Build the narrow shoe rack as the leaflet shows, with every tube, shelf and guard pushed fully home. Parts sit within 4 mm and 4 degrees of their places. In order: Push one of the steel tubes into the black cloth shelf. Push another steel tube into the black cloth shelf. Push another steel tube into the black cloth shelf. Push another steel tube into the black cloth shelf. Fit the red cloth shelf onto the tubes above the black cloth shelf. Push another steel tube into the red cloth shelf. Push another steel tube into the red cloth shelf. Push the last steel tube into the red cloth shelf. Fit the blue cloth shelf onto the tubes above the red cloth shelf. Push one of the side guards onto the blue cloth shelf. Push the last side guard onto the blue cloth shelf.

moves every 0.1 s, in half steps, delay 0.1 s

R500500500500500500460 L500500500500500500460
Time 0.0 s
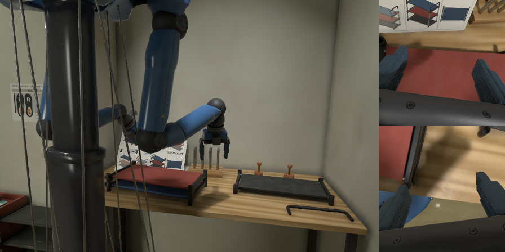C509 R530578526502595530599495510094e472543456 L447577587545575548585481451094e374542495

R505498513502498500460 L510502509498498502460
R512496536502494500460 L528506521495494505460
R519492560504490501500 L549504536494490509460
R525488581506486501500 L567500546493484511460
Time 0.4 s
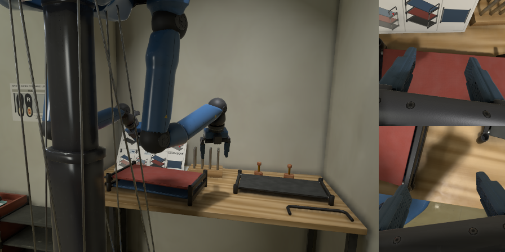C509 R532577533500595532599495514083e478544461 L453578592540578548588482456057e379544503

R526482592508484502460 L580490547493480511473
R523476596508482502462 L585480542496478509500
R517470596508482502500 L585466534500476508500
R511466595508484502500 L583456525501474506500
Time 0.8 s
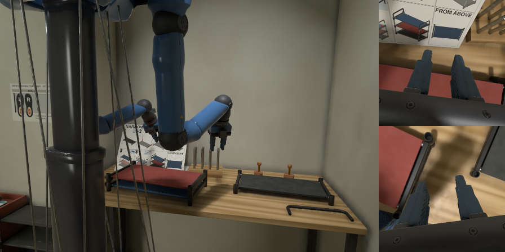C509 R537573555494593536596495527030e492545476 L471574601525582551595488472030e397544521

R505460594508484502500 L578450518501474504500
R502456593508484502500 L571448512503476503500
R499456588508484502500 L560452505504480501500
R496456581508486502500 L545462502504486499500
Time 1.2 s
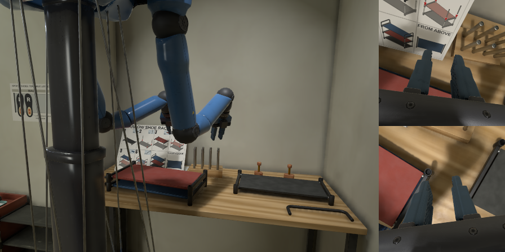C509 R538564575488591540592495538030e502541491 L487563604514581556599491490030e414539531

R493458568506488501500 L525476499502492498500
R493466550504490501500 L509490498500496500500
R493478529
R498490510502498500500
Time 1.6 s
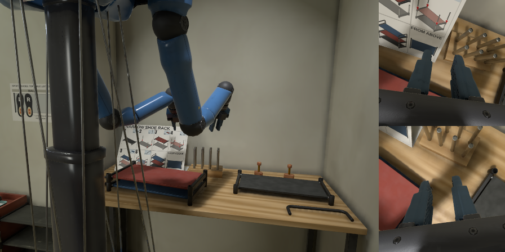C509 R536557587485590541589495545030e506537501 L490560604511581558599491494030e419538532

R500498500
hold
hold
R500504500 L500502500
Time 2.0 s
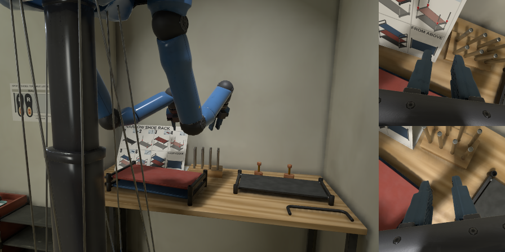C509 R536557587484589542589495545030e506537501 L490560604511581558599491494030e418538532

R500514500e500514500 L500512500e498514500
R498528500e500530500 L498528500e498530500
R498540500e500540500 L498540500e498540500
R500548500e498542498 L500548500e498542500
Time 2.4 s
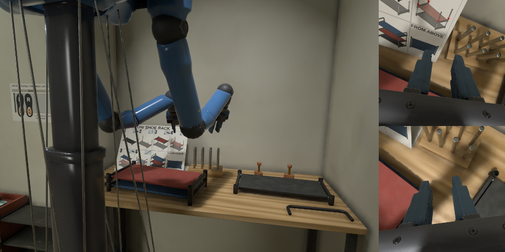C509 R536563587484589542589495545030e506542500 L490566604511581558599491494030e418543532

R500550500e498542498 L500550500e496542499
R500544500e498540498 L500544500e498540500
R500536500e500538500 L500536500e500538500
R500534498e500538500 L500534500e500540500
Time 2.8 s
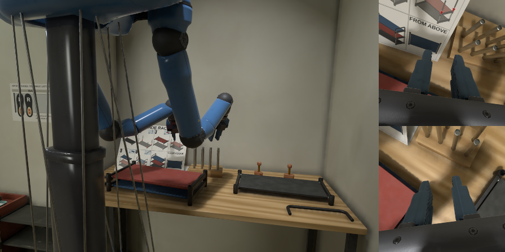C509 R536573587484589542589495545030e506551500 L490576604511581558599491494030e418552532

R500536498e500540500 L500536500e500540500
R500540500e500540500 L500540500e498540500
R500540500e500540500 L500538500e498540500
R500538500e500540500 L500538500e500540500
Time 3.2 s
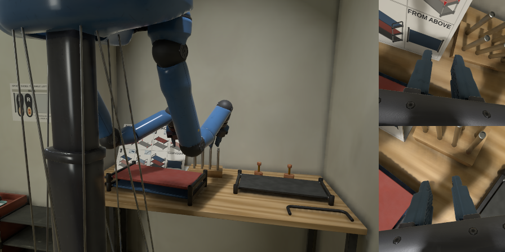C509 R536582587484589542589495545030e506560500 L490585604511581558599491494030e418561532

R498538500e500540500 L500538500e500540500
R498538500e500540500 L500538500e500540500
R500530500e502538502 L500530500e500540500
R500518500e503530505 L500518500e502532500
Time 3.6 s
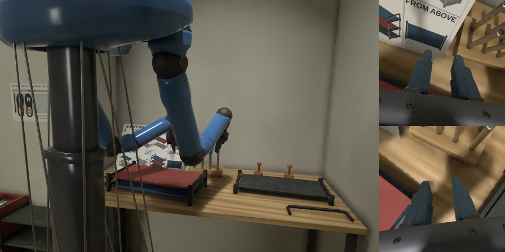C509 R536590587484589542589495545030e506569500 L490593604511581558599491494030e418570532

hold
hold
hold
hold
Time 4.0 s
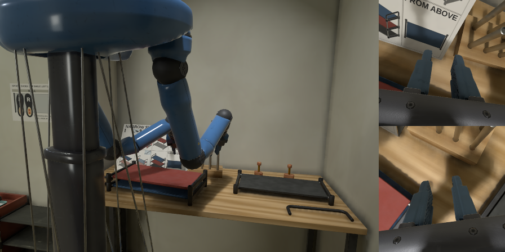C509 R536590587484589542589495545030e506571501 L490593605511581558599491494030e419572532

hold
L516488510500506502500
L534474520501512504500
L552460532501518506500
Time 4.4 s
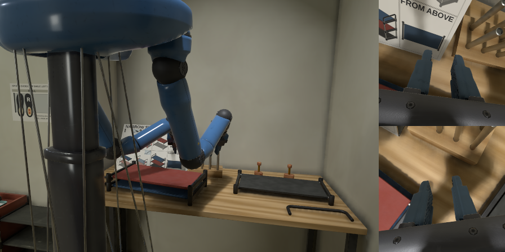C509 R536590587484589542589495545030e506571501 L494591607513581557599492489030e422570534

L564456541501524506500
L566466544503526507500
L561482540503524507500
L550494534501520504500
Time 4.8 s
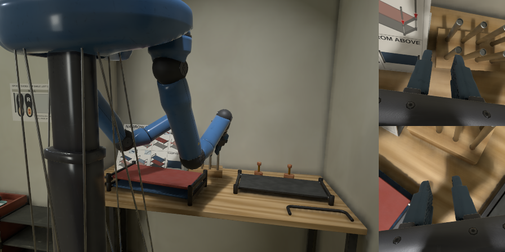C509 R536590587484589542589495545030e506571501 L508584616518581555596498471030e433561543

L539502527501516504500
L521504515502510502500
hold
hold
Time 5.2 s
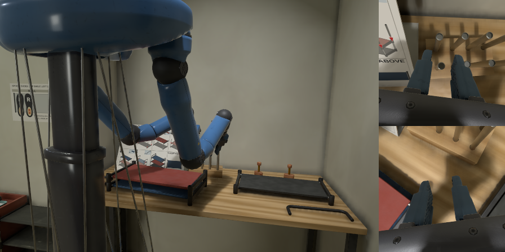C509 R536590587484589542589495545030e506571501 L513584620521581554593500464030e437558546

hold
L505524505
L511550513
L509564512
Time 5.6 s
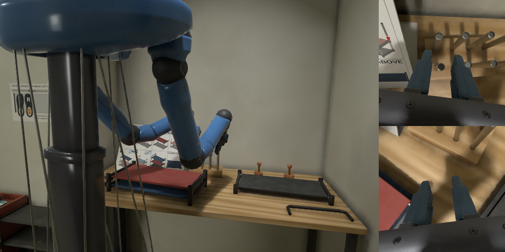C509 R536590587484589542589495545030e506571501 L514590621521581554593500464030e437558546

L505568507
L502564502
L500552500500500498500
L498530498
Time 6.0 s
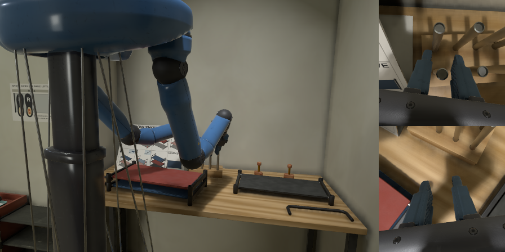C509 R536590587484589542589495545030e506571501 L515603623521581554593500464030e436558546

hold
hold
L500498500500500500470
hold
hold
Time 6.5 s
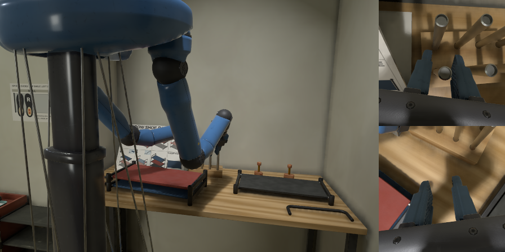C509 R536590587484589542589495545030e506571501 L515605622521581554593500464030e436558546

hold
hold
hold
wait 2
R509496516504508501500 L500484500
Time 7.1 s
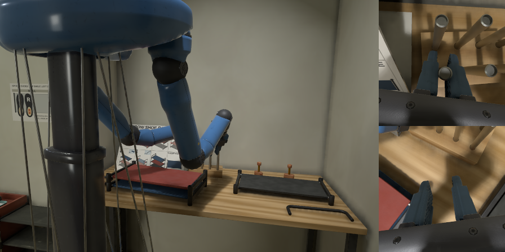C509 R536590587484589542589495545030e506571501 L515605622521581554593500464015e436558546

R516490537505518503500 L500466500
R525484553509528506500 L500456500
R531482564511534507500 L498452498500498500500
R530478566513536507500 L494450482498494498500
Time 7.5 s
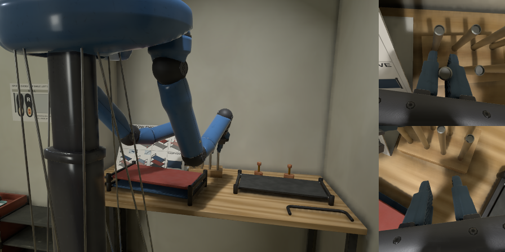C509 R541588598489586550596496527030e509568506 L515596622521581555593500464015e436558546

R527478562513532507500 L485452466497488495500
R524480548511526505500 L481460459497486495500
R517484535509520504500 L480470461499486496500
R508492518 L487484475498490498500
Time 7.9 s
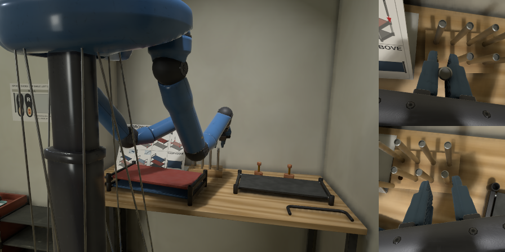C509 R546584609496581558600500506030e511565511 L511587614519581555596495473015e434561542

R503496505502502500500
R500500500
hold
R498502500
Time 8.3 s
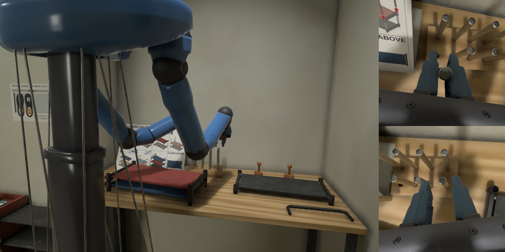C509 R547583610497581559600500506030e511565511 L511587613518582555597495475015e434561541

R499514504
R500532510
R499546514
R499552512
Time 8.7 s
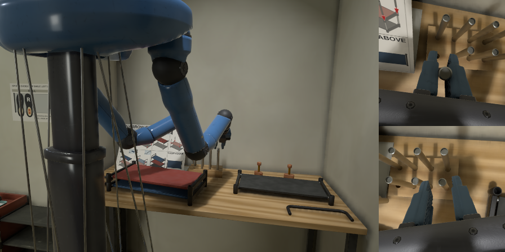C509 R546590612497581559600500506030e510565511 L511586613518581555597495475015e434561541

R500552508
R500550502
R500548500
R500544500
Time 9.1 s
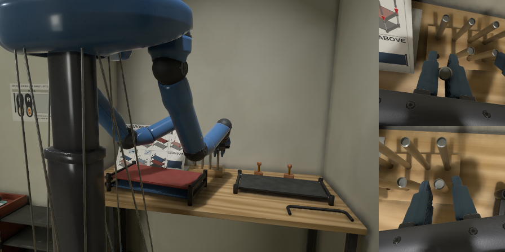C509 R546601613497581559600500506030e509566510 L511587613518581555597495475015e434561541

R498526498500502500500
R498508498
hold
R500498500500500500470
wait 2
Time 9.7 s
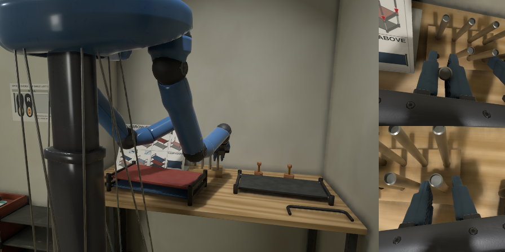C509 R546605613497581559600500505030e509566509 L511587613518581555597495475015e434561541

hold
hold
hold
hold
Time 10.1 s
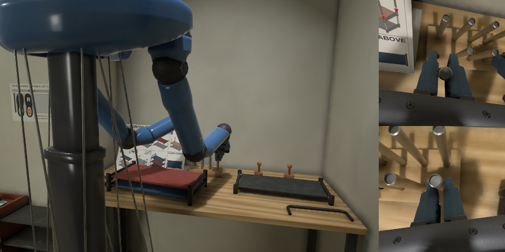C509 R546605613497581559600500505011e509566509 L511587613518581555597495475015e434561541

hold
R500482500
R500464500
R500456500
R502456498
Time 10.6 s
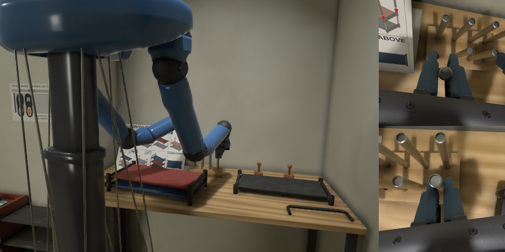C509 R546599613497581559600500505011e509566510 L511587613518581555597495475015e434561541

R515460495500506500500
R532470493500516500500
R556480486500528500500
R577484478500538500500
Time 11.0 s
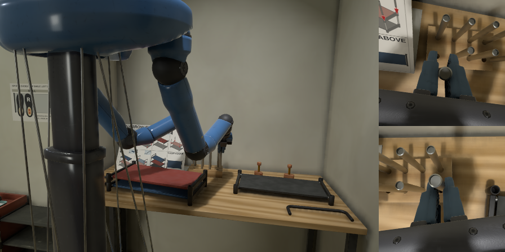C509 R554592611504581558600500493011e511565511 L511587613518581555597495475015e434561541

R589486471500538500500
R594488466500536500500
R595490462500530500500
R591490459500524498500
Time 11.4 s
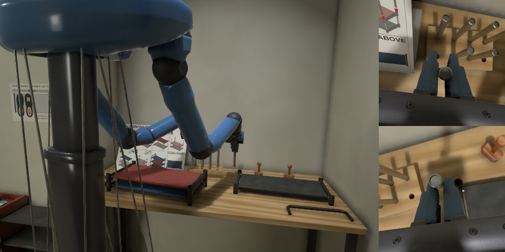C509 R574589604519581555594501467011e517563510 L511587613518581555597495475015e434561541

R588492454500520498500
R587494452500516498500
R580494453500514500500
R572494455500512500500
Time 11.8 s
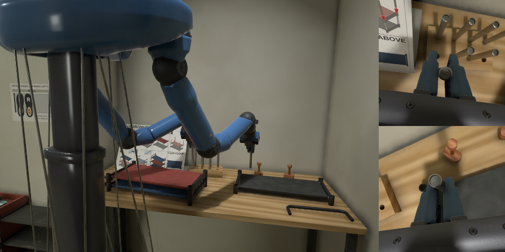C509 R593588595527581553589500455011e524561508 L511587613518581555597495475015e434561541

R555494463500510500500
R539496474500508500500
R520496486
hold
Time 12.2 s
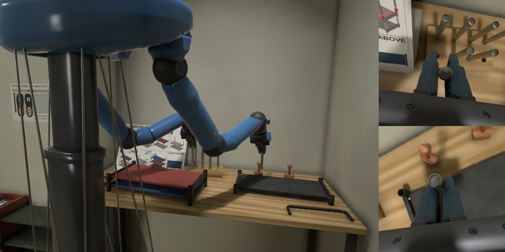C509 R603587589529581551586501450011e528559507 L511587613518581555597495475015e434561541

R498500500
hold
hold
hold
B500498500
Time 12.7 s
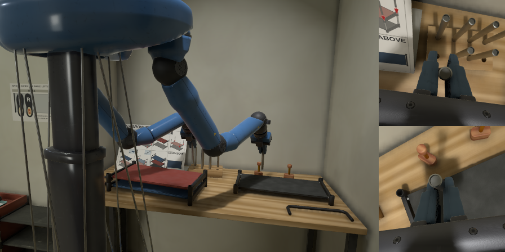C509 R603587589529581551586500450011e528559507 L511587613518581555597495475015e434561541

B501491500
B503480500
B504470500
B505461501
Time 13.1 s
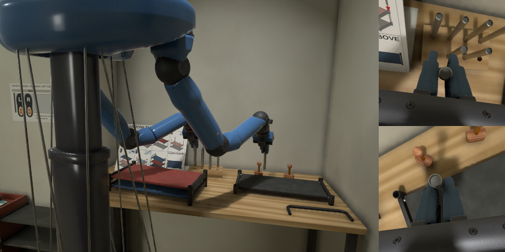C509 R609587587530581551586500450011e535559504 L517586611519581555597494475015e441561539

B506453501
B507448500
B507445500
B507443501
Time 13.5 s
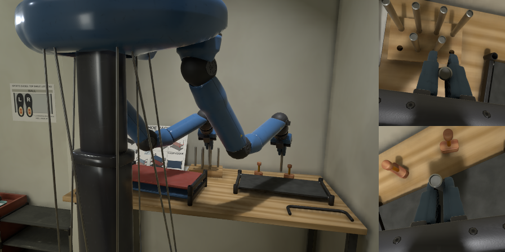C509 R632587580529581551586500450011e557559498 L540587604518581555597495475015e463561532

B507442501
B507444501
B507448500
B506453500
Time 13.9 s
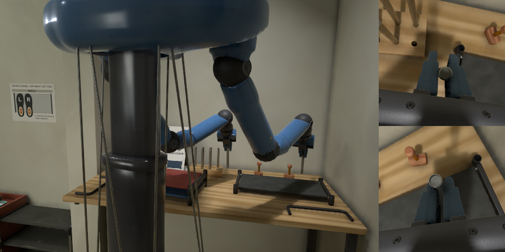C509 R656588573529581551587501450011e581559490 L564587597518581555597495475015e487561525

B505460500
B504468501
B503477501
B502487500
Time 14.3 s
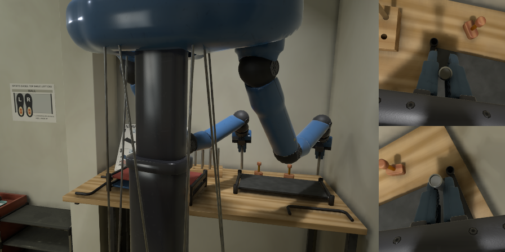C509 R670588568529581551587501450011e595559486 L578587592518581555597495476015e501561521

hold
hold
hold
hold
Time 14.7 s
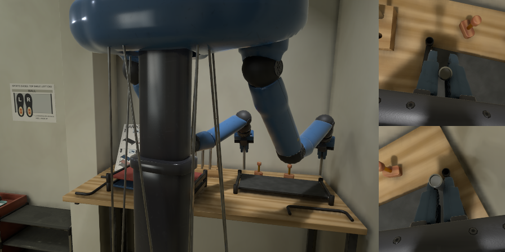C509 R670587568529581551587500450011e596559486 L578587593518582555597495476015e502561520

hold
hold
R511504513 L501504523502502502500 B500500500
R520506527 L499506549
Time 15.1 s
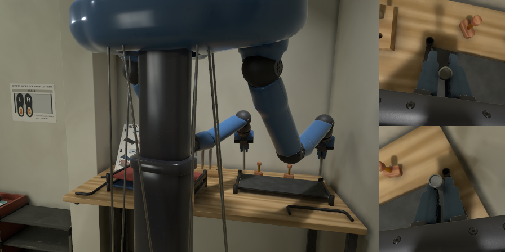C509 R672588569529581551587501450011e597558487 L579587594518581555597496475015e503561521

R525506536 L499510567502504502500
R527510537500502500500 L500512574501504504500
R522512528 L503514560501504504500
R515514516 L503514540502504502500
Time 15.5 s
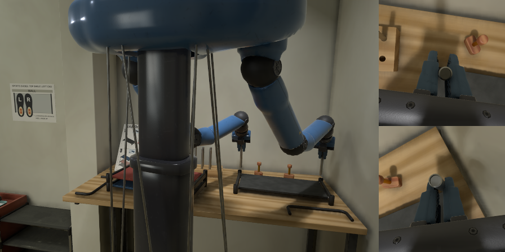C509 R677590577529581551586501449011e602552492 L578590609517582555596499472015e505555529

R507514506500500498500 L499516520
R502514500 L498516508502500500500
R500516500 L500518502
R500520500 L500522500
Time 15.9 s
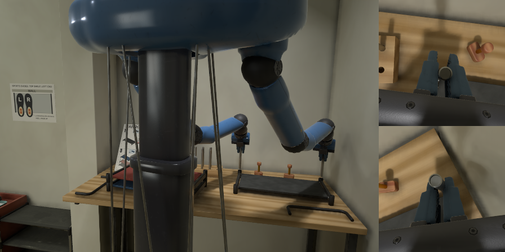C509 R678594578530581551586500449011e602551493 L578594612517581556596500472015e506554531

R500524502 L500524500
R500526500 L500526500
R500528500 L500528502
R500530500 L500530502
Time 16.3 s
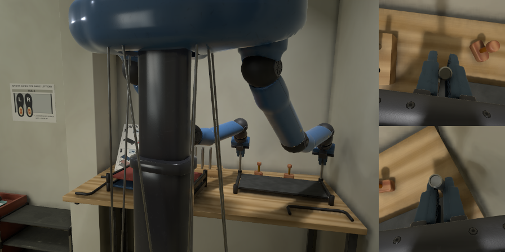C509 R678600578530581551586500449011e602551493 L579600612516581556596500472015e505554531

R500530502 L502530502
R500542502 L500542500
R502544502 L500544502
hold
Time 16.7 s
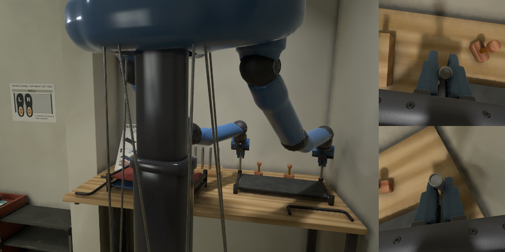C509 R678600578531579553586500449011e603550494 L579600612518580558596499472015e506553531

hold
hold
hold
R498524498 L498522500
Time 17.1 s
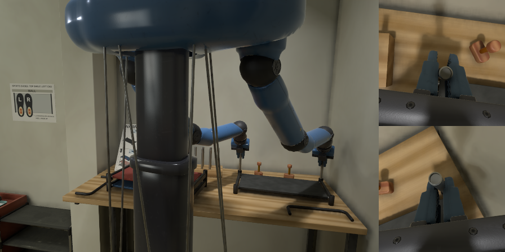C509 R678600578532578553586500449011e603550494 L579600612518580558596499472015e506554531

R498508498493500505519 L496508499495500505514
R498506498 L498504500
R497504495
hold
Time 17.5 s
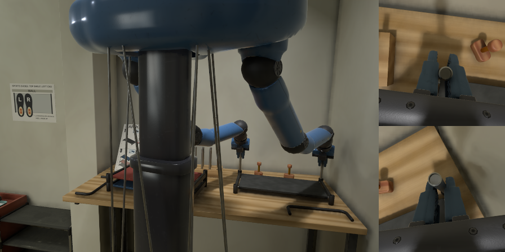C509 R678601578530580551586500449028e602552493 L579601612517581556596500472015e505555530

hold
hold
hold
hold
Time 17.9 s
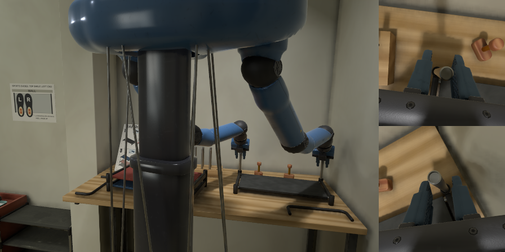C509 R678601578530581551586500449030e602551493 L578601612517581556596500472029e505554530

hold
R498472498 L499472496
R495444493 L497444493
R494428490 L496428491
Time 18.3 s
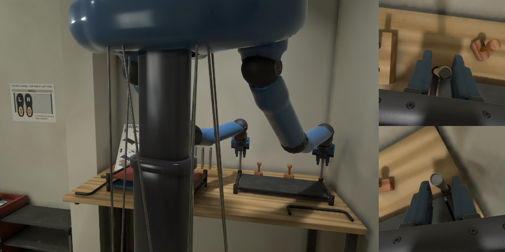C509 R677595577530581551586500449030e602552493 L578595612517581556596500472029e505555530

R492426492 L492426490
R480438499500498500500 L479436495500494500500
R461458508500494502500 L461454501500488502500
R435470514500488502500 L435468508498480502500
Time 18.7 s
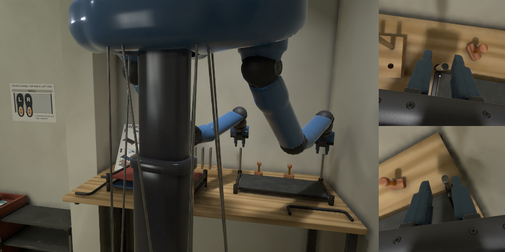C509 R673582577529581551587500451030e600553492 L574581610514581557597500476029e504555530

R412474519500484500500 L411476513498474502500
R400478516500484500500 L398488518498474500500
R396478515500482500500 L395500519498478500500
R394480517500482500500 L397512522498484502500
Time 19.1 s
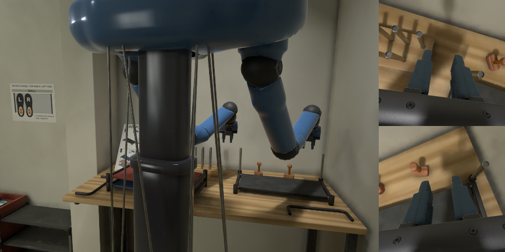C509 R652576580522581555593500462030e591559491 L552578613504582557600500494029e496561530

R395484521500480500500 L401516523498488502500
R397490528500480502500 L403518519500488500500
R398494534500478502500 L413518515500490500500
R399496539500478500500 L430516511500494502500
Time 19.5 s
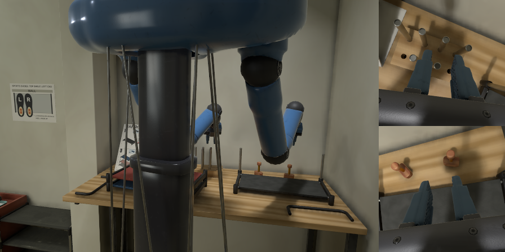C509 R629574586514581557597500477030e582562492 L531582617499583556600500502029e485566528

R401500539500478500500 L449510507500496500500
R401502539500478500500 L473504502500496500500
R401502539500478500500
R401502539500480502500
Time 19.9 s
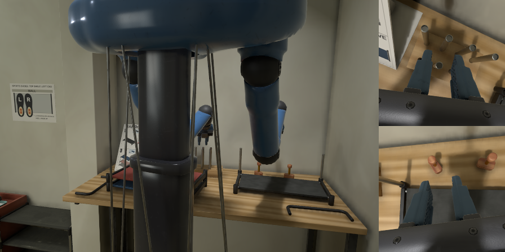C509 R606574594504581558600499493030e575563495 L524583618498583556600500505029e482568527

R401504537500480502500
R400504535500478500500
R399504530502478500500 L500500500
R400504524502480500500
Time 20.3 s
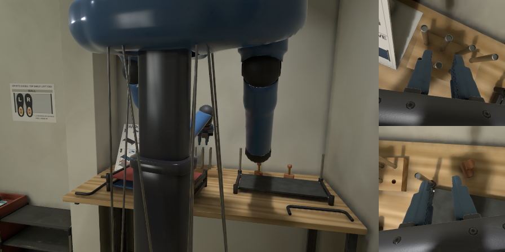C509 R584575602495581558600500509030e568562498 L524584618497583556600500505029e482568527

R408504518500482500500
R427502512500486500500
R447500508500490500500
R472500504500494502500
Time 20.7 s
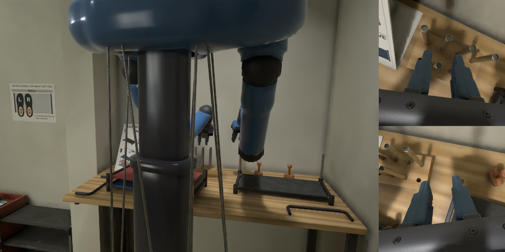C509 R567576605489581557598499520030e563562500 L524584618497583556600500505029e482568527

hold
hold
hold
R500500500 L498526508
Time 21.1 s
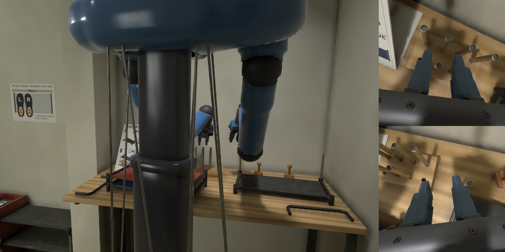C509 R566576605487581557598500521030e563562500 L525584618497583556600500505029e482568527

L499554514
L497568512
L498572508500502500500
L500566502
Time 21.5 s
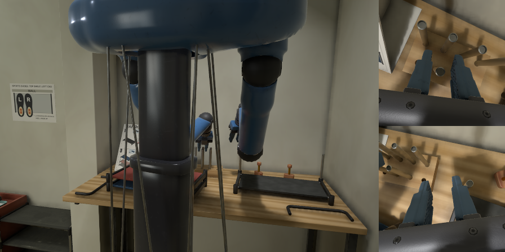C509 R566576605487581557598500521030e563562500 L524598621497583555600500504029e480569526

L500552500
L500528498
hold
L500500500
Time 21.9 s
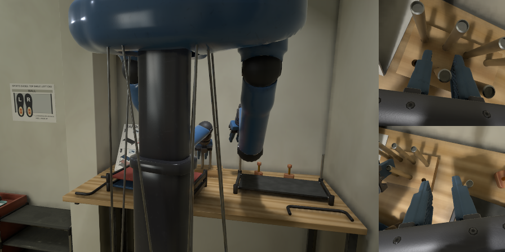C509 R566576605487581557598500521030e563562500 L524605621498583556600500504029e479570524

L500500500500500500470
hold
hold
hold
hold
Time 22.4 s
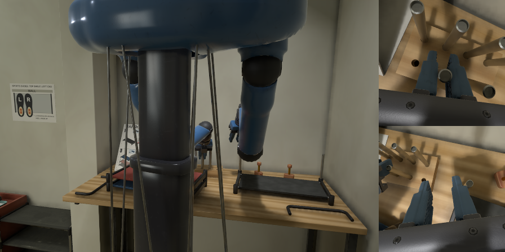C509 R566576605487581557598500521030e563562500 L524605621498583556600500504016e479570524

hold
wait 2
L500482500
L500466500
L498456500
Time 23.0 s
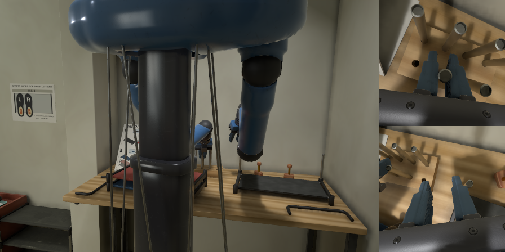C509 R566576605487581557598500521030e563562500 L524601621498583556600500504015e480569525

L499452496
L500450482500502500500
R496500501 L498450463502504500500
R477504509500494498500 L493450439502506500500
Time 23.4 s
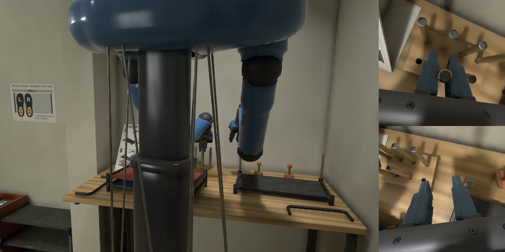C509 R566576605487581557598501521030e562562500 L524591617499583556600500502015e480570524

R454510520500488498500 L490448420500508500500
R431516532500484500500 L483450410498510502500
R415520538502480500500 L480456407498512502500
R408522535502478500500 L480466405498516500500
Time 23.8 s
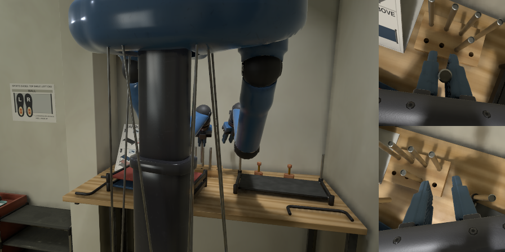C509 R552579612481581556595500533030e558559504 L521580598503583556600500494015e475574514

R409520529500480500500 L483476402498522500500
R426516520500484500500 L490490399500528500500
R448510511502488500500 L495504405500532500500
R474506504 L497508423500528500500
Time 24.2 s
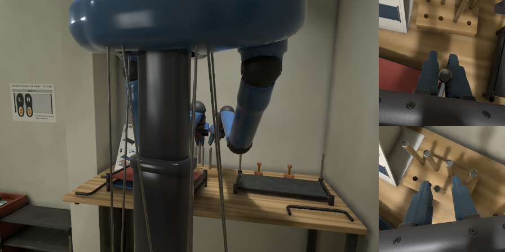C509 R536583616474581553590499544030e553557508 L519577576514583554597500475015e465578501

L500506445500522500500
L500506471
L500504492498504502500
R500500500
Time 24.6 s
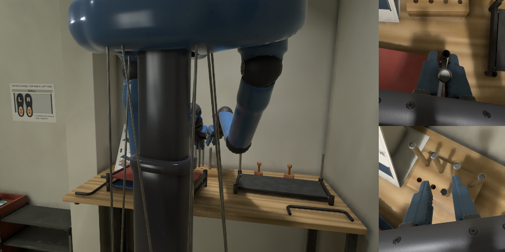C509 R535584616474581553589500545030e553556508 L519578569519583552594500465015e460579496

hold
hold
hold
R500498500
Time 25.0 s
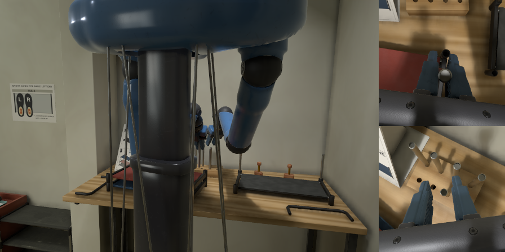C509 R535584616474581553589500545030e553557508 L519578569519583552594500465015e460579497

R500498500
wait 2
R497514503498500500500
R494532507
R494544509
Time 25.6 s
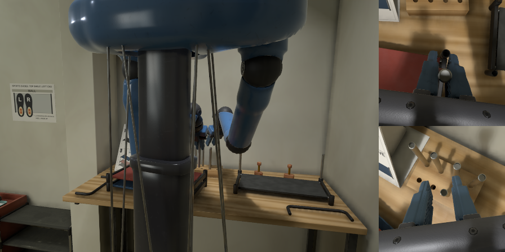C509 R534586617474581553589500545030e552556508 L519578569519583552594500465015e460579497

R494552509
R496552507
R500550502
R500548500
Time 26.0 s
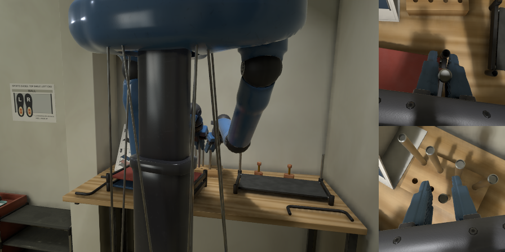C509 R533597619474581552589500545030e552556508 L519578569519583552594500465015e460579497

R500544498
R500526498
hold
hold
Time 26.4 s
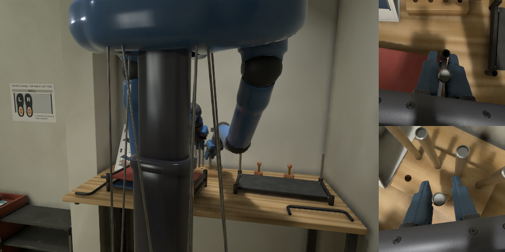C509 R533605619474581552589500545030e552556508 L519578569519583552594500465015e460579497

R500498500500500500470
hold
hold
hold
hold
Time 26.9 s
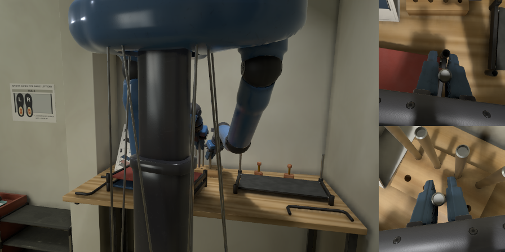C509 R533605619474581552589500545016e552556508 L519578569519583552594500465015e460579497

hold
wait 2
R500482500
R498464500
R498456500
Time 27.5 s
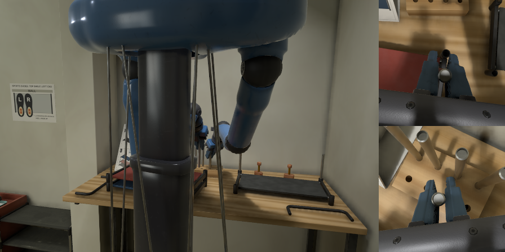C509 R533601619474581553589500545015e552556508 L519578569519583552594500465015e460579497

R502456498
R514462491500502500500
R531470480500506500500 L505498497
R552478462500510502500 L523496489500508500500
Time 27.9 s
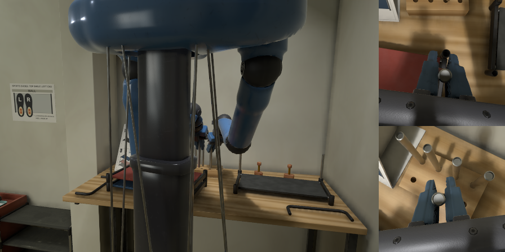C509 R537592617475581553590500543015e553558506 L519578569519583552594500465015e461579497

R572484447500512502500 L544494477500516500500
R582486439500514500500 L564496461500522500500
R586488436498516500500 L579498450500526498500
R590490438498516500500 L583508443500528498500
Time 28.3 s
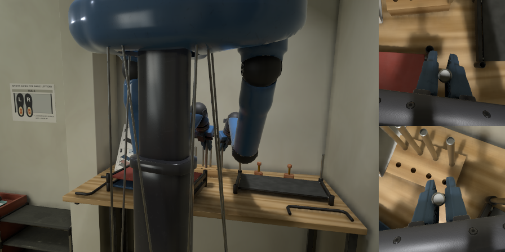C509 R554589604480581555594500533015e559565496 L532577561527583549587500451015e464578498

R593494443500516500500 L578520438500530500500
R592496445500516500500 L569532438500528500500
R594496447498516500500 L558538441500524498500
R594498446498518500500 L544536452498518498500
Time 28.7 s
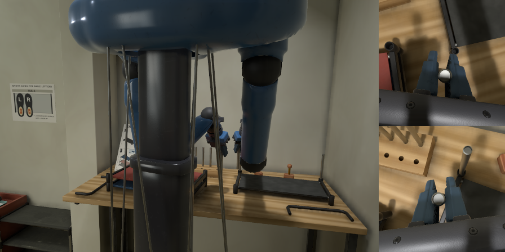C509 R575588592487581557598501521015e564570487 L548583548537583543575501434015e465578496

R593500443500518500500 L528528465498512500500
R593500443500516500500 L512514482500508500500
R591500441498516500500 L503504495
R588500438500518500500
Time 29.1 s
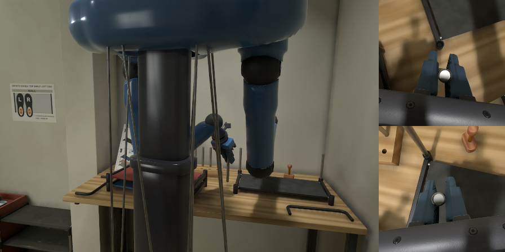C509 R596588579494581558600501508015e569572479 L552587544540583540571500429015e464578495

R587500434500518500500
R584500429498518500500
R578500426498518498500
R575498423500518498500
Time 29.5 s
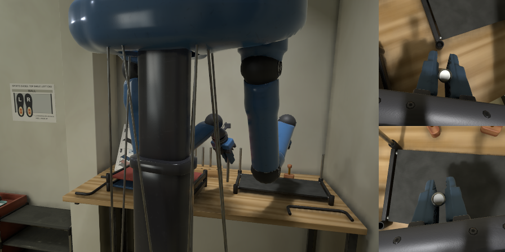C509 R614588564503581558600501494015e571574471 L552587544540583540571500430015e464578496

R570500417500518500500
R567498415500518500500
R563498414500518500500
R558498408498518500500
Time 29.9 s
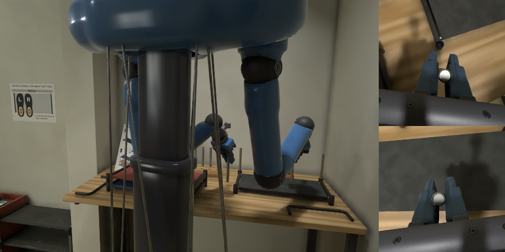C509 R630587545510581558598501481015e571576463 L552587544540583540571500430015e464578496

R552498405498520500500
R550496405500522498500
R552496405500522498500
R560496415498524500500
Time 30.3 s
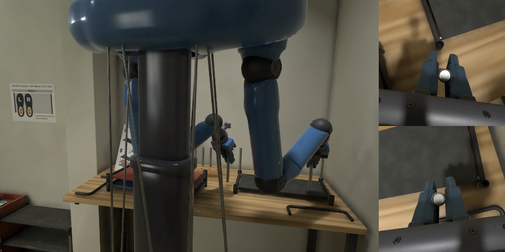C509 R642587524520581556594501466015e569577457 L552587544540583540571500430015e464578496

R565498431498526500500
R558498452498524498500
R544500467498518498500
R522500483
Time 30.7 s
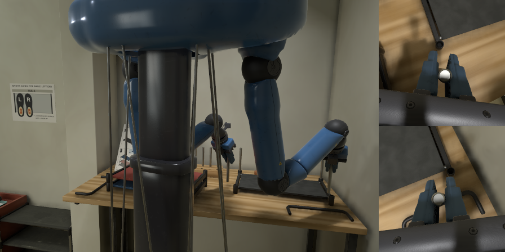C509 R654586513529581551587500450015e572577456 L552587544539583540571500430015e464578496

R508498494500502500500
R500498500
hold
hold
hold
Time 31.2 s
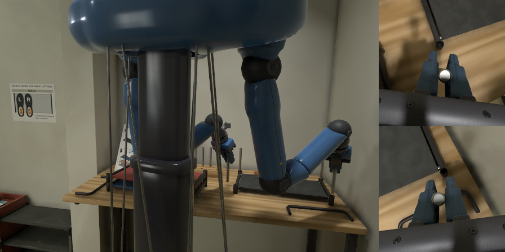C509 R655586512530581550586500450015e572577456 L552587544539583540571500430015e464578496

R500500502
hold
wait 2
R510504519 L515502514
R522508538 L532504530
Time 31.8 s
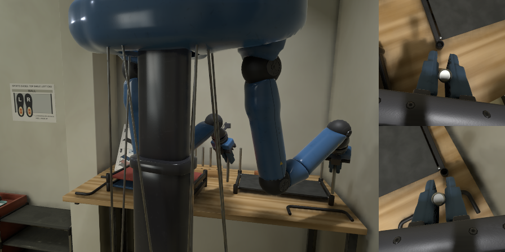C509 R655587512530581550586500450015e573576456 L552587544539583540571500430015e465578496

R532510550500502500500 L544508543498498500500
R535512555 L547510548
R529514545 L539512537
R518514529 L525512524
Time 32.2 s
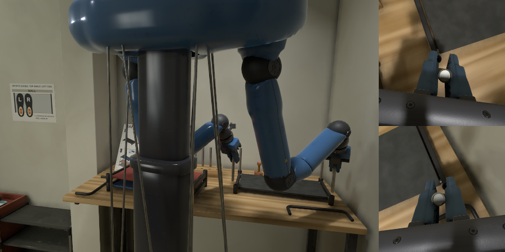C509 R662589524530581550586500449015e580574461 L562590553539583540572500430015e474577501

R509514514 L511516513
R503516505 L503518505
R500520502 L500520500
R500522500 L500522500
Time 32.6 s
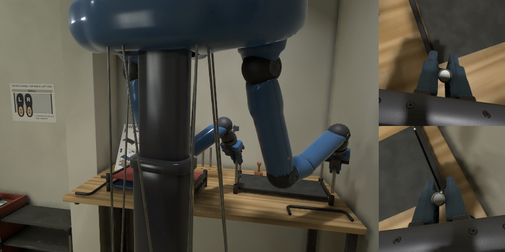C509 R664593527530581550586500449015e580574462 L564593556539583540572500430015e474576501

R500524500 L500524500
R500526500 L500524500
R500528500 L500528500
R500530502 L502530502
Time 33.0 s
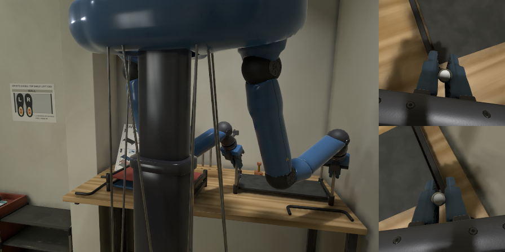C509 R664599527530581550586500449015e579574461 L564599556539583540572500430015e473577500

R500530502 L500532502
R500540502500500502500 L498540502
R502544502 L500544502
hold
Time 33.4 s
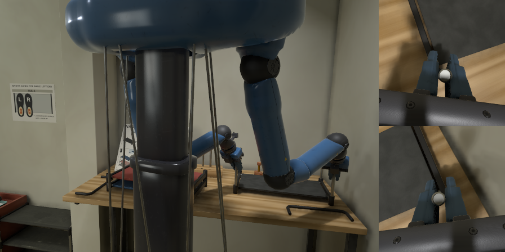C509 R664600527532579552586499449016e578574461 L564601556541581541572499430016e472577500

hold
hold
hold
R500520500 L500518502
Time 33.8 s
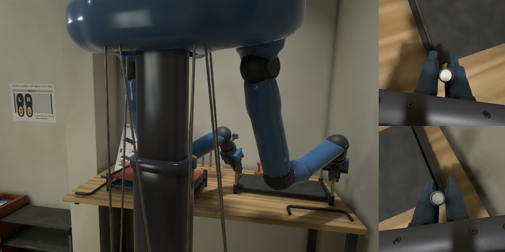C509 R664601527531579552586499449015e578575461 L564602556541581541572499430015e472577500

R498508500495500505514 L498506500497500505514
R500504500497500503500 L500504500
hold
hold
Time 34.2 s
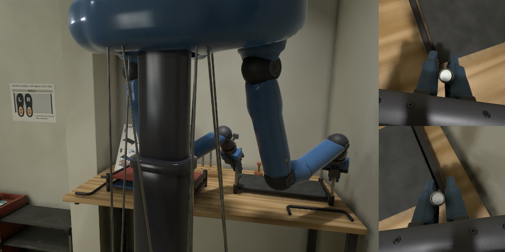C509 R664602527530581551586500449027e578575461 L564602556539583540572500430015e472577500

hold
hold
hold
L500500500
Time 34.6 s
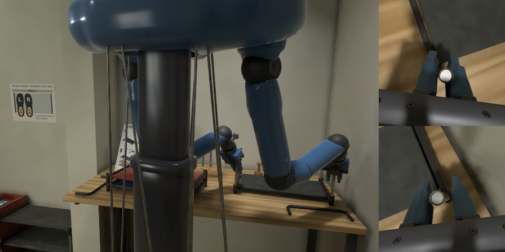C509 R664602527530581551586500449029e578575461 L564602556539583540572500430029e472577500

hold
hold
hold
hold
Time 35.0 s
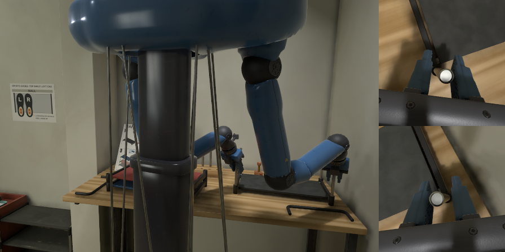C509 R664602527530581551586500449029e578575461 L564602556539583540572500430029e472577500

R498474498 L498472498
R495446493 L495442495
R496428491 L494428492
R494424488 L493430494
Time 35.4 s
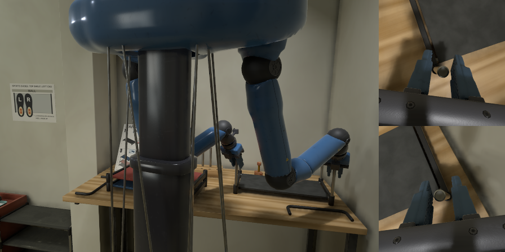C509 R663592526530581551586500449029e580574461 L563592555539583540572500430029e474577501

R492440480 L502446509500498500500
R491464467498500502511 L512468527500494500510
R490486453498502502500 L525486551502490498500
R485504441498502502500 L535500572502486498500
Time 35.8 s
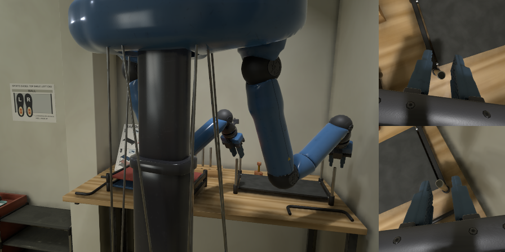C509 R661583518530581550586500448029e580574460 L566584561538582542574500433032e481574505

R479528432498502502500 L537518582502484498500
R475544429498502502500 L534532586505484497500
R470552432498502502500 L527546580505486497500
R471552440498502502500 L519552572503486497500
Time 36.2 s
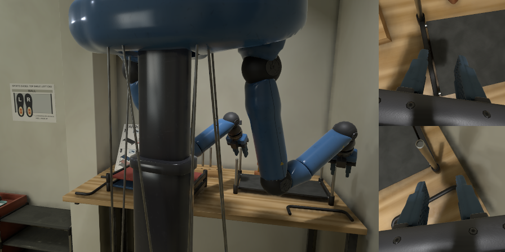C509 R656591503530582548585500447040e570577453 L573590579534581548582500442039e489570512

R474542453 L510548554503490497500
R481530467498502502500 L506536536502494498500
R489516483 L502520519
hold
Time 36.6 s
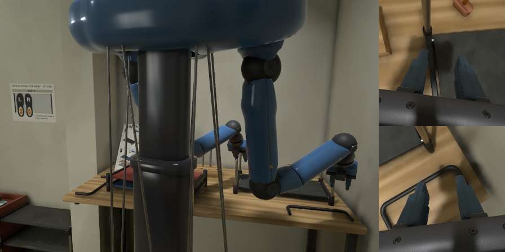C509 R652598496530583547584500446040e562578450 L575598588532580551585500447039e491569515

hold
hold
B500501500
B499505500
B497511500
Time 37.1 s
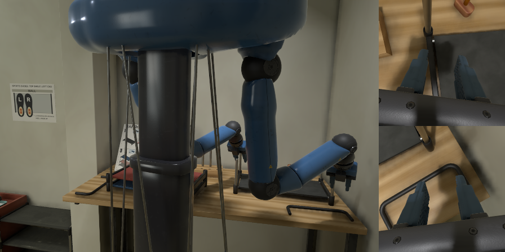C509 R652598496529584547584500446040e562578450 L574598588532580551585500447039e490569515

B496516500
B495521500
B493527500
B492532499
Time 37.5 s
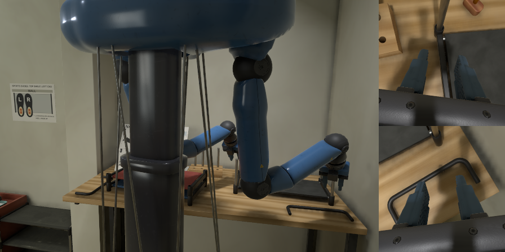C509 R642598497529584546584500446040e553578452 L565598590532580551585500447039e481569517

B491536499
B490539500
B489543500
B488547499
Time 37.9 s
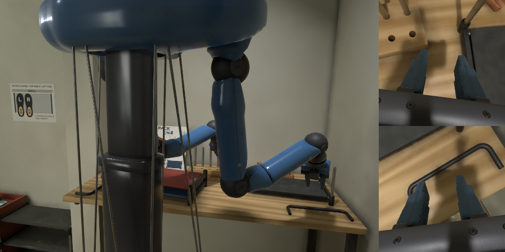C509 R625598500529584546584500446040e535578455 L547598593532580551585500447039e463569520

B487551499
B486553500
B486555500
B486557499
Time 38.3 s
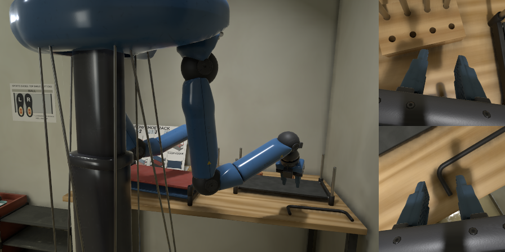C509 R601598504530583546584500446040e511578459 L524598597532580551585500447039e439569525

B486559499
B485559499
B485560500
B485560500
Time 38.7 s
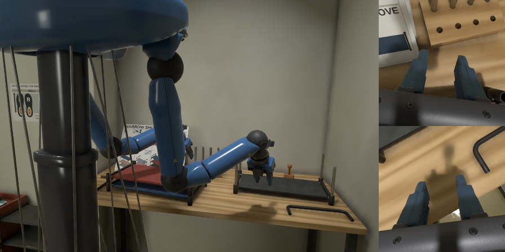C509 R574598509530584546584500446040e484578464 L497598602532580551584500446039e413569530

B485559499
B485557499
B486555499
B487553500
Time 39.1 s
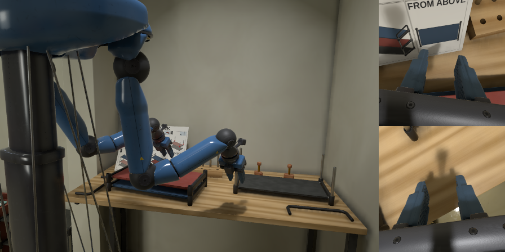C509 R548598513530583546584500446040e458578469 L471598606532580551584500446039e387569534

B487551500
B488548500
B489545499
B490541499
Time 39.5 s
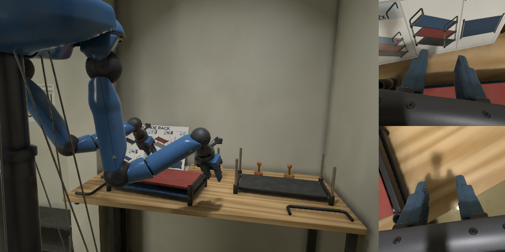C509 R526598518530583546584500445040e436578473 L449598611532580551584500446039e365569539

B491537499
B492532500
B493527500
B494522500
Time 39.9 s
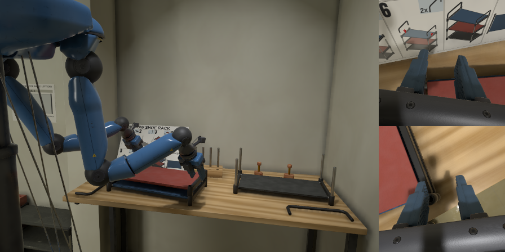C509 R511598520530583546584500445040e422578476 L435598613533580550584500446039e350569541

B496517500
B497512500
B498506500
hold
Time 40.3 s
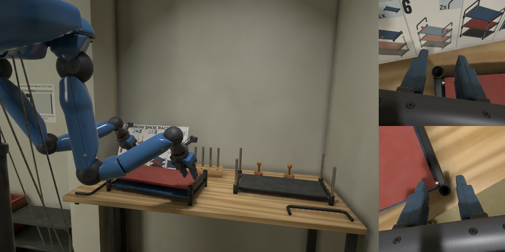C509 R505598521530583546584500445040e416578477 L429598614533580550584500446039e345569542

hold
R502524498 L502522498
R498542500500498500500 L500544498
R496544499 L497548497
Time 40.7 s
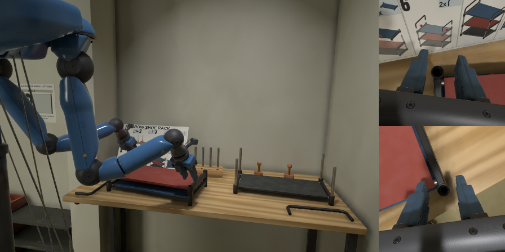C509 R506603521530584546584500446040e415579476 L430603614532580551584500446039e344569542

R498540500 L496540499
R500536500 L498536500
R500530500 L500532500
R500518498 L500518498
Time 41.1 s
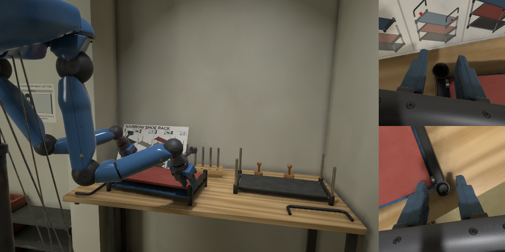C509 R506611521530584546584500446040e412579476 L429611614532580551584500446039e343570541

hold
hold
R498498500500500500460 L500498500500500500460
hold
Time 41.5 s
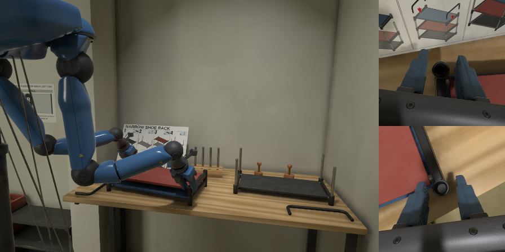C509 R506612521530583546584500446040e412579476 L429612614532580551584500446039e343570541

R500500500 L500500500
hold
hold
hold
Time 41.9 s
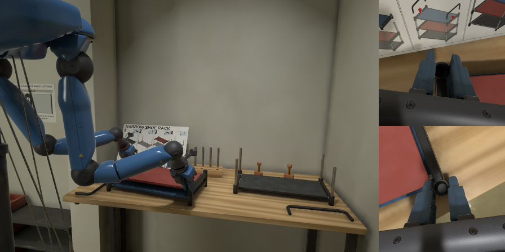C509 R506612521530583546584500446022e412579476 L429612614532580551584500446022e343570541

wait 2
R500484500 L500482500
R502464502 L500464500
R509442506 L506442501
R518428512500498500500 L511428505500498500500
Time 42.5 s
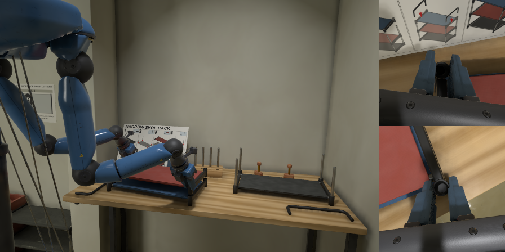C509 R506607521529584546584500446022e415578476 L429607614532580551584500446022e344569542

R527422518500496500500 L517422508500496500500
R534422524500496500500 L520420511500496500500
R535422526500494500500 L522420513500496500500
R535420526 L522420513500496500500
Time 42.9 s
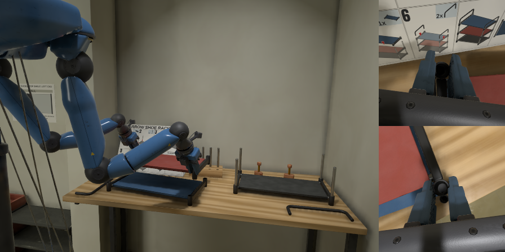C509 R512589525528584547586501448022e429576480 L433590616531580552586500449022e351565546

R534424524500494498500 L520424511500496498500
R530430521 L519430508500496498500
R523444517500496500500 L515444507
R518460512 L511460505500498500500
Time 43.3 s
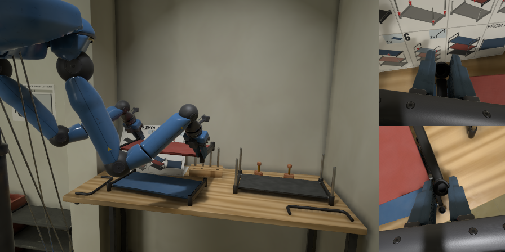C509 R520574531527583548587500451022e443571485 L437574619529580553587500452022e358559550

R509480506 L505478503
hold
R498498500
hold
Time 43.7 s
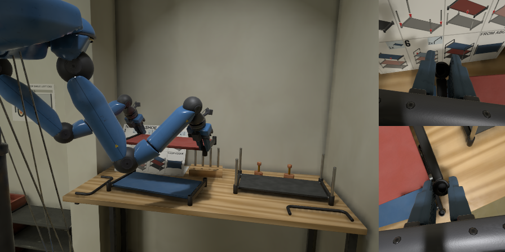C509 R521570532526583549588501452022e445570486 L438570619529580553588500452022e360558551

hold
hold
B501499500
B502493500
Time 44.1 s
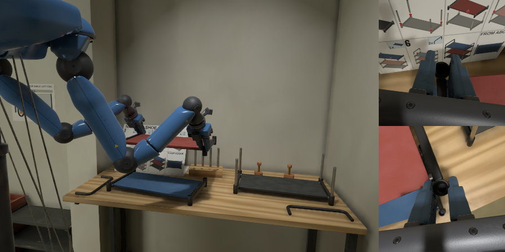C509 R521570532526583548588500452022e445570486 L438570619529580553588500452022e360558551

B504485500
B507477500
R507504497500498500500 B510470500
B512463500
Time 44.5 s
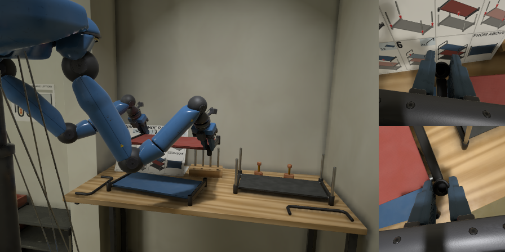C509 R530569531527583549588500452022e455570484 L447570618529580553588500452022e369558549

B514456500
B516451500
B517447500
B518443500
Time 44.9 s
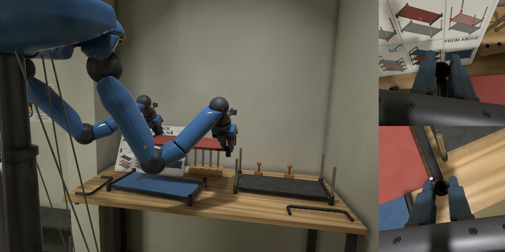C509 R553570528526583549588500452022e477570482 L470570615529580553588500452022e392558547

B519439500
B520436500
B521434500
B521434500
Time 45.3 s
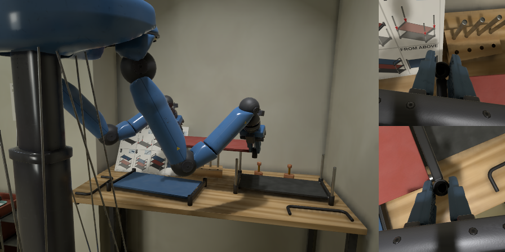C509 R582570524526583549588500452022e506570478 L499570611529580553588500452022e421558543

B521434500
B520435500
B520437500
B519440500
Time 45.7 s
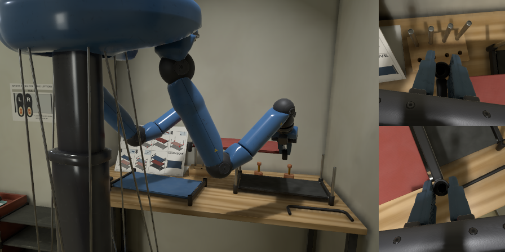C509 R613570520526583549588501452022e536570474 L530570608529580553588500452022e451558539

B518444500
B516449501
L496498499 B515454500
B513459500
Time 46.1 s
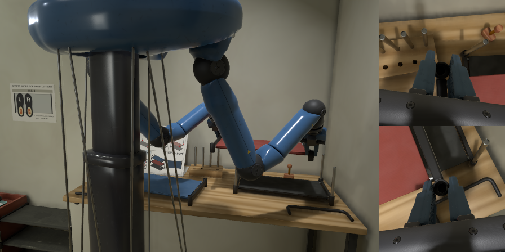C509 R637570517526583549588501452022e561570471 L554570604529580553588500452022e475558536

B511466500
B508473500
B506480500
B504488500
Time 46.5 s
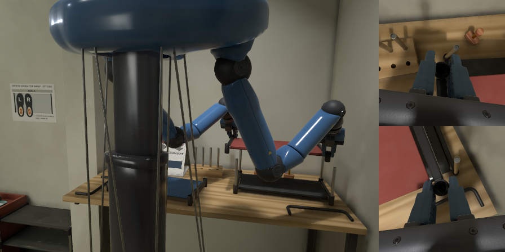C509 R651570515526583549588501452022e574570469 L567570603529580553588500452022e488558534

hold
hold
hold
hold
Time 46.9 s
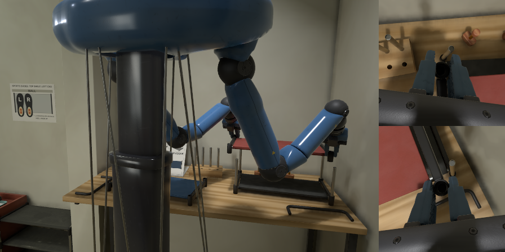C509 R651570515526583548588500452022e575570469 L568570603529580553588500452022e489558534

hold
hold
hold
hold
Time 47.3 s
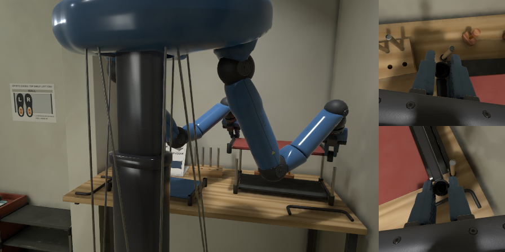C509 R651570515526583549588501452022e575570469 L568570603529580553588500452022e489558534

hold
R514502511 L514502511
R532508522 L532506522
R541512528 L540510530
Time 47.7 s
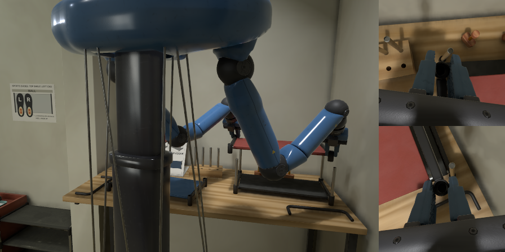C509 R654571518526583549588500452022e577569470 L571571605529580553588500452022e492555535

R542512530 L542512530
R531510526 L531510526
R519510517 L519510517
R509510506 L509510506
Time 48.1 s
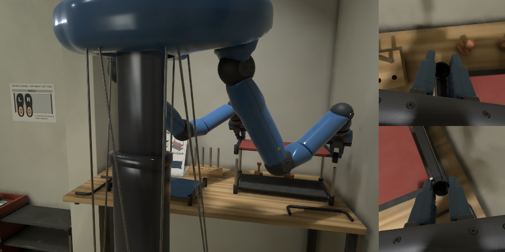C509 R662574523526584548588501452022e581566473 L579574611529580553588500452022e496550539

R504510501 L503510503
R502514500 L502514500
R500516500 L502516500
R500516500 L500516500
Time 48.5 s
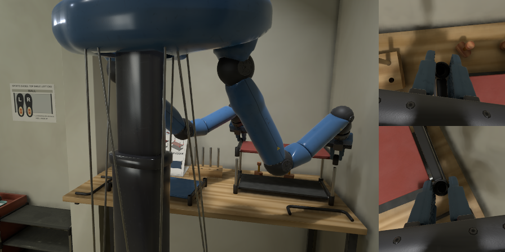C509 R662577524526583549588500452022e580567473 L579577611529580553588500452022e496549539

R498514500 L498514500
R498514500 L498514500
R498516500 L498516500
R498520500 L500518500
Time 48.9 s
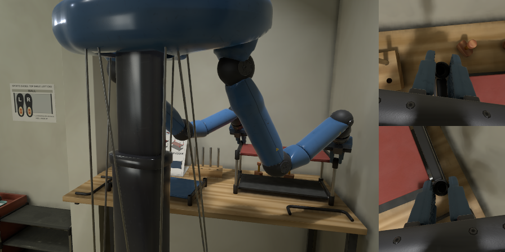C509 R662581524526583549588500452022e579567472 L579581611529580553588500452022e496550539

R500524500 L500522500
R500524500 L500524500
R500520500 L500522500
R500520500 L500518500
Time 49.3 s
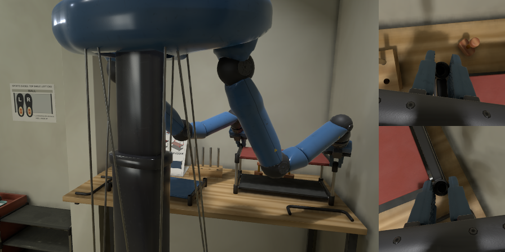C509 R662584524527583549588500452022e578568472 L579584611529580553588500452022e496550538

hold
hold
R498512500 L500510500
R498506500497500503518 L500506500500500502518
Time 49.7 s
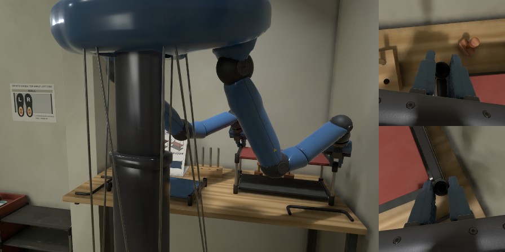C509 R662584524527582550588500452022e577568472 L579584611529579553588500452022e495551538

R498504500 L500504500
hold
hold
hold
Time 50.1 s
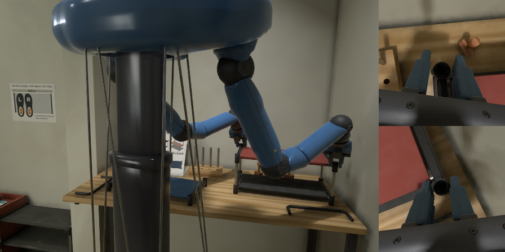C509 R662585524527583549588500452039e577568472 L579585611529580553588500452040e495551538

R500500500
hold
hold
R500476500 L500488500
R500454500500500500490 L500472500
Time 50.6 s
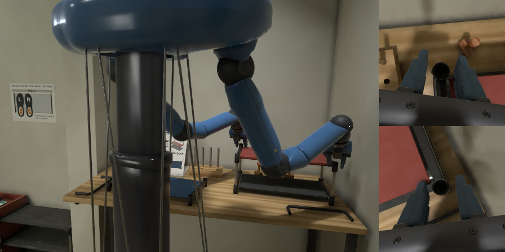C509 R662584524526584548588501452040e578568472 L579585611529580553588500452040e496551538

R500448500 L500462500
R500456500 L498462502500498500490
R500472500 L488462508500496500500
L474468517500492500500
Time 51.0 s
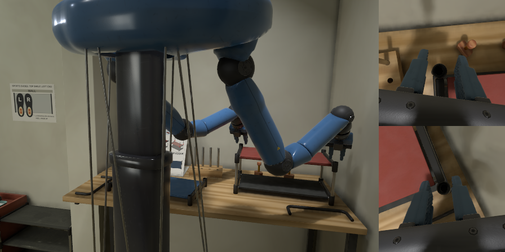C509 R662574524526583549588500452030e582566473 L579577611528580553588500453040e496549539

L452478530498484500500
L433488540498478500500
L422506544498476502500
L421524542498474502500
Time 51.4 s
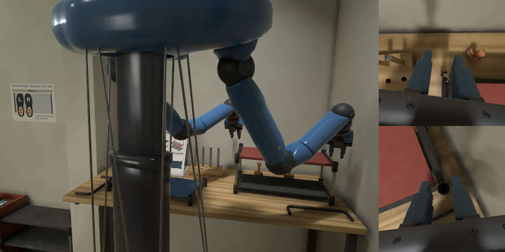C509 R662574524526583549588501452030e582566473 L567573618521580556593500464030e492551542

L427536535498476500500
L436540529500480500500
L450536521500484502500
L464526512500488502500
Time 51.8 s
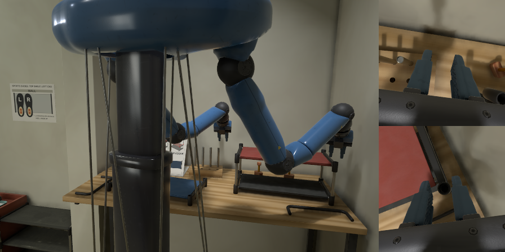C509 R662574524526583549588501452030e582566473 L552581626512581557598500480030e486556543

L483512504
L496502501
hold
hold
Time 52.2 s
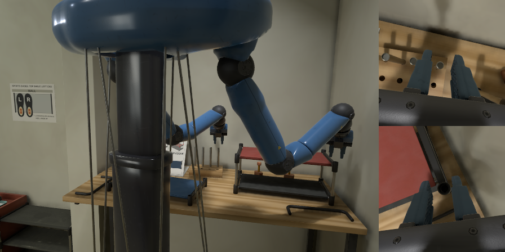C509 R662574524526583549588501452030e582566473 L548583627509581558599500484030e485557542

hold
L502526509
L504554517
L502568517500500498500
L502570511
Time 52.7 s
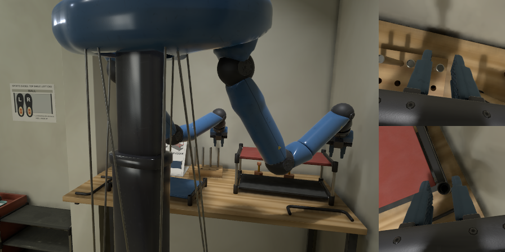C509 R662574524526583549588501452030e582566473 L549591629509581557599500484030e484556543

L502566502
L500552500
L500530498
hold
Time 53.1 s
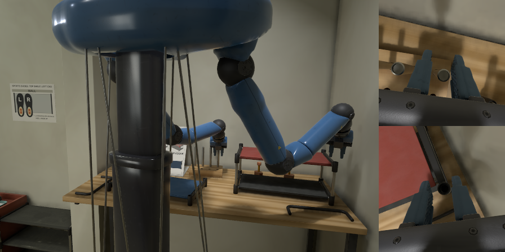C509 R662574524526583549588501452030e582566473 L549604630509581558599500484030e484557543

hold
L498498500500500500470
hold
hold
hold
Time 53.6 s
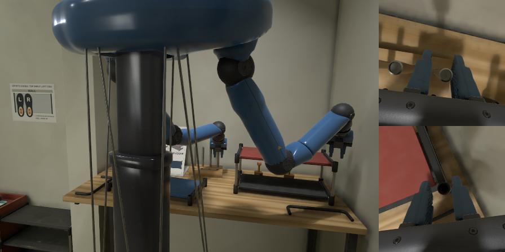C509 R662574524526583549588501452030e582566473 L549605630509581558599500484024e484557543

hold
hold
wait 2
R487496522500496500500 L500486500
R475494546500492500500 L500470500
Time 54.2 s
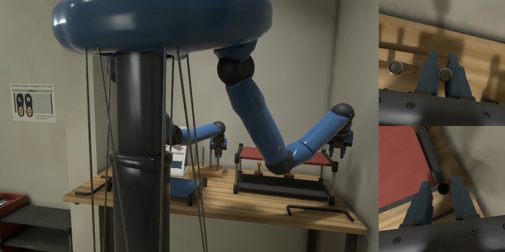C509 R662574524526583549588501452030e582566474 L549604630509581558599500484015e484557543

R462492567500486498500 L500456500
R451492581500482498500 L500448500
R442490585502482500500 L500442500
R435490586502480500500 L497442497
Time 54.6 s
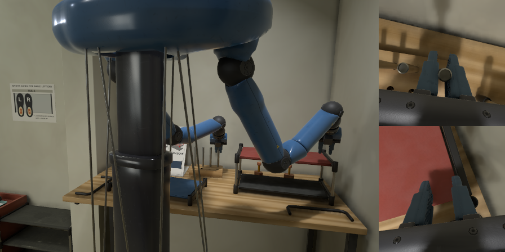C509 R652572540521583551593500462030e579566480 L549594630510581558599500484015e484556543

R432490583502480500500 L487454487500502500500
R431490579502480500500 L471468473500504500500
R427488576502480500500 L451482456500508500500
R422488574500480500500 L436488440500510500500
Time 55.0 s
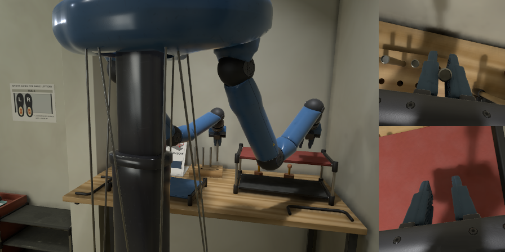C509 R637570558513583555597501477030e575565487 L545585626511581557598499482015e479561539

R418488572500480500500 L427490432500510500500
R417490567502480500500 L426488430500512502500
R416490563502480500500 L430486431500512502500
R413490560502482500500 L437484436500510500500
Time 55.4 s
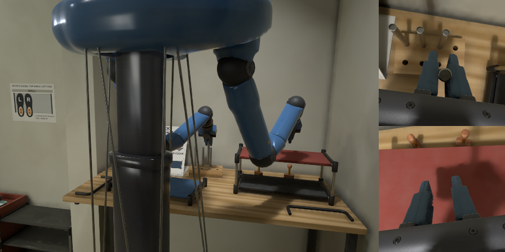C509 R619568573504583556600500492030e570565494 L529582611516581556596500473015e466572527

R409490557502482500500 L450488450500508500500
R410494555502480500500 L463492463500506502500
R411498558502480500500 L480496481
R414504561502480500500 L495498495
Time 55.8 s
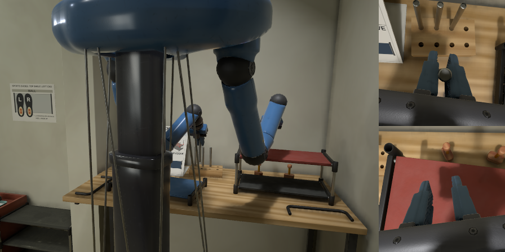C509 R599566586496582557600500506030e564564499 L519580600519581556595500467015e459575521

R416510563502482500500
R417514565502482500500
R419518566502482500500
R420522564502482500500
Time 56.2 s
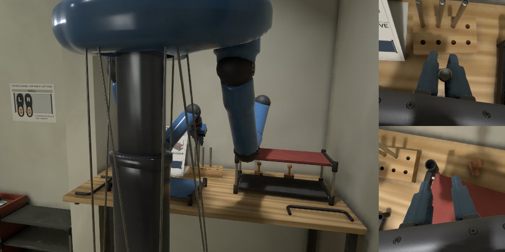C509 R580569600488581557598500520030e558563506 L519580600519581555595500468015e459575521

R418526561502484502500
R419528560502484500500
R416530555502484500500
R415530550500484500500
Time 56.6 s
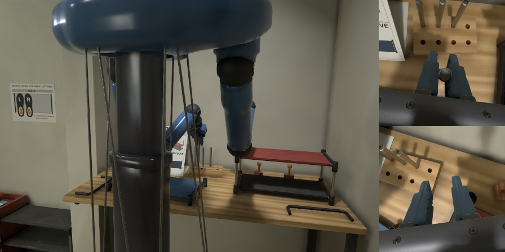C509 R561575614480581555594500533030e552560512 L519580600519581555595500468015e459575521

R416528546500486500500
R419528539502486498500
R434522528502488498500
R453516516500492500500
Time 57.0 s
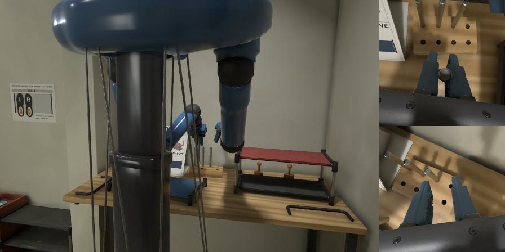C509 R543582623475581553590500543030e546557517 L519580600519581555595500468015e459575521

R478506507
hold
R500500500
hold
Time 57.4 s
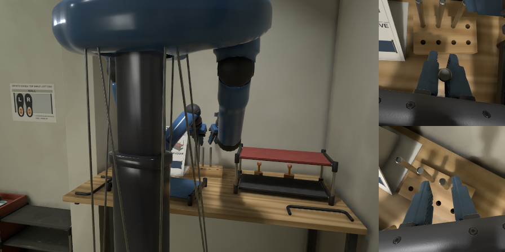C509 R539583625474581552589500545030e545556517 L519580600519581555595500468015e459575521

R498504500
R496526507
R493552513
R493566511
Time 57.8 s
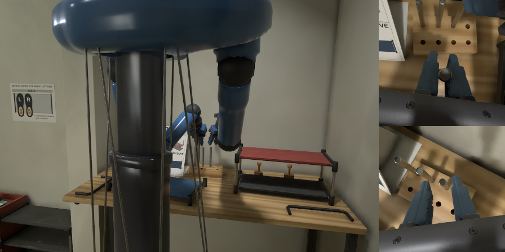C509 R538588626474581552589500545030e544556517 L519580600519581555595500468015e459575521

R496570507
R499564504
R500552500502500500500
R500530498
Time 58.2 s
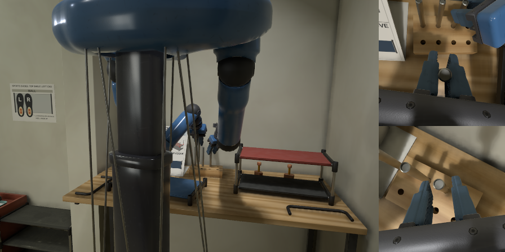C509 R537602627473581552589500545030e544557517 L519580600519581555595500468015e459575521

hold
hold
R500498500500500500470
hold
hold
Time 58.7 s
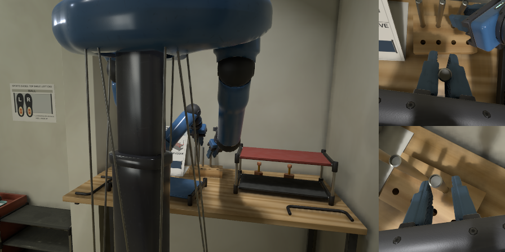C509 R537605627473581553589500545030e544557517 L519580600519581555595500468015e459575521

hold
hold
hold
hold
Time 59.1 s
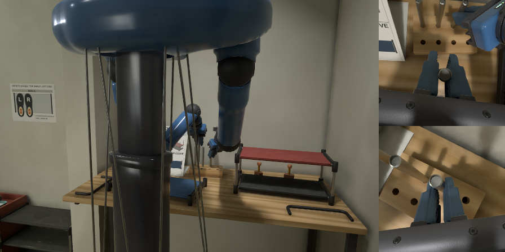C509 R537605627473581553589500545011e544557517 L519580600519581555595500468015e459575521

hold
R500482498
R500466498
R500458500
R502454500
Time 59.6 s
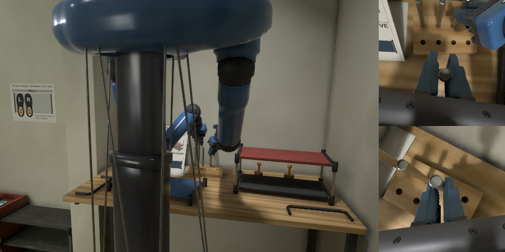C509 R537599627473581553589500545011e544557517 L519580600519581555595500468015e459575521

R516454502500504500500
R536460502500508500500 L504498501
R563464502500512500500 L520492502500502500500
R584466501500514500500 L540484505500504500500
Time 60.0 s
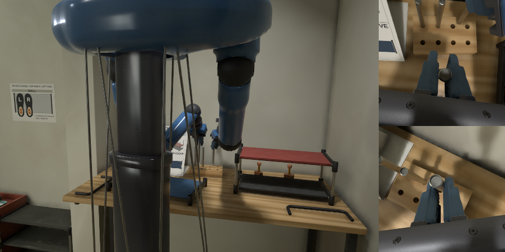C509 R545590628476581554592500540011e547556518 L521579600519581555594500467015e460574522

R595466497500516500500 L562474508500506500500
R599464496500518500500 L576466507500508500500
R598462492500518500500 L583458504500510500500
R597464487500518500500 L584454501500510498500
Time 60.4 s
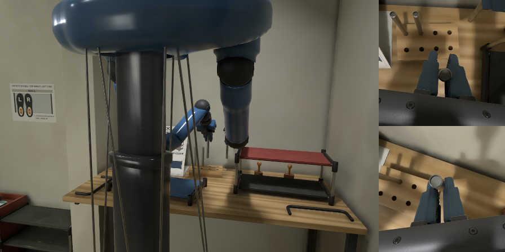C509 R567582627483580557596500528011e555553519 L537572602522581554592500462015e472569529

R596464483500518500500 L583450496500510498500
R597462481500518500500 L581448494500510500500
R596464477498520500500 L578446489500508500500
R594464472498520500500 L577446487500508500500
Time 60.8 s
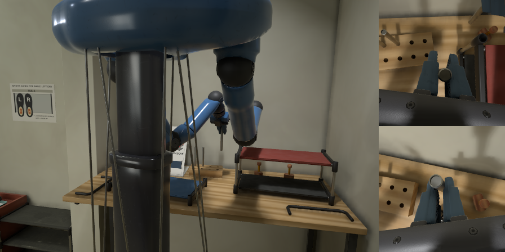C509 R588574623491581558599501514011e564551519 L555561601526581552590500456015e486560534

R593462468500518500500 L571446483500508500500
R592464465500518500500 L564448482500508498500
R590464463500518500500 L547458484500506498500
R589464461500518498500 L531470489500504500500
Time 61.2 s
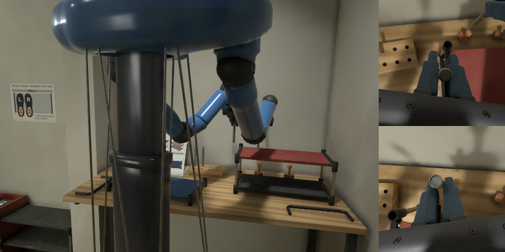C509 R609566616499581559600501500011e572548517 L569551598529581551587500451015e496551536

R588464456500518498500 L516484493
R587466452500520500500
R586468448500520500500
R584472445500520500500
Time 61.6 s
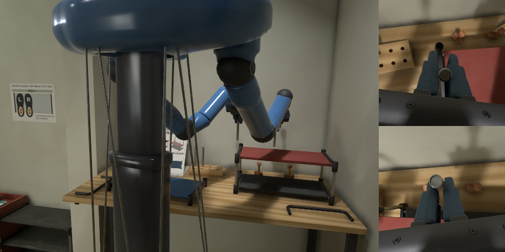C509 R629559606508581559599500485011e580546514 L571549597529581551587500450015e498549536

R583476441500520500500
R582478439498520500500
R580480436498518500500
R579482434500518500500
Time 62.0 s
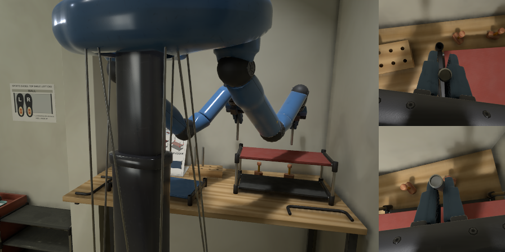C509 R647554592517581556596500471011e588544509 L571549597529581551587500450015e498549536

R578484429500520500500
R574486429500520500500
R568486427500520498500
R561486432500518498500
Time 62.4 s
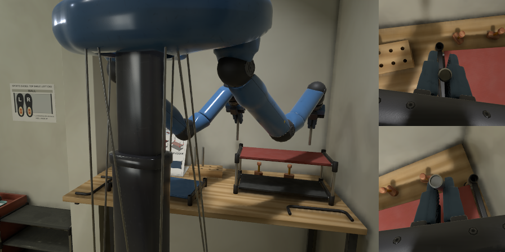C509 R664551577525581554590501457011e595543503 L571549597529581551587500450015e498549536

R547490445500514500500
R532492460500510500500
R515496479498506500500
hold
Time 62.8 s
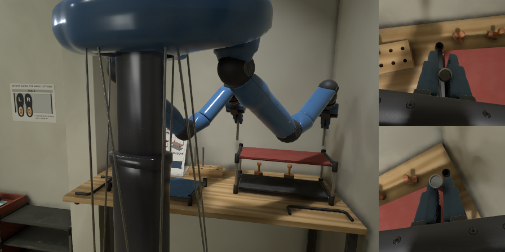C509 R672549568529581551586500450011e598542499 L571549597529581551587500450015e498549536

R500498502
hold
R502500502 L502498502
R507502514 L511502517
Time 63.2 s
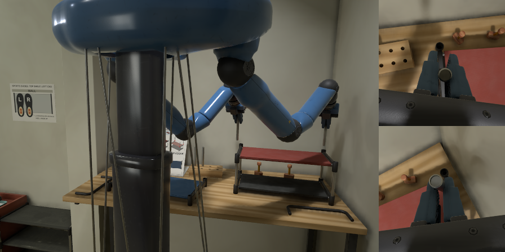C509 R672549568529581551586500450011e598542499 L571549597529581551587500450015e498549536

R516504528 L521504534500502500500
R522506538 L530506550
R523508542 L534510557
R517512533 L528512547500500498500
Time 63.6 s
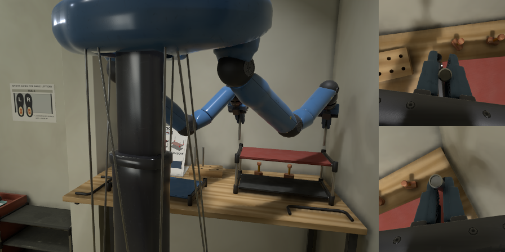C509 R676551576529581551587500450011e600536503 L577550607529582550586500449015e501543541

R510514519502500498500 L518512531
R505512507 L509514514
R502514502 L503516505
R500518500 L500520500
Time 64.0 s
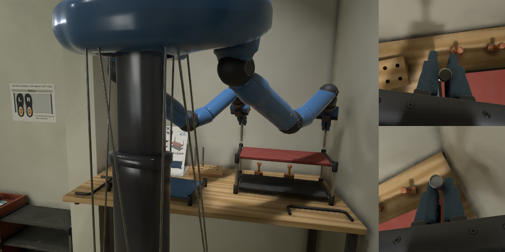C509 R678554579530580551586500450011e600535504 L580554612530581550586500449015e502541543

R500520500 L500522502
R500524502 L500524502
R500526502 L500524500
R500528500 L500528500
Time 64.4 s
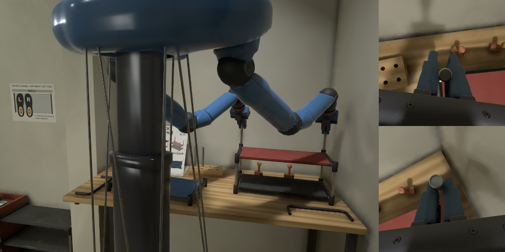C509 R678560579530581551586500450011e599537503 L580559612530581550586500449015e501543543

R500530500 L500532500
R500532502 L500530502
R501538504 L500540502
R503540505 L503544505
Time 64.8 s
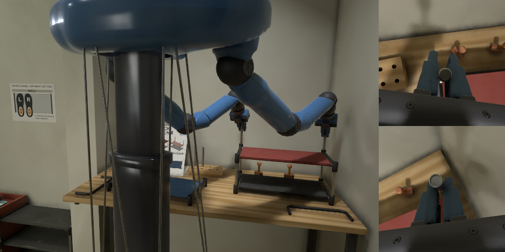C509 R678562579531579553586499450011e599537503 L579561612531580552586499449015e500544542

R503542505
hold
hold
hold
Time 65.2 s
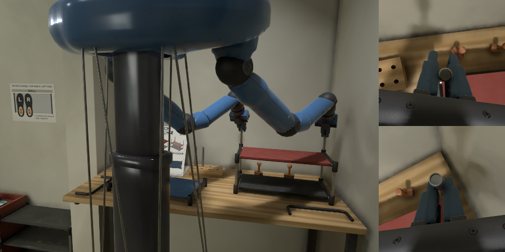C509 R678562579532578553586499450011e599538503 L580562612532579552586499449015e500544542

R502522502 L502522502
R500508500494500507519 L502508500497500505515
R500504500 L502504500
hold
hold
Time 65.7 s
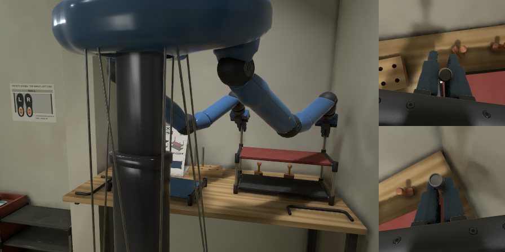C509 R678562579530580552587500450021e599538503 L580562612530581551586500449015e500544542

hold
hold
L500498500
hold
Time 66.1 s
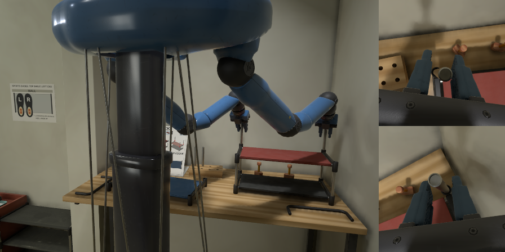C509 R678562579529581551586501450030e599538503 L580562612530581551586500449030e500544542

hold
hold
hold
R500498498
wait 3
R497472495 L497472497
R495444493 L495444493
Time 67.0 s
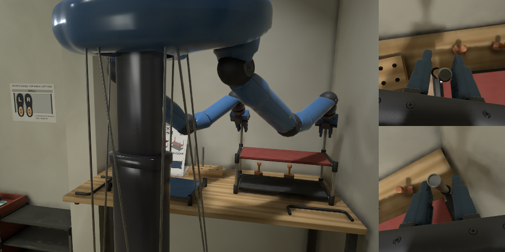C509 R678560578529581551586501450030e599537503 L580560612530581551586500449030e500544542

R494426490 L496426491
R490424491 L492424492
R479434503500492500500 L481436504500492500500
R463450518500484500500 L469458518498484500500
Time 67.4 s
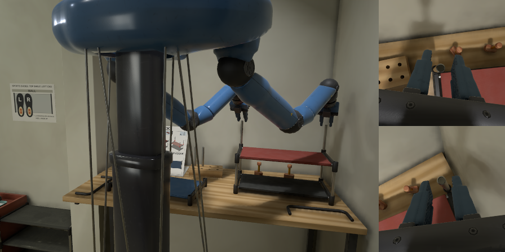C509 R675544577528580552588500452030e601533505 L577545611529581552587500451030e503539544

R445466533500480500500 L461480528498480502500
R431478542500476500500 L453502536500478502500
R416496546500474500500 L444528541500480500500
R407510547500476500500 L435552541500484500500
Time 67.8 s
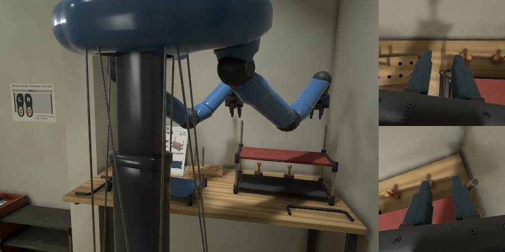C509 R661539586519580556595500468030e597534508 L567545618520581554594500465030e500540547

R404522544500480500500 L432566538500488500500
R403528539500482500500 L433572534500490500500
R402534535500482500500 L432572530500490500500
R403534531500484502500 L428570527500490500500
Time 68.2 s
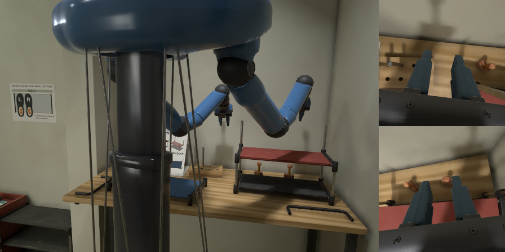C509 R639545594511580559598500482030e587542511 L552560626515582556596500474030e490550547

R402534527500484502500 L427570522500492500500
R401534523500484500500 L426570518500492500500
R400534516500484500500 L426566512500492500500
R399532512500484500500 L430560509500492500500
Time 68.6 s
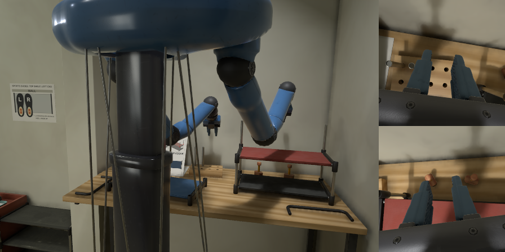C509 R617553599504580559600500494030e576551511 L536576630512582556598500480030e478560544

R396532507500484500500 L443546506500494502500
R397530501500484500500 L460532503500496502500
R402528496500486502500 L480516499500496500500
R409526494500486502500 L494504499
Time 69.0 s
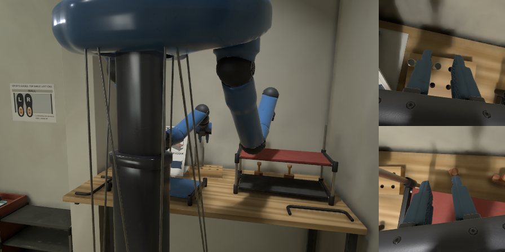C509 R594560600497581559600500505030e565559508 L526583631510582557599500484030e472564541

R426520493500488500500 L500500500500500500500
R446512494500490500500
R472506496
R492502498
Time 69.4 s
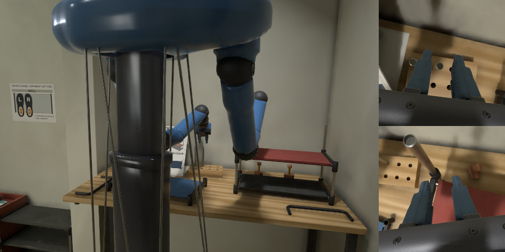C509 R582563598493581559599500512030e559563505 L526583631510582557599500484030e472564541

hold
hold
hold
L501526506
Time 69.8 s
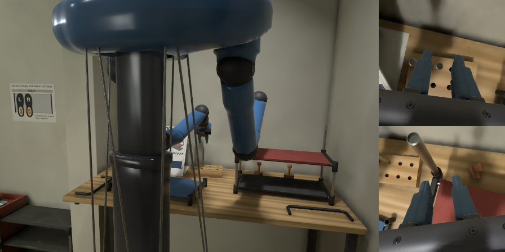C509 R582563598493581559599500512030e559563505 L526583631510582557599500484030e472564541

L503554513
L503570513
L502572509
L500564502500500500500
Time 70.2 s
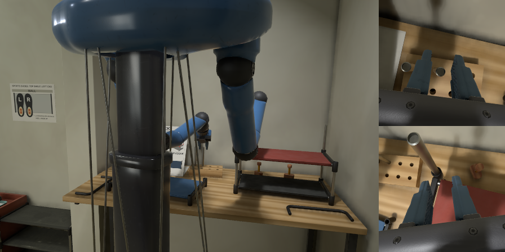C509 R582563598493581559599500512030e559563505 L527598633509582557599500484030e471565540

L500552500
L500530498
hold
hold
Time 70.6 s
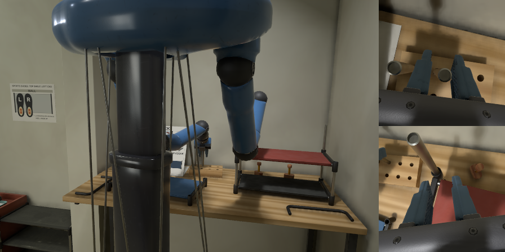C509 R582563598493581559599500512030e559563505 L527605633509582557599500484030e470566539

L500498500500500500470
hold
hold
hold
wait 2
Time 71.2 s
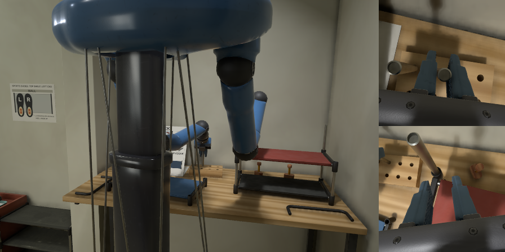C509 R582563598493581559599500512030e559563505 L527605633509582557599500484016e470566539

hold
hold
L500486500
L500468500
L500456500
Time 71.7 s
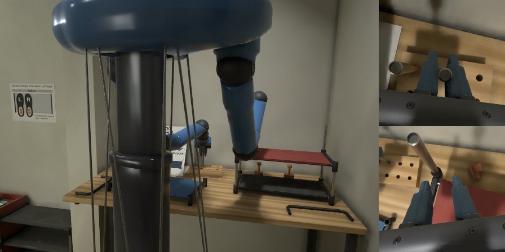C509 R582563598493581559599500512030e559563505 L527601633509582557599500484015e470565540

R497500497 L498450498
R477500493500498500500 L491440488
R451500489500496500500 L483434478500502500500
R426498491502492500500 L473438467500504502500
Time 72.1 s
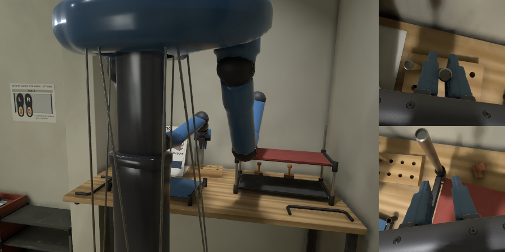C509 R577564597492581559599500514030e557564504 L525589631510582557599500483015e470566539

R408498500502488500500 L463446457500504502500
R400498514500486500500 L456466443500504500500
R401500529500486502500 L448486433500506500500
R403500539500486502500 L445506428500508500500
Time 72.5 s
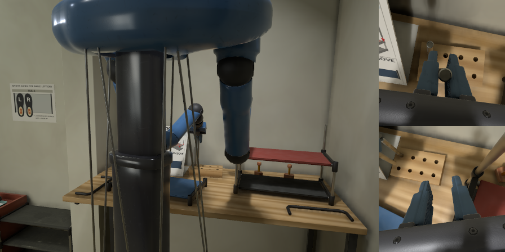C509 R556563600486580558597500523030e549565504 L516581619512582556598500479015e464571532

R406498544500486500500 L443518426498508502500
R405498546500486500500 L445520428500506502500
R408502545500486500500 L449518435500506500500
R411508548502488500500 L459512448500506500500
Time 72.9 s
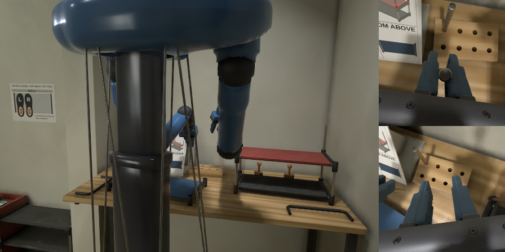C509 R535564609480581556594500534030e542562511 L504584603515582556596500474015e451577517

R416516553502488500500 L472506463
R429532560500488500500 L486504480
R444546565500490500500
R463560561502492500500
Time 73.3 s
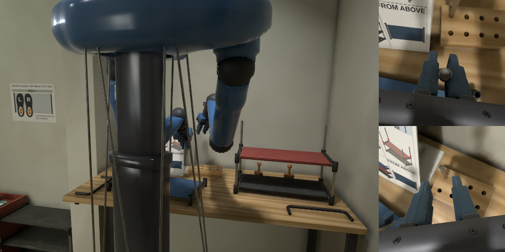C509 R518570622475581554591500542030e536556518 L500585598516582555596500472015e447578513

R479564557502494500500
R488556542502496500500
R494540527 L498498498500502500500
R497520512
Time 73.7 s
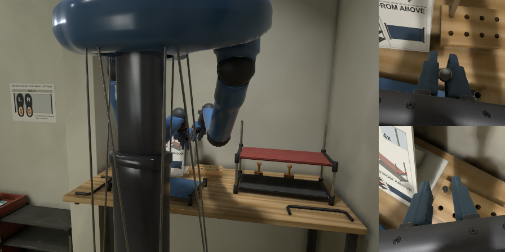C509 R514583632473580553589500545030e534552522 L501585598516582555596500472015e447578513

R502504502500500500500 L500500500
R502500500
hold
R500504500
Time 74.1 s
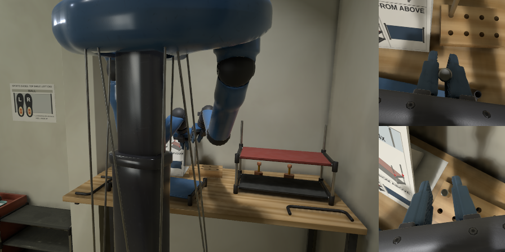C509 R514583632473580553589500545030e534552523 L501585598516582555596500472015e447578513

R497526505
R495552513
R495566511500498498500
R496570507
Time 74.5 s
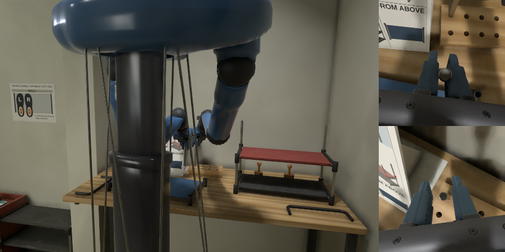C509 R513593634473580553589500545030e534551524 L501585598516582555596500472015e447578513

R500564502
R500552500
R500530498
hold
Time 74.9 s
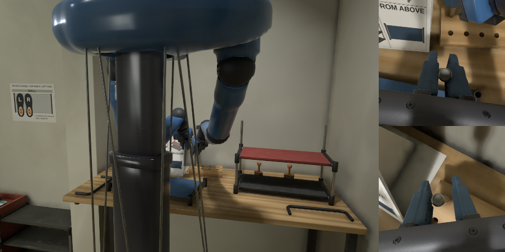C509 R513605635473580553589499546030e534550524 L501585598516582555596501472015e447578513

hold
R500498500500500500470
hold
hold
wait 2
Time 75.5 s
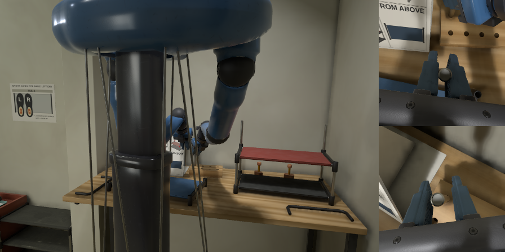C509 R513605635473580553589499546020e534550524 L501585598516582555596500472015e447578513

hold
hold
hold
R500482500
R500464500
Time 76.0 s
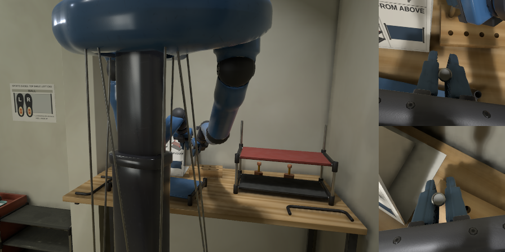C509 R513604635473580553589499546015e534551524 L501585598516582555596500472015e447578513

R500456500
R502456498
R511462496
R525470491
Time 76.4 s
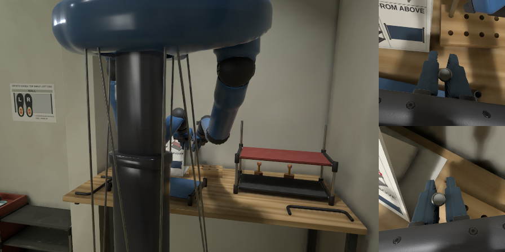C509 R514595635473580553589499546015e534551523 L501585598516582555596500472015e447578513

R545478483500502502500
R563482477
R573482469
R575480466
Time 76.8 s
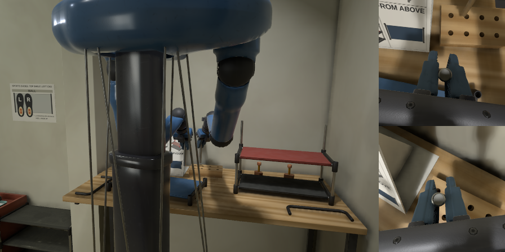C509 R525590631473580554589500545015e540555519 L501585598516582555596500472015e447578513

R570482465
R559484464
R546486469
R532490476
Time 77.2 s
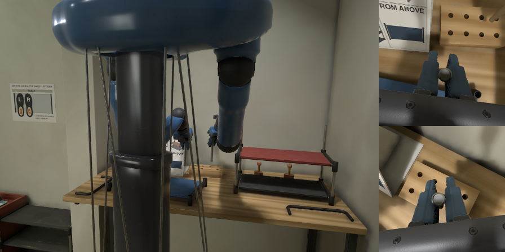C509 R540586623473580554589500545015e546559514 L501585598516582555596500472015e447578513

R517494489500498498500
hold
R500500500
hold
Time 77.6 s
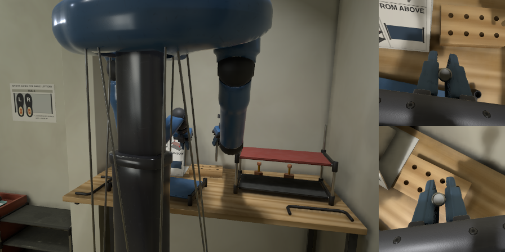C509 R543585621473580553589499546015e546559514 L501585598516582555596500472015e447578513

R500498500
R500492500e500492502 L500492498e500492500
R500480500e500480500 L500478500e500480500
R500466500e500466500 L500466500e500466500
R498456498e500458500 L498456500e502460502
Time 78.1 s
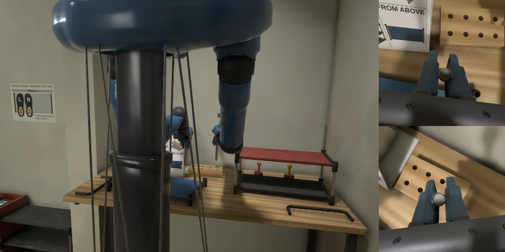C509 R543582621473580553589499546015e546555514 L501582598516582555596501472015e447574513

R498446498e502456502 L498446498e503458505
R500448500e502456502 L500448498e505458505
R500456500e502458502 L500456500e502460502
R500462500e500460500 L500462500e500460500
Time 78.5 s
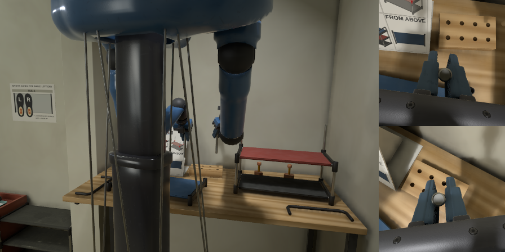C509 R543571621473580553589499546015e546546514 L501571598516582555596501472015e448565513

R500462500e500460500 L500462500e500460500
R500460500e500460500 L500460500e500460500
R500462498e500460500 L500460500e500460500
R500462498e500460500 L500460500e500460500
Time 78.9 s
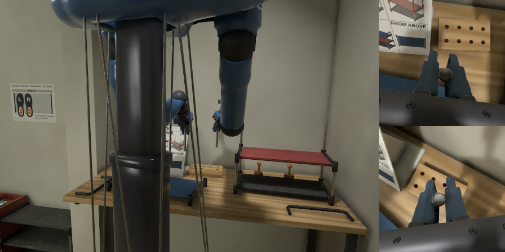C509 R543562621473580553589499546015e547537514 L501562598516582555596501472015e448556513

R500460500e500460500 L500460500e500460500
R500458500e500460502 L500460500e500460500
R498464500e500460500 L498464500e498460498
R498474500e498464498 L498474498e495462493
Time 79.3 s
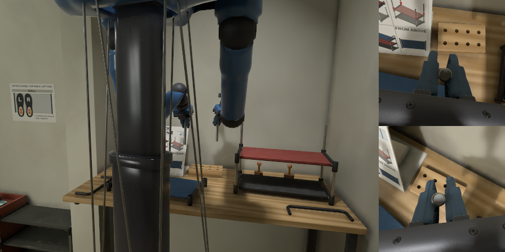C509 R543553621473580553589499546015e546528514 L501554598516582555596501472015e448547513

hold
hold
L500500500
hold
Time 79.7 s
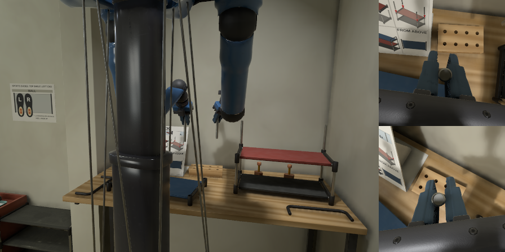C509 R543552621473580553589499546015e546526514 L500552598516582555596500472015e447544512

hold
L500498500 B499500499
B493497492
B480492479
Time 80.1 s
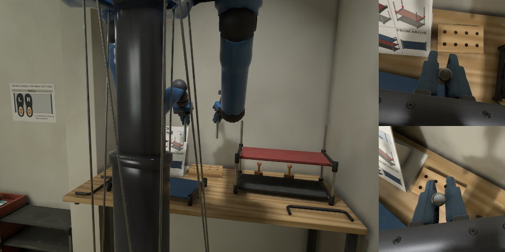C509 R543552621473580553589499545015e547526512 L501552598516582555596500471015e448544512

B465487465
B454484455
B451483452
B456484456
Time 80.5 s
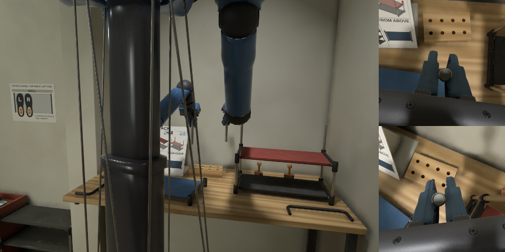C509 R559552597480580556594500535015e550526484 L515552578522582552592500461015e452544497

B467488466
B481494480
hold
hold
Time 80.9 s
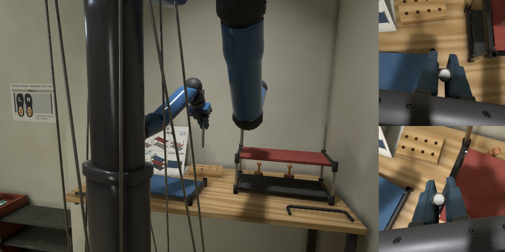C509 R569550572485580559596499526015e550526468 L523550558527581552588501453015e453544487

hold
hold
hold
hold
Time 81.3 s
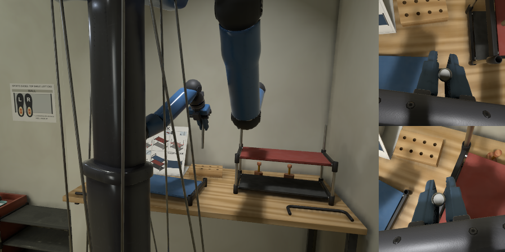C509 R569552577484581557596500527015e551526470 L523552563527582550588500453015e453544489

hold
hold
hold
hold
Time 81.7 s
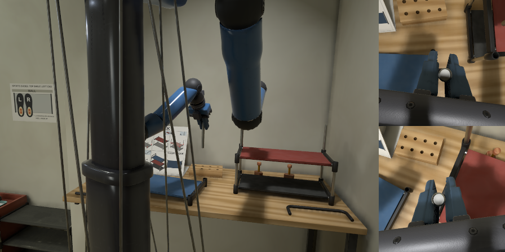C509 R568551575485580558596499527015e550526469 L522551560527582551588501453015e453544488

R525498491500506500500 L518498492 B500500500
R552496477500512500500 L537496480500502500500
R575496466500516500500 L557494468
R591496461500520500500 L570494463500502500500
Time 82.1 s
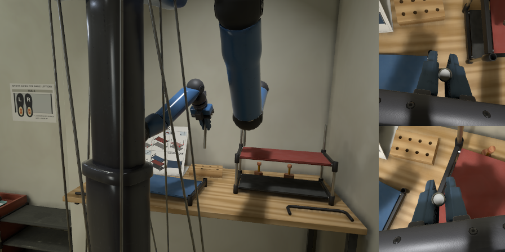C509 R576551573488580558598499521015e553526467 L528551559527582550588500452015e457544490

R600498459500522500500 L577494460
R600498457500522500500 L577494458498502500500
R597496452500524500500 L569492456498504500500
R594496446500524500500 L559490456
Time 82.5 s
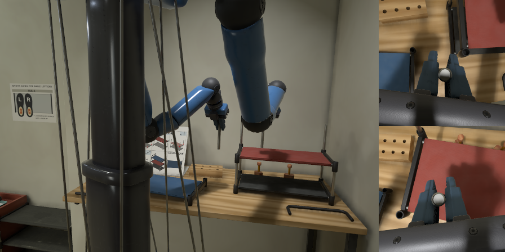C509 R598551563498580560600500504015e560527462 L545550550527582550587501451015e467542491

R591496441500522500500 L544492461500502498500
R588496436500522500500 L529494470
R587496434500524500500 L516496485
R585496433498524500500 L505498497
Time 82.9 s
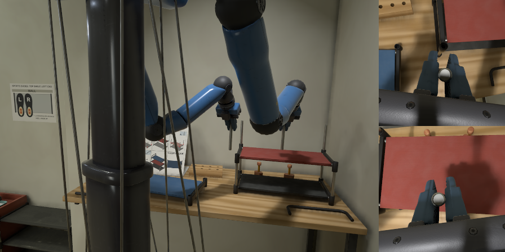C509 R618550550508580559599500487015e566528456 L554549542529582550587500450015e472540490

R583496431498524500500
R580496428500524500500
R577496423500524500500
R574496418500524498500
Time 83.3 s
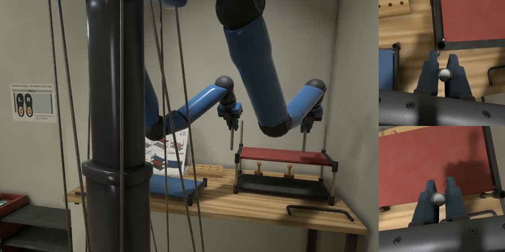C509 R637549535518580557595500469015e570529450 L554549542529582549587500450015e472540490

R568496419500522498500
R560496423500520500500
R547498437500518500500
R531498456498514500500
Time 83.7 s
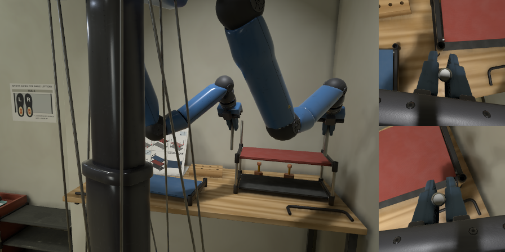C509 R652549517528580553589500454015e573530444 L554549542529582549587500450015e472540490

R515498479
hold
R500500500
hold
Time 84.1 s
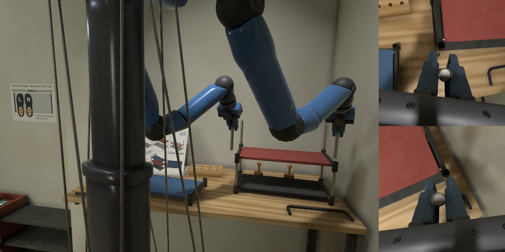C509 R655549513530580551586500450015e574529443 L554549542529582549587500450015e472540490

R502500502 L502500502
R511502517 L511502517
R521504534502500500500 L523504534
R532508548 L534508549
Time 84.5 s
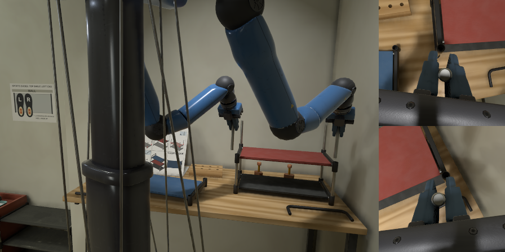C509 R657549517530580552587500450015e576527446 L556549546529582550587500450015e474539492

R537510554 L537510555
R529512545 L531512546
R518512529 L520514529
R508514512 L509514512
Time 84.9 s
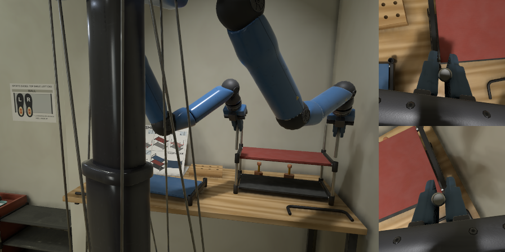C509 R664552527530580552587500450015e582521452 L563553556528582549587500450015e480536497

R501516504 L503516505
R500518500 L500520500
R500520500 L498520500
R500524500 L500524500
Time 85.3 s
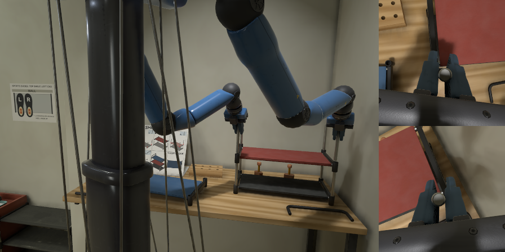C509 R664556527530580552587500450015e582521452 L563557557529582549587500450015e479537497

R500526502 L502526502
R502528502 L500528502
R502530502 L500530500
R500530500 L500532500
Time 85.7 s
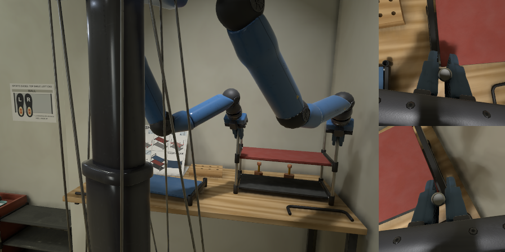C509 R665562528530580552587500450015e581521452 L564562557529582550587500450015e478537496

R500540500 L500540500
R502542502 L501542504
hold
L505540507
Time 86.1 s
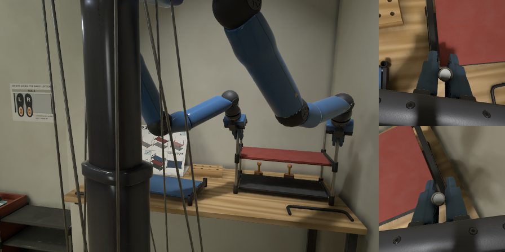C509 R664562527531578554587500450015e582520452 L564562556530581551586499450016e477537496

hold
hold
hold
hold
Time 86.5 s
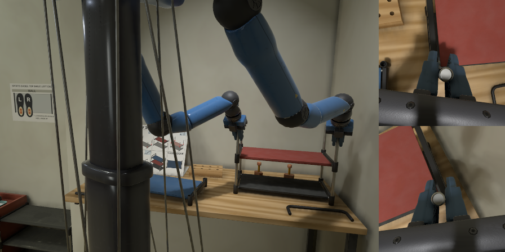C509 R664562528531578554587500450015e582521452 L564563557530581551587499450015e477537496

hold
R500522502 L501518504
R498508500495500505514 L500506502497500505515
R500504500 L502504502
hold
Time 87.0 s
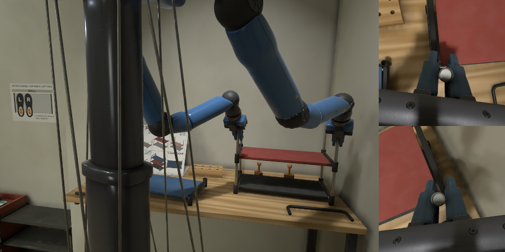C509 R664562528530580552587500450015e581521452 L564563557529582550587500450015e477538496

hold
hold
hold
hold
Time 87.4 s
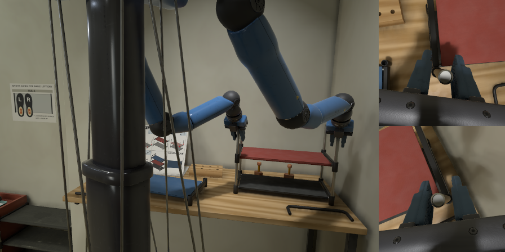C509 R664562527530580552587500450029e581521452 L564563557528582550587500450030e477538496

L500500500
hold
hold
hold
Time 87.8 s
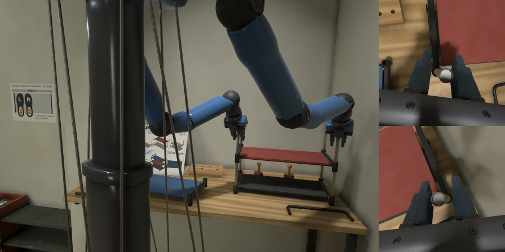C509 R664562527530580552587500450029e581521452 L564563557528582549587500450030e477538496

hold
hold
R498474498 L498472498
R497448495 L495444493
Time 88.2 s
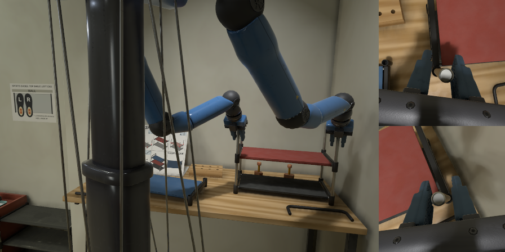C509 R664562527530580552587500450029e581521451 L563563557528582549587500450030e477537496

R496428491 L496428491
R493422486 L493428494
R486426478500498500500 L494438509
R480440469500496502511 L492456527502496500510
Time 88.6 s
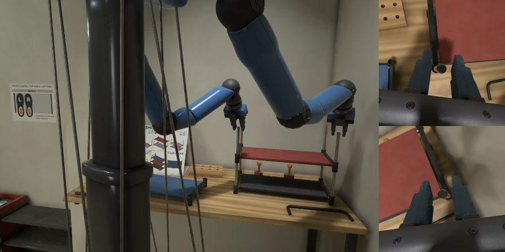C509 R663546525530580552587500450029e582521451 L562547556529582550586500450030e481535498

R475458466500496502500 L489472549504494501500
R470476469500494502500 L488484563504494501500
R460506477500494502500 L481506574504494501500
R454530485500494502500 L473530576504494501500
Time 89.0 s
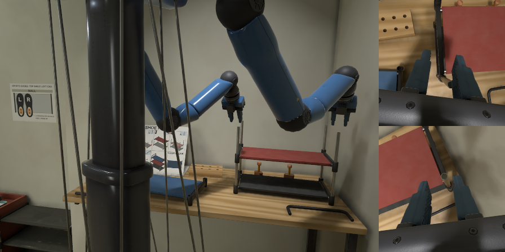C509 R657538518527580553588501453040e579525447 L560542567526581553588502453040e483533503

R446554496 L466552568504494501500
R440570503500496502500 L463564561
R439580505500496502500 L459574554502498500500
R441582505500496502500 L458578548502498500500
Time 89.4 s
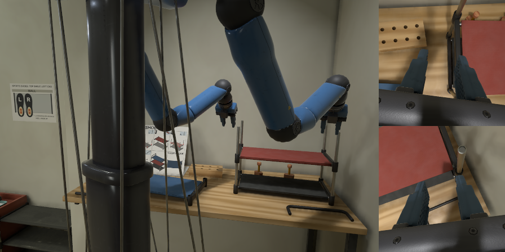C509 R645551517524581553590502456040e568533442 L552554582524580555590503457040e477535506

R440582503500496502500 L456580539502498500500
R438582500 L453580534502496500500
R437580496500498500500 L450580530500496500500
R436576494500496500500 L447580525
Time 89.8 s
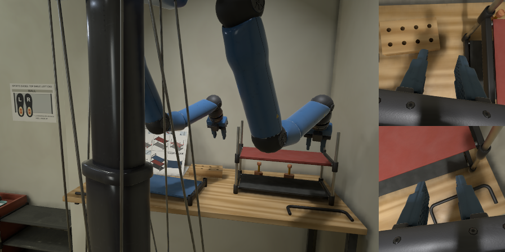C509 R631569517522582553591503458040e555539436 L542572591522580556591504459040e470538505

R435574489498496500500 L444578520500496498500
R432574485498496502500 L441578517500496498500
R431570480 L440578513498496498500
R431568478500496500500 L439578507498496498500
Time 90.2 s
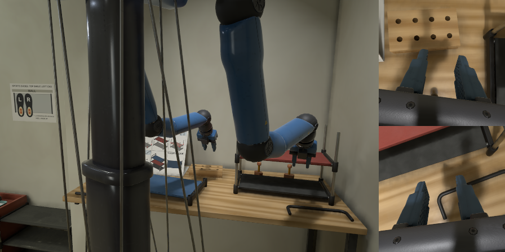C509 R617586514520582553592502461040e544543429 L530590595521580556592503461040e463540502

R430566474498496500500 L442572503501494496500
R429564470498496500500 L445566500500494498500
R431558468498496500500 L454552496498496498500
R438552467498496500500 L468534497
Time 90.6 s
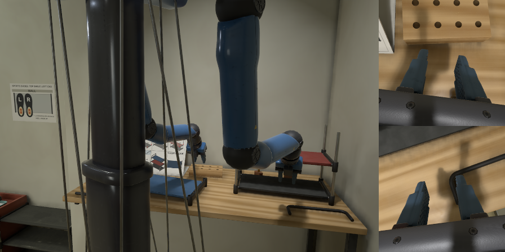C509 R601601508519583553593502463040e533545419 L517606596521580556593501464040e458542499

R449540472 L482518498
R464528479498498500500 L496506499
R482516488
hold
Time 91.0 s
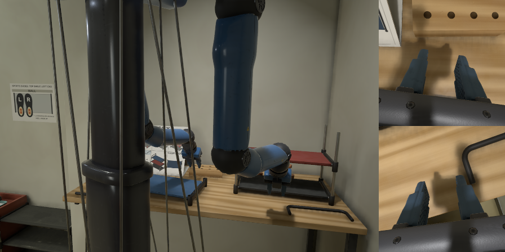C509 R591608502519583552594500465040e528545413 L514609595521580556594500465040e457542499

R500500500
L500498500
hold
B498503500
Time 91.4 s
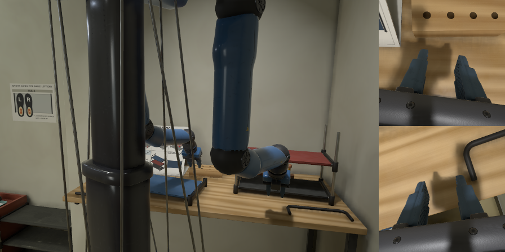C509 R591609502519583552594500465040e528545413 L514609595521580556594500465040e457542499

B496508500
B493515500
B491521500
B488526500
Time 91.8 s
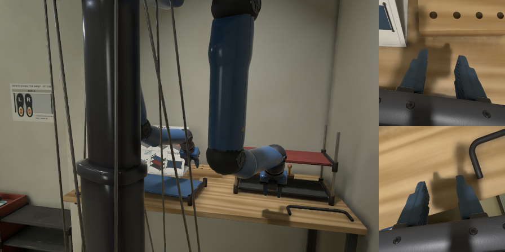C509 R585609503518583552594501465040e521545415 L508609596521580556594500465040e451542500

B486531500
B484535499
B483539499
B482541500
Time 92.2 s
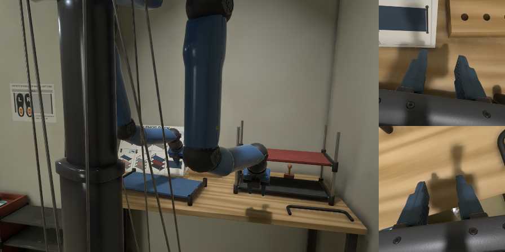C509 R569609507519583552594501465040e505545418 L492609600521580556594500465040e434542504

B480544500
B479545500
B479546499
B479546499
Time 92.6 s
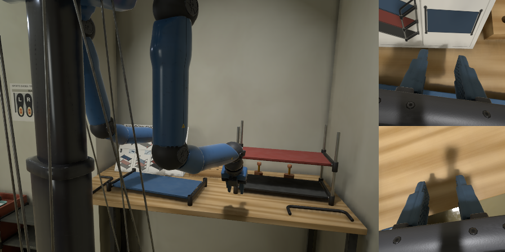C509 R547609512519583552594500465040e484545423 L470609605521580556594500465040e413542508

B480546500
B480545500
B481542500
B482539500
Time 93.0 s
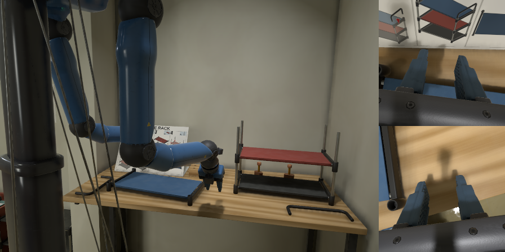C509 R526609516519583552594500465040e462545427 L449609609522580556593500464040e392542513

B484535500
B486531499
B489526499
B491521500
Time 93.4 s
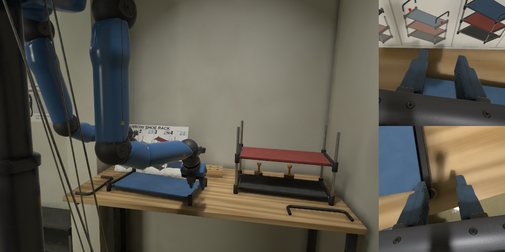C509 R511608519519583552594500465040e447545431 L434609613522580556593500464040e377542517

B493515500
B496509500
hold
hold
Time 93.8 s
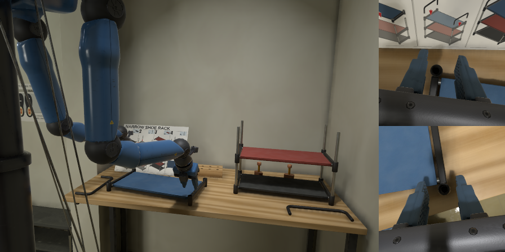C509 R506608521519583552594500465040e442545432 L429609614522580556593500464040e372542518

hold
hold
hold
hold
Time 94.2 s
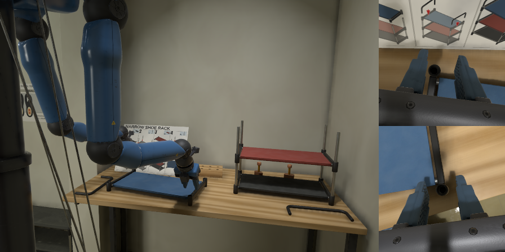C509 R507609520519583552594501465040e443545432 L430609614521580556593500464040e372542518

R496520501 L494522501
R496544501 L493542503
R498548502 L495548503
R500542502 L498542502
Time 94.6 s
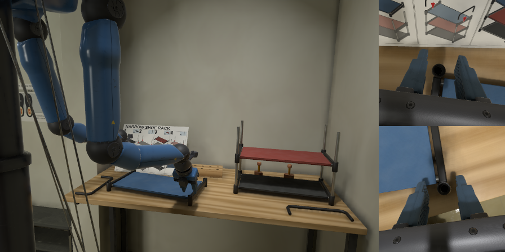C509 R506616521519583552594501465040e443545433 L428616614521580556593500464040e373542520

R500538500 L498536500
R498530500 L500530500
R498516500 L500518498
L500504498
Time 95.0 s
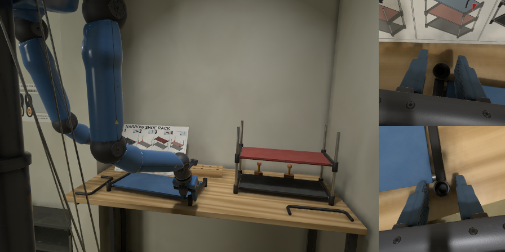C509 R505623521519583552594501465040e445545434 L428623614521580556593500464040e375541522

hold
R500498498500500500460 L500498500500500500460
hold
R500500500
hold
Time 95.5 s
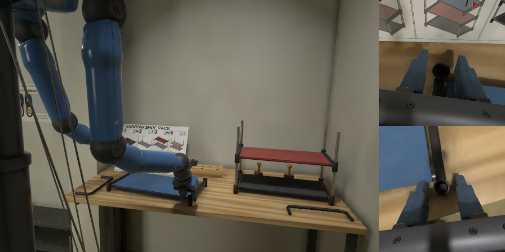C509 R505623521519583552594500465040e445545434 L429623614522580556593500464040e375541522

hold
hold
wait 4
L500500498
hold
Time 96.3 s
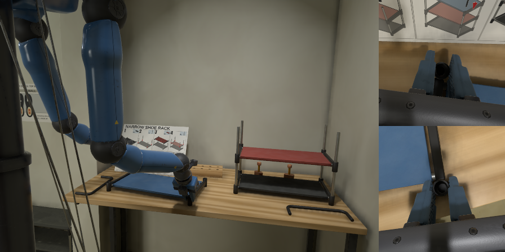C509 R506623521519583552594500465022e445545434 L428623614521580556593500464022e375541522

hold
R500482500 L500482498
R500462500 L500462498
R500442502 L500442498
R500430502 L502430498
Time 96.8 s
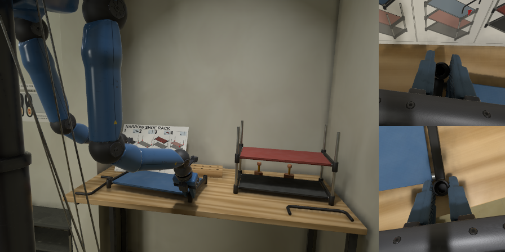C509 R506615521519584551594500465022e443545433 L429616614521580556593500464022e373542519

R508422508 L511420505500498500500
R521418515500498500500 L520418511
R532414524 L527416516
R539414527500498500500 L532414520500496500500
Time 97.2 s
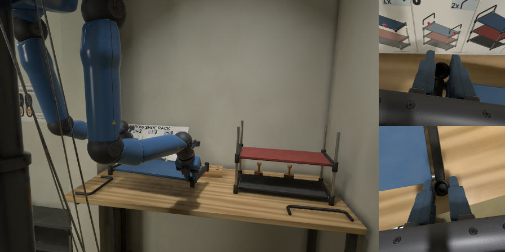C509 R510598524519584551594500465022e445545434 L432598616521580556594500465022e373542519

R541414528500496500500 L534412520
R541412528 L534410520
R539412527 L533412518500496500500
R539412525500498498500 L533412518
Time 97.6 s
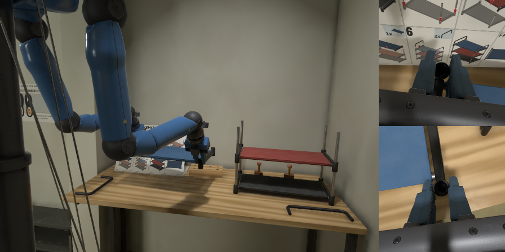C509 R519579530518584552594500467022e453544443 L439579621520580557594500467022e379539525

R539412527500498498500 L533412518
R539412527500498500500 L535412518500498500500
R541412528500498500500 L535412518500498500500
R539412527500496500500 L534414520500496500500
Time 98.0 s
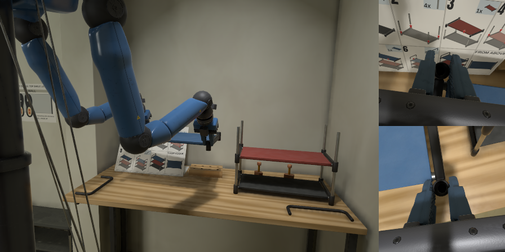C509 R528560535517584552595500469022e464541453 L446560625519580557595500469022e386535532

R539412527 L532414520
R537414527 L533412518
R537416527502498500500 L531416517502498500500
R534422524500498500500 L529424515500498500500
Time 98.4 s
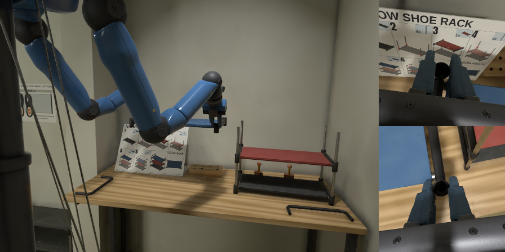C509 R536541541516584553596500471022e477534464 L453541630517580557596500471022e395527541

R527436518500498500500 L524440512500498500500
R519456515 L517456508
R508476508 L507476504
hold
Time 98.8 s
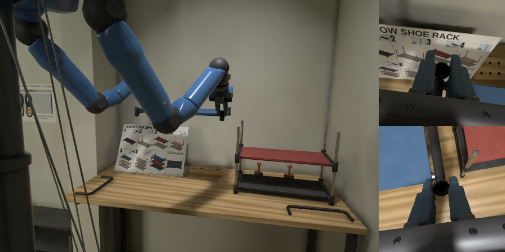C509 R541531544515584553596500472022e484529470 L457532632517580557596500472022e400521545

hold
B500499500
B502495500
B506488500
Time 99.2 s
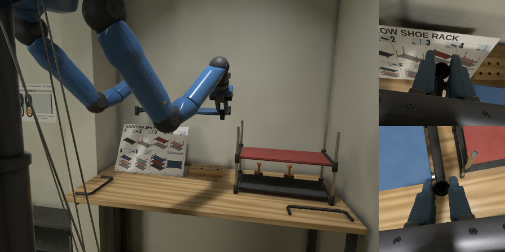C509 R541531544516584553596500471022e484529469 L457532632517580557596500472022e401521545

B510479500
B514470500
B517462500
B520456500
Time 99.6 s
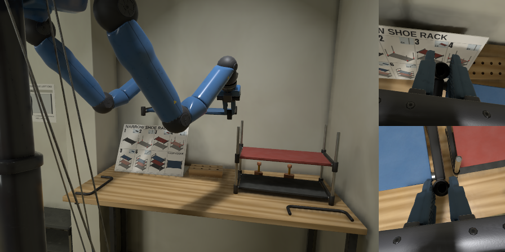C509 R554531541516584553596500472022e498529467 L470532629517580557596500472022e414522542

B522451500
B525446500
B526443500
B527441500
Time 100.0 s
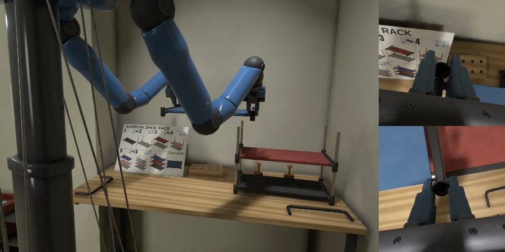C509 R580531536516584553596500472022e523529461 L496532623517580557596500472022e439521537

B528439500
B528439500
B527440500
B526443499
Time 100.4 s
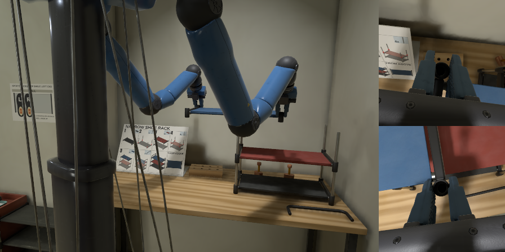C509 R610532529515584553596500472022e552529455 L526532617517580557596500472022e468521530

B524447500
B522453500
B519458500
B516465500
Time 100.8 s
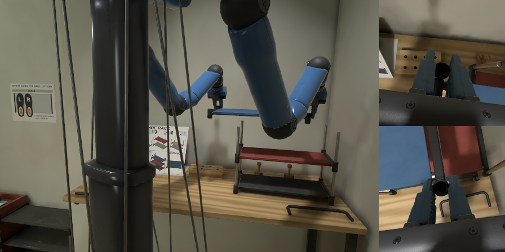C509 R633532524515584553596500471022e575529450 L550532612517580557596500471022e492521525

B512472500
B509480500
B505489500
hold
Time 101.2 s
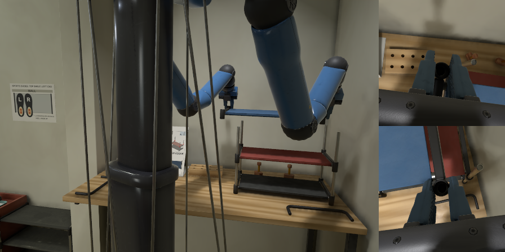C509 R644532522515584553596501471022e585529447 L560532609517580558596501472022e502521523

hold
R518500502 L518502502 B500500500
R551508503 L549506503
R571514504 L571508504
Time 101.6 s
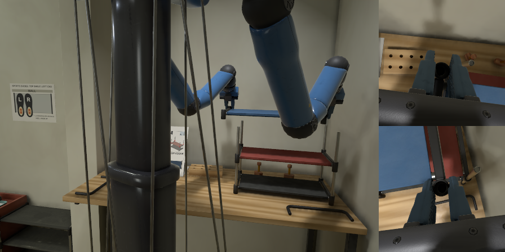C509 R647532523515584553596500472022e588527448 L563532610517580557596500472022e505519524

R577514505 L577510505
R562510506500500500500 L563508504500500500500
R542508505 L540508503
R518508502 L518510502
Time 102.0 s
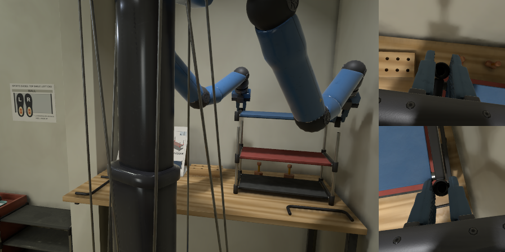C509 R662536524514584553596501472022e596522449 L578535611516580558596501472022e512512525

R504510501 L506512501
R500514500 L500516500
R502516498 L502516498
R502518498 L502516498
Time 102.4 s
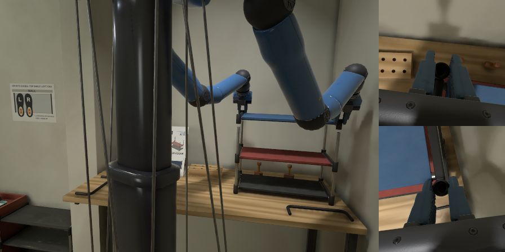C509 R662539524515584553596501472022e595522449 L578538612516580558596501472022e512512525

R502518498 L502516498
R500516500 L500516500
R498514500 L498516500
R496520499 L496520499
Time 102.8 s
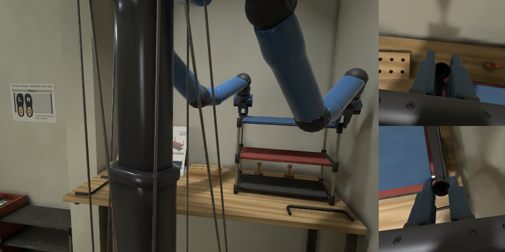C509 R662542524515583553596500472022e594523448 L579542612517580558596500472022e512513525

R500524500 L500522500
R502526500 L502524500
R502522500 L502522500
R500520500 L500516500
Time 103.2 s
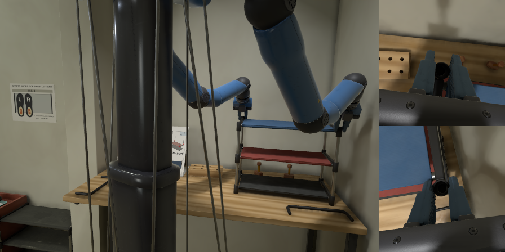C509 R663546524516583553596500472022e594524448 L579546612517580558596500472022e512513525

hold
hold
R500512500 L502510500
R498506498498500502518 L500504500500500502518
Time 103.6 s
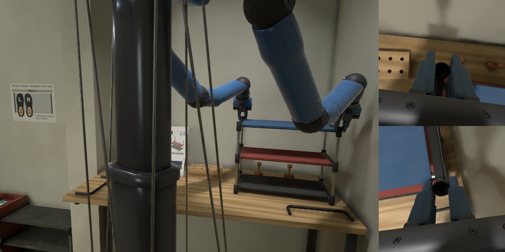C509 R662546524516583554596500472022e594524448 L579546612517580558596500472022e512513524

R500504500 L500504500
hold
hold
hold
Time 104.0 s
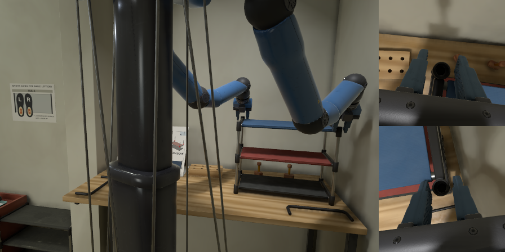C509 R663547524515583553596500472040e593524447 L579547612516580558596501472040e512513524

hold
hold
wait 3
L498498500
hold
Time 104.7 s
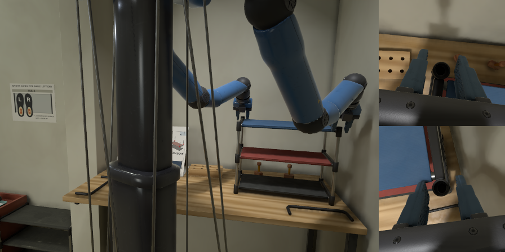C509 R663546524515583553596500472040e594524448 L579546612516580558596501472040e512513524

L498500500
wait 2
R500486500 L500486500
R500472500 L500472500
R498464498 L500464500
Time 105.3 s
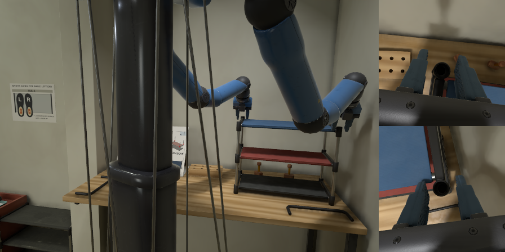C509 R663543524515583553596500472040e594523448 L579543612516580558596501472040e512513525

R498464498498498500494 L496460499498498498494
R494470490494490492500 L484454498494486490500
R490482479487478485500 L468456497489472483500
R481504465479462475500 L450462493483456476500
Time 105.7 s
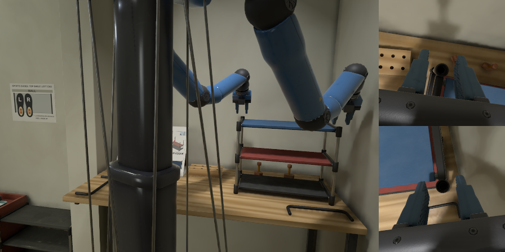C509 R662537522516585550598493480035e595523449 L575534611516581556598493483034e511512526

R476518452471450465500 L437468490476444468500
R470524442466442461500 L430482490475438466500
R467524437463436463500 L424500493476438468500
R468524433460434466500 L418524498476440470500
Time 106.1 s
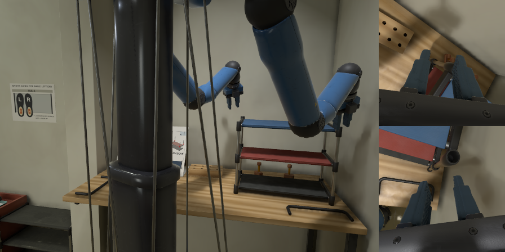C509 R656542510522590537590467527034e588529445 L560530609513587548591470529034e505516528

R469524429458434470500 L417544504478442472500
R475528422455432473500 L418558508481446475500
R480532416454430475500 L421564507483452478500
R484536408455430480500 L423568503484456480500
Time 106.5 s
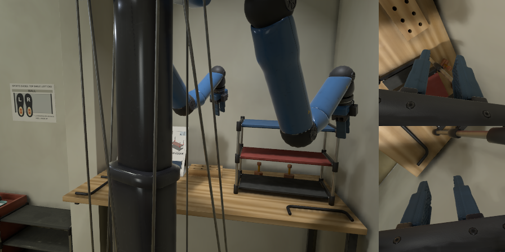C509 R650548492528594519555468577034e580535439 L542542610513591540563461567034e494523527

R487538403454432485500 L426568502486458482500
R490540399451430489500 L428570500486458482500
R488542399450430493500 L429570496486460482500
R486542398451430499500 L430572492486460482500
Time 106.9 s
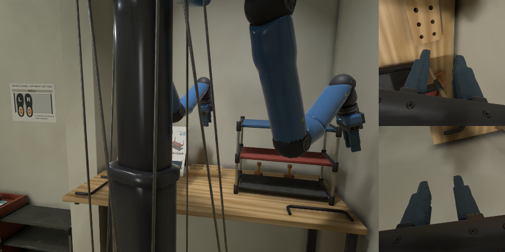C509 R648557470532595501504497600034e572540430 L526558610515593534532463587034e484530523

R482538398452430503500 L431570488486458482500
R478536397451430507500 L430570484486456482500
R474534398450430511500 L429568480486456482500
R469530401451432518500 L430566474486454482500
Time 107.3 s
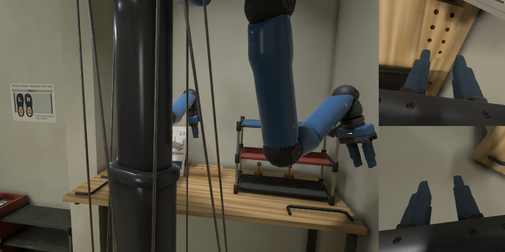C509 R643565448531593483452531582034e562544421 L510574607517594529497471596034e474535516

R465526402452432522500 L431566470486452482500
R461522403453432526500 L432566466486452482500
R458518406455434529500 L435564463484452480500
R455516410458436533500 L439560462486452480500
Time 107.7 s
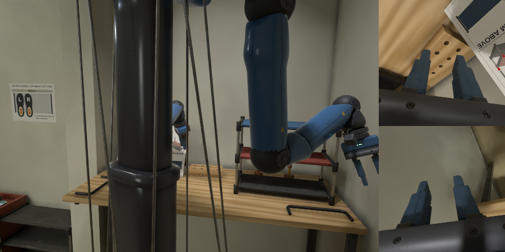C509 R635570426527590466414539534034e551545414 L496588599522594525458486590034e467540506

R450512413459436538500 L445554461486454482500
R449508419460440540500 L457542466489462487500
R451506425464444539500 L471528475492472490500
R459504444472456535500 L485516484495486495500
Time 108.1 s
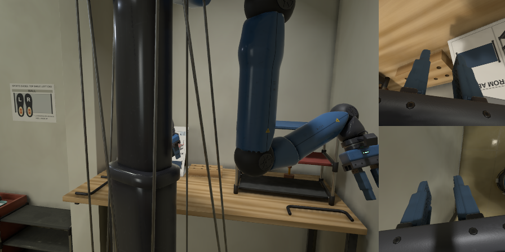C509 R624573408521585451403514482034e540545410 L486598592525594524433499574034e463543498

R470500462480470526500
R486500480489484514500
hold
R500500500
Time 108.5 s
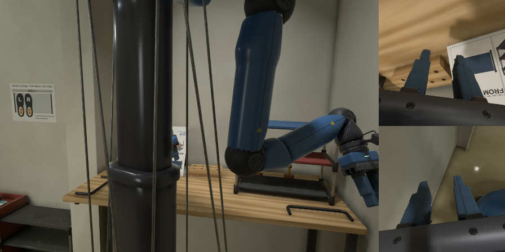C509 R620573403519582446406500467034e536544409 L485599591525594523432500573034e463543498

hold
B500500501
B502500507
B505500518
B508501531
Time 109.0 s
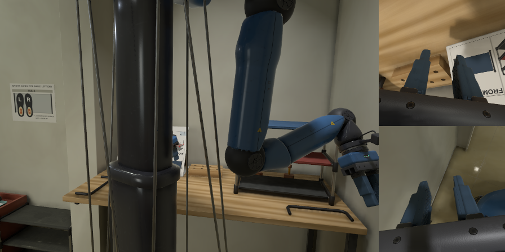C509 R621573405519582446406500466034e537544411 L483599591525594524431500572034e462543498

B512502544
B515502554
L499502504 B517503562
B518503568
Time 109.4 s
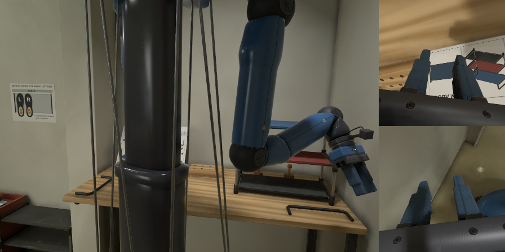C509 R626573429527582449412500453034e542544424 L463599593521594527421500562034e454543498

B519503573
B519503574
B519504573
B518504570
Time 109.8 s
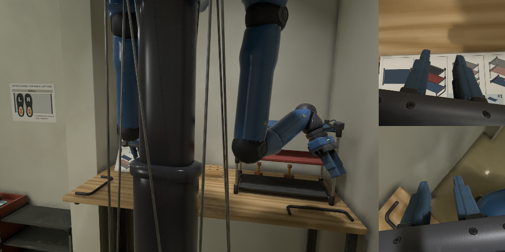C509 R626573466537582457424500435034e546544443 L431599591515594531410500543034e443543495

B516503565
B514502557
B512501547
B510501536
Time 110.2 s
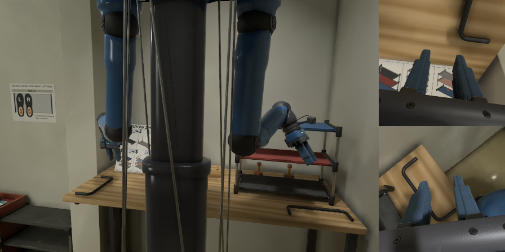C509 R619573498545582464438500421034e545544458 L404599582509594533403500525034e435543491

B506501524
B503500511
hold
hold
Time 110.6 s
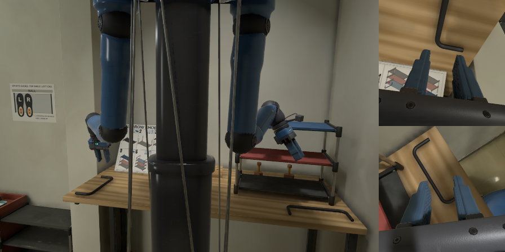C509 R616573507547582467443500418034e545544462 L396599579506594534402500519034e433543490

hold
hold
hold
R515486495502494502500
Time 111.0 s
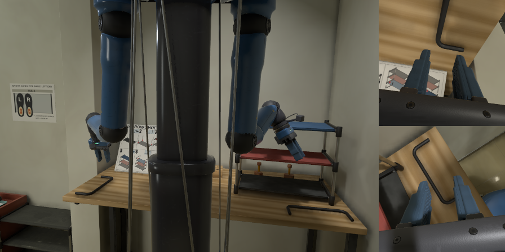C509 R616573507547582467443500418034e545544462 L396599579506594534402500519034e433543490

R536472488503488507500
R554460477503482507500
R565452468501478504500
R570456465500478500500
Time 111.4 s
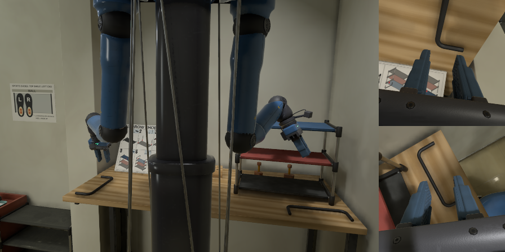C509 R625566503547584474452499412034e546545466 L396599579506594534402500519034e433543490

R569468468499478496500
R564494480497480495500
R559522493495482495500
R553552510497486495500
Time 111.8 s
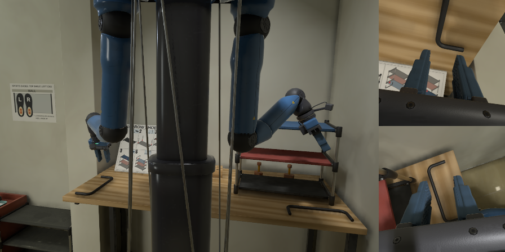C509 R640562498552583480467499406034e548545470 L396599579506594534402500519034e433543490

R546574523499490496500
R532590530499490496500
R519596533500492498500
R509594531502492500500
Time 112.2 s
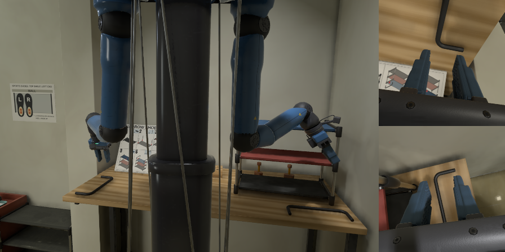C509 R649579503556582484474498403034e550545471 L396599579506594534402500519034e433543490

R502586527502492500500
R497570522502494498500
R496550516504496501500
R496528507
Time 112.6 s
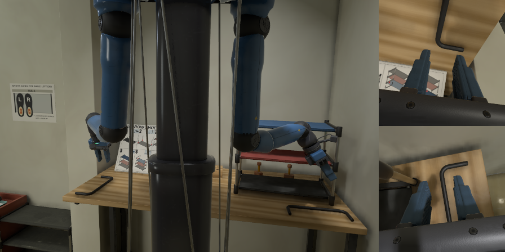C509 R650596508556582487479499402034e551545471 L396599579506594534402500519034e433543490

hold
hold
hold
R493518503500500502500 L499516496506500499500
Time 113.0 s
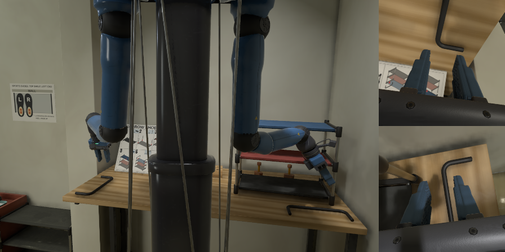C509 R650598508556582488479500402034e550545471 L396599579506594534402500519034e433543490

R487536505501500504500 L500534490513502497500
R480552506503500507500 L502550484517502496500
R476562505502498509500 L500558482519502496500
R476566505502498511500 L500562482521502497500
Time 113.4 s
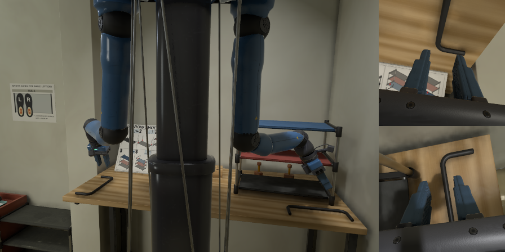C509 R646607509552584489480500402034e550545471 L396607576509590543402500520034e435544485

R476562505502500509500 L500560482519502496500
R483552504503500507500 L501550486515500497500
R489542504501500504500 L500540492511500498500
R493534503501500504500 L499532496506500499500
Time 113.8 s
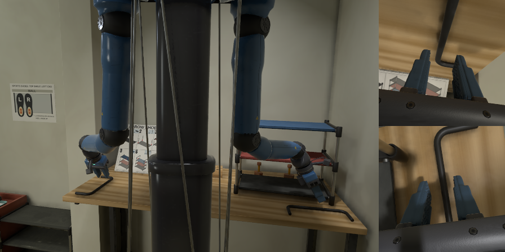C509 R642620510547588490480500402034e552545472 L396620573511583554402500521034e436544482

R494530501 L498528498
R498528500 L500530498
R500528500 L500528498
R500518500 L500518500
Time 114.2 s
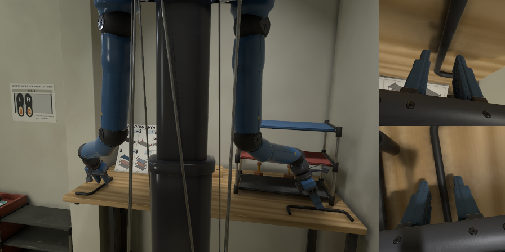C509 R641627511546588491480500402034e554545473 L396627572512582556402500521034e435544484

hold
hold
R500500500500500500466 L500498498500500498466
hold
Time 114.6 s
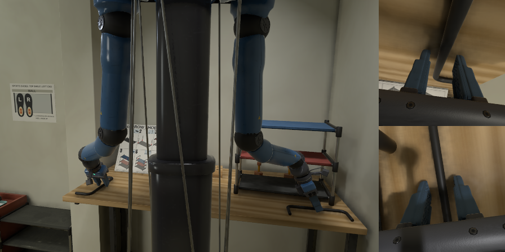C509 R641628511546588491480500402034e554545474 L396628573512582556402500521034e434544484

hold
hold
hold
hold
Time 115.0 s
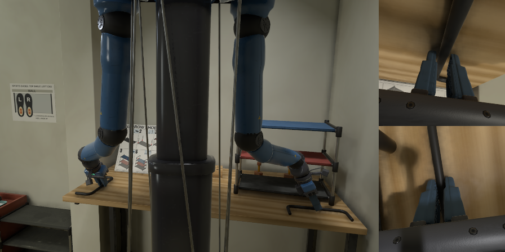C509 R641628511546588491480500402011e554545474 L396628572512582556402500521012e434544484

hold
hold
R500478500 L500480500
R500458498498500500500 L503458503
R497454485492502498500 L514438511503500497500
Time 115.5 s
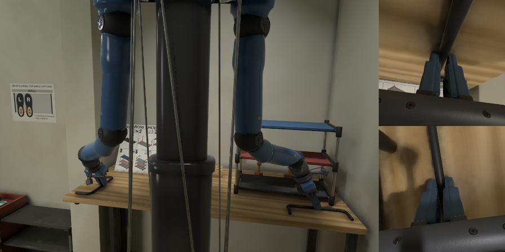C509 R641625511546588491480500402011e553545473 L396625573512582556402500521011e436544482

R496460470484506496500 L529426525508498494500
R497472452475512494500 L549426538511496488500
R498478436467518491500 L565430548512496484500
R506464430469528485500 L575432548512496482500
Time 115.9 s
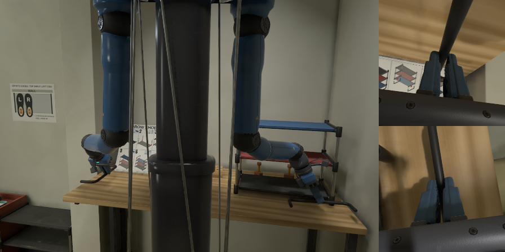C509 R641617502548584475474487404011e551545471 L404610579516578561402505519011e439545479

R514444429475538476500 L580432545511496480500
R517424432486548470500 L582434537511498478500
R517410436495554466500 L583434531511500478500
R512406439501558461500 L586434530510500476500
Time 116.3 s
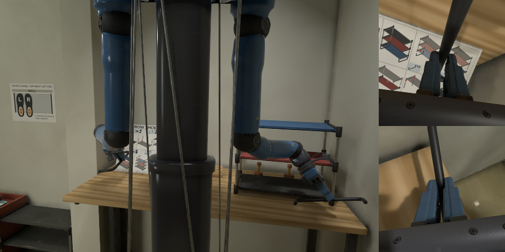C509 R643604487550569448443482420011e551545472 L422595588525570567403518517011e442545477

R507406442505558460500 L588436530508500475500
R500404445507558459500 L589440531506502475500
R492404445508560457500 L589442533506502475500
R487404448509560453500 L591444533506504475500
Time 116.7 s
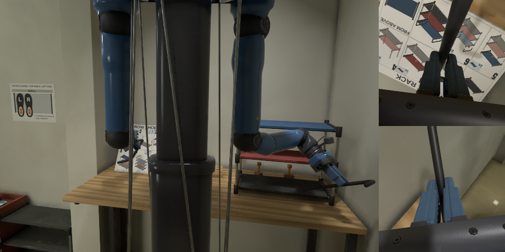C509 R644583475542558431412508453011e552545472 L442581595537560571408535518011e442545478

R486402454508558448500 L593446533504504472500
R494398472505550442500 L596448530502504472500
R508394492502540437500 L596450528500506473500
R518396512500528436500 L597450524500506473500
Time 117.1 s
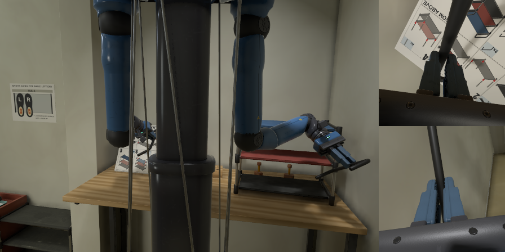C509 R643561467534547419413548491011e556545474 L463569603550549571418553522011e443545483

R524398528500518436500 L598452520498506473500
R528400539500510438500 L599452516498508473500
R527402545497504440500 L598452512496508474500
R521406552497500442500 L599450506494508474500
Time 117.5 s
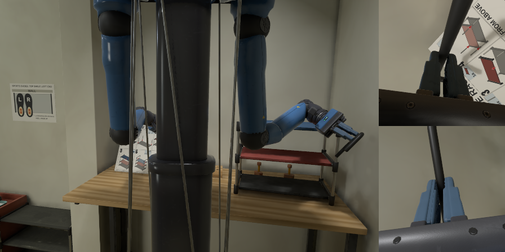C509 R648538473542530414444583502011e562544479 L485559607563539567431568524011e445544489

R518408555498498444500 L600450500494510474500
R513408558500496445500 L600450494494510474500
R507410561502494447500 L599450490492510473500
R504424571502492455500 L598450485489510475500
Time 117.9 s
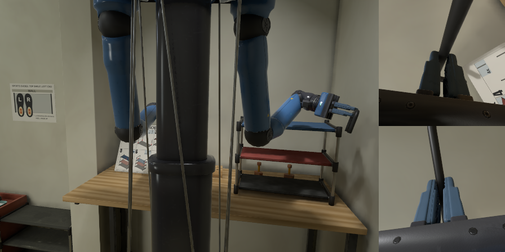C509 R651518486552510415484599502011e567543486 L507548607574529561448582524011e449542495

R504442581502490464500 L597450481489510475500
R506468592502488474500 L596452477489512475500
R508490600501486486500 L594450472487512475500
R508510602498484498500 L593450468485512476500
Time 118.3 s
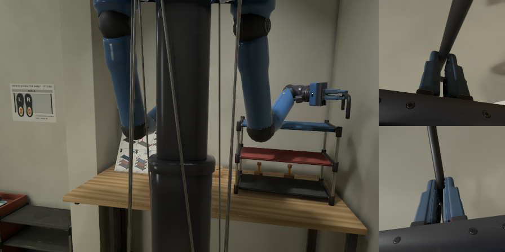C509 R652508505560498420509600504011e571540496 L529537603583518552467592520011e454541499

R506524600496484507500 L592448464484514478500
R503530595495486511500 L589450459484514478500
R499530588496486509500 L588450454484514478500
R495524569496488507500 L582452453484514480500
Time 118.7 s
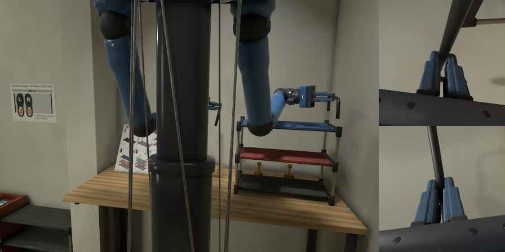C509 R652513527568498427504600501011e572536506 L550526595590509542485598511011e460539502

R495518548496492507500 L576454454486514480500
R497508524 L558464460487510485500
R499502506 L540474470490508490500
L520484482
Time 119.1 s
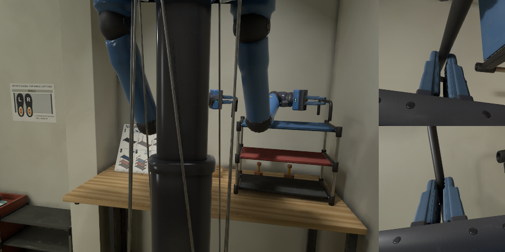C509 R651516537572499430500600499011e572535509 L565517586594501534498600501011e465537503

hold
hold
hold
hold
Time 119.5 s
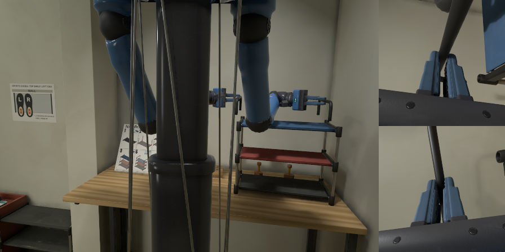C509 R651516536572500430500600500011e572535509 L566516585595500532500600500011e466537503

R516500510
R536502523
R550504532502500500500
R557506538 L502502500
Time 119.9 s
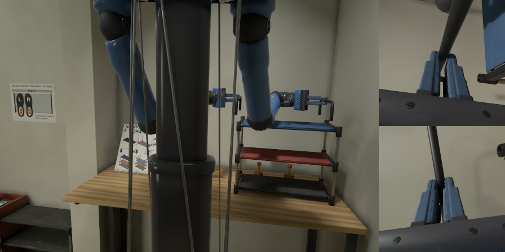C509 R656516540571499430500600500011e576531514 L566516585595500532500600500011e466537503

R555504537 L511508496
R546504531 L518514492498502498500
R532510520 L514516491
R518514510 L507516495
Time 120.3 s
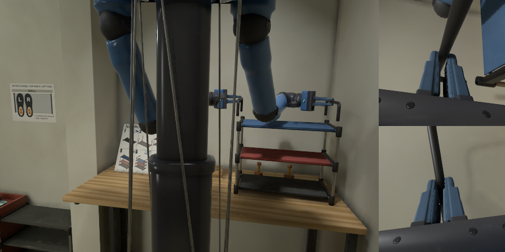C509 R668518547571500430500600500011e583524521 L569518584595500532501600499011e467537503

R507518504 L503518497
R502518500 L500518498
R500518500 L500518500
R500518502 L500518500
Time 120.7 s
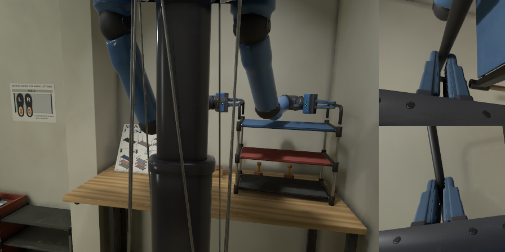C509 R669522548572500430500600500011e584523522 L570522583595500532501600500011e466537502

R500518500 L500518498
R500518500 L500518498
hold
L498502500
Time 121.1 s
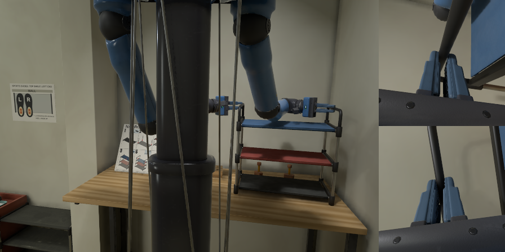C509 R669526548572500430500600500011e584523522 L570526583595500532501600500011e466537502

hold
R498500500
hold
hold
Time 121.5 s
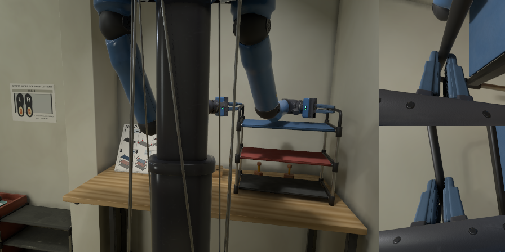C509 R669526548572500430500600500011e584523522 L570526583595500532501600500011e466537502

R500512500 L500512500
R500524500 L500524502
R500528502 L500530502
R500530502 L500532502
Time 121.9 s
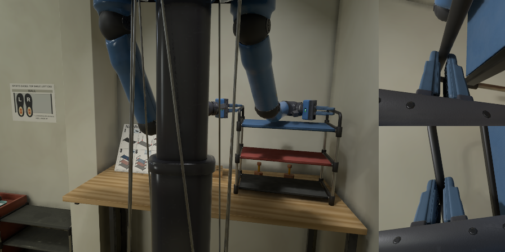C509 R669528549572499430502600500011e585522523 L569528583595498532502600500011e466537502

R502532502 L503534503
hold
hold
hold
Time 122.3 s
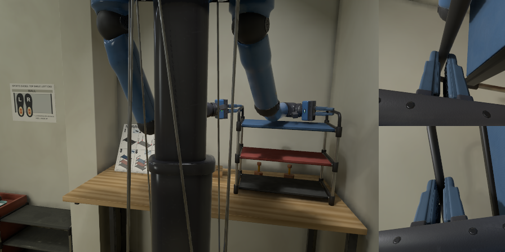C509 R669529549572497431504600500011e585521523 L569529583595496532504600500011e466537502

hold
R504516501 L503520503
R504506499502502509529 L504510501498500508529
R504504499 L504508501
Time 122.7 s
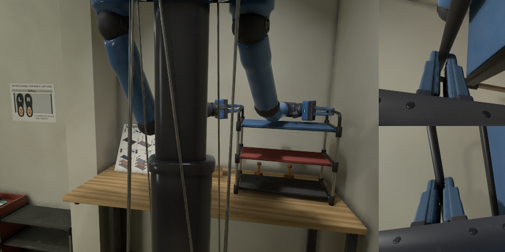C509 R669529548572498430502600500011e584522523 L570529583595497532503600500011e466538502

hold
hold
hold
hold
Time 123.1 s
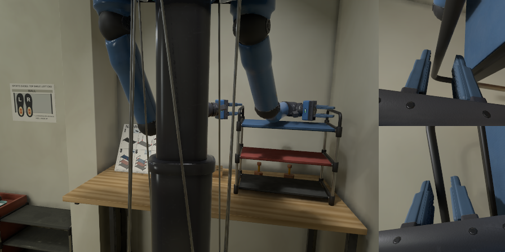C509 R669529548571500430500600500040e584522522 L570530583595499532501600499040e466538501

hold
hold
hold
hold
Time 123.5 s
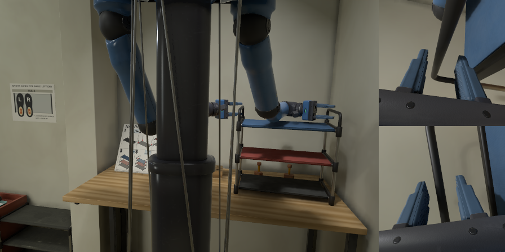C509 R669529548571500430500600500040e584522522 L570530583595500532501600500040e466538502

hold
R489500512 L485500495
R474500525 L466500488
R461498538 L448500484
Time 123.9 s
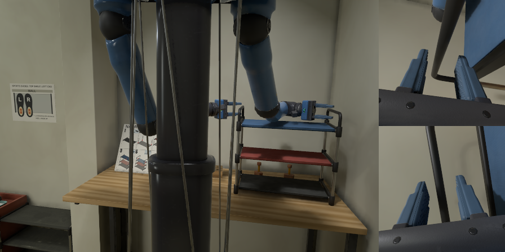C509 R667529551571500430500600500040e583521524 L566530582595500532500600499040e463539499

R451496546 L435498479
R442490555 L424490474
R440484558 L418484473
R450482550 L431482478
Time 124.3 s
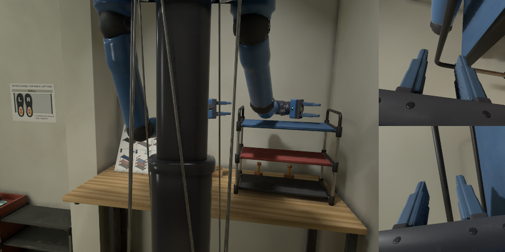C509 R655527563571500430500600500040e579517532 L550528577595500532500600499040e454543491

R463486537 L452486485
R481492518 L477492491
hold
L502498500
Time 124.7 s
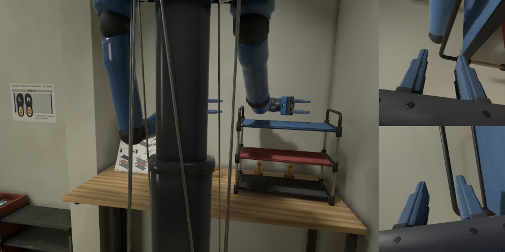C509 R649525568571500430500600500040e578514535 L544526575595500532501600499040e451544487

hold
hold
hold
hold
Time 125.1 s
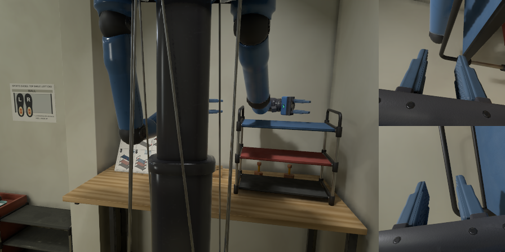C509 R650525568571500430500600500040e578514535 L544526575595500532501600499040e451544487

hold
hold
hold
hold
hold
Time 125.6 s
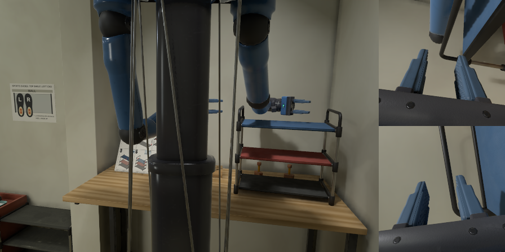C509 R650525568571500430500600500040e578514535 L544526575595500532501600499040e451544487

hold
hold
hold
hold
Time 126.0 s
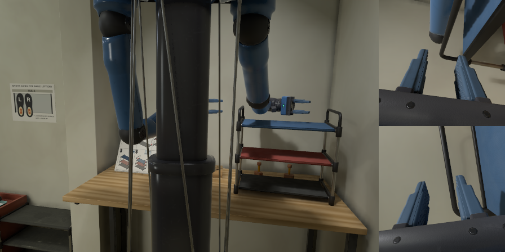C509 R650525568571500430500600500040e578514535 L544526575595500532501600499040e451544487

hold
hold
hold
hold
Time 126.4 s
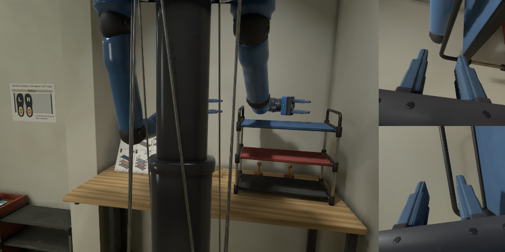C509 R650525568571500430500600500040e578514535 L544526575595500532501600499040e451544487

done
